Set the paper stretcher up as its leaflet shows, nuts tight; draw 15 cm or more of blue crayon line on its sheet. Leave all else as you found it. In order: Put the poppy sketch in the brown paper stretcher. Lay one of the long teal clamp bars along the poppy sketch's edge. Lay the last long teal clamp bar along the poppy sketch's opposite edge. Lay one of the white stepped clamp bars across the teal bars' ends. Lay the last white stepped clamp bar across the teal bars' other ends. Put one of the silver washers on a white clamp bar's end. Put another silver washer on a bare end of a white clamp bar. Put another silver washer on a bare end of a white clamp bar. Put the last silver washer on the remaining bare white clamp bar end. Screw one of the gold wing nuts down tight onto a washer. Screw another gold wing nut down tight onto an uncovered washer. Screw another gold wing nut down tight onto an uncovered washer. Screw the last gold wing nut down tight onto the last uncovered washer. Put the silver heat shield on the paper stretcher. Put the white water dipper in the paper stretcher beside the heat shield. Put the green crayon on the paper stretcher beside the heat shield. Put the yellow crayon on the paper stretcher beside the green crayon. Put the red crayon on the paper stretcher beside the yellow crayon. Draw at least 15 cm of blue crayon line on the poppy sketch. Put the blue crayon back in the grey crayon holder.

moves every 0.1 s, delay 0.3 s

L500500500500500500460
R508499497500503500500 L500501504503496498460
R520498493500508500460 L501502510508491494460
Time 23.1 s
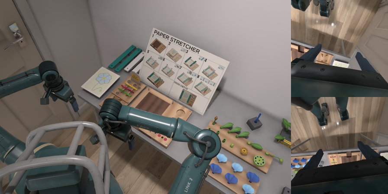C554 R472705348501600500412500547110e542662325 L409711392500600500412500547110e344662355

R529497490500512500460 L501506516513488492460
R531498488500513500460 L501511519516488491460
R531500488500513500464 L501514519517490492460
R532500488500513500500 L502515521518492492460e501587513
R540501486500517500500 L504521527525497493460e508597505
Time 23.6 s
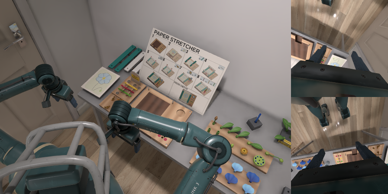C554 R483705344500600500420500560089e552662319 L410714398509598518406503533071e339674355

R549503483500520500500 L502527533532501495465e510593486
R554506480499522500500e536509451 L500527533535508501500
R556507479499523499500 L501525532535515507500
R557508479500524499500 L500522529533520513500
R557509479500524500500 L500520525532523517500
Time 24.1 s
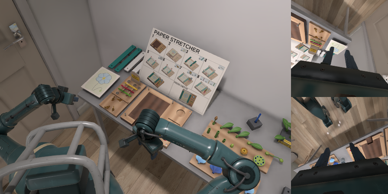C554 R506706336500600500444500583062e570666299 L411725413519577561406497533026e342720351

R557510479499523500500 L501518522531523519500
R557511479499523499500e512518442 L501517521530523521500
R557511479500523499500e506517444 L501516519528522522500
R557511479500524499500e502518447 L501515517528522523500
R558512479500524500500e497516452 L501514516529521523500
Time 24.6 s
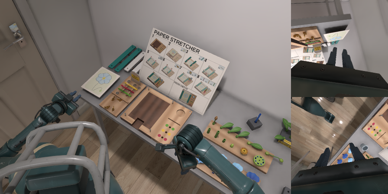C554 R537711325500600500485500599062e582676269 L411735426531541586432447550018e341733330

R557513480500523500500 L501512516529519522500
R556512481500523499500 L501510515529517521500
R554512481500522499500 L501509514529516520500
R544510484500518499500 L501508510525512516500
R533508488500513499500 L501505507518508511500
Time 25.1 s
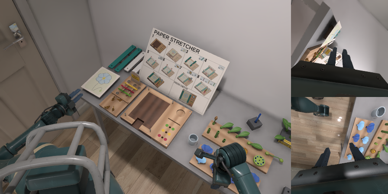C554 R567718314500600500529500596062e581685244 L412742435552512585480406526018e339731328

R518504494500507499500 L501503503510505506500
R507501498500503500500
hold
hold
hold
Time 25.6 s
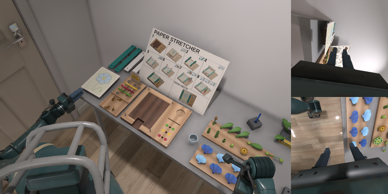C554 R582721308500600500548500588062e579688237 L412745439563500578500400500018e343735330

hold
R500500501
hold
R500500501
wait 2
L503512503
L506524506500501500500
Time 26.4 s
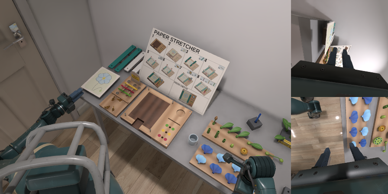C554 R582721309500600500548500588062e579687237 L412745439562500578500400500018e343735330

L508530509
L509528510500501500500
L511518512
L512507514
L512501514
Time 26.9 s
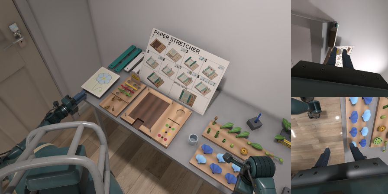C554 R582721309500600500548500588062e579687237 L415756442563500577500400500018e349742333

L511500513
L507500508
hold
hold
L499500500500500500482
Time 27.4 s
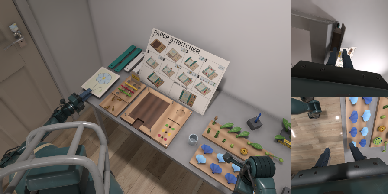C554 R582721309500600500548500588062e579687237 L421758449564500577500400500018e354744340

hold
hold
hold
hold
hold
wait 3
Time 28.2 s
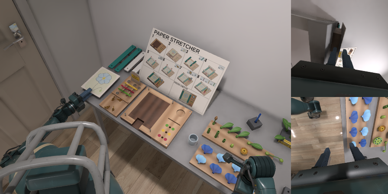C554 R582721309500600500548500588062e579687237 L421758449564500577500400500010e354744340

hold
L504492497
L511484492
L523482482
L533485473501501499500
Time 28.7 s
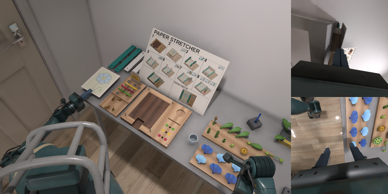C554 R582721309500600500548500588062e579687237 L421757448564500577500400500001e353744340

L538486469
L538485468502501499500
L539486467
L539488467501501499500
L539490469
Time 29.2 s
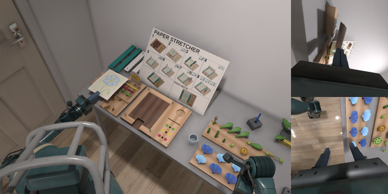C554 R582721309500600500548500588062e579687237 L438748435564498577499400498001e355748335

L540492468501501499500
L541495469
L542499470501502499500
L543503471
L543506472501501500500
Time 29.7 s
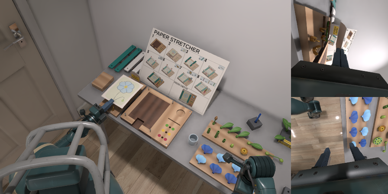C554 R582721309500600500548500588062e579687237 L459743418565496576497400497001e367757329

L544511474
L542514477501501499500
L536514482
L528513486
L516508493
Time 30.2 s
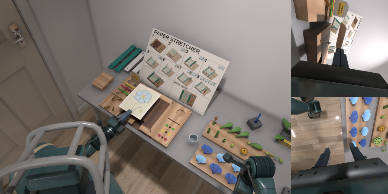C554 R582721309500600500548500588062e579687237 L483747405566494575496400495001e388767319

L505504497
hold
hold
hold
L499507501498500502500
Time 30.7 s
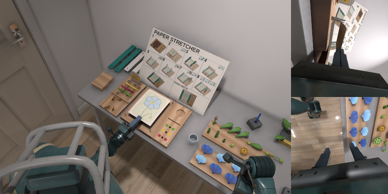C554 R582721309500600500548500588062e579687237 L490750401566493575496400495001e397768313

L499515501496500504500
L500517500496501503500
L500514500
L500509500499500500500
hold
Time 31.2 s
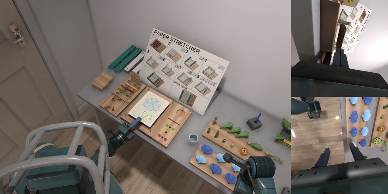C554 R582721309500600500548500588062e579687237 L490755401567499575499400499001e395768315

hold
hold
L500501500
L500503500
L500504500
L500504500
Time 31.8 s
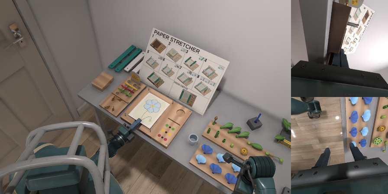C554 R582721309500600500548500588062e579687237 L490757401567499575499400500001e396768314

L500505500
L500505500
L500500500
hold
hold
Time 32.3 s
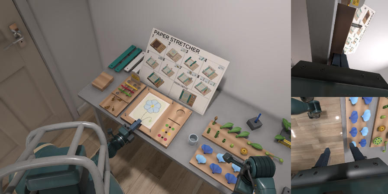C554 R582721309500600500548500588062e579687237 L490759401567499575499400499001e397768313

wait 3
L500500501
hold
hold
L500500501500500500510
L500500501500500500508
L500500500
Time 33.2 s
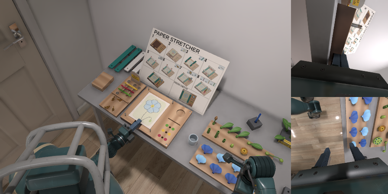C554 R582721309500600500548500588062e579687237 L490759402567499575499400500001e396768313

hold
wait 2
L499500499
L493500493
L487500486
L485500484
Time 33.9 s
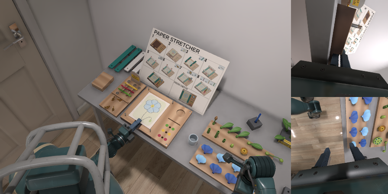C554 R582721309500600500548500588062e579687237 L490759402567499575499400500007e396768313

L487500485
L492500491
L497500497
hold
hold
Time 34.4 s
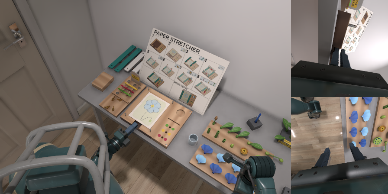C554 R582721309500600500548500588062e579687237 L484759395567500575500400500007e391766305

R500498500 L500498500
R500493500e500493500 L500493500e501493500
R500485500e500485500 L500485500e501485499
R500479500e500480500 L500479500e500480500
R500474500e500478501 L500474500e498479504
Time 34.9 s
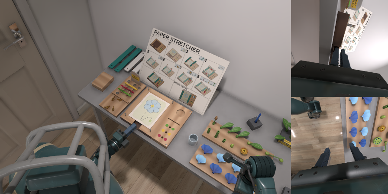C554 R582720309500600500548500588062e579686237 L484758395567500575500400500007e390765305

R500476500e500478501 L500476500e499479503
R500478500e500479500 L500478500e500479501
R500480500e500480500 L500480500e500479500
R500481500e500480500 L500480500e501479500
R500480500e500479500 L500480500e501479499
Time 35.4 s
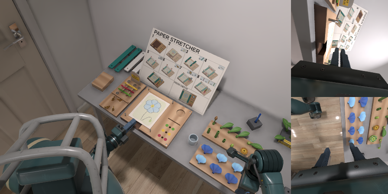C554 R582707309500600500548500588062e579675238 L484745395567500575499400500007e390754306

R500479500e500479500 L500479500e501479500
R500479500e500479500 L500479500e500479500
R500482500e500479499 L500481500e501479499
R500487500e499481498 L500487500e503480495
R500494500e500489499 L500494500e503488496
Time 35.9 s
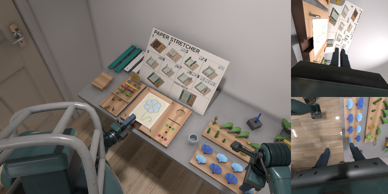C554 R582696309500600500548500588062e579664238 L484734395567500575499400500007e390743306

Le501497499
hold
hold
hold
R496511502500500500497 L495498505497506503500e471496535
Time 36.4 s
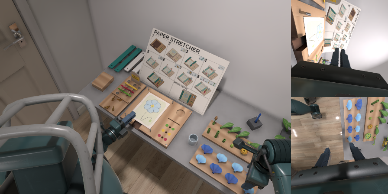C554 R582693309500600500548500588062e579659237 L484730395567500575499400500007e391738305

R492523504 L490496509493513506538e444486570
R488530506 L485496514490517508500e436471586
R488532506 L483497515488517510500e443455585
R488534505 L482497515488518511500e451441580
R488532505 L482497514488516511500e461434569
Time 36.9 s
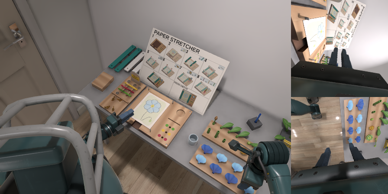C554 R579701310500600500548500588059e579660237 L480729398577511563507401508022e372732328

R490527505 L483499514488511510500
R492523504 L484500513488507510500
R492521504 L485500512488506510500e490450532
R492521504 L484500512488506509500e494453526
R491522504 L481500516484503511500
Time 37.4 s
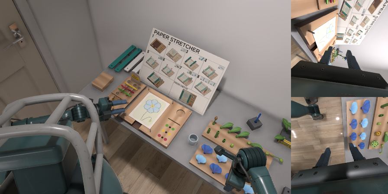C554 R573717313500600500548500588059e580661238 L472729405585537537529408525045e354701360

R490524504 L472499524476496517500
R491520504 L469499525470489520500
R495510502 L471500522470482518500
L475501521473475516500
R500500500 L477501520477469515500
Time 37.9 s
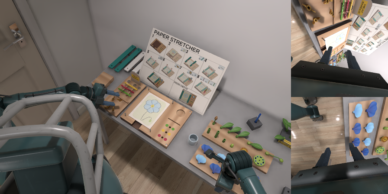C554 R568728315500600500548500588059e581663242 L458729415570568519549434557045e353682371

L479502519480466514500
L480503517482465512500
L482503515483463511500
L484503513485463510500
L485504513486462509500e515498510
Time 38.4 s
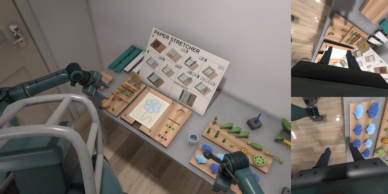C554 R568729315500600500548500588059e581664242 L446730425541590515515477596045e360681377

L485504513488461508500
L486503512489461507500
L487504511490461507500
L487504511491461507500
L488504510492461506500
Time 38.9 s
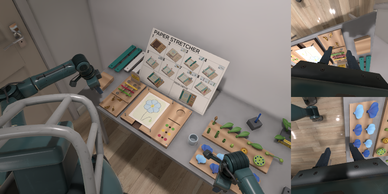C554 R568729315500600500548500588059e581663242 L437732432516598511449499586045e368681382

L490503508493466505500e512496506
L492503506495473504500
L495502504497483503500
hold
L500500501500498500500
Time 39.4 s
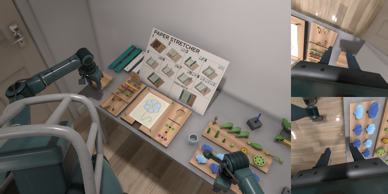C554 R568729315500600500548500588059e581663242 L431734437501600502407500538045e375681386

hold
L499500500500500500500
hold
hold
B502502498
B506507495
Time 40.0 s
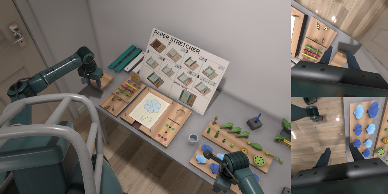C554 R568729315500600500548500588059e581663242 L431734437500600500405500531045e376681386

B511512491
L500501501 B515517486
B519522483
B524527479
B527530477
B529532475
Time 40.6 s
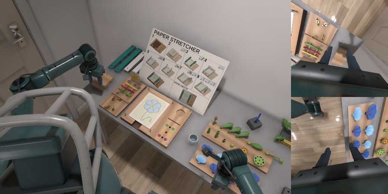C554 R567729318500600500551500586059e576663246 L433734445500600500406500534045e377681398

B531534473
B532535471
B533536471
B533536471
B532535472
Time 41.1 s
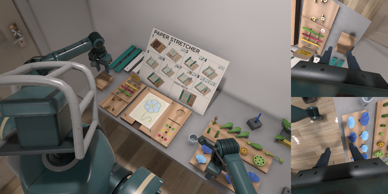C554 R563729329500600500559500581059e565663256 L442734467500600500410500543045e381681426

B530533474
B528531475
B525528478
B522524481
B518520484
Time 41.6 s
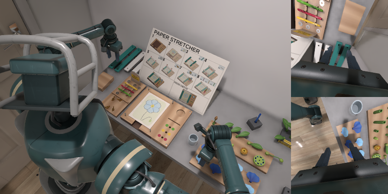C554 R559729341500600500567500575059e554663268 L453734491500600500415500552045e389681456

B514515488
B509510492
B504505496
hold
hold
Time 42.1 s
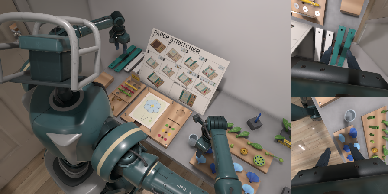C554 R558729349500600500571500570059e549663275 L462734505500600500418500557045e395681472

hold
hold
L497511507500500500496
L493522514501500499500
L490535521501501499500
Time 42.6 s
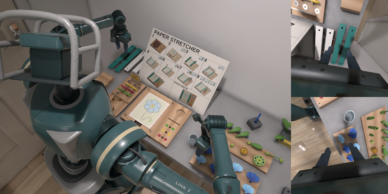C554 R558729349500600500571500570059e549663275 L462734506500600500418500558045e395681472

L488540525502501499500
L489536521
L492526515501500499500
L497513508
hold
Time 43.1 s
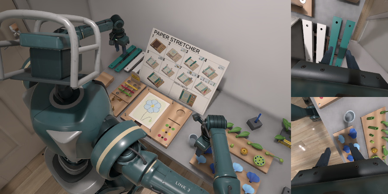C554 R558729349500600500571500570059e549663275 L457749515501600502419500558041e396687471

hold
hold
hold
L500509500501501500500
L500518500
L501521500
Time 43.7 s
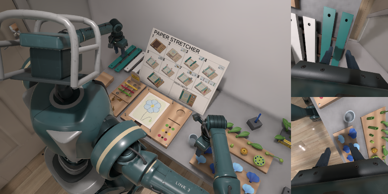C554 R558729349500600500571500570059e549663275 L456754518502600503419500558041e396688471

L501518500
L500511500
hold
hold
L500500500500500500479
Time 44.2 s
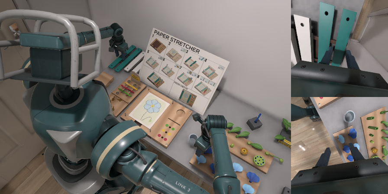C554 R558729349500600500571500570059e549663275 L456763518502600503419500559041e399691469

hold
hold
hold
hold
hold
L499487496
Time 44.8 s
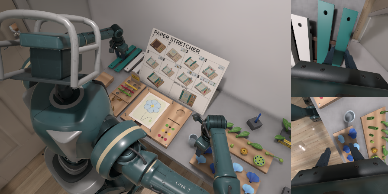C554 R558729349500600500571500570059e549663275 L456763518502600503419500559031e399691469

L497474490
L494464476e471484503
L492462461e466482502
L495464451
L500467446
L507472442
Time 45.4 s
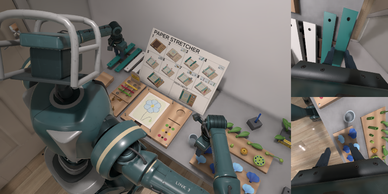C554 R558729349500600500571500570059e549663275 L455752510502600504419499559031e387685470

L512477441
L518483440
L523488441
L527493442
L530496443e538511502
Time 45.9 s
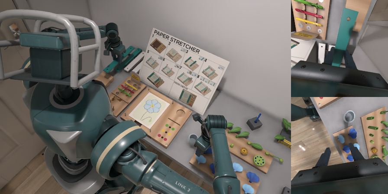C554 R558729349500600500571500570059e549663275 L458736481502600504419499559031e383683470

L533500445
L535502445
L535506447
L536508449
L538511450
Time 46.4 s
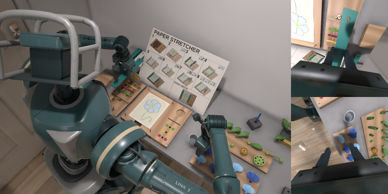C554 R558729349500600500571500570059e549663275 L474734451502600503419500559031e404690470

L539512452
L540515452e551510473
L540516454e548507470
L541518456e544507466
L539520459e539507464
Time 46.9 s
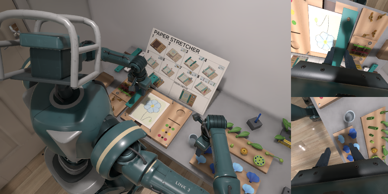C554 R558729349500600500571500570059e549663275 L494739424502600503419499559031e433698459

L530519469e527505471
L520516480
L510509491
hold
L501500501
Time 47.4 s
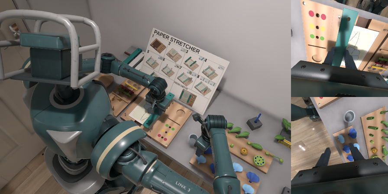C554 R558729349500600500571500570059e549663275 L514749404502600503419500559031e451701443

hold
hold
hold
L499501500
L499503500
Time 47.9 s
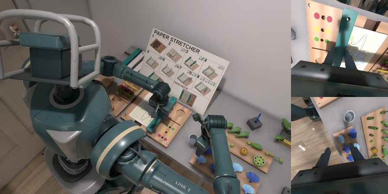C554 R558729349500600500571500570059e549663275 L515750402502600503419500559031e452701442

L500505500
L500505500
L500505499
L500505500
L500505500
L500505500
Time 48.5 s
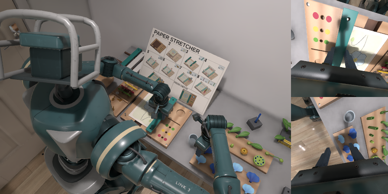C554 R558729349500600500571500570059e549663275 L515753402502600503419500559031e451702442

L500505500
L500505500
L500505500
L500505500
L500505500
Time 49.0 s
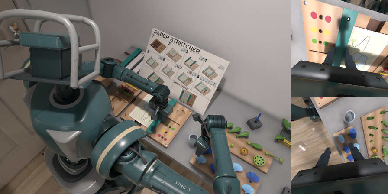C554 R558729349500600500571500570059e549663275 L515756402502600503419500559031e451703442

L500505500
L500505500
L500505500
L500504500
hold
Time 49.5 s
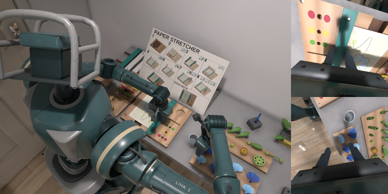C554 R558729349500600500571500570059e549663275 L515759402502600503419500559031e450704441

hold
L500500500
hold
hold
hold
L500500500500500500510
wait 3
L500496501
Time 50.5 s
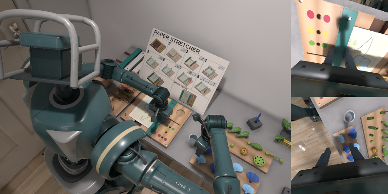C554 R558729349500600500571500570059e549663275 L515759402502600503419500559036e450705441

L499486504
L498477514
L495473531500500500497
L492472546
L488474554
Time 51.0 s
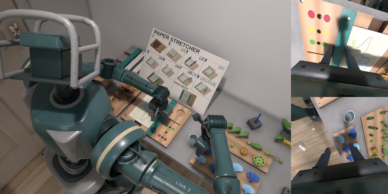C554 R558729349500600500571500570059e549663275 L515755404503600503419500559041e450703443

L485478555
L481481556e470485529
L479484555e468484527
L477487556
L475491555
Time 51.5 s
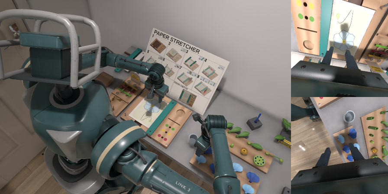C554 R558729349500600500571500570059e549663275 L509742429503600503419500559038e437695459

L474494555
L472497555
L471501556
L471506554
L470509554e471492507
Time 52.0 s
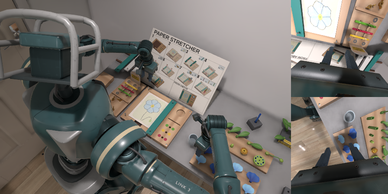C554 R558729349500600500571500570059e549663275 L495736459503600503419500559038e418689468

L471513552
L471517551500500500500
L472522549
L475527547
L479528540
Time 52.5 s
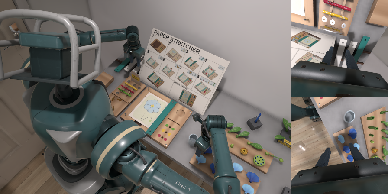C554 R558729349500600500571500570059e549663275 L479741488502600503419500559038e403687471

L484525530
L491517519
L496508509
hold
L501500499
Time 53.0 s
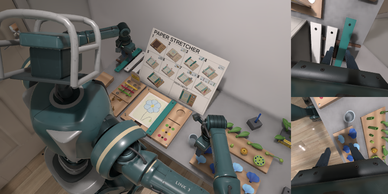C554 R558729349500600500571500570059e549663275 L467754508502600502419500559038e401689470

hold
hold
L500500500
L500503500
L500510502
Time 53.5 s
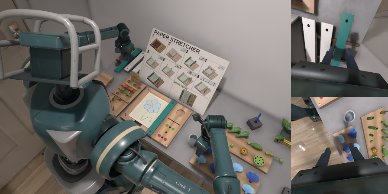C554 R558729349500600500571500570059e549663275 L466756510502600503419500559038e401690470

L500516502
L501517501
L500514501
hold
L500502500
L500499500500500500482
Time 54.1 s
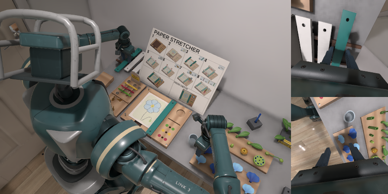C554 R558729349500600500571500570059e549663275 L467762510502600503419500559038e403692469

hold
L500500500
hold
hold
hold
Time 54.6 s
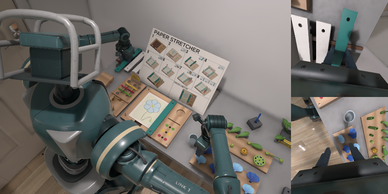C554 R558729349500600500571500570059e549663275 L466763510502600503419500559031e403692469

L497488496
L493477488e481488505
L484472473
L478474457
L479474448
L485472445
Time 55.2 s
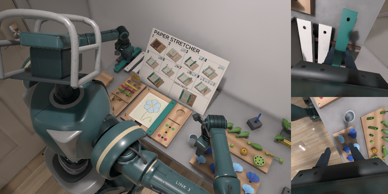C554 R558729349500600500571500570059e549663275 L464757507502600503419500559031e395689470

L494472443
L503473442
L512475442
L520477442e524502505
L526483443e536508504
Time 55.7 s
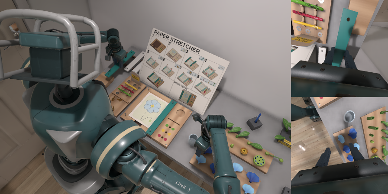C554 R558729349500600500571500570059e549663275 L457742478502600503419500559031e381684469

L531491443e546514501
L533502446
L533512448
L530525453
L524535459
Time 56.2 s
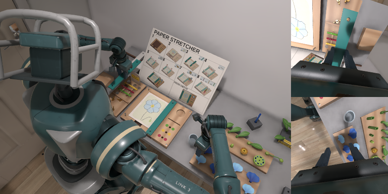C554 R558729349500600500571500570059e549663275 L470733448502600503419500559031e401690470

L515534470
L507527481
L502515491
hold
hold
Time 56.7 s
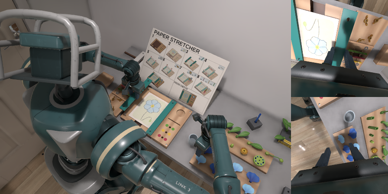C554 R558729349500600500571500570059e549663275 L483748427502600503419500559031e417701463

hold
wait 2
L500502500
L500504500
L500506500
L500505500
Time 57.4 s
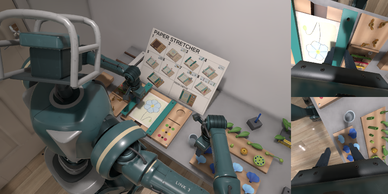C554 R558729349500600500571500570059e549663275 L483751426502600502419500559031e417702462

L500505500
L500505500
L500505500
L500499500
L500496500
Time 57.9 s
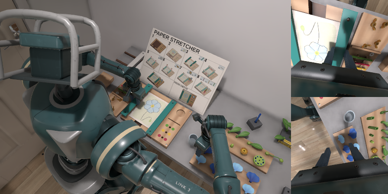C554 R558729349500600500571500570059e549663275 L483753426502600502419500559031e416703462

hold
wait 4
L501501500
hold
L500501501
L499500501
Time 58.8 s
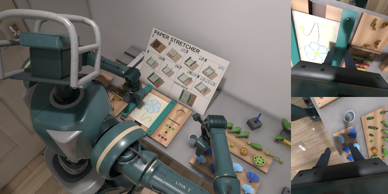C554 R558729349500600500571500570059e549663275 L483753426502600502419500559031e417703462

L499500500
L500500499
hold
L501500499
hold
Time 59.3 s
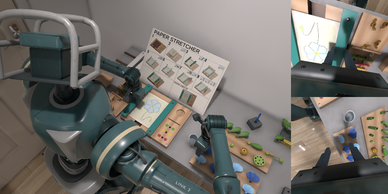C554 R558729349500600500571500570059e549663275 L483753426502600502419500559031e416703462

L501500500
hold
L500501501
L500503500
L500505500
L500505500
L500505500
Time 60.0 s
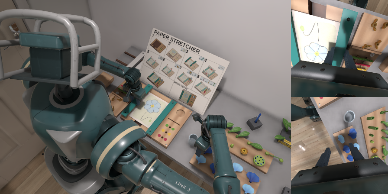C554 R558729349500600500571500570059e549663275 L483754426502600502419500559031e416703461

L500500500
hold
hold
hold
hold
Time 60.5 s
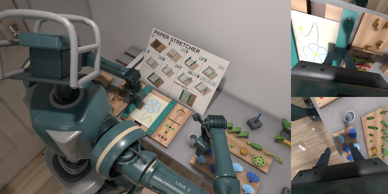C554 R558729349500600500571500570059e549663275 L483755426502600502419500559031e416704461

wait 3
L500501501
hold
L499501501
L499501500
hold
hold
L500501499
L501501499
hold
hold
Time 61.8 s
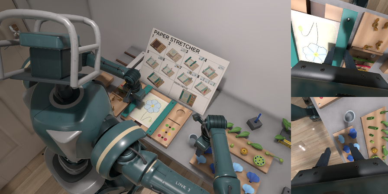C554 R558729349500600500571500570059e549663275 L483755426502600502419500559031e416704461

L500500500
L500501500
L500503500
L500505500
L500505500
L500505500
L500504500
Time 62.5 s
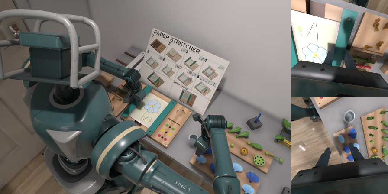C554 R558729349500600500571500570059e549663275 L483756426502600502419500559031e416705461

L500504500
L500505500
hold
L500500500
hold
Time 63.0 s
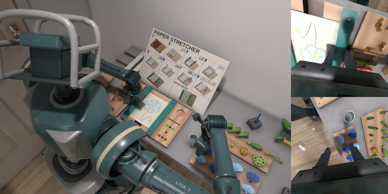C554 R558729349500600500571500570059e549663275 L483759426502600502419500559031e416705460

hold
hold
hold
hold
L500500500500500500510
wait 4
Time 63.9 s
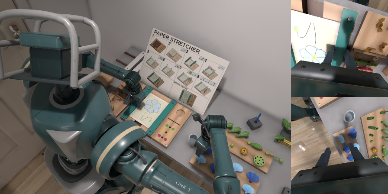C554 R558729349500600500571500570059e549663275 L483759426502600502419501559041e416705460

L500492504
L500481509
L498474524500500500497
L494471542500500500497
L490471554
L489472558
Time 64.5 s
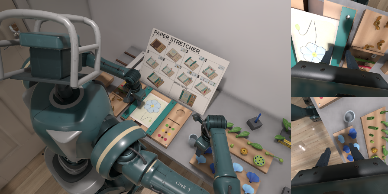C554 R558729349500600500571500570059e549663275 L483754428502600502419501559039e414702463

L489476558
L489479561
L490484562
L492491563
L496502563e497488504
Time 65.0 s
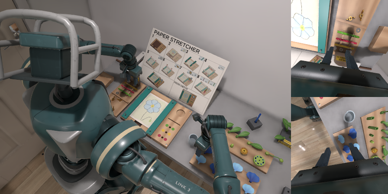C554 R558729349500600500571500570059e549663275 L477740458502600502419500559038e401690470

L501512563
L507524558
L512534550
L513534538
L511529526
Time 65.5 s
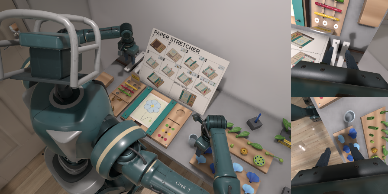C554 R558729349500600500571500570059e549663275 L475740492502600502419501559038e402686471

L507518513
L504508504
L501502500
hold
hold
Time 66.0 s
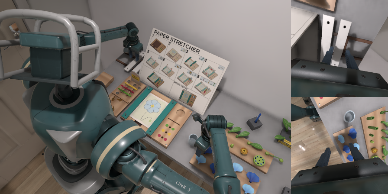C554 R558729349500600500571500570059e549663275 L479753507502600502419500559038e413689469

hold
L501509501
L501518501
L501521500
L501518500
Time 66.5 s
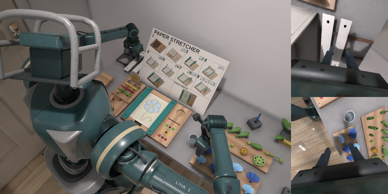C554 R558729349500600500571500570059e549663275 L479755507502600503419500559038e413690469

L500511500
hold
hold
L500499500500500500482
hold
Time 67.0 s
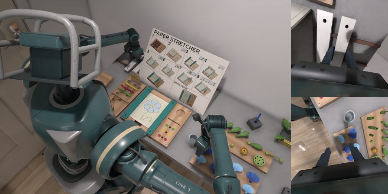C554 R558729349500600500571500570059e549663275 L479762507502600503419500559038e415693468

hold
hold
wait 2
L497486498
L492472494500499500500
L483461483500496500500
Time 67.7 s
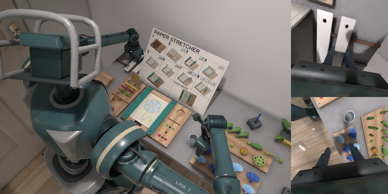C554 R558729349500600500571500570059e549663275 L479762507502600503419500559031e415693468

L477457471499491500500e459485509
L484457459499483500500
L498461450499475500500
L514470445499469501500
L525478445498466501500
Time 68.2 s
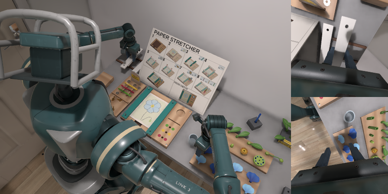C554 R558729349500600500571500570059e549663275 L472745498502600503414500551031e399687471

L535487446498464500500
L541493447499463500500
L544500450500464500500e549510487
L546506452500464500500
L547512455500464500500
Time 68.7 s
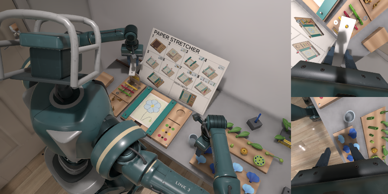C554 R558729349500600500571500570059e549663275 L484732470500600502400500494031e412690469

L546518458500466500500
L544526461500469500500
L539533467501473500500
L526534479501482499500
L513530490500491499500e509509486
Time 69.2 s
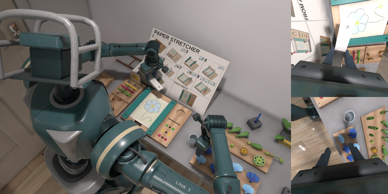C554 R558729349500600500571500570059e549663275 L509738446498600501424499435031e439697456

L504518497500497499500e502504496
hold
hold
L500499501
hold
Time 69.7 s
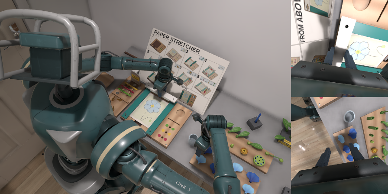C554 R558729349500600500571500570059e549663275 L519752438498600501441500419031e446701449

hold
L500500500
L500502500500499500500
L500504500
L500505500
L500506500
L500506500
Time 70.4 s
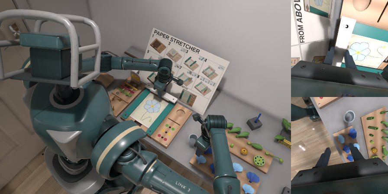C554 R558729349500600500571500570059e549663275 L519752438498600501441500419031e446701448

L500505500
L500505500
L500505500
L500505500
L500505500
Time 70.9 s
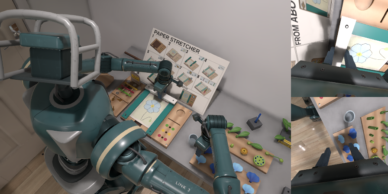C554 R558729349500600500571500570059e549663275 L519755438498600501441500419031e445702448

L500500500
hold
L500499500
hold
hold
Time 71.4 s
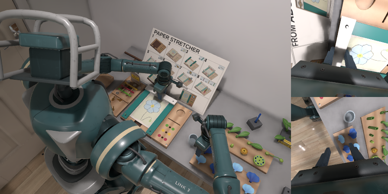C554 R558729349500600500571500570059e549663275 L519757438499600501441500419031e445703448

hold
L500500500
L500502500
L500504500
L500506500
L500500500
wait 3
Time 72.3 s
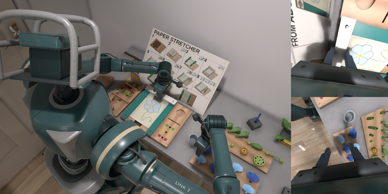C554 R558729349500600500571500570059e549663275 L519757438499600501441500419031e445703448

L500500500
hold
hold
L500501501
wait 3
L499501500
hold
L500501499
hold
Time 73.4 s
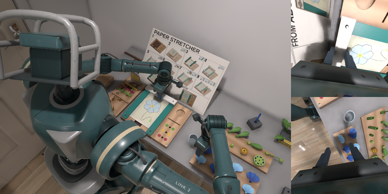C554 R558729349500600500571500570059e549663275 L519757438499600501441500419031e445703447

L501501500
hold
hold
L500502500
L500504500
L500506500
L500500500
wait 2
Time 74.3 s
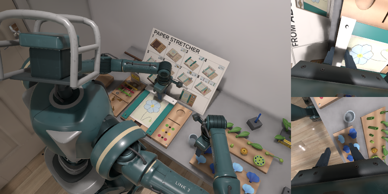C554 R558729349500600500571500570059e549663275 L519757438499600500441500419031e445703447

hold
L500500500500500500500
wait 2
L501501501
L501501502
hold
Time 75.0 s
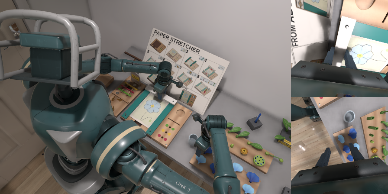C554 R558729349500600500571500570059e549663275 L519757438499600501441500419031e445703447

L500501502
L499501501
hold
L499501500
L499501499
hold
L500501498
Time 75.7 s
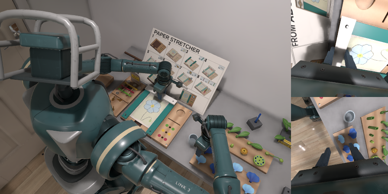C554 R558729349500600500571500570059e549663275 L519757438499600501441500419031e445703448

L502500498
hold
L502498500
L503498500
L503499501
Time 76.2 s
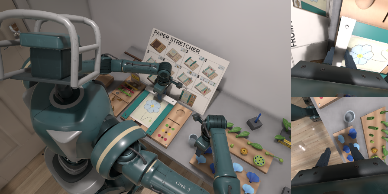C554 R558729349500600500571500570059e549663275 L519757438498600501441500419031e445703447

L502499501
L501499501
hold
L500501500
L500503500
L500505500
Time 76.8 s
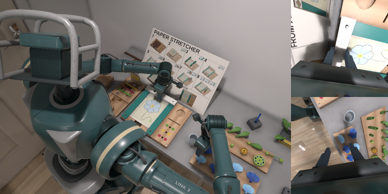C554 R558729349500600500571500570059e549663275 L519757438498600501441500419031e445703447

L501504500
hold
L500500500500500500500
hold
hold
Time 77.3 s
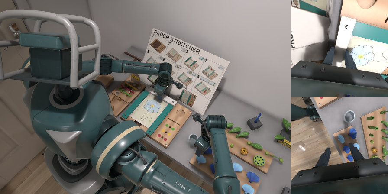C554 R558729349500600500571500570059e549663275 L519758438497600502441500419031e446703446

hold
hold
hold
L500500500500500500510
L500500500499500499500
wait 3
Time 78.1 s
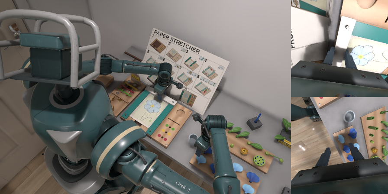C554 R558729349500600500571500570059e549663275 L519758438498600502441500419037e445704447

L500493502500501500500
L498483504501502500496
L490473512503510498500
L480468523505520497500
L471467533507527496500
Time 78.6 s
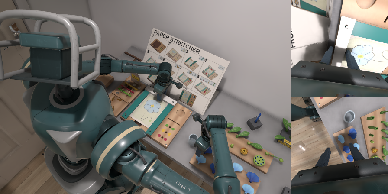C554 R558729349500600500571500570059e549663275 L519756438498600501441500420041e445703448

L467470537508530497500
L463474539509532498500e454480532
L462478540510534498500e450479529
L462485542512535499500e447481523
L462491544514536501500e445482517
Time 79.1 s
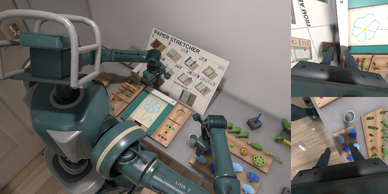C554 R558729349500600500571500570059e549663275 L505740453507599512413512452037e426695463

L465501544515536502500e447484511
L469513543516536503500e450489505
L478527538516533503500e462496500
L489538532515529504500
L498539523512521504500
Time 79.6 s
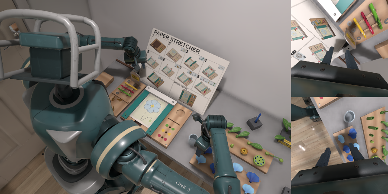C554 R558729349500600500571500570059e549663275 L485736476520594527403515520037e397687471

L503532513507513502500
L504520505504506501500
L502508502502502500500
hold
hold
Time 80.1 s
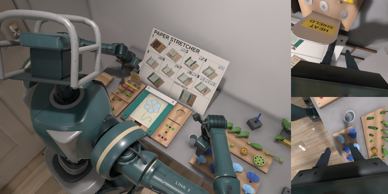C554 R558729349500600500571500570059e549663275 L481753488528589536419502558037e392690469

hold
L503507503500500501500
L505513507
L506516508500500501500
L505514507
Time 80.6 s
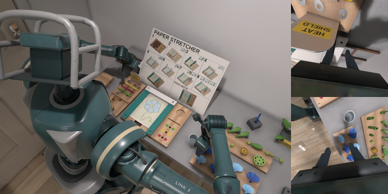C554 R558729349500600500571500570059e549663275 L482754489529588537419501559037e393691469

L503508504
L501503501
hold
hold
L500499500500500500483
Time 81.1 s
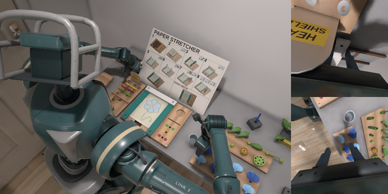C554 R558729349500600500571500570059e549663275 L484761492528589537419500559037e396693468

hold
hold
hold
hold
hold
L493488497
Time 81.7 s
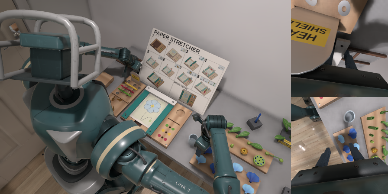C554 R558729349500600500571500570059e549663275 L484761492528589537419500559031e396693468

L484476495
L471465497500501500500e468476504
L459461499499503501500
L452457495498507502500
L454457484498512504500
L464461468498520505500
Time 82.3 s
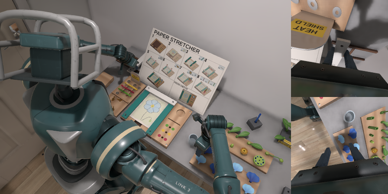C554 R558729349500600500571500570059e549663275 L475750490528589537420500560031e383684469

L475468453497527505500
L489480440497532505500
L502491434497534504500
L513501433497534503500
L518508433497533501500
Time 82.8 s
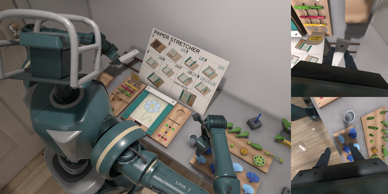C554 R558729349500600500571500570059e549663275 L456730474532592523444498583031e364671464

L521513433497532500500e534519511
L523516436497531498500e538520510
L524519439498530496500
L523523440498529495500
L521526442498527494500
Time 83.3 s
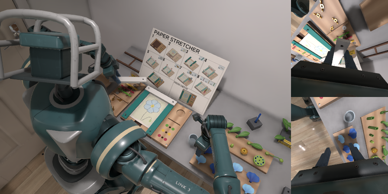C554 R558729349500600500571500570059e549663275 L464733439535594498502502600031e378679469

L517528446498525494500
L511525458499520494500
L505520471499514495500
L502511486499507498500
hold
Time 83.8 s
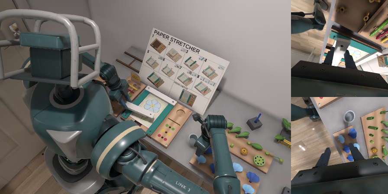C554 R558729349500600500571500570059e549663275 L476746408537590476551502586031e397695468

L500500500
hold
hold
L500500500500500499500
L500503500
L499505500500501499500
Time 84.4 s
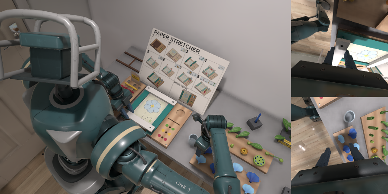C554 R558729349500600500571500570059e549663275 L477750403538588472559501581031e398697467

L499506500
L500505500
L500505500
L500505500
L500506500
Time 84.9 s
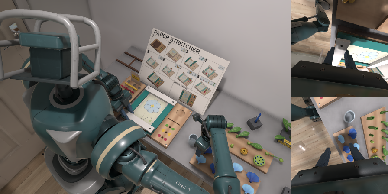C554 R558729349500600500571500570059e549663275 L477753403538588472559500581031e397698466

L500506500
L500505500
L499506500
L500500500
hold
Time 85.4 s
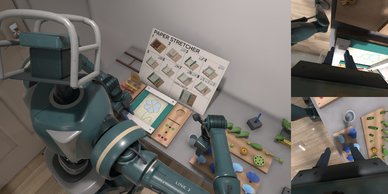C554 R558729349500600500571500570059e549663275 L477755403538588472559500581031e397699465

hold
hold
hold
hold
L500500500
L499503500
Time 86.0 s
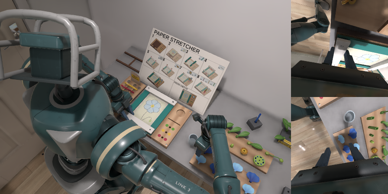C554 R558729349500600500571500570059e549663275 L477755403538588472559500581031e397699465

L499505500
L500506501
L500504501
hold
L500500500
hold
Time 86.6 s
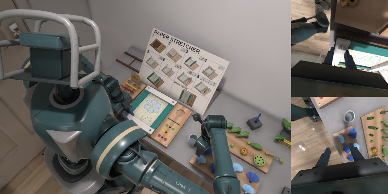C554 R558729349500600500571500570059e549663275 L477757403538588472559500581031e397700465

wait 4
L500500501500500500510
hold
hold
hold
L499495500500499500500
L498485502499497501500
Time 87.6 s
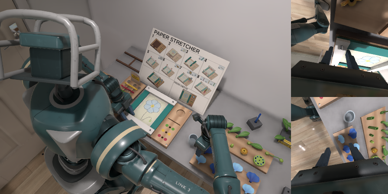C554 R558729349500600500571500570059e549663275 L477757403538588472559500581041e397700465

L496479510498491505500
L490481523496480512500
L485487533495470517500
L483492537496466518500
L483497538497464517500
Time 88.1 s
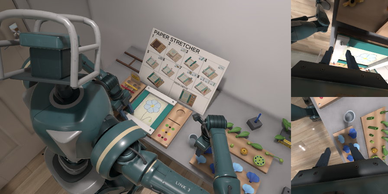C554 R558729349500600500571500570059e549663275 L475751406536589474551505586041e395696467

L483502538498463516500
L483506538500463515500
L483508538501463514500
L483510538502463513500e492493501
L484512537503464512500
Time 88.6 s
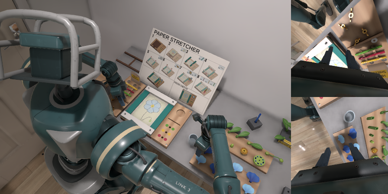C554 R558729349500600500571500570059e549663275 L466748426520597485485518597041e387691468

L486512532504468510500
L489510525504475507500
L493507515503485504500
L497504507501493502500
hold
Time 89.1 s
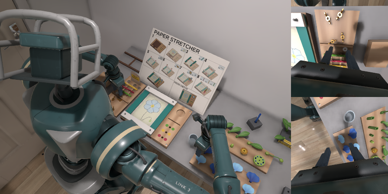C554 R558729349500600500571500570059e549663275 L457754445503600497427504568041e384689468

hold
hold
hold
hold
L500507499500500500483
L500513498
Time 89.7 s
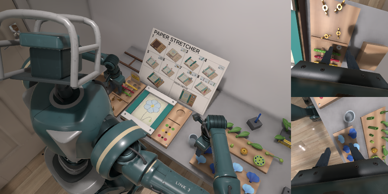C554 R558729349500600500571500570059e549663275 L456756447501600499420501561041e384690468

L500515499
L500513500501500500500
L500508500
hold
hold
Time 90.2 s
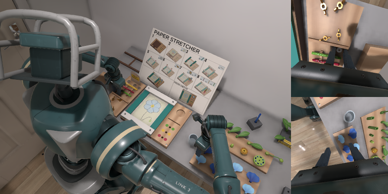C554 R558729349500600500571500570059e549663275 L456761447501600500420501561024e384692467

L500501500499500500489
hold
hold
hold
hold
L500501499500500500495
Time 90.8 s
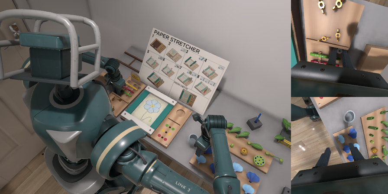C554 R558729349500600500571500570059e549663275 L456762447500600499420501561017e384692467

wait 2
L503491500
L509481500
L528477502
L545479503
L557484504e554504502
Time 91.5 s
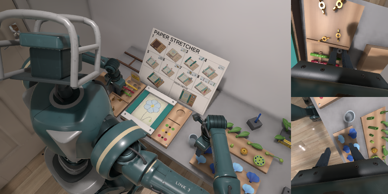C554 R558729349500600500571500570059e549663275 L457759447501600499420501561017e386691467

L560488503e558502498
L560493503e557501494
L558497503
L546502503
L531505502
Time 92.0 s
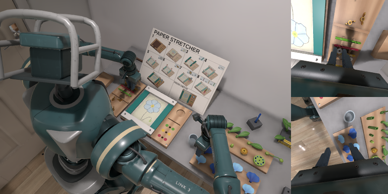C554 R558729349500600500571500570059e549663275 L483750449500600499420500561017e413693468

L516504502
L505502501
hold
hold
L500500500
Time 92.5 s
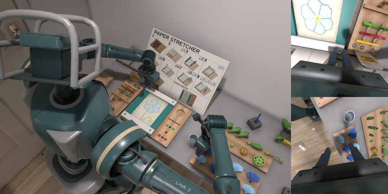C554 R558729349500600500571500570059e549663275 L501751451500600499421500561017e427694464

hold
L500502500
L500504500
L500506500
L501505500
L500505500
L500505500
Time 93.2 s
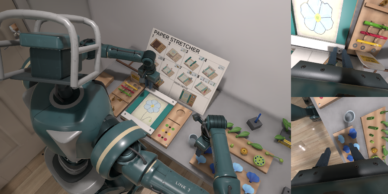C554 R558729349500600500571500570059e549663275 L501753451500600500420501561017e427694464

L500506500
L500505500
L500503500
L500500500
hold
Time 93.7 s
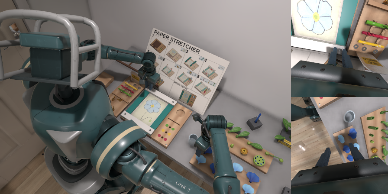C554 R558729349500600500571500570059e549663275 L501756451500600500420501561017e427695463

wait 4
L500500500500500500510
L500500500500500500507
hold
hold
L500498500
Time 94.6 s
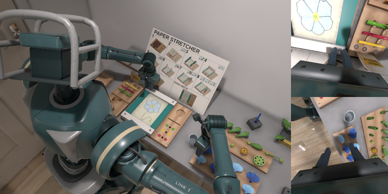C554 R558729349500600500571500570059e549663275 L501756451500600500420501561025e427695463

L499488500
L497475501
L490462504501500499500
L482457507502500498500
L473471509503500498500
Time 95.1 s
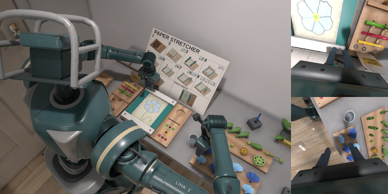C554 R558729349500600500571500570059e549663275 L501752451500600499421501561024e426693464

L469495511504500498500
L477523509503500498500
L488542505
L495542502e493512496
L498530500
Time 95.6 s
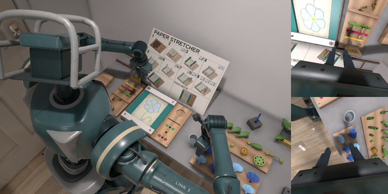C554 R558729349500600500571500570059e549663275 L489740455504600505421500561024e412690469

L500515500
hold
hold
hold
L500506500
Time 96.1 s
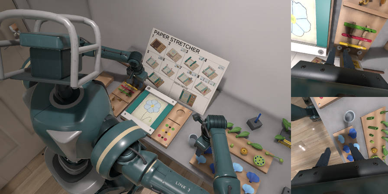C554 R558729349500600500571500570059e549663275 L487756455505600505421501561024e411695467

L500513501
L500515500
L500512500
L500507500
hold
L500501500499500501500
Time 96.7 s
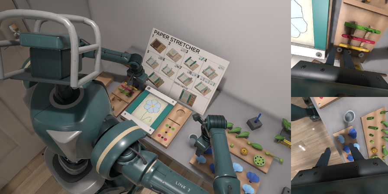C554 R558729349500600500571500570059e549663275 L487760455505600505421501561024e411697466

L500501500497500502500
L500501500496500503500
L500501500496500503500
hold
hold
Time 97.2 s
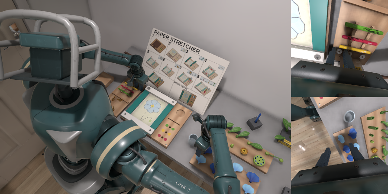C554 R558729349500600500571500570059e549663275 L487762456503600502421501561024e412697466

hold
L500501500500500500489
hold
hold
hold
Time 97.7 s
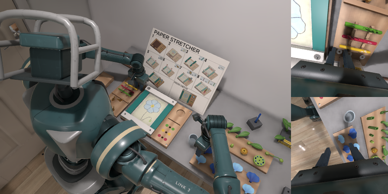C554 R558729349500600500571500570059e549663275 L487762456501600500421501561023e413697466

hold
L501501500500500500495
hold
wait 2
L503490498
L508478495
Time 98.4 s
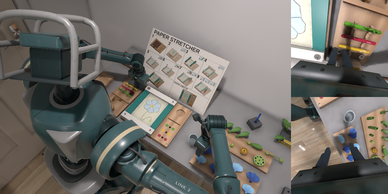C554 R558729349500600500571500570059e549663275 L487762456500600500421500561017e413697466

L522470486
L534471477
L543476472
L547484470e550494482
L550493468e551495476
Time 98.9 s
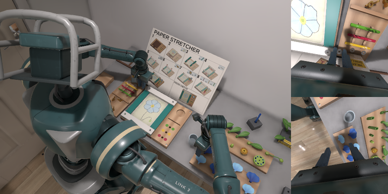C554 R558729349500600500571500570059e549663275 L496751450500600500421501561017e422695465

L549500468e549496471
L548506468e546497466
L545509471
L536510477
L524509484
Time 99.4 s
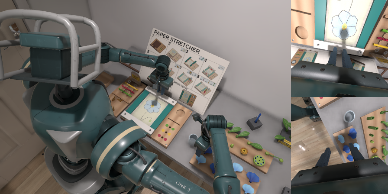C554 R558729349500600500571500570059e549663275 L521748434500600499421500561017e449692452

L512506493
hold
hold
hold
L500501500
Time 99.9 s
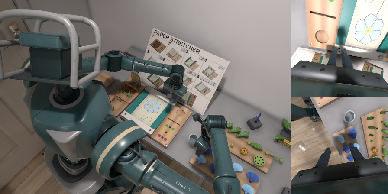C554 R558729349500600500571500570059e549663275 L533751427500600500421500561017e459691441

L500503500
L500505501
L500506501
L500505500
L500505499
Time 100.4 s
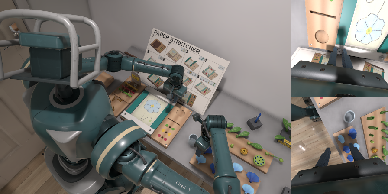C554 R558729349500600500571500570059e549663275 L533753427500600500421501561017e459692441

L500506500
L500506500
L500504500
hold
hold
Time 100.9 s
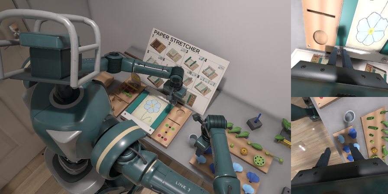C554 R558729349500600500571500570059e549663275 L533755427500600500421500561017e459693440

L500500500
hold
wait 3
L500500500500500500510
L500500500500500500507
hold
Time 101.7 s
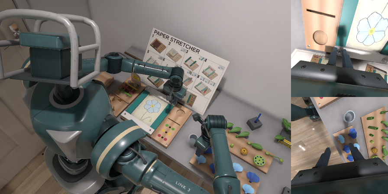C554 R558729349500600500571500570059e549663275 L533755427500600500421501561017e459693440

hold
L498496501
L494487503
L483483510
L465487520501500499500
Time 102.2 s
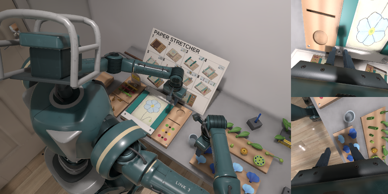C554 R558729349500600500571500570059e549663275 L533755427500600500421500561024e459693440

L450495529502500499500
L443499532e445505540
L442502533501500500500e443501535
L443504534501500499500e441501529
L445506535501500499500e441498524
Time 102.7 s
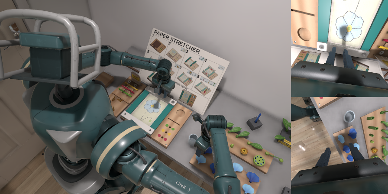C554 R558729349500600500571500570059e549663275 L513750438502600502421501561024e439695457

L446508536501500499500
L455510534501500500500
L472511528501500500500
L486510520501500500500
L494506510501500500500
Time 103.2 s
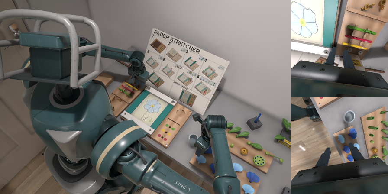C554 R558729349500600500571500570059e549663275 L484753456504600504421501561024e408694468

hold
hold
L498489502
L494479505
L486485512
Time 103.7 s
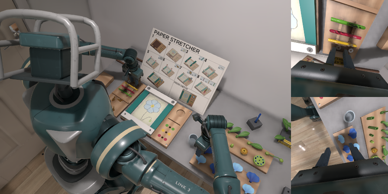C554 R558729349500600500571500570059e549663275 L480756461505600505421501561024e404693468

L479499518500501500500
L482512515
L490518508
L496514503
L499505501
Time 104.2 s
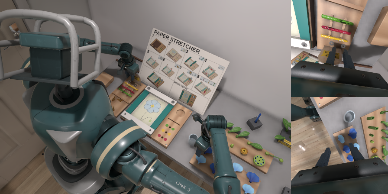C554 R558729349500600500571500570059e549663275 L473752467505600505421501562024e396690469

hold
hold
L500507500
L499513499
L499515499
L500512500
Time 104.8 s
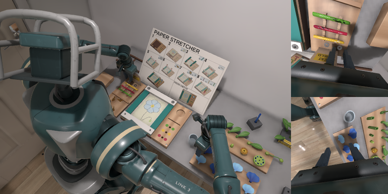C554 R558729349500600500571500570059e549663275 L472756468505600505421501562024e395692469

L500507500
L500502500
L500500500499500501500
L500501500497500502500
L500501500496500503500
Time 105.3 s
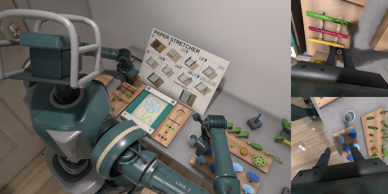C554 R558729349500600500571500570059e549663275 L472762467505600505421500562024e395694468

L500501500496500503500
hold
Le502497501
hold
L500501500500500500489
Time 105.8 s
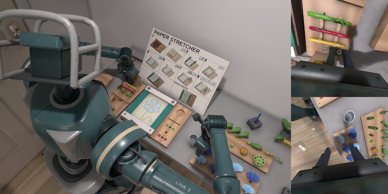C554 R558729349500600500571500570059e549663275 L472762467500600499421501561024e397694468

hold
hold
hold
hold
L501501500500500500495
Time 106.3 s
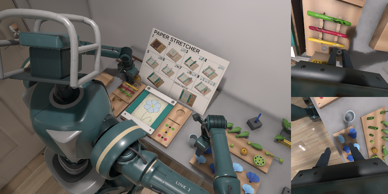C554 R558729349500600500571500570059e549663275 L472762467500600500421500561017e398693468

hold
hold
hold
hold
hold
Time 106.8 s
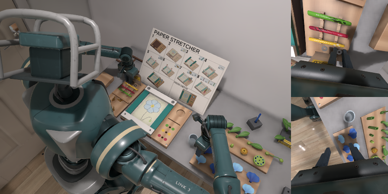C554 R558729349500600500571500570059e549663275 L472762467500600500421500561017e398693468

L501491496
L503482490
L509480473
L516485455
L520489444
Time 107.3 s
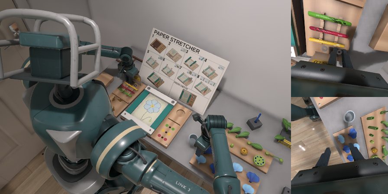C554 R558729349500600500571500570059e549663275 L472759466500600500421501562017e398692469

L520491441e533510493
L520492439e537511490
L521493438e541512486
L521495439e543513482
L521496439e544513477
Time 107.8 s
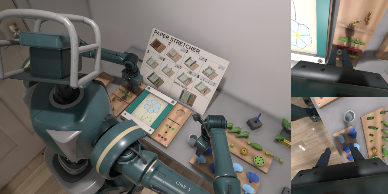C554 R558729349500600500571500570059e549663275 L482752441500600500421500561017e413697466

L521497440e543512473
L521499439e544511468
L520501440e542510464
L519503443e537508463
L516504454
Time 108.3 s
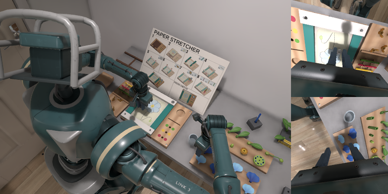C554 R558729349500600500571500570059e549663275 L493750408500600500421500561017e437703453

L511504468
L506503484
hold
hold
hold
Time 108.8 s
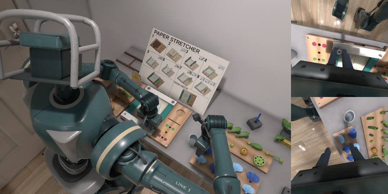C554 R558729349500600500571500570059e549663275 L502751384500600500421500561017e451706439

hold
hold
L499502500
L499504501
L500505501
L501505500
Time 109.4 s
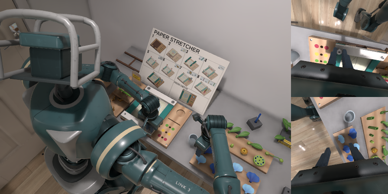C554 R558729349500600500571500570059e549663275 L502752384500600499421501561017e451706439

L500505500
L500505500
L500505500
L500504500
hold
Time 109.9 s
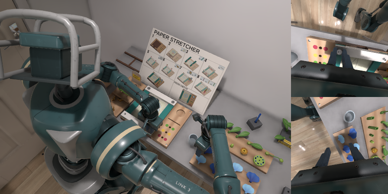C554 R558729349500600500571500570059e549663275 L502755384500600499421501561017e450707438

L500502500
hold
L500500500
hold
hold
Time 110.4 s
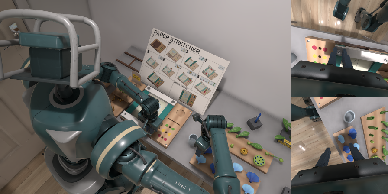C554 R558729349500600500571500570059e549663275 L502755384500600499421501561017e450707438

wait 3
L500500500500500500510
L500500500500500500507
hold
L499492504
L497482511
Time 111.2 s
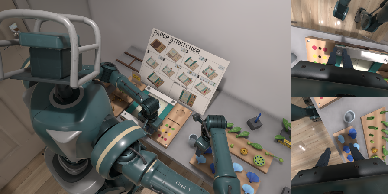C554 R558729349500600500571500570059e549663275 L502755384500600499421501561027e450707438

L493482530501500499500
L488488550
L484494562501500499500
L483497564501500499500
L484500563501500499500e459486533
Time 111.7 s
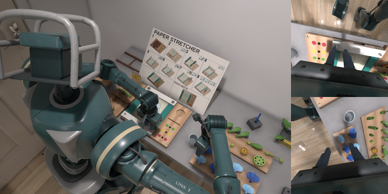C554 R558729349500600500571500570059e549663275 L500749393501600500421501562024e444704447

L484501565502500499500
L484504565
L484506564501500499500
L484509563502500499500
L484512561
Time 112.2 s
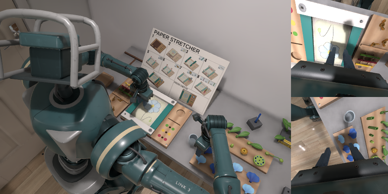C554 R558729349500600500571500570059e549663275 L490749427503600502421501562024e421698464

L487513550
L491512535501500499500
L495508519
L498503507
hold
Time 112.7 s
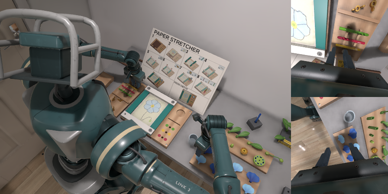C554 R558729349500600500571500570059e549663275 L482754457504600504421501562024e405694468

hold
hold
L504500504497500503500e509496501
L507500507495500505500
L506499506496500503500
L501500502
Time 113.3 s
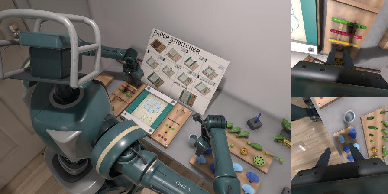C554 R558729349500600500571500570059e549663275 L481756461505600504421501562024e405694468

L498504498502500499500
L496508495504500498500
L496510494504500497500
L496510495503500497500
L497509498
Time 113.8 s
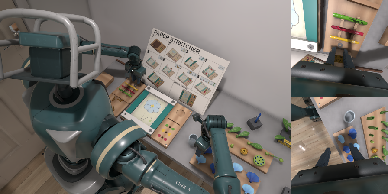C554 R558729349500600500571500570059e549663275 L483757462502600502421500562024e407694468

L499508499
L500505500
hold
L500501500499500501500
L501501500497500502500
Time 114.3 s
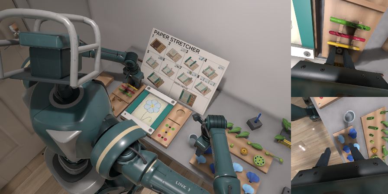C554 R558729349500600500571500570059e549663275 L481761460505600505421501562024e405696467

L500501500496500503500
L500501500496500503500
hold
hold
hold
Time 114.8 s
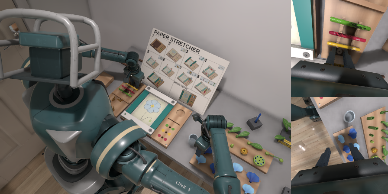C554 R558729349500600500571500570059e549663275 L481762460501600501421501562024e407696467

L500501500500500500489
hold
hold
hold
hold
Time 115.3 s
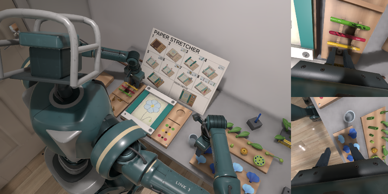C554 R558729349500600500571500570059e549663275 L481762460500600499421501562016e407696467

L501501500500500500496
hold
L500501500
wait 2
L499499499
L499491497
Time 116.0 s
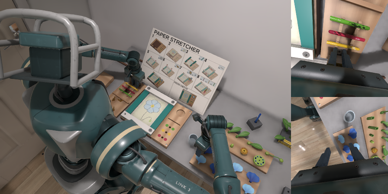C554 R558729349500600500571500570059e549663275 L481762460500600500421500562016e407696467

L499482493
L495480478
L491482461
L488486449e502502499
L487489445e505504498
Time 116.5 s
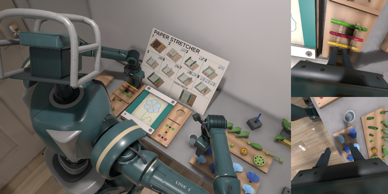C554 R558729349500600500571500570059e549663275 L481757458500600500421501562016e406694468

L487492443
L487494443
L487498445
L488501448500500500500
L490504457
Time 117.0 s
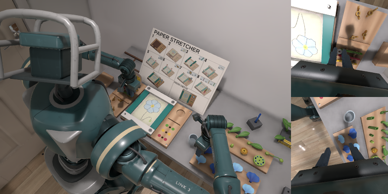C554 R558729349500600500571500570059e549663275 L475750430501600500421501562016e409698466

L493505471
L497504486
hold
L500500500
hold
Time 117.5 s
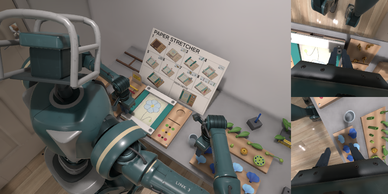C554 R558729349500600500571500570059e549663275 L470751408500600500421500562016e416706460

hold
L500501500
L499503501
L499505501
L500505500
L500505500
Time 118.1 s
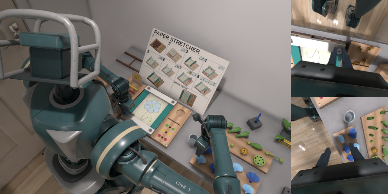C554 R558729349500600500571500570059e549663275 L470752408500600500421501562016e416706460

L500505500
L500505500
L500505500
L500504500
hold
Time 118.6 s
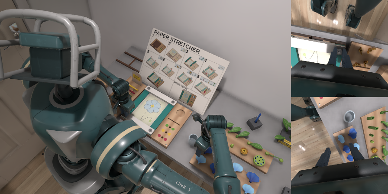C554 R558729349500600500571500570059e549663275 L470755408500600500421501562016e415707459

L500500500
hold
hold
hold
hold
hold
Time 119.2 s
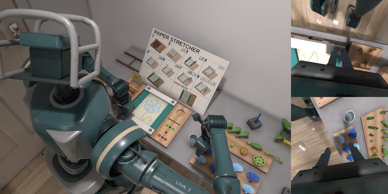C554 R558729349500600500571500570059e549663275 L470755408500600500421501562016e415707459

L500500500500500500510
L500500500500500500508
hold
hold
hold
L496492503500496500500
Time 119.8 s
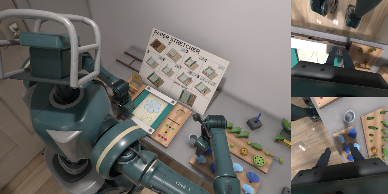C554 R558729349500600500571500570059e549663275 L470755408500600500421501562024e415707459

L490482508500491500500
L477483518500480500500
L465493527500469500500
L465504526500469500500
L474511520500477500500
L486510511500487500500
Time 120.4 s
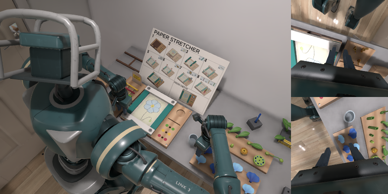C554 R558729349500600500571500570059e549663275 L463750413501600500410501543024e403704462

hold
hold
hold
L500501500
hold
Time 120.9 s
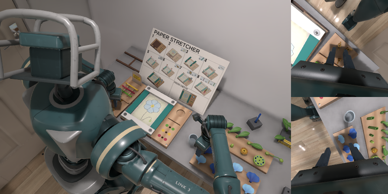C554 R558729349500600500571500570059e549663275 L453753420501600499401501515024e391703463

hold
hold
L500507497500503500492
L500513495500505500500
L499515496
L500513499500501500500
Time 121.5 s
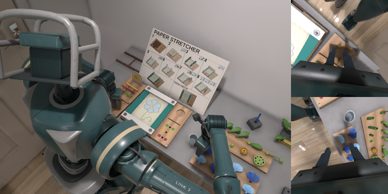C554 R558729349500600500571500570059e549663275 L453753420501600500401501516024e391703462

L500508500
L500502500
hold
L500500500500500500484
hold
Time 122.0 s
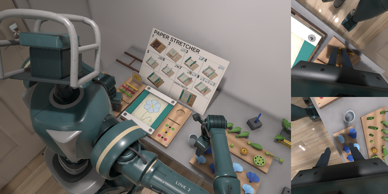C554 R558729349500600500571500570059e549663275 L453759418501600499402501520016e390705461

L500500500
hold
hold
hold
L505491501500504500500
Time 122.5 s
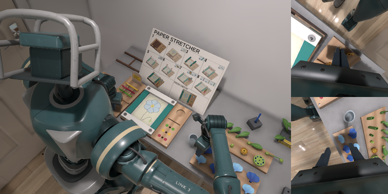C554 R558729349500600500571500570059e549663275 L453759418501600499402501520002e390705461

L513484502500509500500e517494506
L530483503500521500500e533493507
L544487505500532500500e544493505
L552488507500539500500
L552490508500541500500
L553490508500542500500
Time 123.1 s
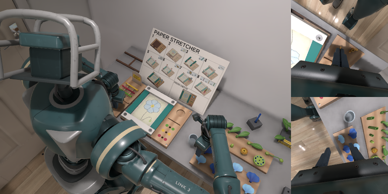C554 R558729349500600500571500570059e549663275 L462754420501600499409501542002e403702464

L554492508500542499500
L556493507500542499500
L558495506500542499500
L559497505500539499500
L560499505501537499500
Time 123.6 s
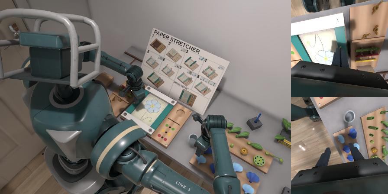C554 R558729349500600500571500570059e549663275 L490749424500600499463501593002e428695462

L559501503501533499500
L556503501500528499500
L544504500500520499500
L531504500501513499500
L516503501501506499500
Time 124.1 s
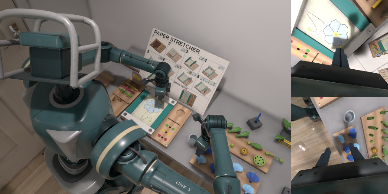C554 R558729349500600500571500570059e549663275 L522748427500600499529501596002e453688450

hold
hold
L499501500500500500500
hold
hold
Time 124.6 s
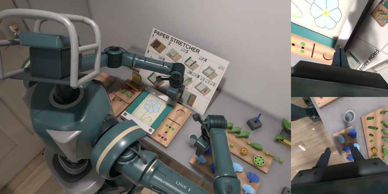C554 R558729349500600500571500570059e549663275 L533749427501600500544500590002e460687443

hold
L500502500
L500503499
L501504499
L501505500
L500505500
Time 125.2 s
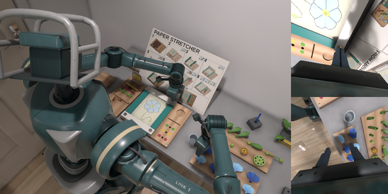C554 R558729349500600500571500570059e549663275 L533750427501600500544500590002e460687443

L500504500
L500502500
hold
hold
L500501500500522500500e501497501
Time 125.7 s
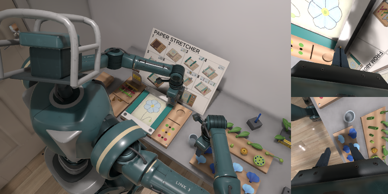C554 R558729349500600500571500570059e549663275 L533752427501600500544500590002e460688442

L500501500500544500500
L500501500500553500500
L500501500500552500500e501494502
L500501500500553500500
L500501501500553500500
L500501501500553500500
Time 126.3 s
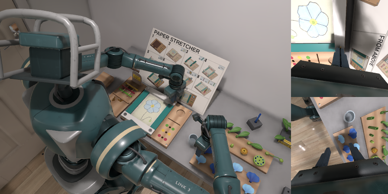C554 R558729349500600500571500570059e549663275 L533752427500600499587500549002e460686443

L501501501500550500500
L501499501500532499500
L501497501500512499500
L501496500
hold
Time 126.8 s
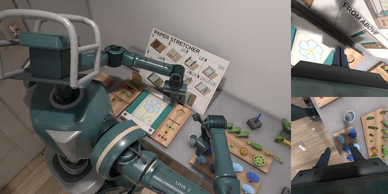C554 R558729349500600500571500570059e549663275 L533752427500600499592500460002e461685443

hold
L500500500500500500500
hold
hold
hold
L500500500500500500536
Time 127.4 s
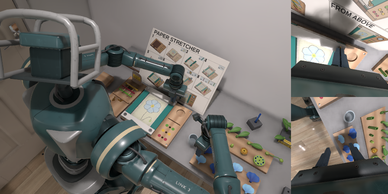C554 R558729349500600500571500570059e549663275 L533752427500600499590499456002e460685443

hold
hold
hold
hold
hold
L499501500
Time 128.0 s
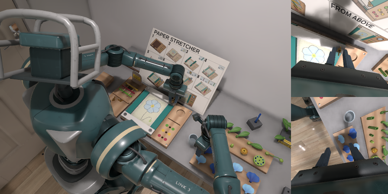C554 R558729349500600500571500570059e549663275 L533752427500600499590499456031e461685443

L497503502
L493504500500497500500
L488503492500492500500
L483501487500487500500
L482500491500485500500
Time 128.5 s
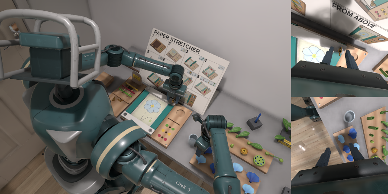C554 R558729349500600500571500570059e549663275 L532753427500600499590499457038e459685444

L484500501500485500500
L488501510500485501500
L493501517500485501500
L501500520500485500500
L507500519500485500500
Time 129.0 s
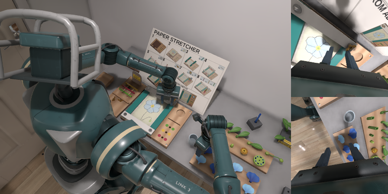C554 R558729349500600500571500570059e549663275 L524753425500600499598499482038e453688450

L513500512500485500500
L517500501500485500500
L517500491501485500500
L514500482501485500500
L509500475500485500500
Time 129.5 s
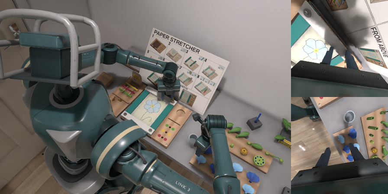C554 R558729349500600500571500570059e549663275 L528754432500600499600500510038e455688448

L503500473500485499500e506501492
L495500477500486499500e500501500
L489500486500486500500
L485501495499485500500
L483501504499485500500
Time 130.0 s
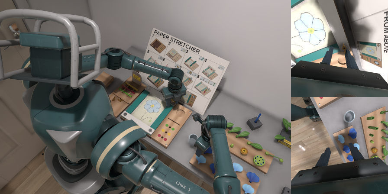C554 R558729349500600500571500570059e549663275 L531754421501600500593499537038e459688443

L485500513500485501500
L490500518500485501500
L498501519500485500500
L507501515500485500500
L516500507500485500500
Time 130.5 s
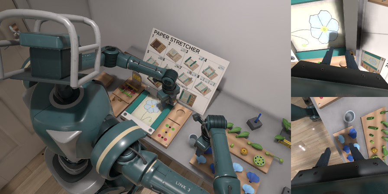C554 R558729349500600500571500570059e549663275 L524754424500600500579500561038e453690448

L521499499500485500500
L523499491500485500500
L521500484500485500500
L516500479500486499500
L507500480501486499500
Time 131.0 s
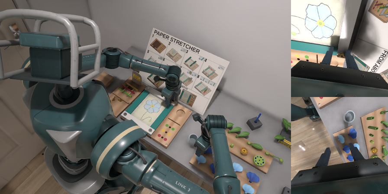C554 R558729349500600500571500570059e549663275 L531754426500600499559501581038e459690443

L496500484500485500500
L488500488500485500500
L481501497500486500500e487505516
L480501504500486500500
L483501511499485500500
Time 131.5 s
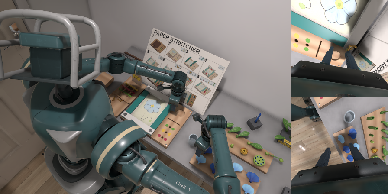C554 R558729349500600500571500570059e549663275 L534754417500600500535500594038e461692438

L491500515499485500500
L502500517500485501500
L512500515500485501500
L521500511500485500500
L525500505500485500500
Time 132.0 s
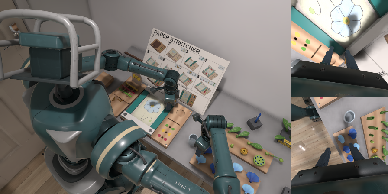C554 R558729349500600500571500570059e549663275 L528754422500600499508501600038e455693444

L526500498501485500500
L522500491501485500500
L512500486500486499500
L502500484500486499500
L493500483500485499500
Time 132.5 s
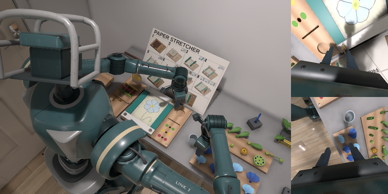C554 R558729349500600500571500570059e549663275 L539754424499600499480500598038e465690433

L485500487500485500500
L480500494500485500500
L482501501500485500500e486506518
L488501511500485500500
L495500517499485501500
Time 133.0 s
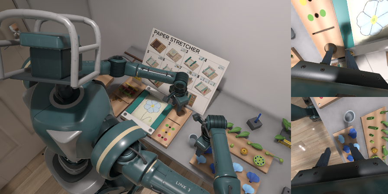C554 R558729349500600500571500570059e549663275 L535754417501600500454501589038e462694436

L503500521499485501500
L508500521500487500500
L505501514
L499501508500498500462
hold
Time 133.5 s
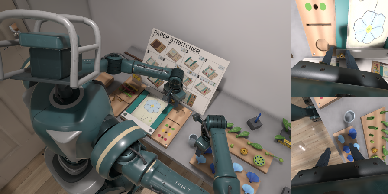C554 R558729349500600500571500570059e549663275 L533754425500600499432501573038e459694439

hold
hold
hold
hold
hold
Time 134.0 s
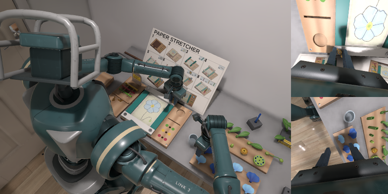C554 R558729349500600500571500570059e549663275 L533755427501600499431501572012e459694440

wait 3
L500500500501522500500
L500500500501544500500
L500500500500554500500
L500500500500554500500
L500500500500553499500e501492504
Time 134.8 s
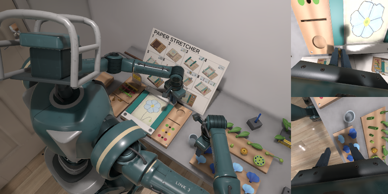C554 R558729349500600500571500570059e549663275 L533755427500600499456501590010e459693440

L500499500500553499500
L500499500500553499500
L500499500500554499500
L500499500500554499500
L500499500500554499500
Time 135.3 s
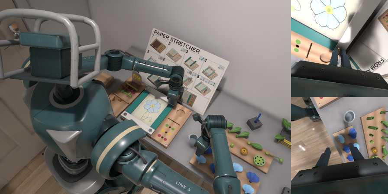C554 R558729349500600500571500570059e549663275 L533755427500600499551501586010e460690441

L500499500500554500500e502493502
L500499500500554500500
L500499500500555500500
L500499500500556499500
L500499500500555499500
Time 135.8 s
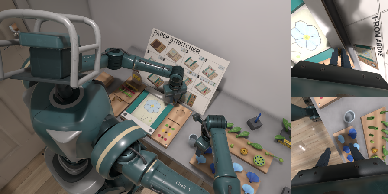C554 R558729349500600500571500570059e549663275 L533755427500600499600500506011e460687442

L500499500501556500500e502493501
L500499500501557500500
L500499500501554500500
L500499500501536499500
hold
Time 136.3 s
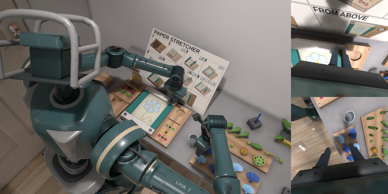C554 R558729349500600500571500570059e549663275 L533755427500600499561499421011e461685443

hold
hold
L500499500501505500510
hold
hold
hold
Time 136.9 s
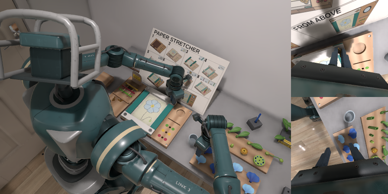C554 R558729349500600500571500570059e549663275 L533755427500600499537499407011e461685442

L500496500500500500500
L500486500499497500500
L500484500499496500500
L500491501
hold
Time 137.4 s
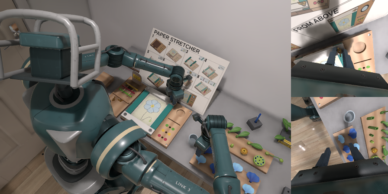C554 R558729349500600500571500570059e549663275 L533753427500600500534500406021e461684443

hold
hold
L491498501500490500500
L481496502500479500495
L470496503500468500500e477500526
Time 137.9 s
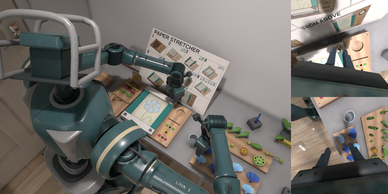C554 R558729349500600500571500570059e549663275 L533750427500600499537499407021e461683444

L464496503500461500500
L460497504500457501500
L459498504500456501500
L459499504500456500500
L459501504500455500500
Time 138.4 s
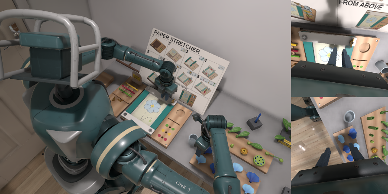C554 R558729349500600500571500570059e549663275 L517748429501600499583499444016e447684456

L458502504499455501500
L459502504499456501500e465506514
L459503504500456501500
L459504504500455501500
L459506504500455500500
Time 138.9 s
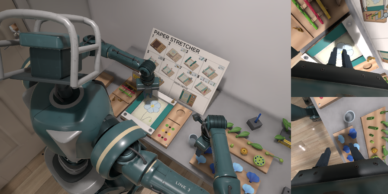C554 R558729349500600500571500570059e549663275 L495748430501600499598499522016e428689466

L459506505500455500500
L459507504500456501500
L462508504500459501500
L469508503500467500500
L478506502500476500500
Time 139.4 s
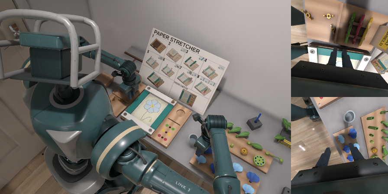C554 R558729349500600500571500570059e549663275 L473750432501600500550500587016e407693468

L489504501499487500500
hold
L500500500
hold
hold
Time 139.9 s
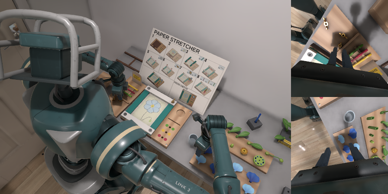C554 R558729349500600500571500570059e549663275 L463753433501600499514501599016e396694468

L497506501501501501500
L495513501
L496515501500501500500
L498513501
L499508500
hold
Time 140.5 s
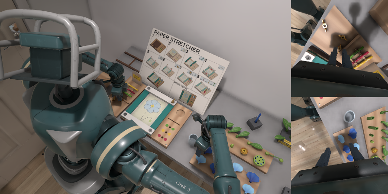C554 R558729349500600500571500570059e549663275 L462757433500600500516500599016e395695467

hold
L500500500500500500484
hold
hold
hold
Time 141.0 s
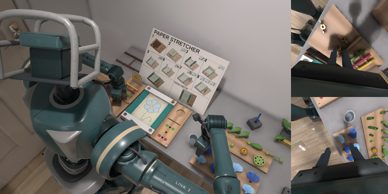C554 R558729349500600500571500570059e549663275 L462759433500600500516500599013e394696467

hold
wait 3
L503490497500502500500
L508480491500506500500e515494503
L520478476500514500500e535498501
L531483461500522501500
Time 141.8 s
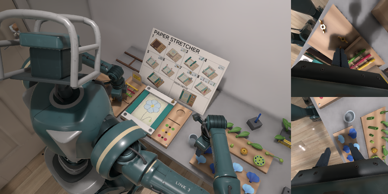C554 R558729349500600500571500570059e549663275 L461759433500600500516500599002e395696467

L539487451500527501500
L541490449500529500500
L541493449500529499500
L541495449500529500500
L541498449500529500500
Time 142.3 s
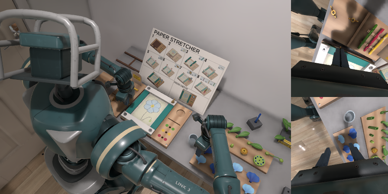C554 R558729349500600500571500570059e549663275 L476749416500600500550500587002e423698463

L539500451500528499500
L530503461499522499500
L522505472499516500500
L512504486499508500500
L504501496500503499500
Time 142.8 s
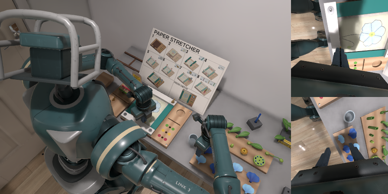C554 R558729349500600500571500570059e549663275 L498748390500600501587500550002e452697446

L500500500500500499500
hold
hold
hold
L500501501
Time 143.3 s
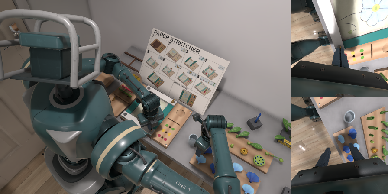C554 R558729349500600500571500570059e549663275 L502749384500600500592500540002e455697443

L500502501
L500504501
L500504501
L500504500
L500504500
L500503500
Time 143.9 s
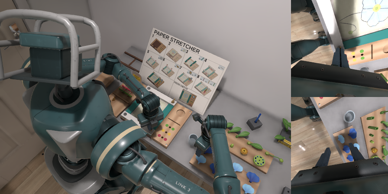C554 R558729349500600500571500570059e549663275 L502751385500600500591500540002e454698443

hold
hold
L500502500500522500500
L500502500500543500500
L501502500500553500500
L501502500500554500500e507482504
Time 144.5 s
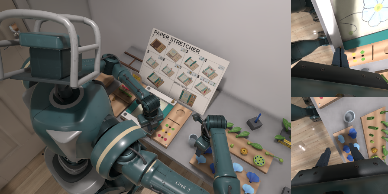C554 R558729349500600500571500570059e549663275 L502752385500600500593500538002e454697443

L501502500500554500500
L501501500500554500500
L501501500500554500500
L501501500500551500500
L501499500500532500500
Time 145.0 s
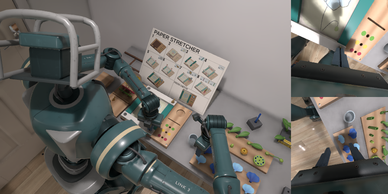C554 R558729349500600500571500570059e549663275 L502752385500600500584499446002e457689445

L501497500
hold
L501496500
hold
hold
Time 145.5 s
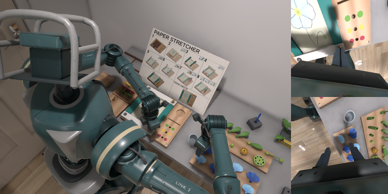C554 R558729349500600500571500570059e549663275 L502752385500600499541499409002e458686445

L500500500
hold
hold
hold
L500500500500500500536
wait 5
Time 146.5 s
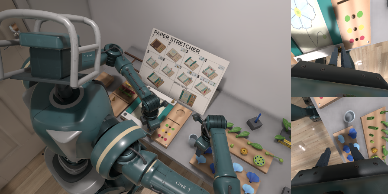C554 R558729349500600500571500570059e549663275 L502752385500600499541499409021e458686445

L500501499
L501504497
L506505496500498500500
L515503499500492500500
L521501499500487500500
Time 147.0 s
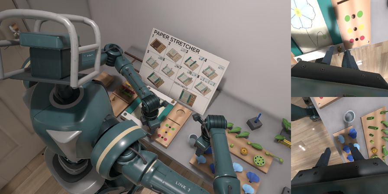C554 R558729349500600500571500570059e549663275 L502752384500600499541499409038e459686445

L519501495500486500500
L512500489500486500500
L503500484500485500500
L494500482500485500500
L486500484500485500500
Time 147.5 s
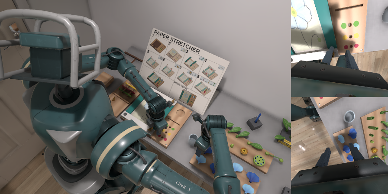C554 R558729349500600500571500570059e549663275 L510753383500600500557500418038e462688439

L482500490500485500500
L483500501500485500500
L487501510500485500500
L493500518500485500500
L501500523500485500500
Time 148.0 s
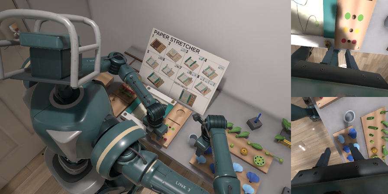C554 R558729349500600500571500570059e549663275 L505753376500600500577500437038e462691438

L509500525500485500500
L515501523500485500500
L519500515500485500500
L518500504500485500500
L515500494501485500500
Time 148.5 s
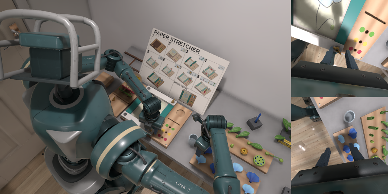C554 R558729349500600500571500570059e549663275 L505753386500600499592500461038e457692444

L510500486501485500500
L503500480500486500500
L496500480500486499500
L489500484500485499500
L485501494500485500500
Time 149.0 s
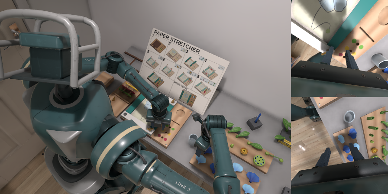C554 R558729349500600500571500570059e549663275 L512754385499600500599501488038e461693438

L483501504499485500500e491503511
L484500514500485500500e487502517
L488500522500485500500
L494500526500485501500
L501501526500485501500
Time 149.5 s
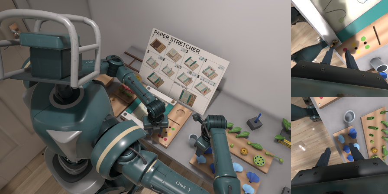C554 R558729349500600500571500570059e549663275 L506754381501600499599500515038e457696440

L508500519500486500500
L514500510500486500500
L516500500500485500500
L516500490500485500500
L512500484500485500500
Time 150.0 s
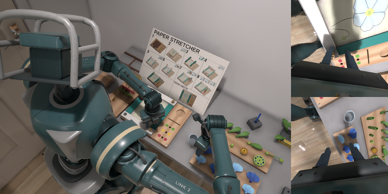C554 R558729349500600500571500570059e549663275 L506754392500600500591500542038e453697445

L506500481500485500500
L497500483500485500500
L488500489500486499500
L481500495500486499500
L477501504500485500500
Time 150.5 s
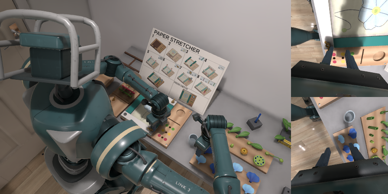C554 R558729349500600500571500570059e549663275 L512754386499600500576501566038e457699438

L477501513500485501500
L481501519500485501500
L489500520500485500500
L499500518500485500500
L508500514500486500500
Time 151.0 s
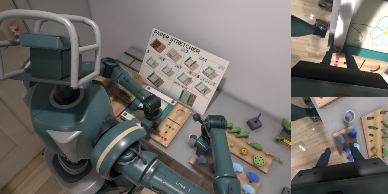C554 R558729349500600500571500570059e549663275 L501754388500600500555500584038e449703444

L516500508500486500500e506497496
L520500500500485500500e512497490
L519500492500485500500
L514500487500485500500
L503500484500485500500
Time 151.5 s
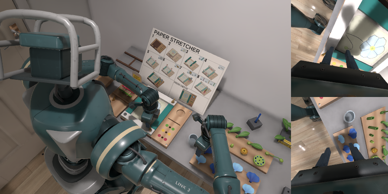C554 R558729349500600500571500570059e549663275 L504754395500600499530501595038e448703444

L493500484500485500500
L483500486500485500500
L481500489500487499500
L487501492
L495501494500499500462
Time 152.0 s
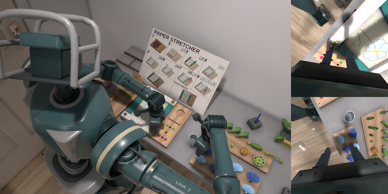C554 R558729349500600500571500570059e549663275 L506754388500600500502500600038e450707438

L500501496500500501500
hold
hold
hold
hold
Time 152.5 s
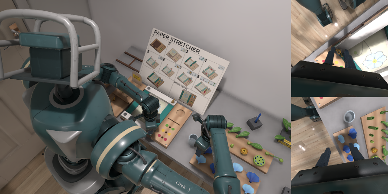C554 R558729349500600500571500570059e549663275 L502754384500600500493500600020e449709437

hold
hold
L500500500500522500500
L500500500500544500500
L500500500500553500500
L500500500500554500500
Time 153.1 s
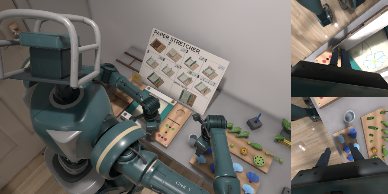C554 R558729349500600500571500570059e549663275 L502754385500600500505500600010e450707438

L500500500500554500500
L500500500500553500500
L500499500500554500500
L500499500500554501500e508482505
L500499500500553501500
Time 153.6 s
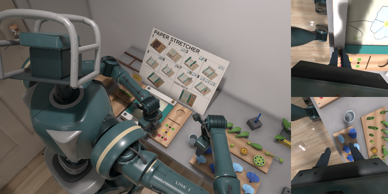C554 R558729349500600500571500570059e549663275 L502754385500600500586500551010e453699442

L500499500500554500500
L500499500500554500500
L500499500500555500500
L500499500500556500500
L500499500500557500500
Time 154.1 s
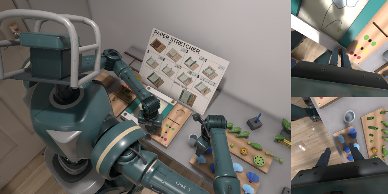C554 R558729349500600500571500570059e549663275 L502754385500600499591499458011e457691445

L500499500501556500500
L500499500501556500500
L500499500501557500500e506484500
L500499500500554500500
L500499500500536500500
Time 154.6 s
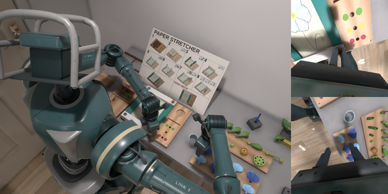C554 R558729349500600500571500570059e549663275 L502755385500600499516499401011e459685445

hold
hold
hold
hold
L500499500500505500510
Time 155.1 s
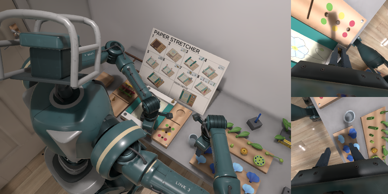C554 R558729349500600500571500570059e549663275 L502755385500600499469499405012e460681445

hold
hold
hold
L500499500500500500500
L500491500500498500500
L500484501500496500500
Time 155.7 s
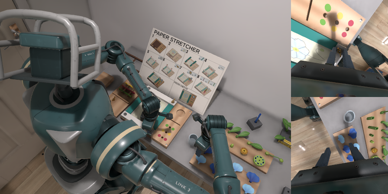C554 R558729349500600500571500570059e549663275 L502754385500600499465499406022e461681445

L500488501
L499496500
hold
hold
L496497503500491500500
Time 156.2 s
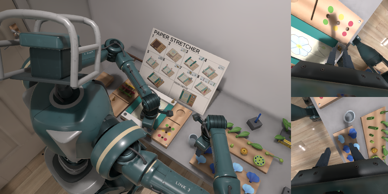C554 R558729349500600500571500570059e549663275 L502750385500600499468499405022e460679446

L491494507500481500494
L485494511500470500500
L481497513500463500500
L479499515500459501500
L478499515500458501500
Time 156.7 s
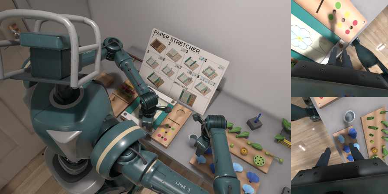C554 R558729349500600500571500570059e549663275 L498748387500600499494499400016e457679449

L478500515500458500500
L478501515500457500500e478505516
L478501515500457500500
L479501515501458501500
L478501515500458501500
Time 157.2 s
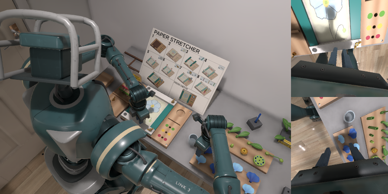C554 R558729349500600500571500570059e549663275 L487747395500600499565499424016e446682458

L479502515500458500500
L478502515500458500500
L478502515500458501500
L479502515500457501500
L479503515501457500500
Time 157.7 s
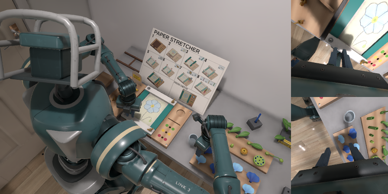C554 R558729349500600500571500570059e549663275 L475748403500600499600500492016e431687465

L478503515501458500500
L478503516500458500500
L478503515500458500500
L479504515500458500500
L478504515500458501500
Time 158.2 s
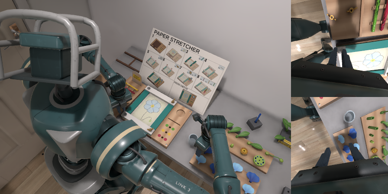C554 R558729349500600500571500570059e549663275 L463749411500600499576500565016e414692468

L479505515500458500500e466499501
L479505515500459500500
L480505514500461500500
L484505511500469500500
L490504508500479500500
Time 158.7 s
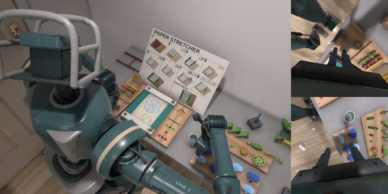C554 R558729349500600500571500570059e549663275 L452751419500600499508501600016e395693468

L494502504500488500500
L498501501500496500500
hold
hold
hold
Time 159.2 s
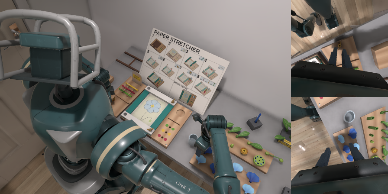C554 R558729349500600500571500570059e549663275 L446753422501600499473501596016e386692467

L497506499500503500500
L495512498500505500500
L496515498500504500500
L498513499
L500508500500501500500
hold
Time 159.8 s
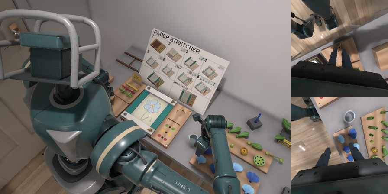C554 R558729349500600500571500570059e549663275 L445756422500600499478501597016e385693466

hold
L500499500500500500484
hold
hold
hold
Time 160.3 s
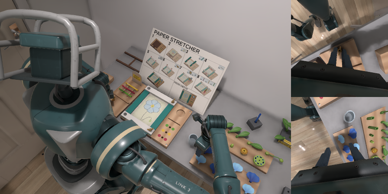C554 R558729349500600500571500570059e549663275 L445759421500600499479501598016e385694466

hold
hold
hold
hold
hold
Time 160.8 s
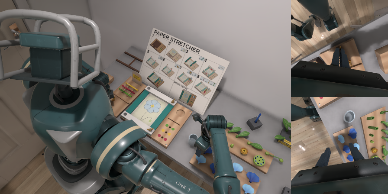C554 R558729349500600500571500570059e549663275 L445759421500600499479501598002e385694466

hold
L503491498500503500500
L509482494500507500500
L523477487500517500500
L536478480500527500500e555504503
L543483476500533500500e566503498
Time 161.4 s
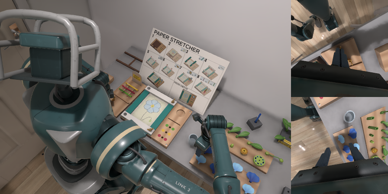C554 R558729349500600500571500570059e549663275 L447755420501600499484501599002e387694467

L543489475500533500500e564502493
L534497480500526500500e547501492
L523504486500518500500
L512504493500510499500
L504502498
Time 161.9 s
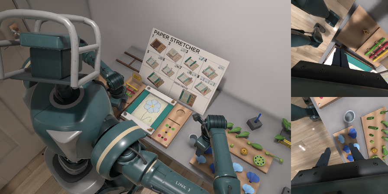C554 R558729349500600500571500570059e549663275 L467748409500600499536501593002e417695466

hold
hold
hold
hold
L500501501
L500503501
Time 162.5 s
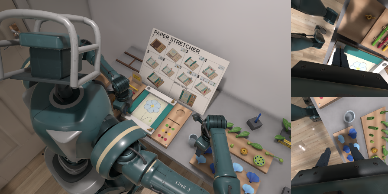C554 R558729349500600500571500570059e549663275 L470749408501600499544500590002e420696465

L500505500
L500505500
L500504500
L500504500
hold
L500500500
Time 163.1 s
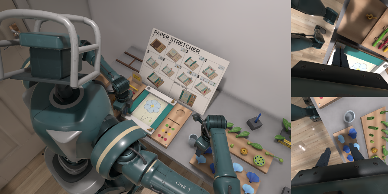C554 R558729349500600500571500570059e549663275 L470751408501600499544500590002e420696465

hold
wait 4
L500500500500503500500
L500501500500521500500
L500502499500541500500
L500502499500551500500
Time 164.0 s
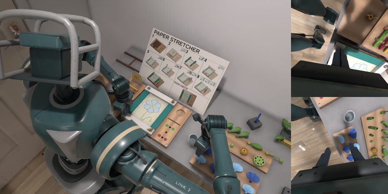C554 R558729349500600500571500570059e549663275 L470752408501600499546500589002e420696465

L500502500500553500500
L500502500501554500500
L500502500501554500500
L500501500500553500500
L500501500501550500500e510483502
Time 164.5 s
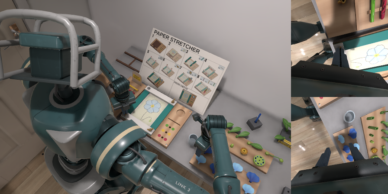C554 R558729349500600500571500570059e549663275 L470752408501600499598500522002e423689467

L501499500501532500500
L501497500
hold
hold
L500500500500500500500
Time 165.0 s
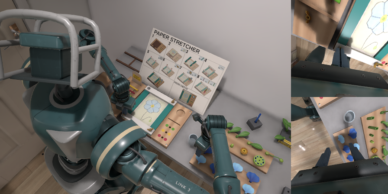C554 R558729349500600500571500570059e549663275 L470752408500600499590500456002e426683468

hold
hold
hold
L500500500500500500536
hold
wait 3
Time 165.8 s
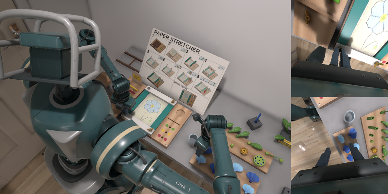C554 R558729349500600500571500570059e549663275 L470752408500600499590500456017e426683468

hold
L501501499
L503504498
L507506501500498500500
L513504510500492500500
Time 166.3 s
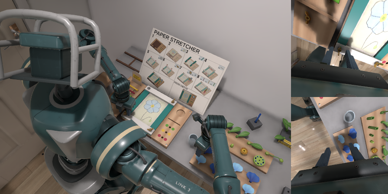C554 R558729349500600500571500570059e549663275 L470752408500600499590500456038e426683468

L517501514500487500500
L518500509500485500500
L516500499500485500500
L513500489500485499500
L507500483500485499500
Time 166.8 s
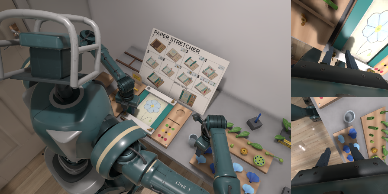C554 R558729349500600500571500570059e549663275 L477753412499600499596500471038e428684467

L499500480500485500500
L492500482500485500500
L487501489500485500500
L484501499500486500500
L483500509500485500500
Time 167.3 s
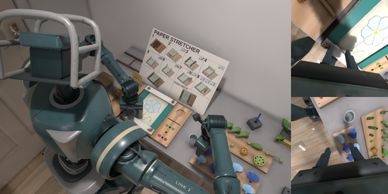C554 R558729349500600500571500570059e549663275 L479753404500600500600500499038e433689463

L485500518500485500500
L491500525500485500500
L497501526500485501500
L505500522500485501500
L511500515500485500500
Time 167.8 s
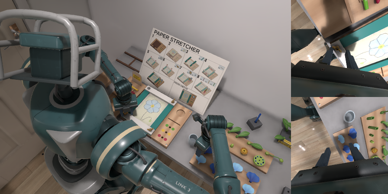C554 R558729349500600500571500570059e549663275 L472753409501600499596500527038e423690467

L515500505500486500500
L517500496500486500500
L515500487500485500500
L510500482501485499500
L502500481500485499500
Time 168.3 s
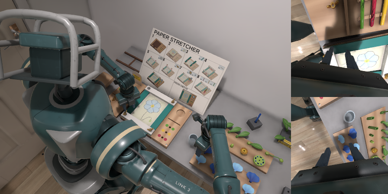C554 R558729349500600500571500570059e549663275 L477754415499600499585501552038e422690467

L492500485500485500500e503506496
L484500493500485500500
L479501500500486500500
L477501509500485500500
L479500516500485500500
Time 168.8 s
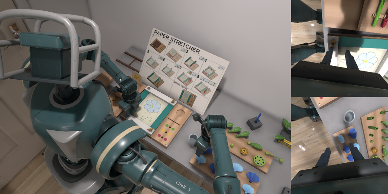C554 R558729349500600500571500570059e549663275 L476754408500600500568500574038e426694464

L484500520500486501500
L494500519500486501500
L504501516500485500500
L512500512500485500500
L518500504500485500500
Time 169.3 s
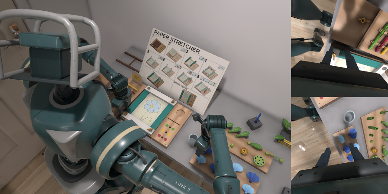C554 R558729349500600500571500570059e549663275 L467754415500600499545501589038e413694467

L520500496500485500500
L517500489500485500500
L509500485500486500500
L498500484500486499500
L488500485500485499500
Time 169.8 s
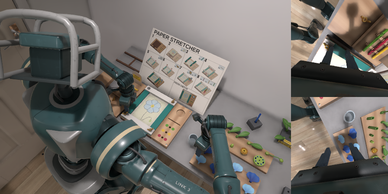C554 R558729349500600500571500570059e549663275 L475754416499600499518501598038e418696465

L479501489500485500500
L475501495500485500500e483503503
L473501502500485500500
L478500509500485500500
L488500514500485501500
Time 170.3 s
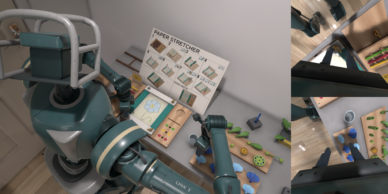C554 R558729349500600500571500570059e549663275 L469754410500600500491500600038e416700464

L498500516500485501500
L507500516500485500500
L515500512500486500500
L519500506500485500500
L519500499500485500500
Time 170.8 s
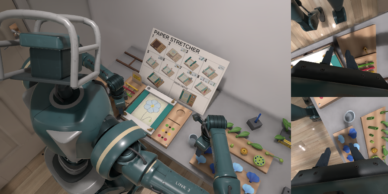C554 R558729349500600500571500570059e549663275 L464754416500600499463501593038e407700465

L513501490500485500500
L505500483500485500500
L496500479500485499500
L492500480500488499500
L495501485500494500500
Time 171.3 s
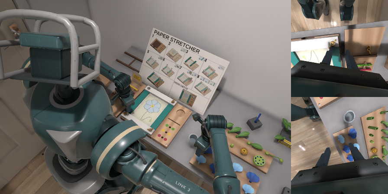C554 R558729349500600500571500570059e549663275 L471754414499600499439500579038e413704462

L501501492500498500462
hold
hold
hold
hold
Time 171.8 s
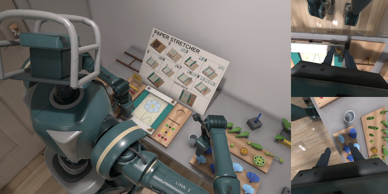C554 R558729349500600500571500570059e549663275 L470754408500600500430501572025e415707459

hold
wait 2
L500500500500522500500
L500500500500544500500e508483509
L500500500500553500500
L500500500500553500500
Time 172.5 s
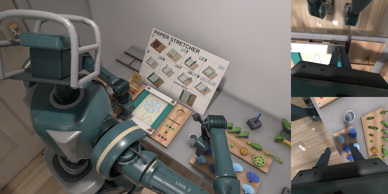C554 R558729349500600500571500570059e549663275 L470754408500600499433501574010e415706460

L500500500500553500500
L500500500500554500500
L500500500500554500500
L500500500500553500500e510482506
L500500500500554500500
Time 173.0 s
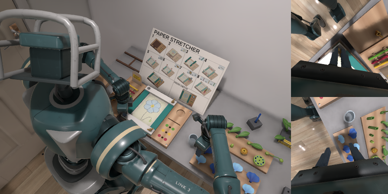C554 R558729349500600500571500570059e549663275 L470754408500600499523501597010e420697465

L500500500500554500500
L500500500500555500500
L500500500500554500500
L500500499500555500500
L500500499500556500500e511481502
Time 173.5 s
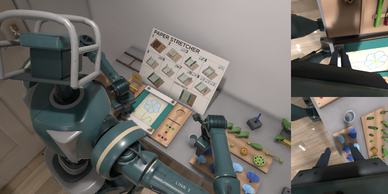C554 R558729349500600500571500570059e549663275 L470754408500600499594500535011e424688467

L500500499500556500500
L500500500500554500500
L500500500500543500500
L500500500500531500500
L500500500500524500500
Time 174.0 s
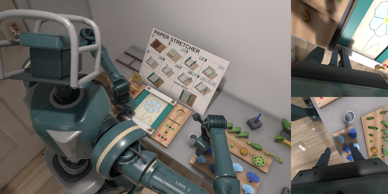C554 R558729349500600500571500570059e549663275 L470754408500600499583500443011e428680468

L500500500500523500500
L500500500500523500500
L500500500500522500500
L500500500500516500500
hold
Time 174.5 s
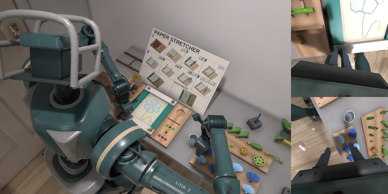C554 R558729349500600500571500570059e549663275 L470754408500600499549499413012e430677468

hold
L500500500500505500510
L500500500500505500509
hold
hold
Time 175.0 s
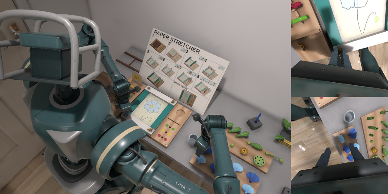C554 R558729349500600500571500570059e549663275 L470754408500600499538499407012e431676468

L500498500
L500490500500498500500
L500484500500495500500
L500488500
L500495500
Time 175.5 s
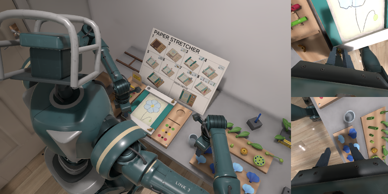C554 R558729349500600500571500570059e549663275 L470754408500600499534499406021e431675469

hold
hold
L499499503500490500500
L497497505500479500495
L495496508500469501500
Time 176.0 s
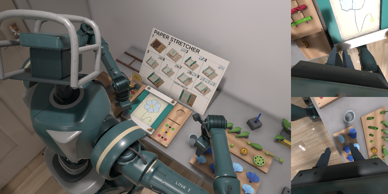C554 R558729349500600500571500570059e549663275 L470750408500600499538499407021e430673469

L494496510500462501500
L493497511500458500500
L494498511501457500500e483503505
L493499512501456500500e483503504
L493499511500457500500e482505503
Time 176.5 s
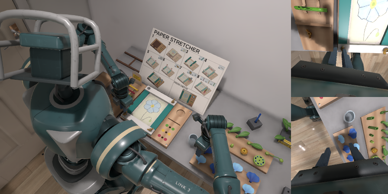C554 R558729349500600500571500570059e549663275 L467748412499600499578500437016e423675471

L493499511500457500500e481506503
L494500511500456500500e482506502
L494501511500457500500e483506501
L494501512500456500500e482505501
L493501512500457500500
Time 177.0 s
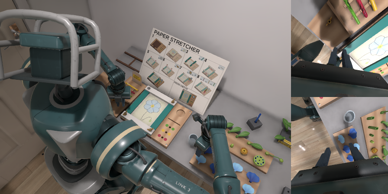C554 R558729349500600500571500570059e549663275 L464747418500600499599500513016e413678473

L493502511500457500500
L493502511500456501500
L494502512501456501500
L494503512501457500500
L493503511500457500500
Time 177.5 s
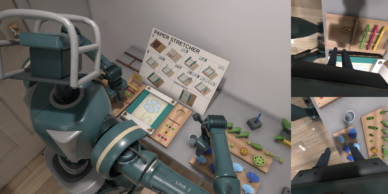C554 R558729349500600500571500570059e549663275 L460748424500600499559501581016e403681473

L493503511500456500500e484502499
L493504512500456500500e486501498
L494505511500457500500e485503498
L494505511500457500500e484503498
L493506511500457500500e485503497
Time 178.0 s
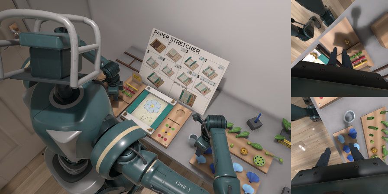C554 R558729349500600500571500570059e549663275 L457749430500600499482501598016e394683472

L494506511501459500500e486502498
L495506509501468500500
L497504506500477500500
L498502503500488500500
L499501501500496500500
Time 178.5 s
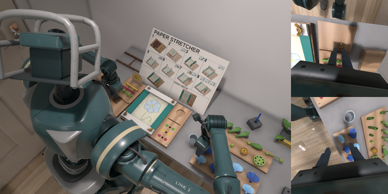C554 R558729349500600500571500570059e549663275 L453752436500600500418500558016e387684470

L500500500
hold
hold
L499506497
L499513494
L499515495
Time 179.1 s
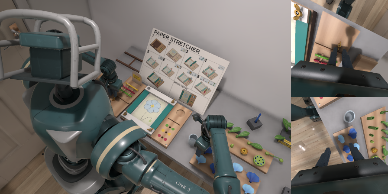C554 R558729349500600500571500570059e549663275 L453753437500600499411500545016e386685470

L499513498500500499500
L499508499
hold
hold
L501499500500500500484
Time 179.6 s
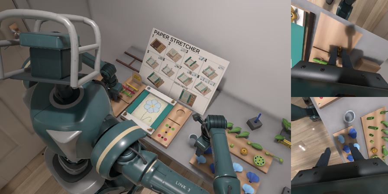C554 R558729349500600500571500570059e549663275 L452759435500600499411501545016e386688469

hold
L500500500
hold
hold
hold
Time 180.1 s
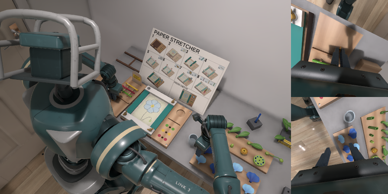C554 R558729349500600500571500570059e549663275 L452759435501600499411501545003e386688469

L502491500500501500500
L507482502500503500500
L522480507500508500500
L537482511500514501500
L547485514500519501500
L552488515500522500500e545494503
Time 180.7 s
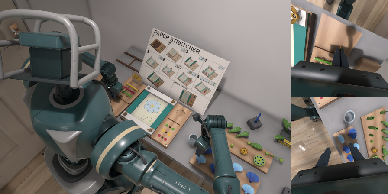C554 R558729349500600500571500570059e549663275 L454754436501600499412501548002e390686470

L553492515500522499500e545493500
L553495515500521499500
L552498515500521500500
L548500514501520500500
L538503512501516499500
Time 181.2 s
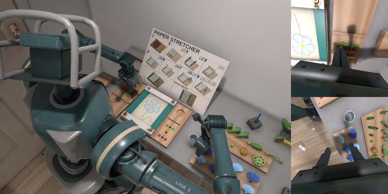C554 R558729349500600500571500570059e549663275 L481748444500600499435501576002e413684471

L526505508500510499500
L513504504500505499500
hold
hold
hold
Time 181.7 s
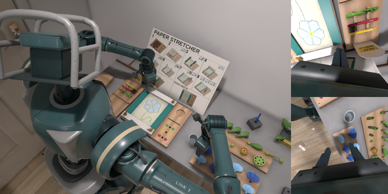C554 R558729349500600500571500570059e549663275 L501749450500600499459501591002e428684467

hold
hold
L500502500
L500504501
L500504500
L500504500
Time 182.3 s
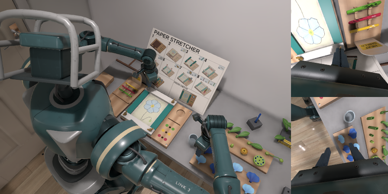C554 R558729349500600500571500570059e549663275 L501750450500600500459500591002e428684467

L500505500
L500505500
hold
L500500500
hold
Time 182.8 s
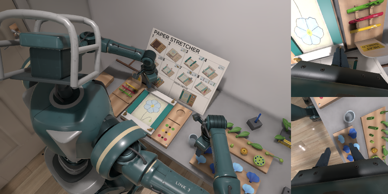C554 R558729349500600500571500570059e549663275 L501752451500600500459500591002e428685467

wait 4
L500501500500522500500
L500502500500544500500
L500502500500553500500
L500502500500553500500e503493501
L500502500500552500500
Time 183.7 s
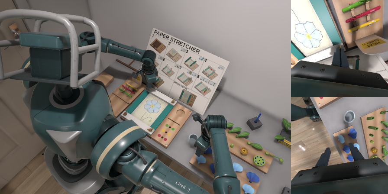C554 R558729349500600500571500570059e549663275 L501752451500600499490501599002e428685467

L500502500501553500500
L500502500501553500500
L500501500500550500500
L500499500500531501500
L500497500500511500500
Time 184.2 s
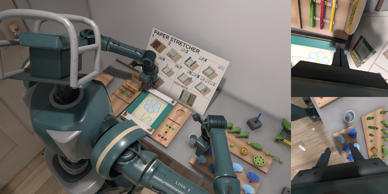C554 R558729349500600500571500570059e549663275 L501752450500600500577500564002e429682468

hold
L501497500501500500500
hold
hold
L500500500500500500500
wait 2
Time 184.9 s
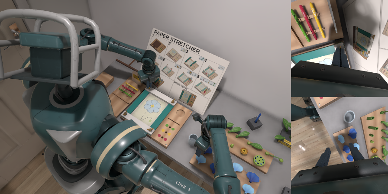C554 R558729349500600500571500570059e549663275 L501752450500600500591500540002e429681468

hold
L500500500500500500536
hold
hold
hold
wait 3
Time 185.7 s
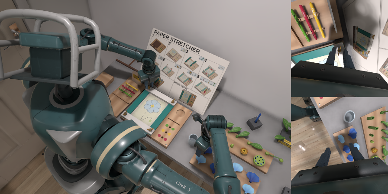C554 R558729349500600500571500570059e549663275 L501752451500600500591500540032e429681468

L498503499
L496505497
L497505489500495500500
L500502480500489500500
L498501479500486500500
L492500484500485500500
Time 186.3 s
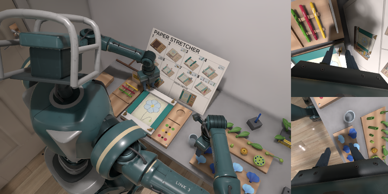C554 R558729349500600500571500570059e549663275 L500753449500600500591500541038e429682467

L486500493500485500500
L482500501500485500500
L484500510500485500500
L487500517500485501500
L495500518500485501500
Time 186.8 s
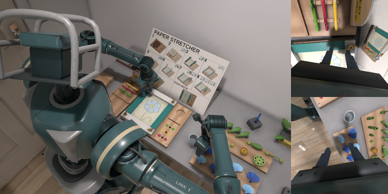C554 R558729349500600500571500570059e549663275 L496754442500600500577500563038e426684468

L505501516500485500500
L514501510500485500500
L521500504500485500500
L524500495500485500500
L524500487500485499500e524502490
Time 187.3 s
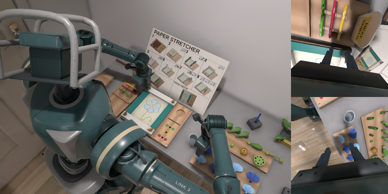C554 R558729349500600500571500570059e549663275 L493754449500600500557500582038e423685469

L518500483501485499500e520502491
L510500482501486500500e512501494
L499500483500486500500
L490500486499485500500
L482500494500485500500
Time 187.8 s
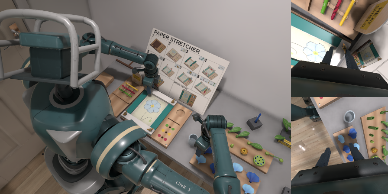C554 R558729349500600500571500570059e549663275 L504754445500600500531500595038e433686464

L479501501500485500500
L482500507500485500500
L488500513500485500500
L499500516500485500500
L509501517500485500500
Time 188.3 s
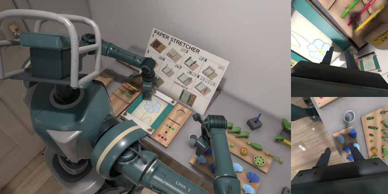C554 R558729349500600500571500570059e549663275 L497754441500600500504500600038e427687467

L519500514500485500500
L525500509500486500500
L526500503500486500500
L523500495500485500500
L515500488500485500500
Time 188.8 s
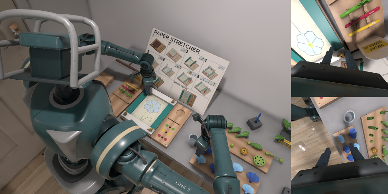C554 R558729349500600500571500570059e549663275 L501754448500600500476500597038e430688465

L505500484500485499500
L495500484500486499500e497501501
L487500485500485500500
L482500491500485500500
L481500498500485500500
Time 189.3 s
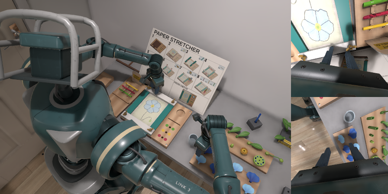C554 R558729349500600500571500570059e549663275 L509754444500600499451501587038e435690462

L486500508500485500500
L492501515500485501500
L500501521500485501500
L509500524500485500500
L516500521500485500500
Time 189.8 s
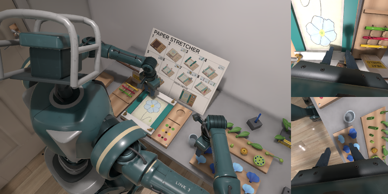C554 R558729349500600500571500570059e549663275 L501754443500600500429501570038e429691464

L520500516500485500500
L520500505500486500500
L517500496501486500500
L511500488501485499500
L504500481500485499500
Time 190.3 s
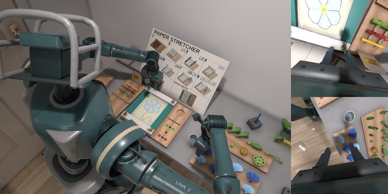C554 R558729349500600500571500570059e549663275 L507754453499600499412500547038e434691462

L495500480500485500500e498503500
L490500482500486500500e493502503
L485500492500485500500
L483501502500485500500
L485501512500485500500
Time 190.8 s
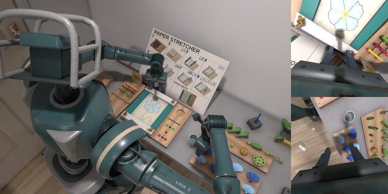C554 R558729349500600500571500570059e549663275 L509754446500600500402500522038e436692461

L489500520500486500500
L492500517500490500500
L492501508500496501462
hold
L499500499500500500500
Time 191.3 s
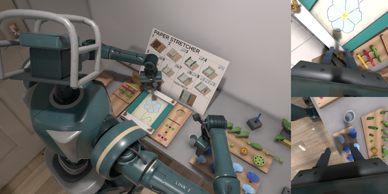C554 R558729349500600500571500570059e549663275 L503754449500600500400500495038e428694463

L500500500
hold
hold
hold
hold
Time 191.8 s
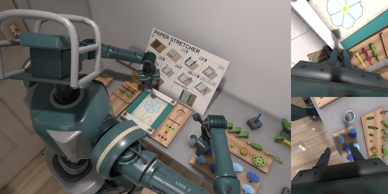C554 R558729349500600500571500570059e549663275 L501755450500600500400500493011e427694464

L500500500500522500500
L500500500500544500500
L500500500500554500500e502489504
L500500500500554500500
L500500500500554500500
L500500500500553500500
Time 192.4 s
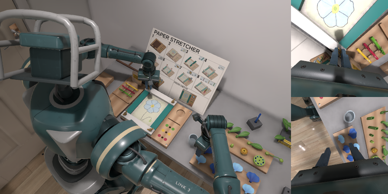C554 R558729349500600500571500570059e549663275 L501755450500600500406500533010e427691465

L500500500500554500500
L500500500500554500500e502490503
L501500500500554500500
L501500500500554500500
L501500500500555500500
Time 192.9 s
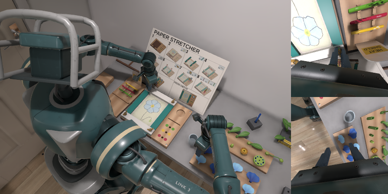C554 R558729349500600500571500570059e549663275 L501755451500600500476500597010e428687466

L501500500500555500500
L501500500500556500500
L500500500500556500500e502491502
L500500500500558500500
L500500500500555500500
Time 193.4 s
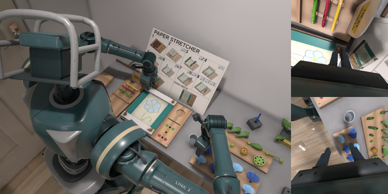C554 R558729349500600500571500570059e549663275 L501755451500600500566500575011e429685467

L500500500500544500500
L501500500500531500500
L500500500500524500500
L500500500500523500500
L500500500500524500500
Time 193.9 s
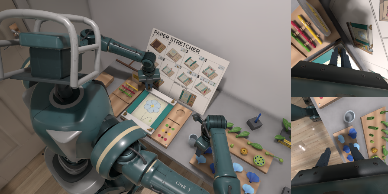C554 R558729349500600500571500570059e549663275 L501755451500600500600500502011e429682467

L501500499500522500500
L501500499500516500500
hold
hold
L500500500500506500510
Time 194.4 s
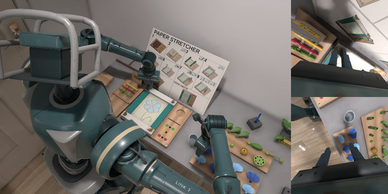C554 R558729349500600500571500570059e549663275 L501755451500600500596500472013e430682467

L500500500500506500508
hold
L500500500
L500498500500501500500
L500490500500498500500e500492502
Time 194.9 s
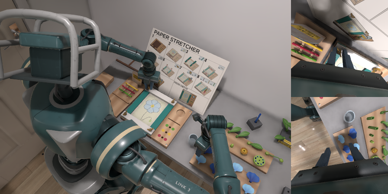C554 R558729349500600500571500570059e549663275 L501755451500600500594500467021e430681467

L499483501500495500500
L499487501500496500500
hold
hold
hold
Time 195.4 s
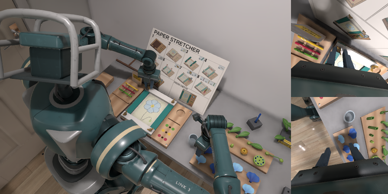C554 R558729349500600500571500570059e549663275 L501750451500600500595500470021e429678468

L497491504500491501503
L492481508500482501500
L487476514499471501500
L482478517499464501500
L481480519499460501500
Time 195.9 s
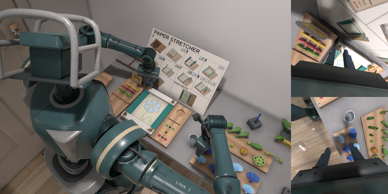C554 R558729349500600500571500570059e549663275 L499746452499600500598501483024e427677469

L481483519499459502500e480491507
L481487520500459503500e481491506
L481493518500461503500e482496504
L485498514500469502500e485498503
L490502510500478501500
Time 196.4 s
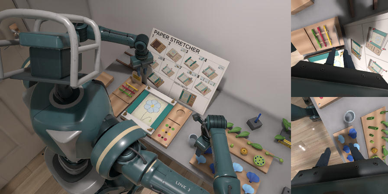C554 R558729349500600500571500570059e549663275 L489736462497600497585504552024e416672473

L495503505500489501500
hold
L500500500500500500500
hold
hold
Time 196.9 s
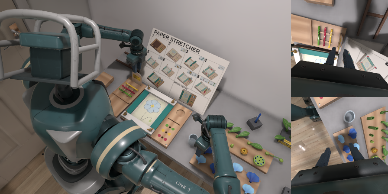C554 R558729349500600500571500570059e549663275 L484736467497600496562505578024e412672474

L501507501499500501500
L501513502497500502500
L501517501
L500517500499500501500
L499515499
L499514499
L500509499
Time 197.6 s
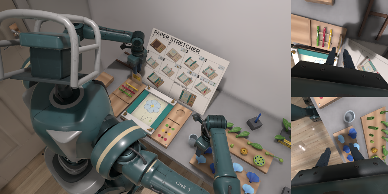C554 R558729349500600500571500570059e549663275 L485741467495600493562509578024e413675473

hold
hold
L500499500500500500475
hold
hold
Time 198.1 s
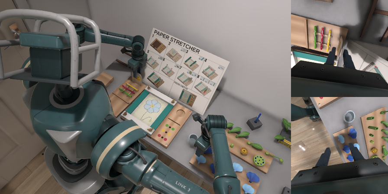C554 R558729349500600500571500570059e549663275 L484746467494600493562509578024e414677473

hold
hold
hold
hold
hold
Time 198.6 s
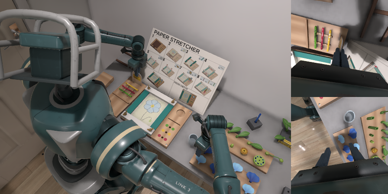C554 R558729349500600500571500570059e549663275 L484746467494600493562509578002e414677473

L501492501
L501483500
L501476494
L502475484
L509476468501499499500
L518479455502499499500e521490497
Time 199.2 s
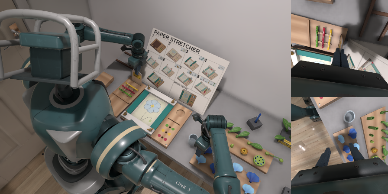C554 R558729349500600500571500570059e549663275 L485740466494600493562509578002e413675473

L526486449502499499500
L531492450501499499500
L534497450501499499500
L536499452501499499500
L537502452501499499500
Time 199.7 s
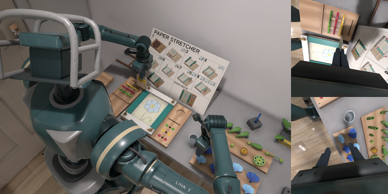C554 R558729349500600500571500570059e549663275 L496730443496600496561506579002e427672470

L538504453501499498500e545500471
L539506455501499498500
L540507455501499498500
L538510456
L536512459501500499500
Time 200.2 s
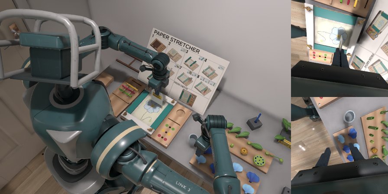C554 R558729349500600500571500570059e549663275 L516732418498600498560503580002e452673456

L529512470501500498500
L519511480501500498500
L509507491
L503503498
hold
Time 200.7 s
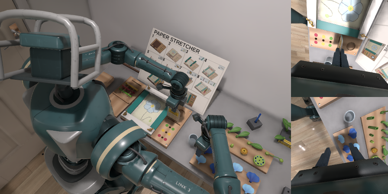C554 R558729349500600500571500570059e549663275 L533737400500600500559500581002e468676437

hold
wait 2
L500502500
L499504499500499501500
L499505499
L500505500500500500500
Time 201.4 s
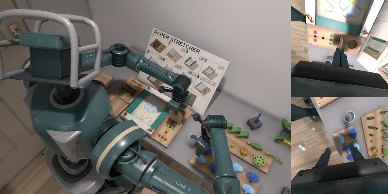C554 R558729349500600500571500570059e549663275 L534738399500600500559500581002e468677436

L500506500
L500506500
L500506500
L500505500
L500505500
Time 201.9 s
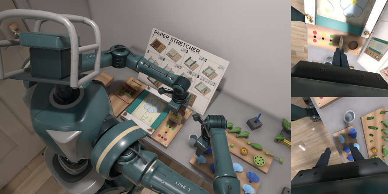C554 R558729349500600500571500570059e549663275 L534741399500600500559500581002e468679435

L500505500
hold
L500501500
hold
hold
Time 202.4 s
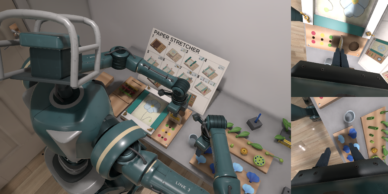C554 R558729349500600500571500570059e549663275 L534744399500600500559500581002e468680435

L500501500500500500512
hold
hold
hold
L500494500
L500483500e501489503
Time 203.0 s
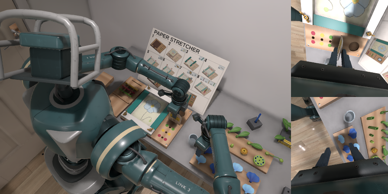C554 R558729349500600500571500570059e549663275 L534744399500600500559500581014e468680435

R500504505500500500503 L493478506e496485513
R499511513 L479481517
R498519524 L465486528500500500516
R498527535 L456489535
R497532539 L453491537
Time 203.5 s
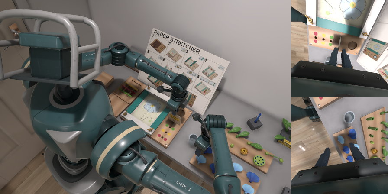C554 R558731351500600500571500570062e550663278 L530737402500600500559500581014e465675441

R497534540 L451492539e454494542
R497529535 L450492539e451492538
R498522526 L450493539e448493533
R499513515 L451493538e445494528
L451493538e443494523
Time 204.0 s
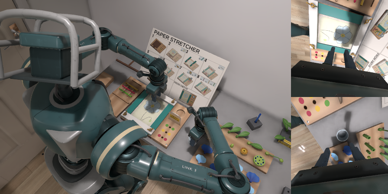C554 R556747371500600500571500570062e559670299 L504731421501600500558500581030e442673464

R500501501 L450494539e441493518
L451495539
L450496539
L450496539
L450497539
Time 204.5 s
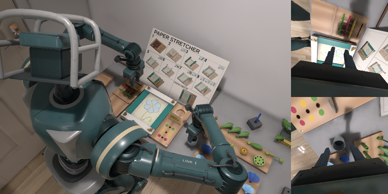C554 R556751374501600500571500570062e559672304 L478728441501600500559500581030e410669474

L451498539
L452500538
L453502537
L458503533
L469503524
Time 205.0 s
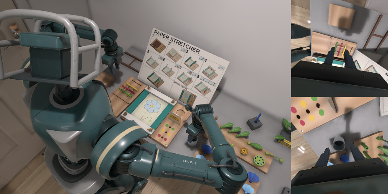C554 R556751374501600500571500570062e559672304 L451727462500600500559500581030e376667471

L481503515
hold
L499501502
hold
L500500500
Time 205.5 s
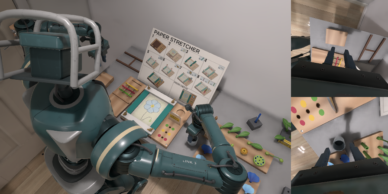C554 R556751374501600500571500570062e559672304 L436728473500600500559500581030e362665464

R500505500
R499514499499500500500
R499521499
R499522500
R500516500
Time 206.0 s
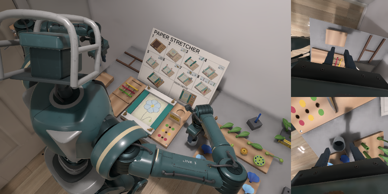C554 R556753374501600499571500570062e559673304 L436728473500600500559500581030e362665464

R500508500
hold
hold
R500499500500500500477
hold
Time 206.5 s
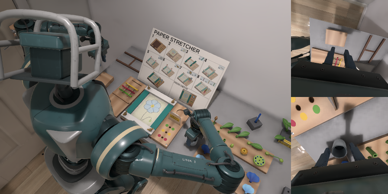C554 R556760374501600499571500570062e559676306 L436728473500600500559500581030e362665464

hold
R500500500
hold
hold
R500500500500500500495
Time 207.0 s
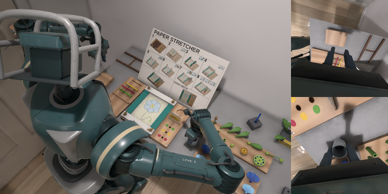C554 R556760374501600499571500570043e559675306 L436728473500600500559500581030e362665464

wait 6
R500500499
hold
hold
hold
R503491507500501500500
R507482517500504500500
R512480535500509500500e504494529
R513483550500515500500e503497544
R504484558500524500500e500499553
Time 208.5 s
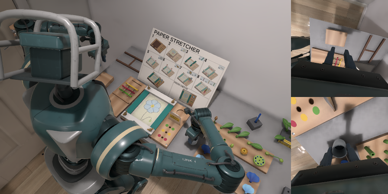C554 R557756377501600499573500568043e559674308 L436728473500600500559500581030e362665464

R491486556500532500500
R474493545500537499500
R463501533501538500500
R466507524501533500500
R477509518500524500500
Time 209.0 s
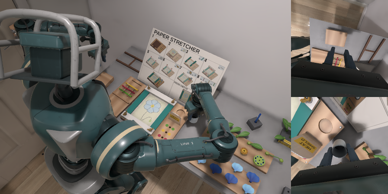C554 R555749404500600499596500527043e558674333 L436728473500600500559500581030e362665464

R489506510500513500500
hold
R500500500
hold
L500500500
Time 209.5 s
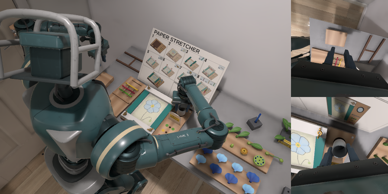C554 R544752412501600499599499490043e555678341 L436728473500600500559500581030e362665464

hold
R500501500
R501502501
R501504501
R500504501
R499505501
R500505500
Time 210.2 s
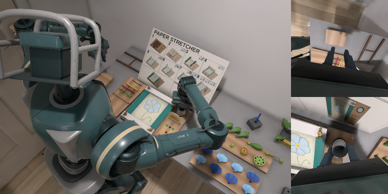C554 R544753413500600499600500490043e555678342 L436728473500600500559500581030e362665464

R500505500
R500505500
R500505500
hold
R500500500
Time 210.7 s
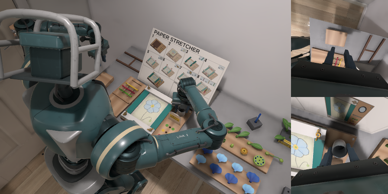C554 R544756413500600499600499490043e554679342 L436728473500600500559500581030e362665464

hold
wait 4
R500500500500500500511 L508506493496500495487
R500498500 L518513484492501490500
R501488499 L528521475488501485500
R503478496 L535527469485502481500
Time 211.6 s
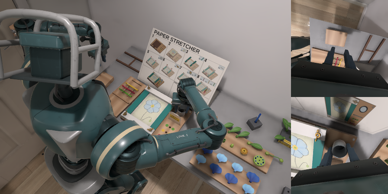C554 R544756413500600499600499490043e554680342 L437728472501600499559500581030e362665464

R510475480 L538530466483502479500
R518478462 L538529466483501478500
R523479450 L538528466484501478500
R523480446 L535526469485501480500
R521479444 L527521477488501484500
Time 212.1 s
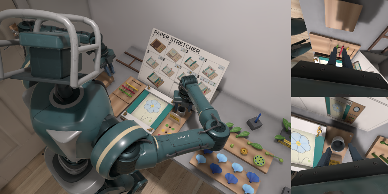C554 R547747407501600499600499490054e558674332 L454741457531591474561501579017e365671465

R519478443 L519515484492500488500
R515476442 L510508492e506507501
R509476443 L503503497499500498500e503501501
R502479443 Le501498501
R496484444
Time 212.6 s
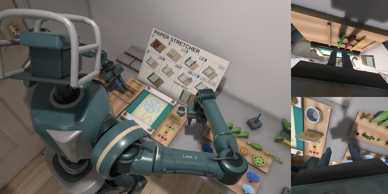C554 R559736378500600500600500490054e559667301 L469752445555571456562500578017e371680466

R496494454
R499502468
R500504484
R500502495
hold
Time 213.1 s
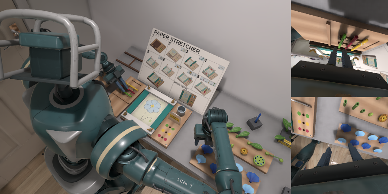C554 R559728350500600500600500490054e549664276 L469752445556571456562500578017e371680466

hold
L500508500
L500516500499500500500
L500518500
L501515500
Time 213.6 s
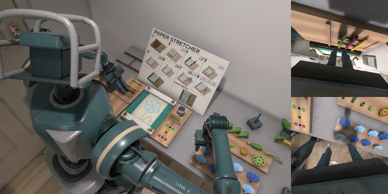C554 R559729348500600499600500490054e548664275 L469753445556571456562500578017e371680466

L500509500
L500503500
hold
L500500500500500500490
hold
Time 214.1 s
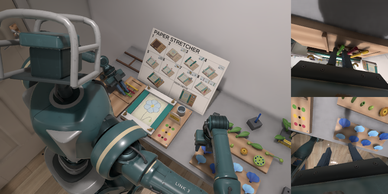C554 R559728348500600499600500490054e548664275 L469760445556570456562500578017e373683466

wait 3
L500500500500500500497
hold
hold
L501489499501500500500
L504478496504502498500
L515476486514509492500
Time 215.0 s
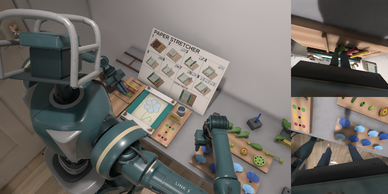C554 R559728348500600499600500490054e549664275 L469760445556570456562500578008e373683466

L526481476524516487500
L531485471528519486500
L530489471529518487500
L531491470531520488500e531520502
L534491469533521489500e539527499
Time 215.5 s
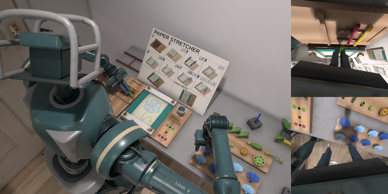C554 R559728348500600499600500490054e549664275 L477750438558573464572474564008e377681468

L538491468536522490500
L538492468537523491500
L537493467538523493500
L537495466538523496500
L537496467538523498500
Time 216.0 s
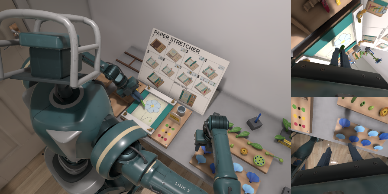C554 R559728348500600499600500490054e549664275 L495745421563576486577437505008e401693469

L537498466538523500500
L537501466538523503500
L536504466537522505500
L531506470532519505500
L523508477524514505500
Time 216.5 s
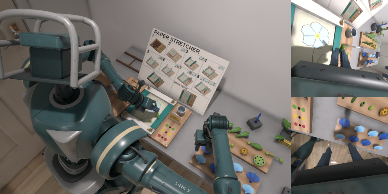C554 R559728348500600499600500490054e549664275 L515744403566574512560457433008e442693457

L514506486515508504500
L506503493506503502500
L501501498501501500500
hold
hold
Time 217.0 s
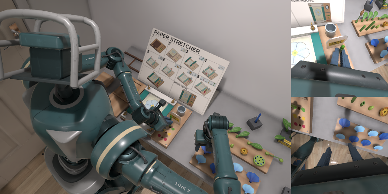C554 R559729348500600499600500490054e549664275 L528747391564571529541500409008e461688441

hold
L500501500
L500503500
L500505500499500500500
L500505500
L499505500
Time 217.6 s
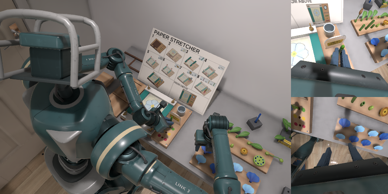C554 R559729348500600499600500490054e548664275 L528747391565571528541499409008e461688441

L499506500
L500506500
L500500500
hold
hold
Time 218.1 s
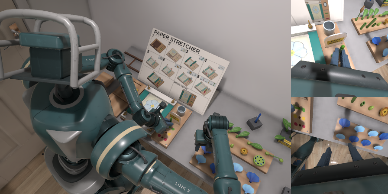C554 R559728348500600499600500490054e548664275 L528750391565571528541499409008e460690441

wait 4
L501500501
L501501501
L500501501
hold
L499501500
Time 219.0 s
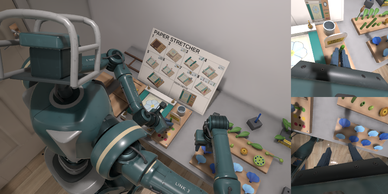C554 R559728348500600499600500490054e548664275 L528750391565571528540499409008e460690441

L499500499
L500500498
L501500498
hold
L502500500
L501500500
hold
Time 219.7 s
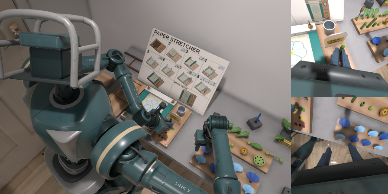C554 R559728348500600499600500490054e549664275 L528750391565571528541499409008e460690441

L500502500
L500505500
L500507500
L500506500
L500505500
L500505500
L500506500
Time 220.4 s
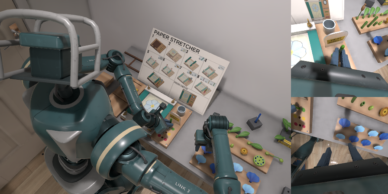C554 R559729348500600499600500490054e549664275 L528752391565571528541499409008e460691440

L500506500
hold
L500502500
hold
hold
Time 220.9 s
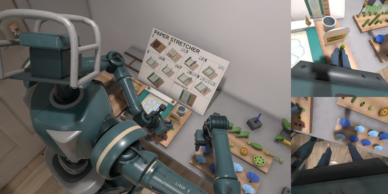C554 R559728348500600499600500490054e548664275 L528754391565571528541499409008e460692440

L500500500
hold
hold
hold
L500500500500500500510
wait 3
L499499499
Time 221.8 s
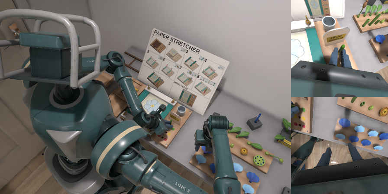C554 R559728348500600499600500490054e548664275 L528754391565571528541499409018e460692440

L493493497
L485487498498499499500
L474486509490494497500
L466490522480489496500
L462494533473485495500
L463495538468482495500
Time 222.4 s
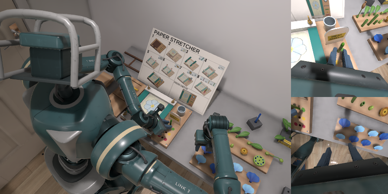C554 R559729348500600499600500490054e548664275 L523751391565571527542496409018e456692445

L466497540466479497500
L469498540465479499500
L473500539465479500500
L475501539465479502500
L478501538466479504500
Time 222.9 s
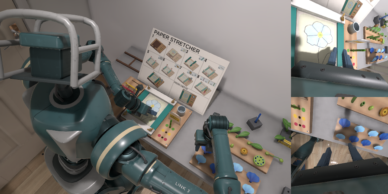C554 R559728348500600499600500490054e548664275 L504747409565575507565449443018e420694466

L480502539466478505500
L482503537468479507500
L482503536468480509500
L484503533470482510500
L486504533472482510500e482493498
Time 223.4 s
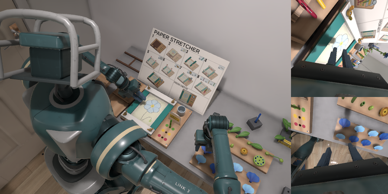C554 R559729348500600499600500490054e548664275 L491748429563576484577438511018e390685470

L485505533472482512500e482506494
L483507532471482514500
L484507529473483513500
L488506521480488510500
L492504513488493507500
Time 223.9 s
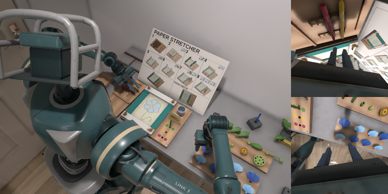C554 R559728348500600499600500490054e548664275 L482750448558573464573474564018e380683469

L497501505
hold
hold
hold
L500508500
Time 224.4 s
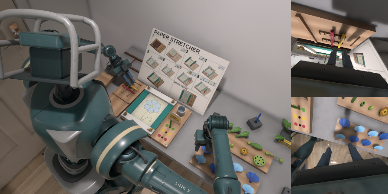C554 R559729348500600499600500490054e548664275 L478753456555570455563501578018e380684468

L500516500
L500519500500499500500
L500515500
L500509500
hold
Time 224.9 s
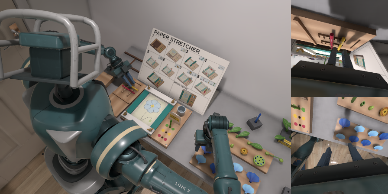C554 R559729348500600499600500490054e549664275 L478757456555570455563501578018e381686468

L500501500
L500501500500500500489
hold
hold
hold
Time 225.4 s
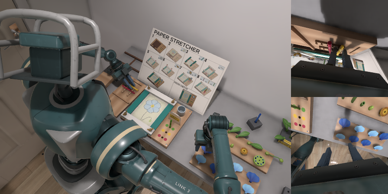C554 R559728348500600499600500490054e549664275 L478760456555570455563500578017e381688468

hold
L500501500500500500497
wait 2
L500489498501501500500
L503478494504502498500
L512475482514509492500
L520481468524516487500e506489505
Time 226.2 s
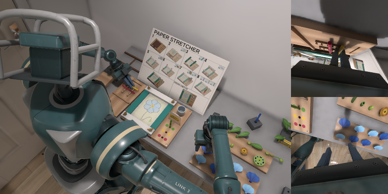C554 R559729348500600499600500490054e548664275 L478759455555570455563500578008e381687468

L524485461528518486500e515490507
L523488462528518487500e520496506
L522490463529519488500
L523492462530520489500
L525492461532520490500
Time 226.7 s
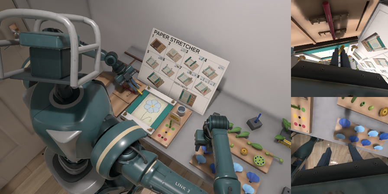C554 R559729348500600499600500490054e549664275 L488749440560574470576459551008e385682470

L527493459535521492500
L528492457537522493500
L529493456538523495500
L529496455538523497500
L528498455538523499500
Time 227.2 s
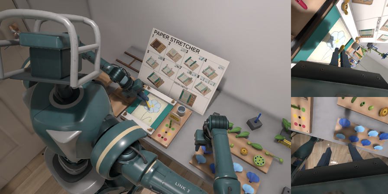C554 R559728348500600499600500490054e549664275 L501745418564576492575435486008e408691469

L528500454538523502500
L527503455537522504500
L525505459534520505500
L519507467527516505500
L513507477519511504500
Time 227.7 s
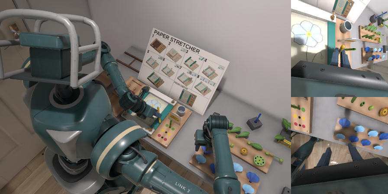C554 R559728348500600499600500490054e549664275 L517744394565574518554471421008e449690452

L506504489509505502500
L502501496
hold
hold
hold
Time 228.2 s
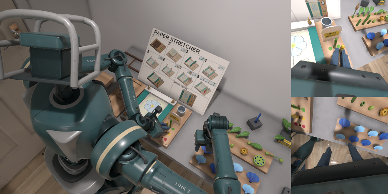C554 R559728348500600499600500490054e549664275 L523747384565571528540499408008e464688437

L499502500
L499504501
L500506501
L500506500
L500505499
L500505500
L500506500
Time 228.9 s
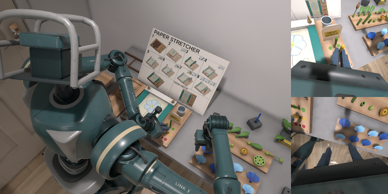C554 R559728348500600499600500490054e548664275 L523749384565571528540499408008e463689437

L500500500
hold
hold
hold
hold
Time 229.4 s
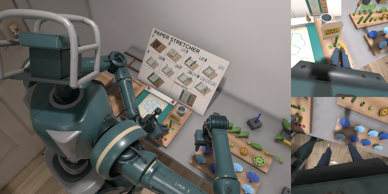C554 R559729348500600499600500490054e548664275 L523750384565571528540499408008e463689437

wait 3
L500501501
hold
L499501501
L499501500
L499501499
L500500498500500501500
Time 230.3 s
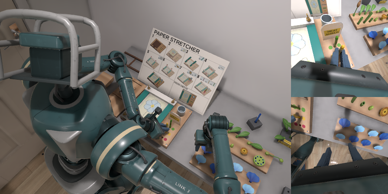C554 R559728348500600499600500490054e548664275 L523750384565571528540499408008e463689437

hold
L501500499
hold
hold
L500500500
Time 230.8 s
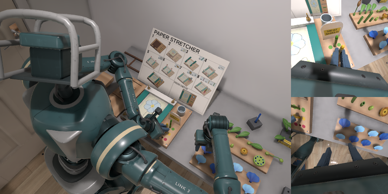C554 R559728348500600499600500490054e549664275 L523750384564571528540499408008e463689437

L500502500
L500504500
L500506500
L500506500
L500506500
L500506500
L500506500
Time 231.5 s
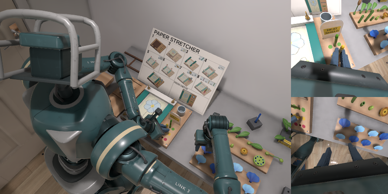C554 R559728348500600499600500490054e548664275 L523752384565571528540499408008e463690437

L500505500
L500503500
L500502500
hold
hold
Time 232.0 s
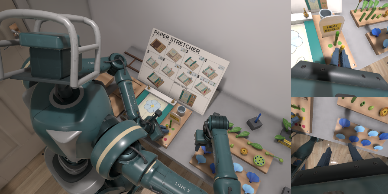C554 R559728348500600499600500490054e548664275 L523754384565571528540499408008e463692436

L500500500
hold
hold
hold
L500500500500500500510
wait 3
R498500502501499501463 L499498499
R488499511503495504500 L492492497
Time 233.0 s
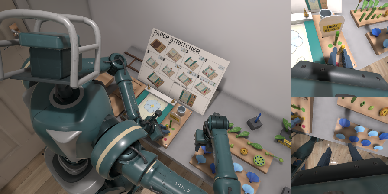C554 R559728348500600499600500490054e548664275 L523754384565571528540499408018e463692436

R477498523506490506500 L484486499499499500512
R466500537509486508500 L475485514496497503500
R459504546510485510500 L468488530493495506500
R457507550511485510500 L463489541491493507500
R458509550511486508500e515509536 L460489545490492508500
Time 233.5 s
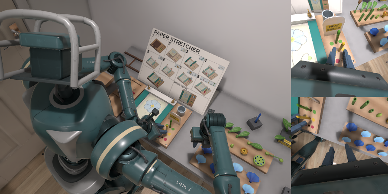C554 R550728357491599507600508503025e551665279 L516750385563573527542497409030e460690440

R458511551512486508500e514510540 L459487547490492508500
R459512551512487507500 L459488547490492508500
R461512550512488506500 L460489546491491509500
R460512550512489506500 L459487546491491509500
R460513551512489506500 L459487546491491509500
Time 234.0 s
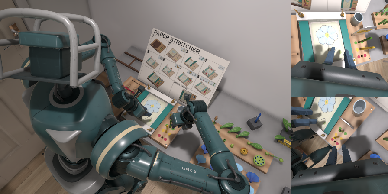C554 R527734383472594521593520532017e558670299 L495743408549585520555488417030e436682464

R461513551512489505500e498520546 L460488546492491509500
R461514551513490504500e494521546 L459488547493490510500
R462514550513491504500e490523544 L459488547493490510500
R462515550513491504500 L459488547493490510500
R462515549513491504500 L460488546493490509500
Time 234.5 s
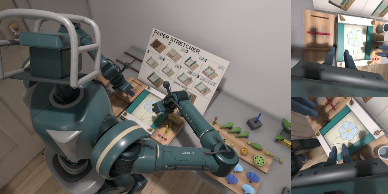C554 R505740410457584533581520555017e558682324 L473736433531594513570486430030e401669475

R462514549514491503500 L460489547494490510500
R462514550514492503500 L459489547494490511500
R463514550514492503500 L460490546495490510500
R466513546513493503500 L462493542495491510500
R474510536511495502500 L470498533496493508500
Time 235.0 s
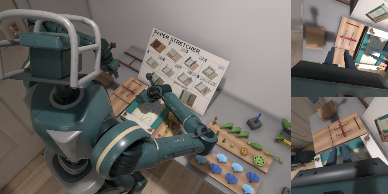C554 R484748436444571543569510572017e546696347 L451730458512599505583492445030e371662469

R482507525508497501500 L480501523498495506500
R492504513505499500500 L490501511
R498501504
R501501500 L500500500
hold
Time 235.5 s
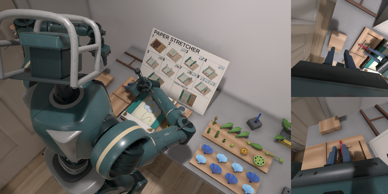C554 R470753453438561549562500579017e533705358 L437729473500600499590499456030e363662464

hold
hold
R501508501500499500500
R502516501
R502518501500499500500
R501515501
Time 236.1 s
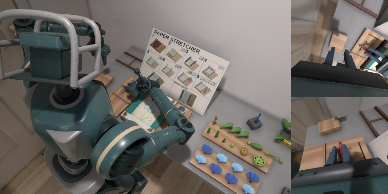C554 R471753453438561549562500579017e532705358 L437729473500600500590500455030e363662464

R500509500
hold
hold
R500500500500500500489
hold
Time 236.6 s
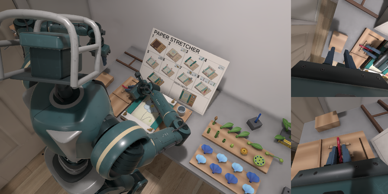C554 R471760453437561548561500580017e529709358 L437729473500600500590500455030e363662464

hold
hold
hold
hold
R503489499500500498500
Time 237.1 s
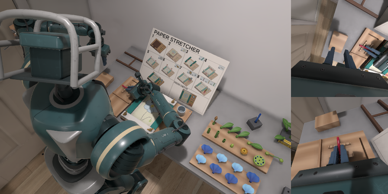C554 R471760453437561548561500580008e529709358 L437729473500600500590500455030e363662464

R508479495500499494500
R522477483501497483500
R535480469501496471500
R541482457500494465500 L500500500
R540485449498492463500
R537489444495490462500
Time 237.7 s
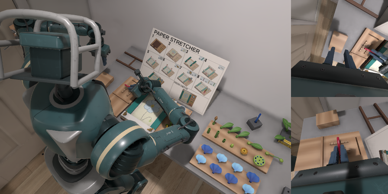C554 R480752447452574548556484581008e541695356 L437729473500600500590500455030e363662464

R535490441493489462500
R533491440490489464500e510464495
R532493439487489465500e505467501
R531496437485489466500e501472505
R530498436482489467500e498479509
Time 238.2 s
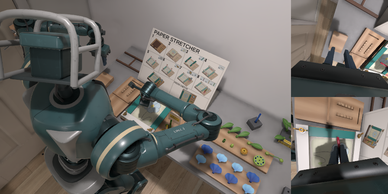C554 R500744418502593537521463590008e553674349 L437729473500600500590500455030e363662464

R528501437481490469500
R525505441481491472500
R518510455484494479500
R511513471489496486500
R505510485493498493500
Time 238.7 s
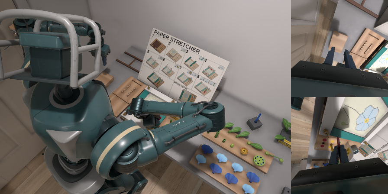C554 R516744385550585516488488599008e552665353 L437729473500600500590500455030e363662464

hold
hold
R500500500
hold
hold
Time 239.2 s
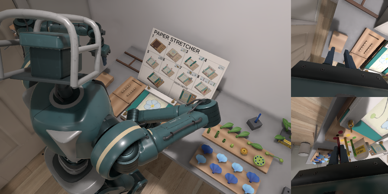C554 R519747378560579510483501599008e550668356 L437729473500600500590500455030e363662464

R500501500
R500503500
R500505500
R500506500
R500506500
R500505500
R500505500
R500506500
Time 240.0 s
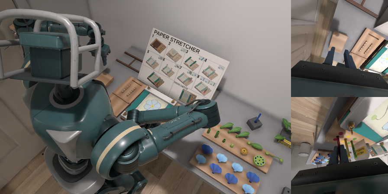C554 R519749378560579509483501599008e549670356 L437729473500600500590500455030e363662464

R500505500
R500505500
R500505500
R500506500
R500506500
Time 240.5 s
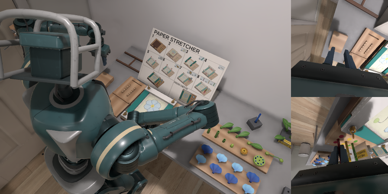C554 R519752378560579509483501599008e549671357 L437729473500600500590500455030e363662464

R499505500
R500504500
R500500500
hold
hold
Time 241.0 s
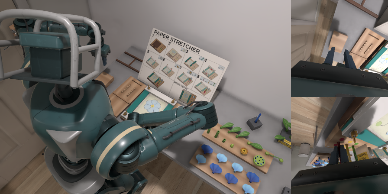C554 R519755378560579509483501599008e548673357 L437729473500600500590500455030e363662464

hold
hold
hold
R500500500500500500510
hold
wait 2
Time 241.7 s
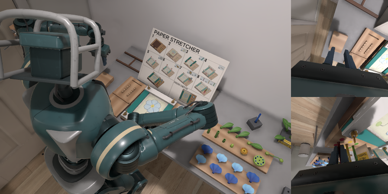C554 R519755378560579509483501599008e549673357 L437729473500600500590500455030e363662464

R499499500
R494492499
R489482498
R490471499
R495463500
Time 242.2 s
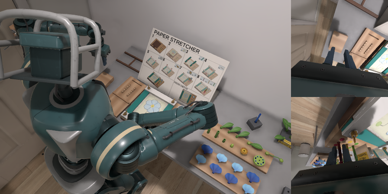C554 R519754378560579509483501599018e548673358 L437729473500600500590500455030e363662464

R499455500
R500451500e502454498
R500458500e496448502
R500472500e495458501
R500486500e497479500
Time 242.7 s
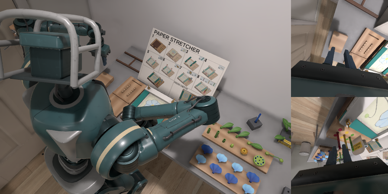C554 R515735377560580510483501599018e549658357 L437729473500600500590500455030e363662464

Re498494501
R500500500
hold
B500500501
B500498507
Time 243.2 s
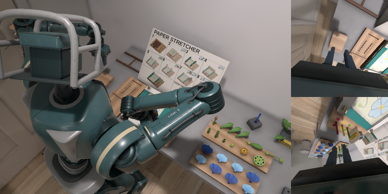C554 R515724377560580510483501599018e547647358 L437729473500600500590500455030e363662464

B499495518
B499490532
B499487545
B499483556
B499481565
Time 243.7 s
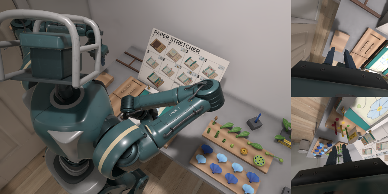C554 R515725380559579512478501598018e548647362 L432729471500600500592500460030e358662459

B499479571
B499478575
B498478577
B498478576
B499479572
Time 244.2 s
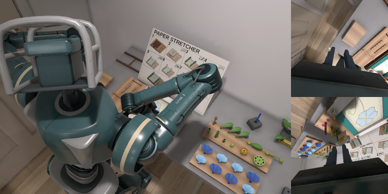C554 R512725391555579526456501590018e549647382 L409729460500600500599500483030e341662430

B499481565
B499483557
B499486547
B499490536
B499494522
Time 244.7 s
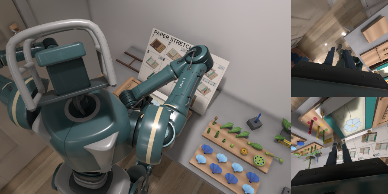C554 R506725402546579539434501575018e544647402 L389729442500600500600500509030e331662396

B500498509
hold
hold
hold
hold
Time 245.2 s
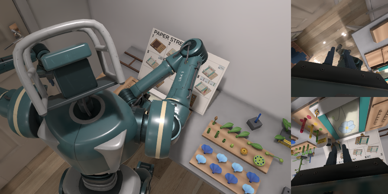C554 R504725405543579543429501570018e542647408 L384729436500600500599500516030e329662386

R510499509502503502500
R522498518504509505500
R535498520508519511500
R543499518511528517512
R545500514513533520500
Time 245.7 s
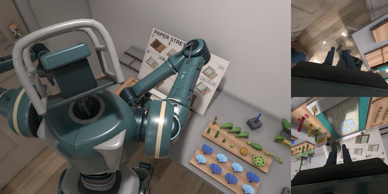C554 R508724409543580542433496574018e548646405 L384729437500600500599500516030e329662386

R543501510514535520500
R541502506514536519500
R538503503513536518500
R537503502512537518500e527511451
R537503501512538518500
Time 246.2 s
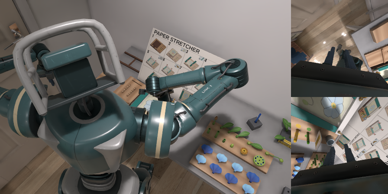C554 R531725416538585537493463593030e578650379 L384729436500600500599500516030e329662386

R536503501512537517500
R536504500511537517500
R535504499510538516500
R535504498509539516500
R534504498509538515500
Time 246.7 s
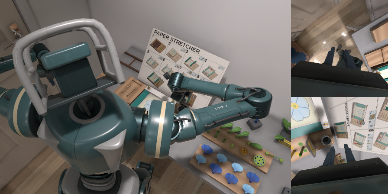C554 R551727416532589531564455562030e589657354 L384729436500600500599500516030e329662386

R534504498509539515500
R534504497508540514500
R533505497508540514500
R532505497507539513500
R532505497506539513500
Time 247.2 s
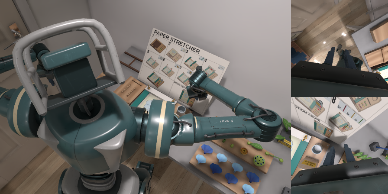C554 R569729415526593525597475494030e591661338 L384729436500600500599500516030e329662386

R533505496506540512500
R533505496506541511500
R533506495505541511500
R532506495504541511500
R532506495504541510500
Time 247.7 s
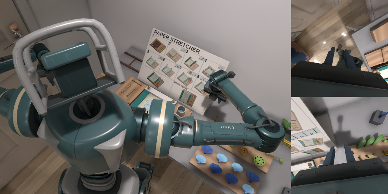C554 R587732414520596519568500427030e591662332 L384729436500600500599500516030e329662386

R532506495503541509500
R532506495503542509500
R532506495502542509500
R532506495502542508500
R531506495501542507500
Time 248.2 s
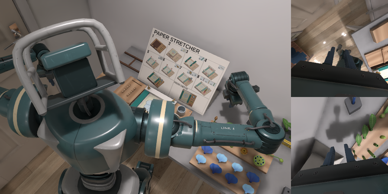C554 R604735411513598512496513401030e591662332 L384729436500600500599500516030e329662386

R531508494500542507500
R531508494500542506500
R531508493499542505500
R531509494499542505500
R531511494499541505500
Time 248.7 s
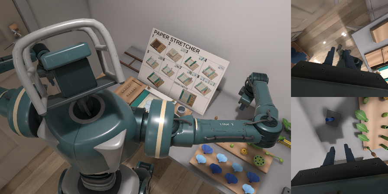C554 R621739408507600505425509434030e591663338 L384729436500600500599500516030e329662386

R530512494498539504500e497498530
R524512494498532502500e497498530
R517509497499522501500e496503522
R508508497499511501500e497504513
Re499501506
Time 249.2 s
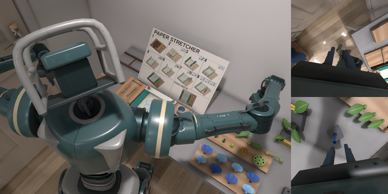C554 R637744405501600500400501500030e590664352 L384729436500600500599500516030e329662386

hold
hold
R498505496500500498500
R496510492500500496500
R496511489500500496500
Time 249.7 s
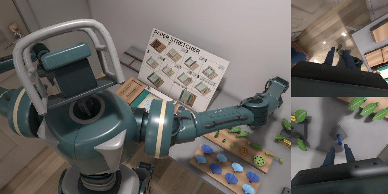C554 R639746405500600499400500509030e589665356 L384729436500600500599500516030e329662386

R497511489
R498511490
R499510491
R500506494
hold
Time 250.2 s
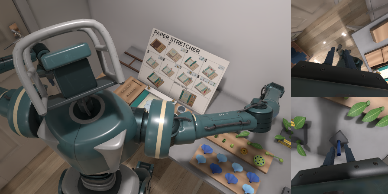C554 R637752400505600499401505509030e590665349 L384729436500600500599500516030e329662386

hold
R500500500500500500470
hold
hold
hold
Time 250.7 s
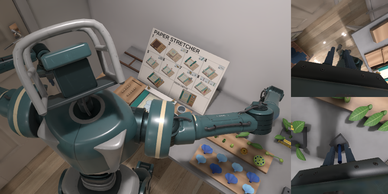C554 R637754398504600499401505510027e590665348 L384729436500600500599500516030e329662386

hold
hold
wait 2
R499489500
R498479501
R493475501500497500500
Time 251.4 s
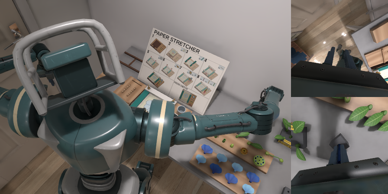C554 R637754398504600499401505510008e590665348 L384729436500600500599500516030e329662386

R484477503500491500500
R466482507499480500500
R449488512498470501500
R440490516498464501500
R439490518499462501500
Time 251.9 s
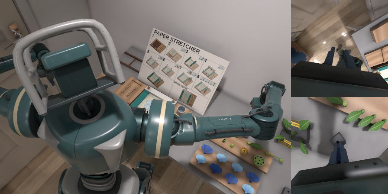C554 R632743399505600499400505500008e591662339 L384729436500600500599500516030e329662386

R438490519499461502500
R438491519498460502500
R438492519498460501500
R439493519499461501500
R439494519499462501500e498492526
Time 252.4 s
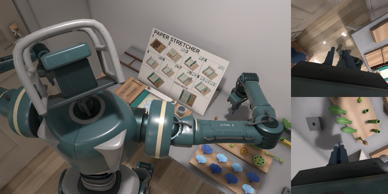C554 R600738408504600500423503437008e591662337 L384729436500600500599500516030e329662386

R437495518499461501500e496490534
R438496516499462501500
R437498514499462502500
R437501512499463502500
R437504509500464501500e486495543
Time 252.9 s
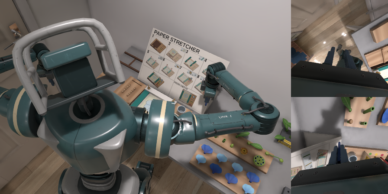C554 R567734417503600500485500401008e590658352 L384729436500600500599500516030e329662386

R437508504500466501500e484496542
R438513498500469501500e480499543
R442520490500475501500
R448524483500480501500
R464522480500489501500
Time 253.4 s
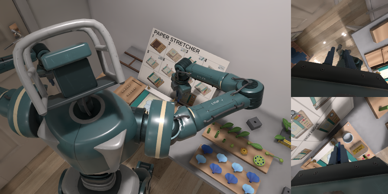C554 R533736421502600500550499413008e581656375 L384729436500600500599500516030e329662386

R478518482500495501500
R490510490
hold
hold
hold
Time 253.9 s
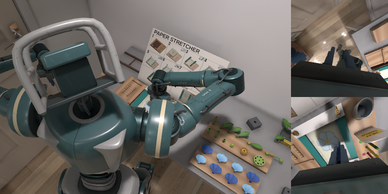C554 R512747412501600500571499429008e574662386 L384729436500600500599500516030e329662386

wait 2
R501503500
R501505500
R501506500
R501505500
R500500500
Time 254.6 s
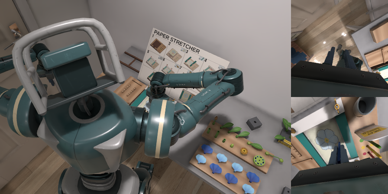C554 R512748412501600500570499429008e574662385 L384729436500600500599500516030e329662386

hold
hold
hold
hold
hold
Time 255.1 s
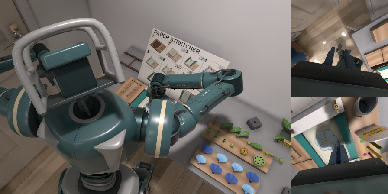C554 R512749412501600500570499429008e574662385 L384729436500600500599500516030e329662386

hold
R502502501
R504504503
R506506504500500499500
R508505506
R510504507
R509504507
R508504506
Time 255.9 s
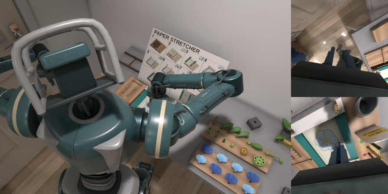C554 R513749413500600499571499429008e575662385 L384729436500600500599500516030e329661386

R507504507
R507503507
R506504508
R505503507
R505503508
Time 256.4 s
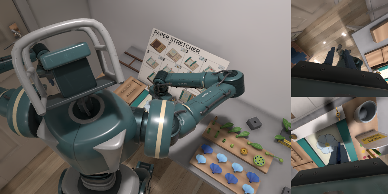C554 R516749416501600499571499429008e575662384 L384729436500600500599500516030e329662386

R505503508
R504503508
R504504508
R503503508
R503503508
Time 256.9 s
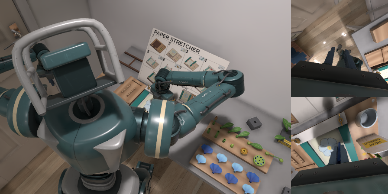C554 R518749419501600499571499429008e575662385 L384729436500600500599500516030e329662386

R502503508
R502503508
R502503509
R501504509
R500503508
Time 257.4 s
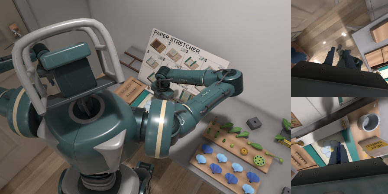C554 R518749422501600499571498429008e574662386 L384729436500600500599500516030e329662386

R500503508
R499503509
R499503509
R498504508
R498504507
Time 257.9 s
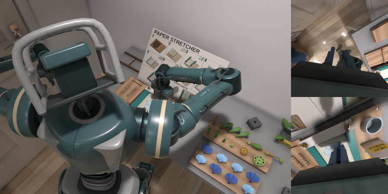C554 R518749426502600499571498429008e573662387 L384729436500600500599500516030e329662386

R497504507
R497503508
R497504507
R496504507
R495504507
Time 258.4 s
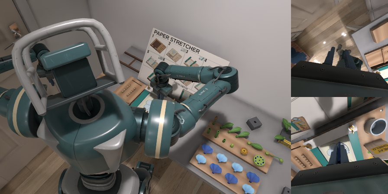C554 R517749429502600499570498429008e571663389 L384729436500600500599500516030e329662386

R495504507
R495503506
R494504506
R494504505
R493504505
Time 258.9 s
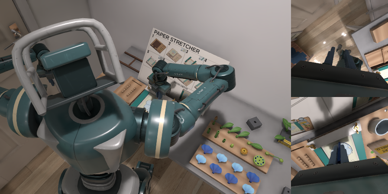C554 R515749432502600499570498429008e569663392 L384729436500600500599500516030e329662386

R493503505
R493504505
R493503504
R493503503
R493503503
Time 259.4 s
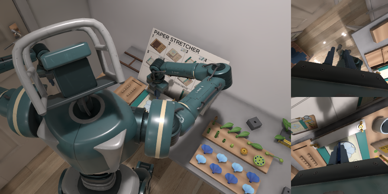C554 R512749434502600499570498429008e566664394 L384729436500600500599500516030e329662386

R492504502
R492504502
R492504501
R492503501
R491504501
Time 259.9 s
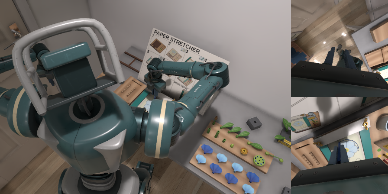C554 R509749436503600500570498429008e564664396 L384728436500600500599500516030e329662386

R491503500
R491504499
R492503499
R491504498
R491504498
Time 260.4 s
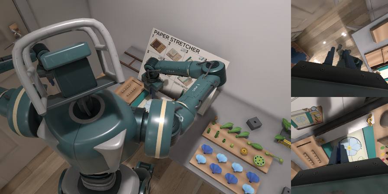C554 R506749436503600500570498429008e562664398 L384729436500600500599500516030e329662386

R491504497
R492503497
R492504496
R492504496
R492504495
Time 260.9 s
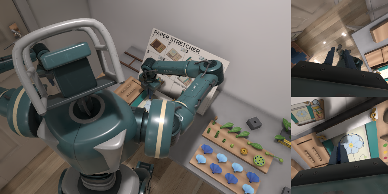C554 R503749436502600500570499429008e560665399 L384729436500600500599500516030e329662386

R492504495
R492504494
R493504494
R493504493
R493504493
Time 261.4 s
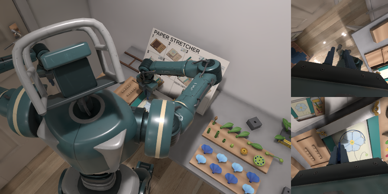C554 R499749434502600501570499429008e558665400 L384729436500600500599500516030e329662386

R494504493
R494504493
R494504492
R495504491
R495504491
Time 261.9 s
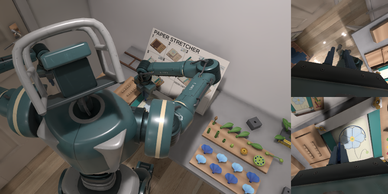C554 R497749432502600501570499429008e558665401 L384729436500600500599500516030e329662386

R496504491
R496504491
R496504491
R497504491
R497504491
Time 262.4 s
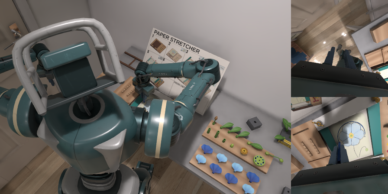C554 R495749429502600501570500429008e557665401 L384729436500600500599500516030e329662386

R498504492
hold
hold
hold
R504494498
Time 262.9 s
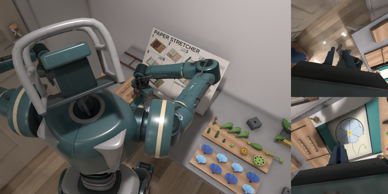C554 R494749427502600502570500429008e558665401 L384729436500600500599500516030e329662386

R512484499
R532478502
R551480501
R561483498
R563486495e537488455
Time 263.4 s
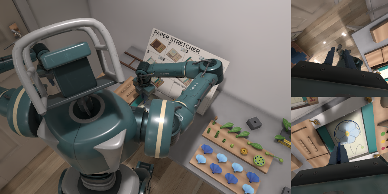C554 R500743427502600500571499429008e563662397 L384729436500600500599500516030e329662386

R564488493
R565490491
R566493488
R565495487499500500500
R563496486
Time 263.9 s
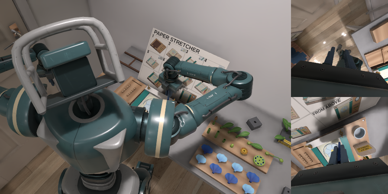C554 R534736424501600500570499429008e582658373 L384729436500600500599500516030e329661386

R563498485
R564500484
R563501483
R563502482
R563503481
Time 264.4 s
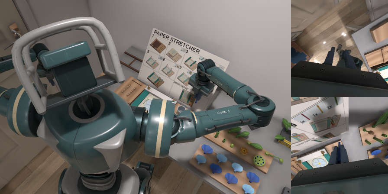C554 R568734417500600499570499429008e590660349 L384729436500600500599500516030e329661386

R563505481
R562507481
R562508481
R562509481
R561511482
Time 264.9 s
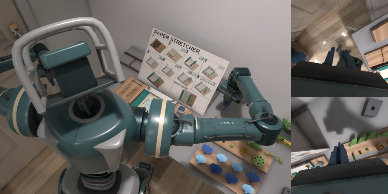C554 R602736407500600498570499429008e591661337 L384729436500600500599500516030e329661386

R557512484499500499500
R547512487
R533509492
R517505497e500499513
Re500496506
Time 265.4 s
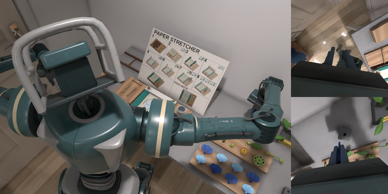C554 R633742398500600497570498429008e591663342 L384729436500600500599500516030e329661386

hold
R499500500
hold
hold
R498505500501500501500
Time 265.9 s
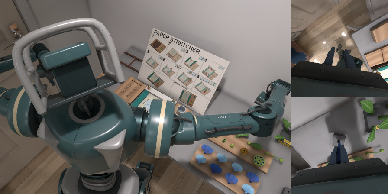C554 R637743397500600497570498429008e591663346 L384729436500600500599500516030e329662386

R497510500502500501500
R498513500
R500513500
R500513500
R500513500
R500513499
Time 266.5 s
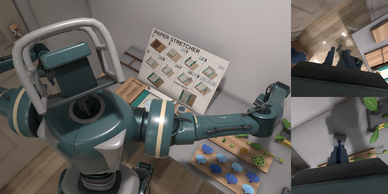C554 R637747397499600499570500429008e591664346 L384729436500600500599500516030e329662386

R500512500
R500507500
hold
R500501500
hold
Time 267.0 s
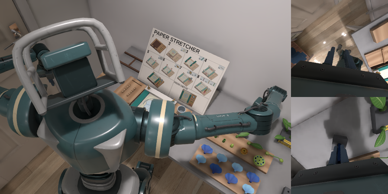C554 R637754397499600499570500429008e590666349 L384729436500600500599500516030e329661386

R500501500500500500526
hold
hold
hold
hold
hold
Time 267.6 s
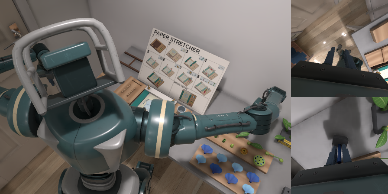C554 R637754397499600499570500429026e590667349 L384729436500600500599500516030e329662386

R500498499
R495491495
R488484491
R479480491
R470480495500499501526
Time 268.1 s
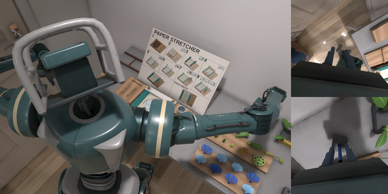C554 R636752397499600499570500429034e591666347 L384729437500600500599500516030e329662386

R456482503500498501500
R445484509
R440483511500498500500
R439482512
R439483512500498501500
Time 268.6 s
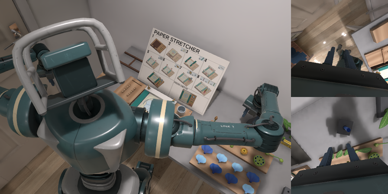C554 R617743396499600499572500430053e591663330 L384729436500600500599500516030e329662386

R440483511500497501500
R439483511
R438484511499498501500
R439486511499498501500
R443488511500498500500
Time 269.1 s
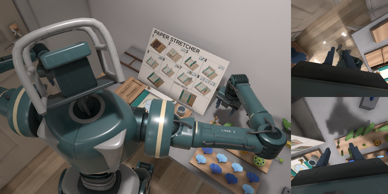C554 R585733401500600500574500433060e591662328 L384729436500600500599500516030e329662386

R454493509500498500500e501494525 Le499500500
R468499506e500493521 Le499500500
R483501503
hold
hold
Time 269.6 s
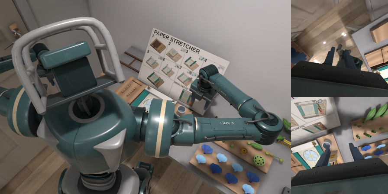C554 R558728406501600500576499435060e591660340 L384729436500600500599500516030e329661386

hold
hold
hold
hold
hold
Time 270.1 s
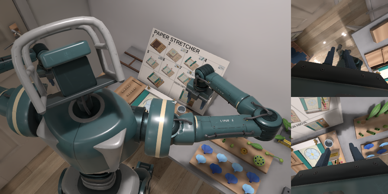C554 R557728406500600499576499435060e591660341 L384729436500600500599500516030e329662386

hold
hold
hold
hold
hold
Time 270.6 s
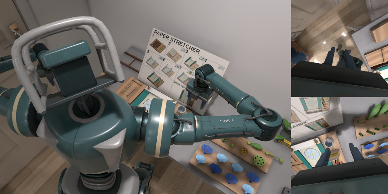C554 R557728406500600499576499435060e591660341 L384729436500600500599500516030e329662386

done
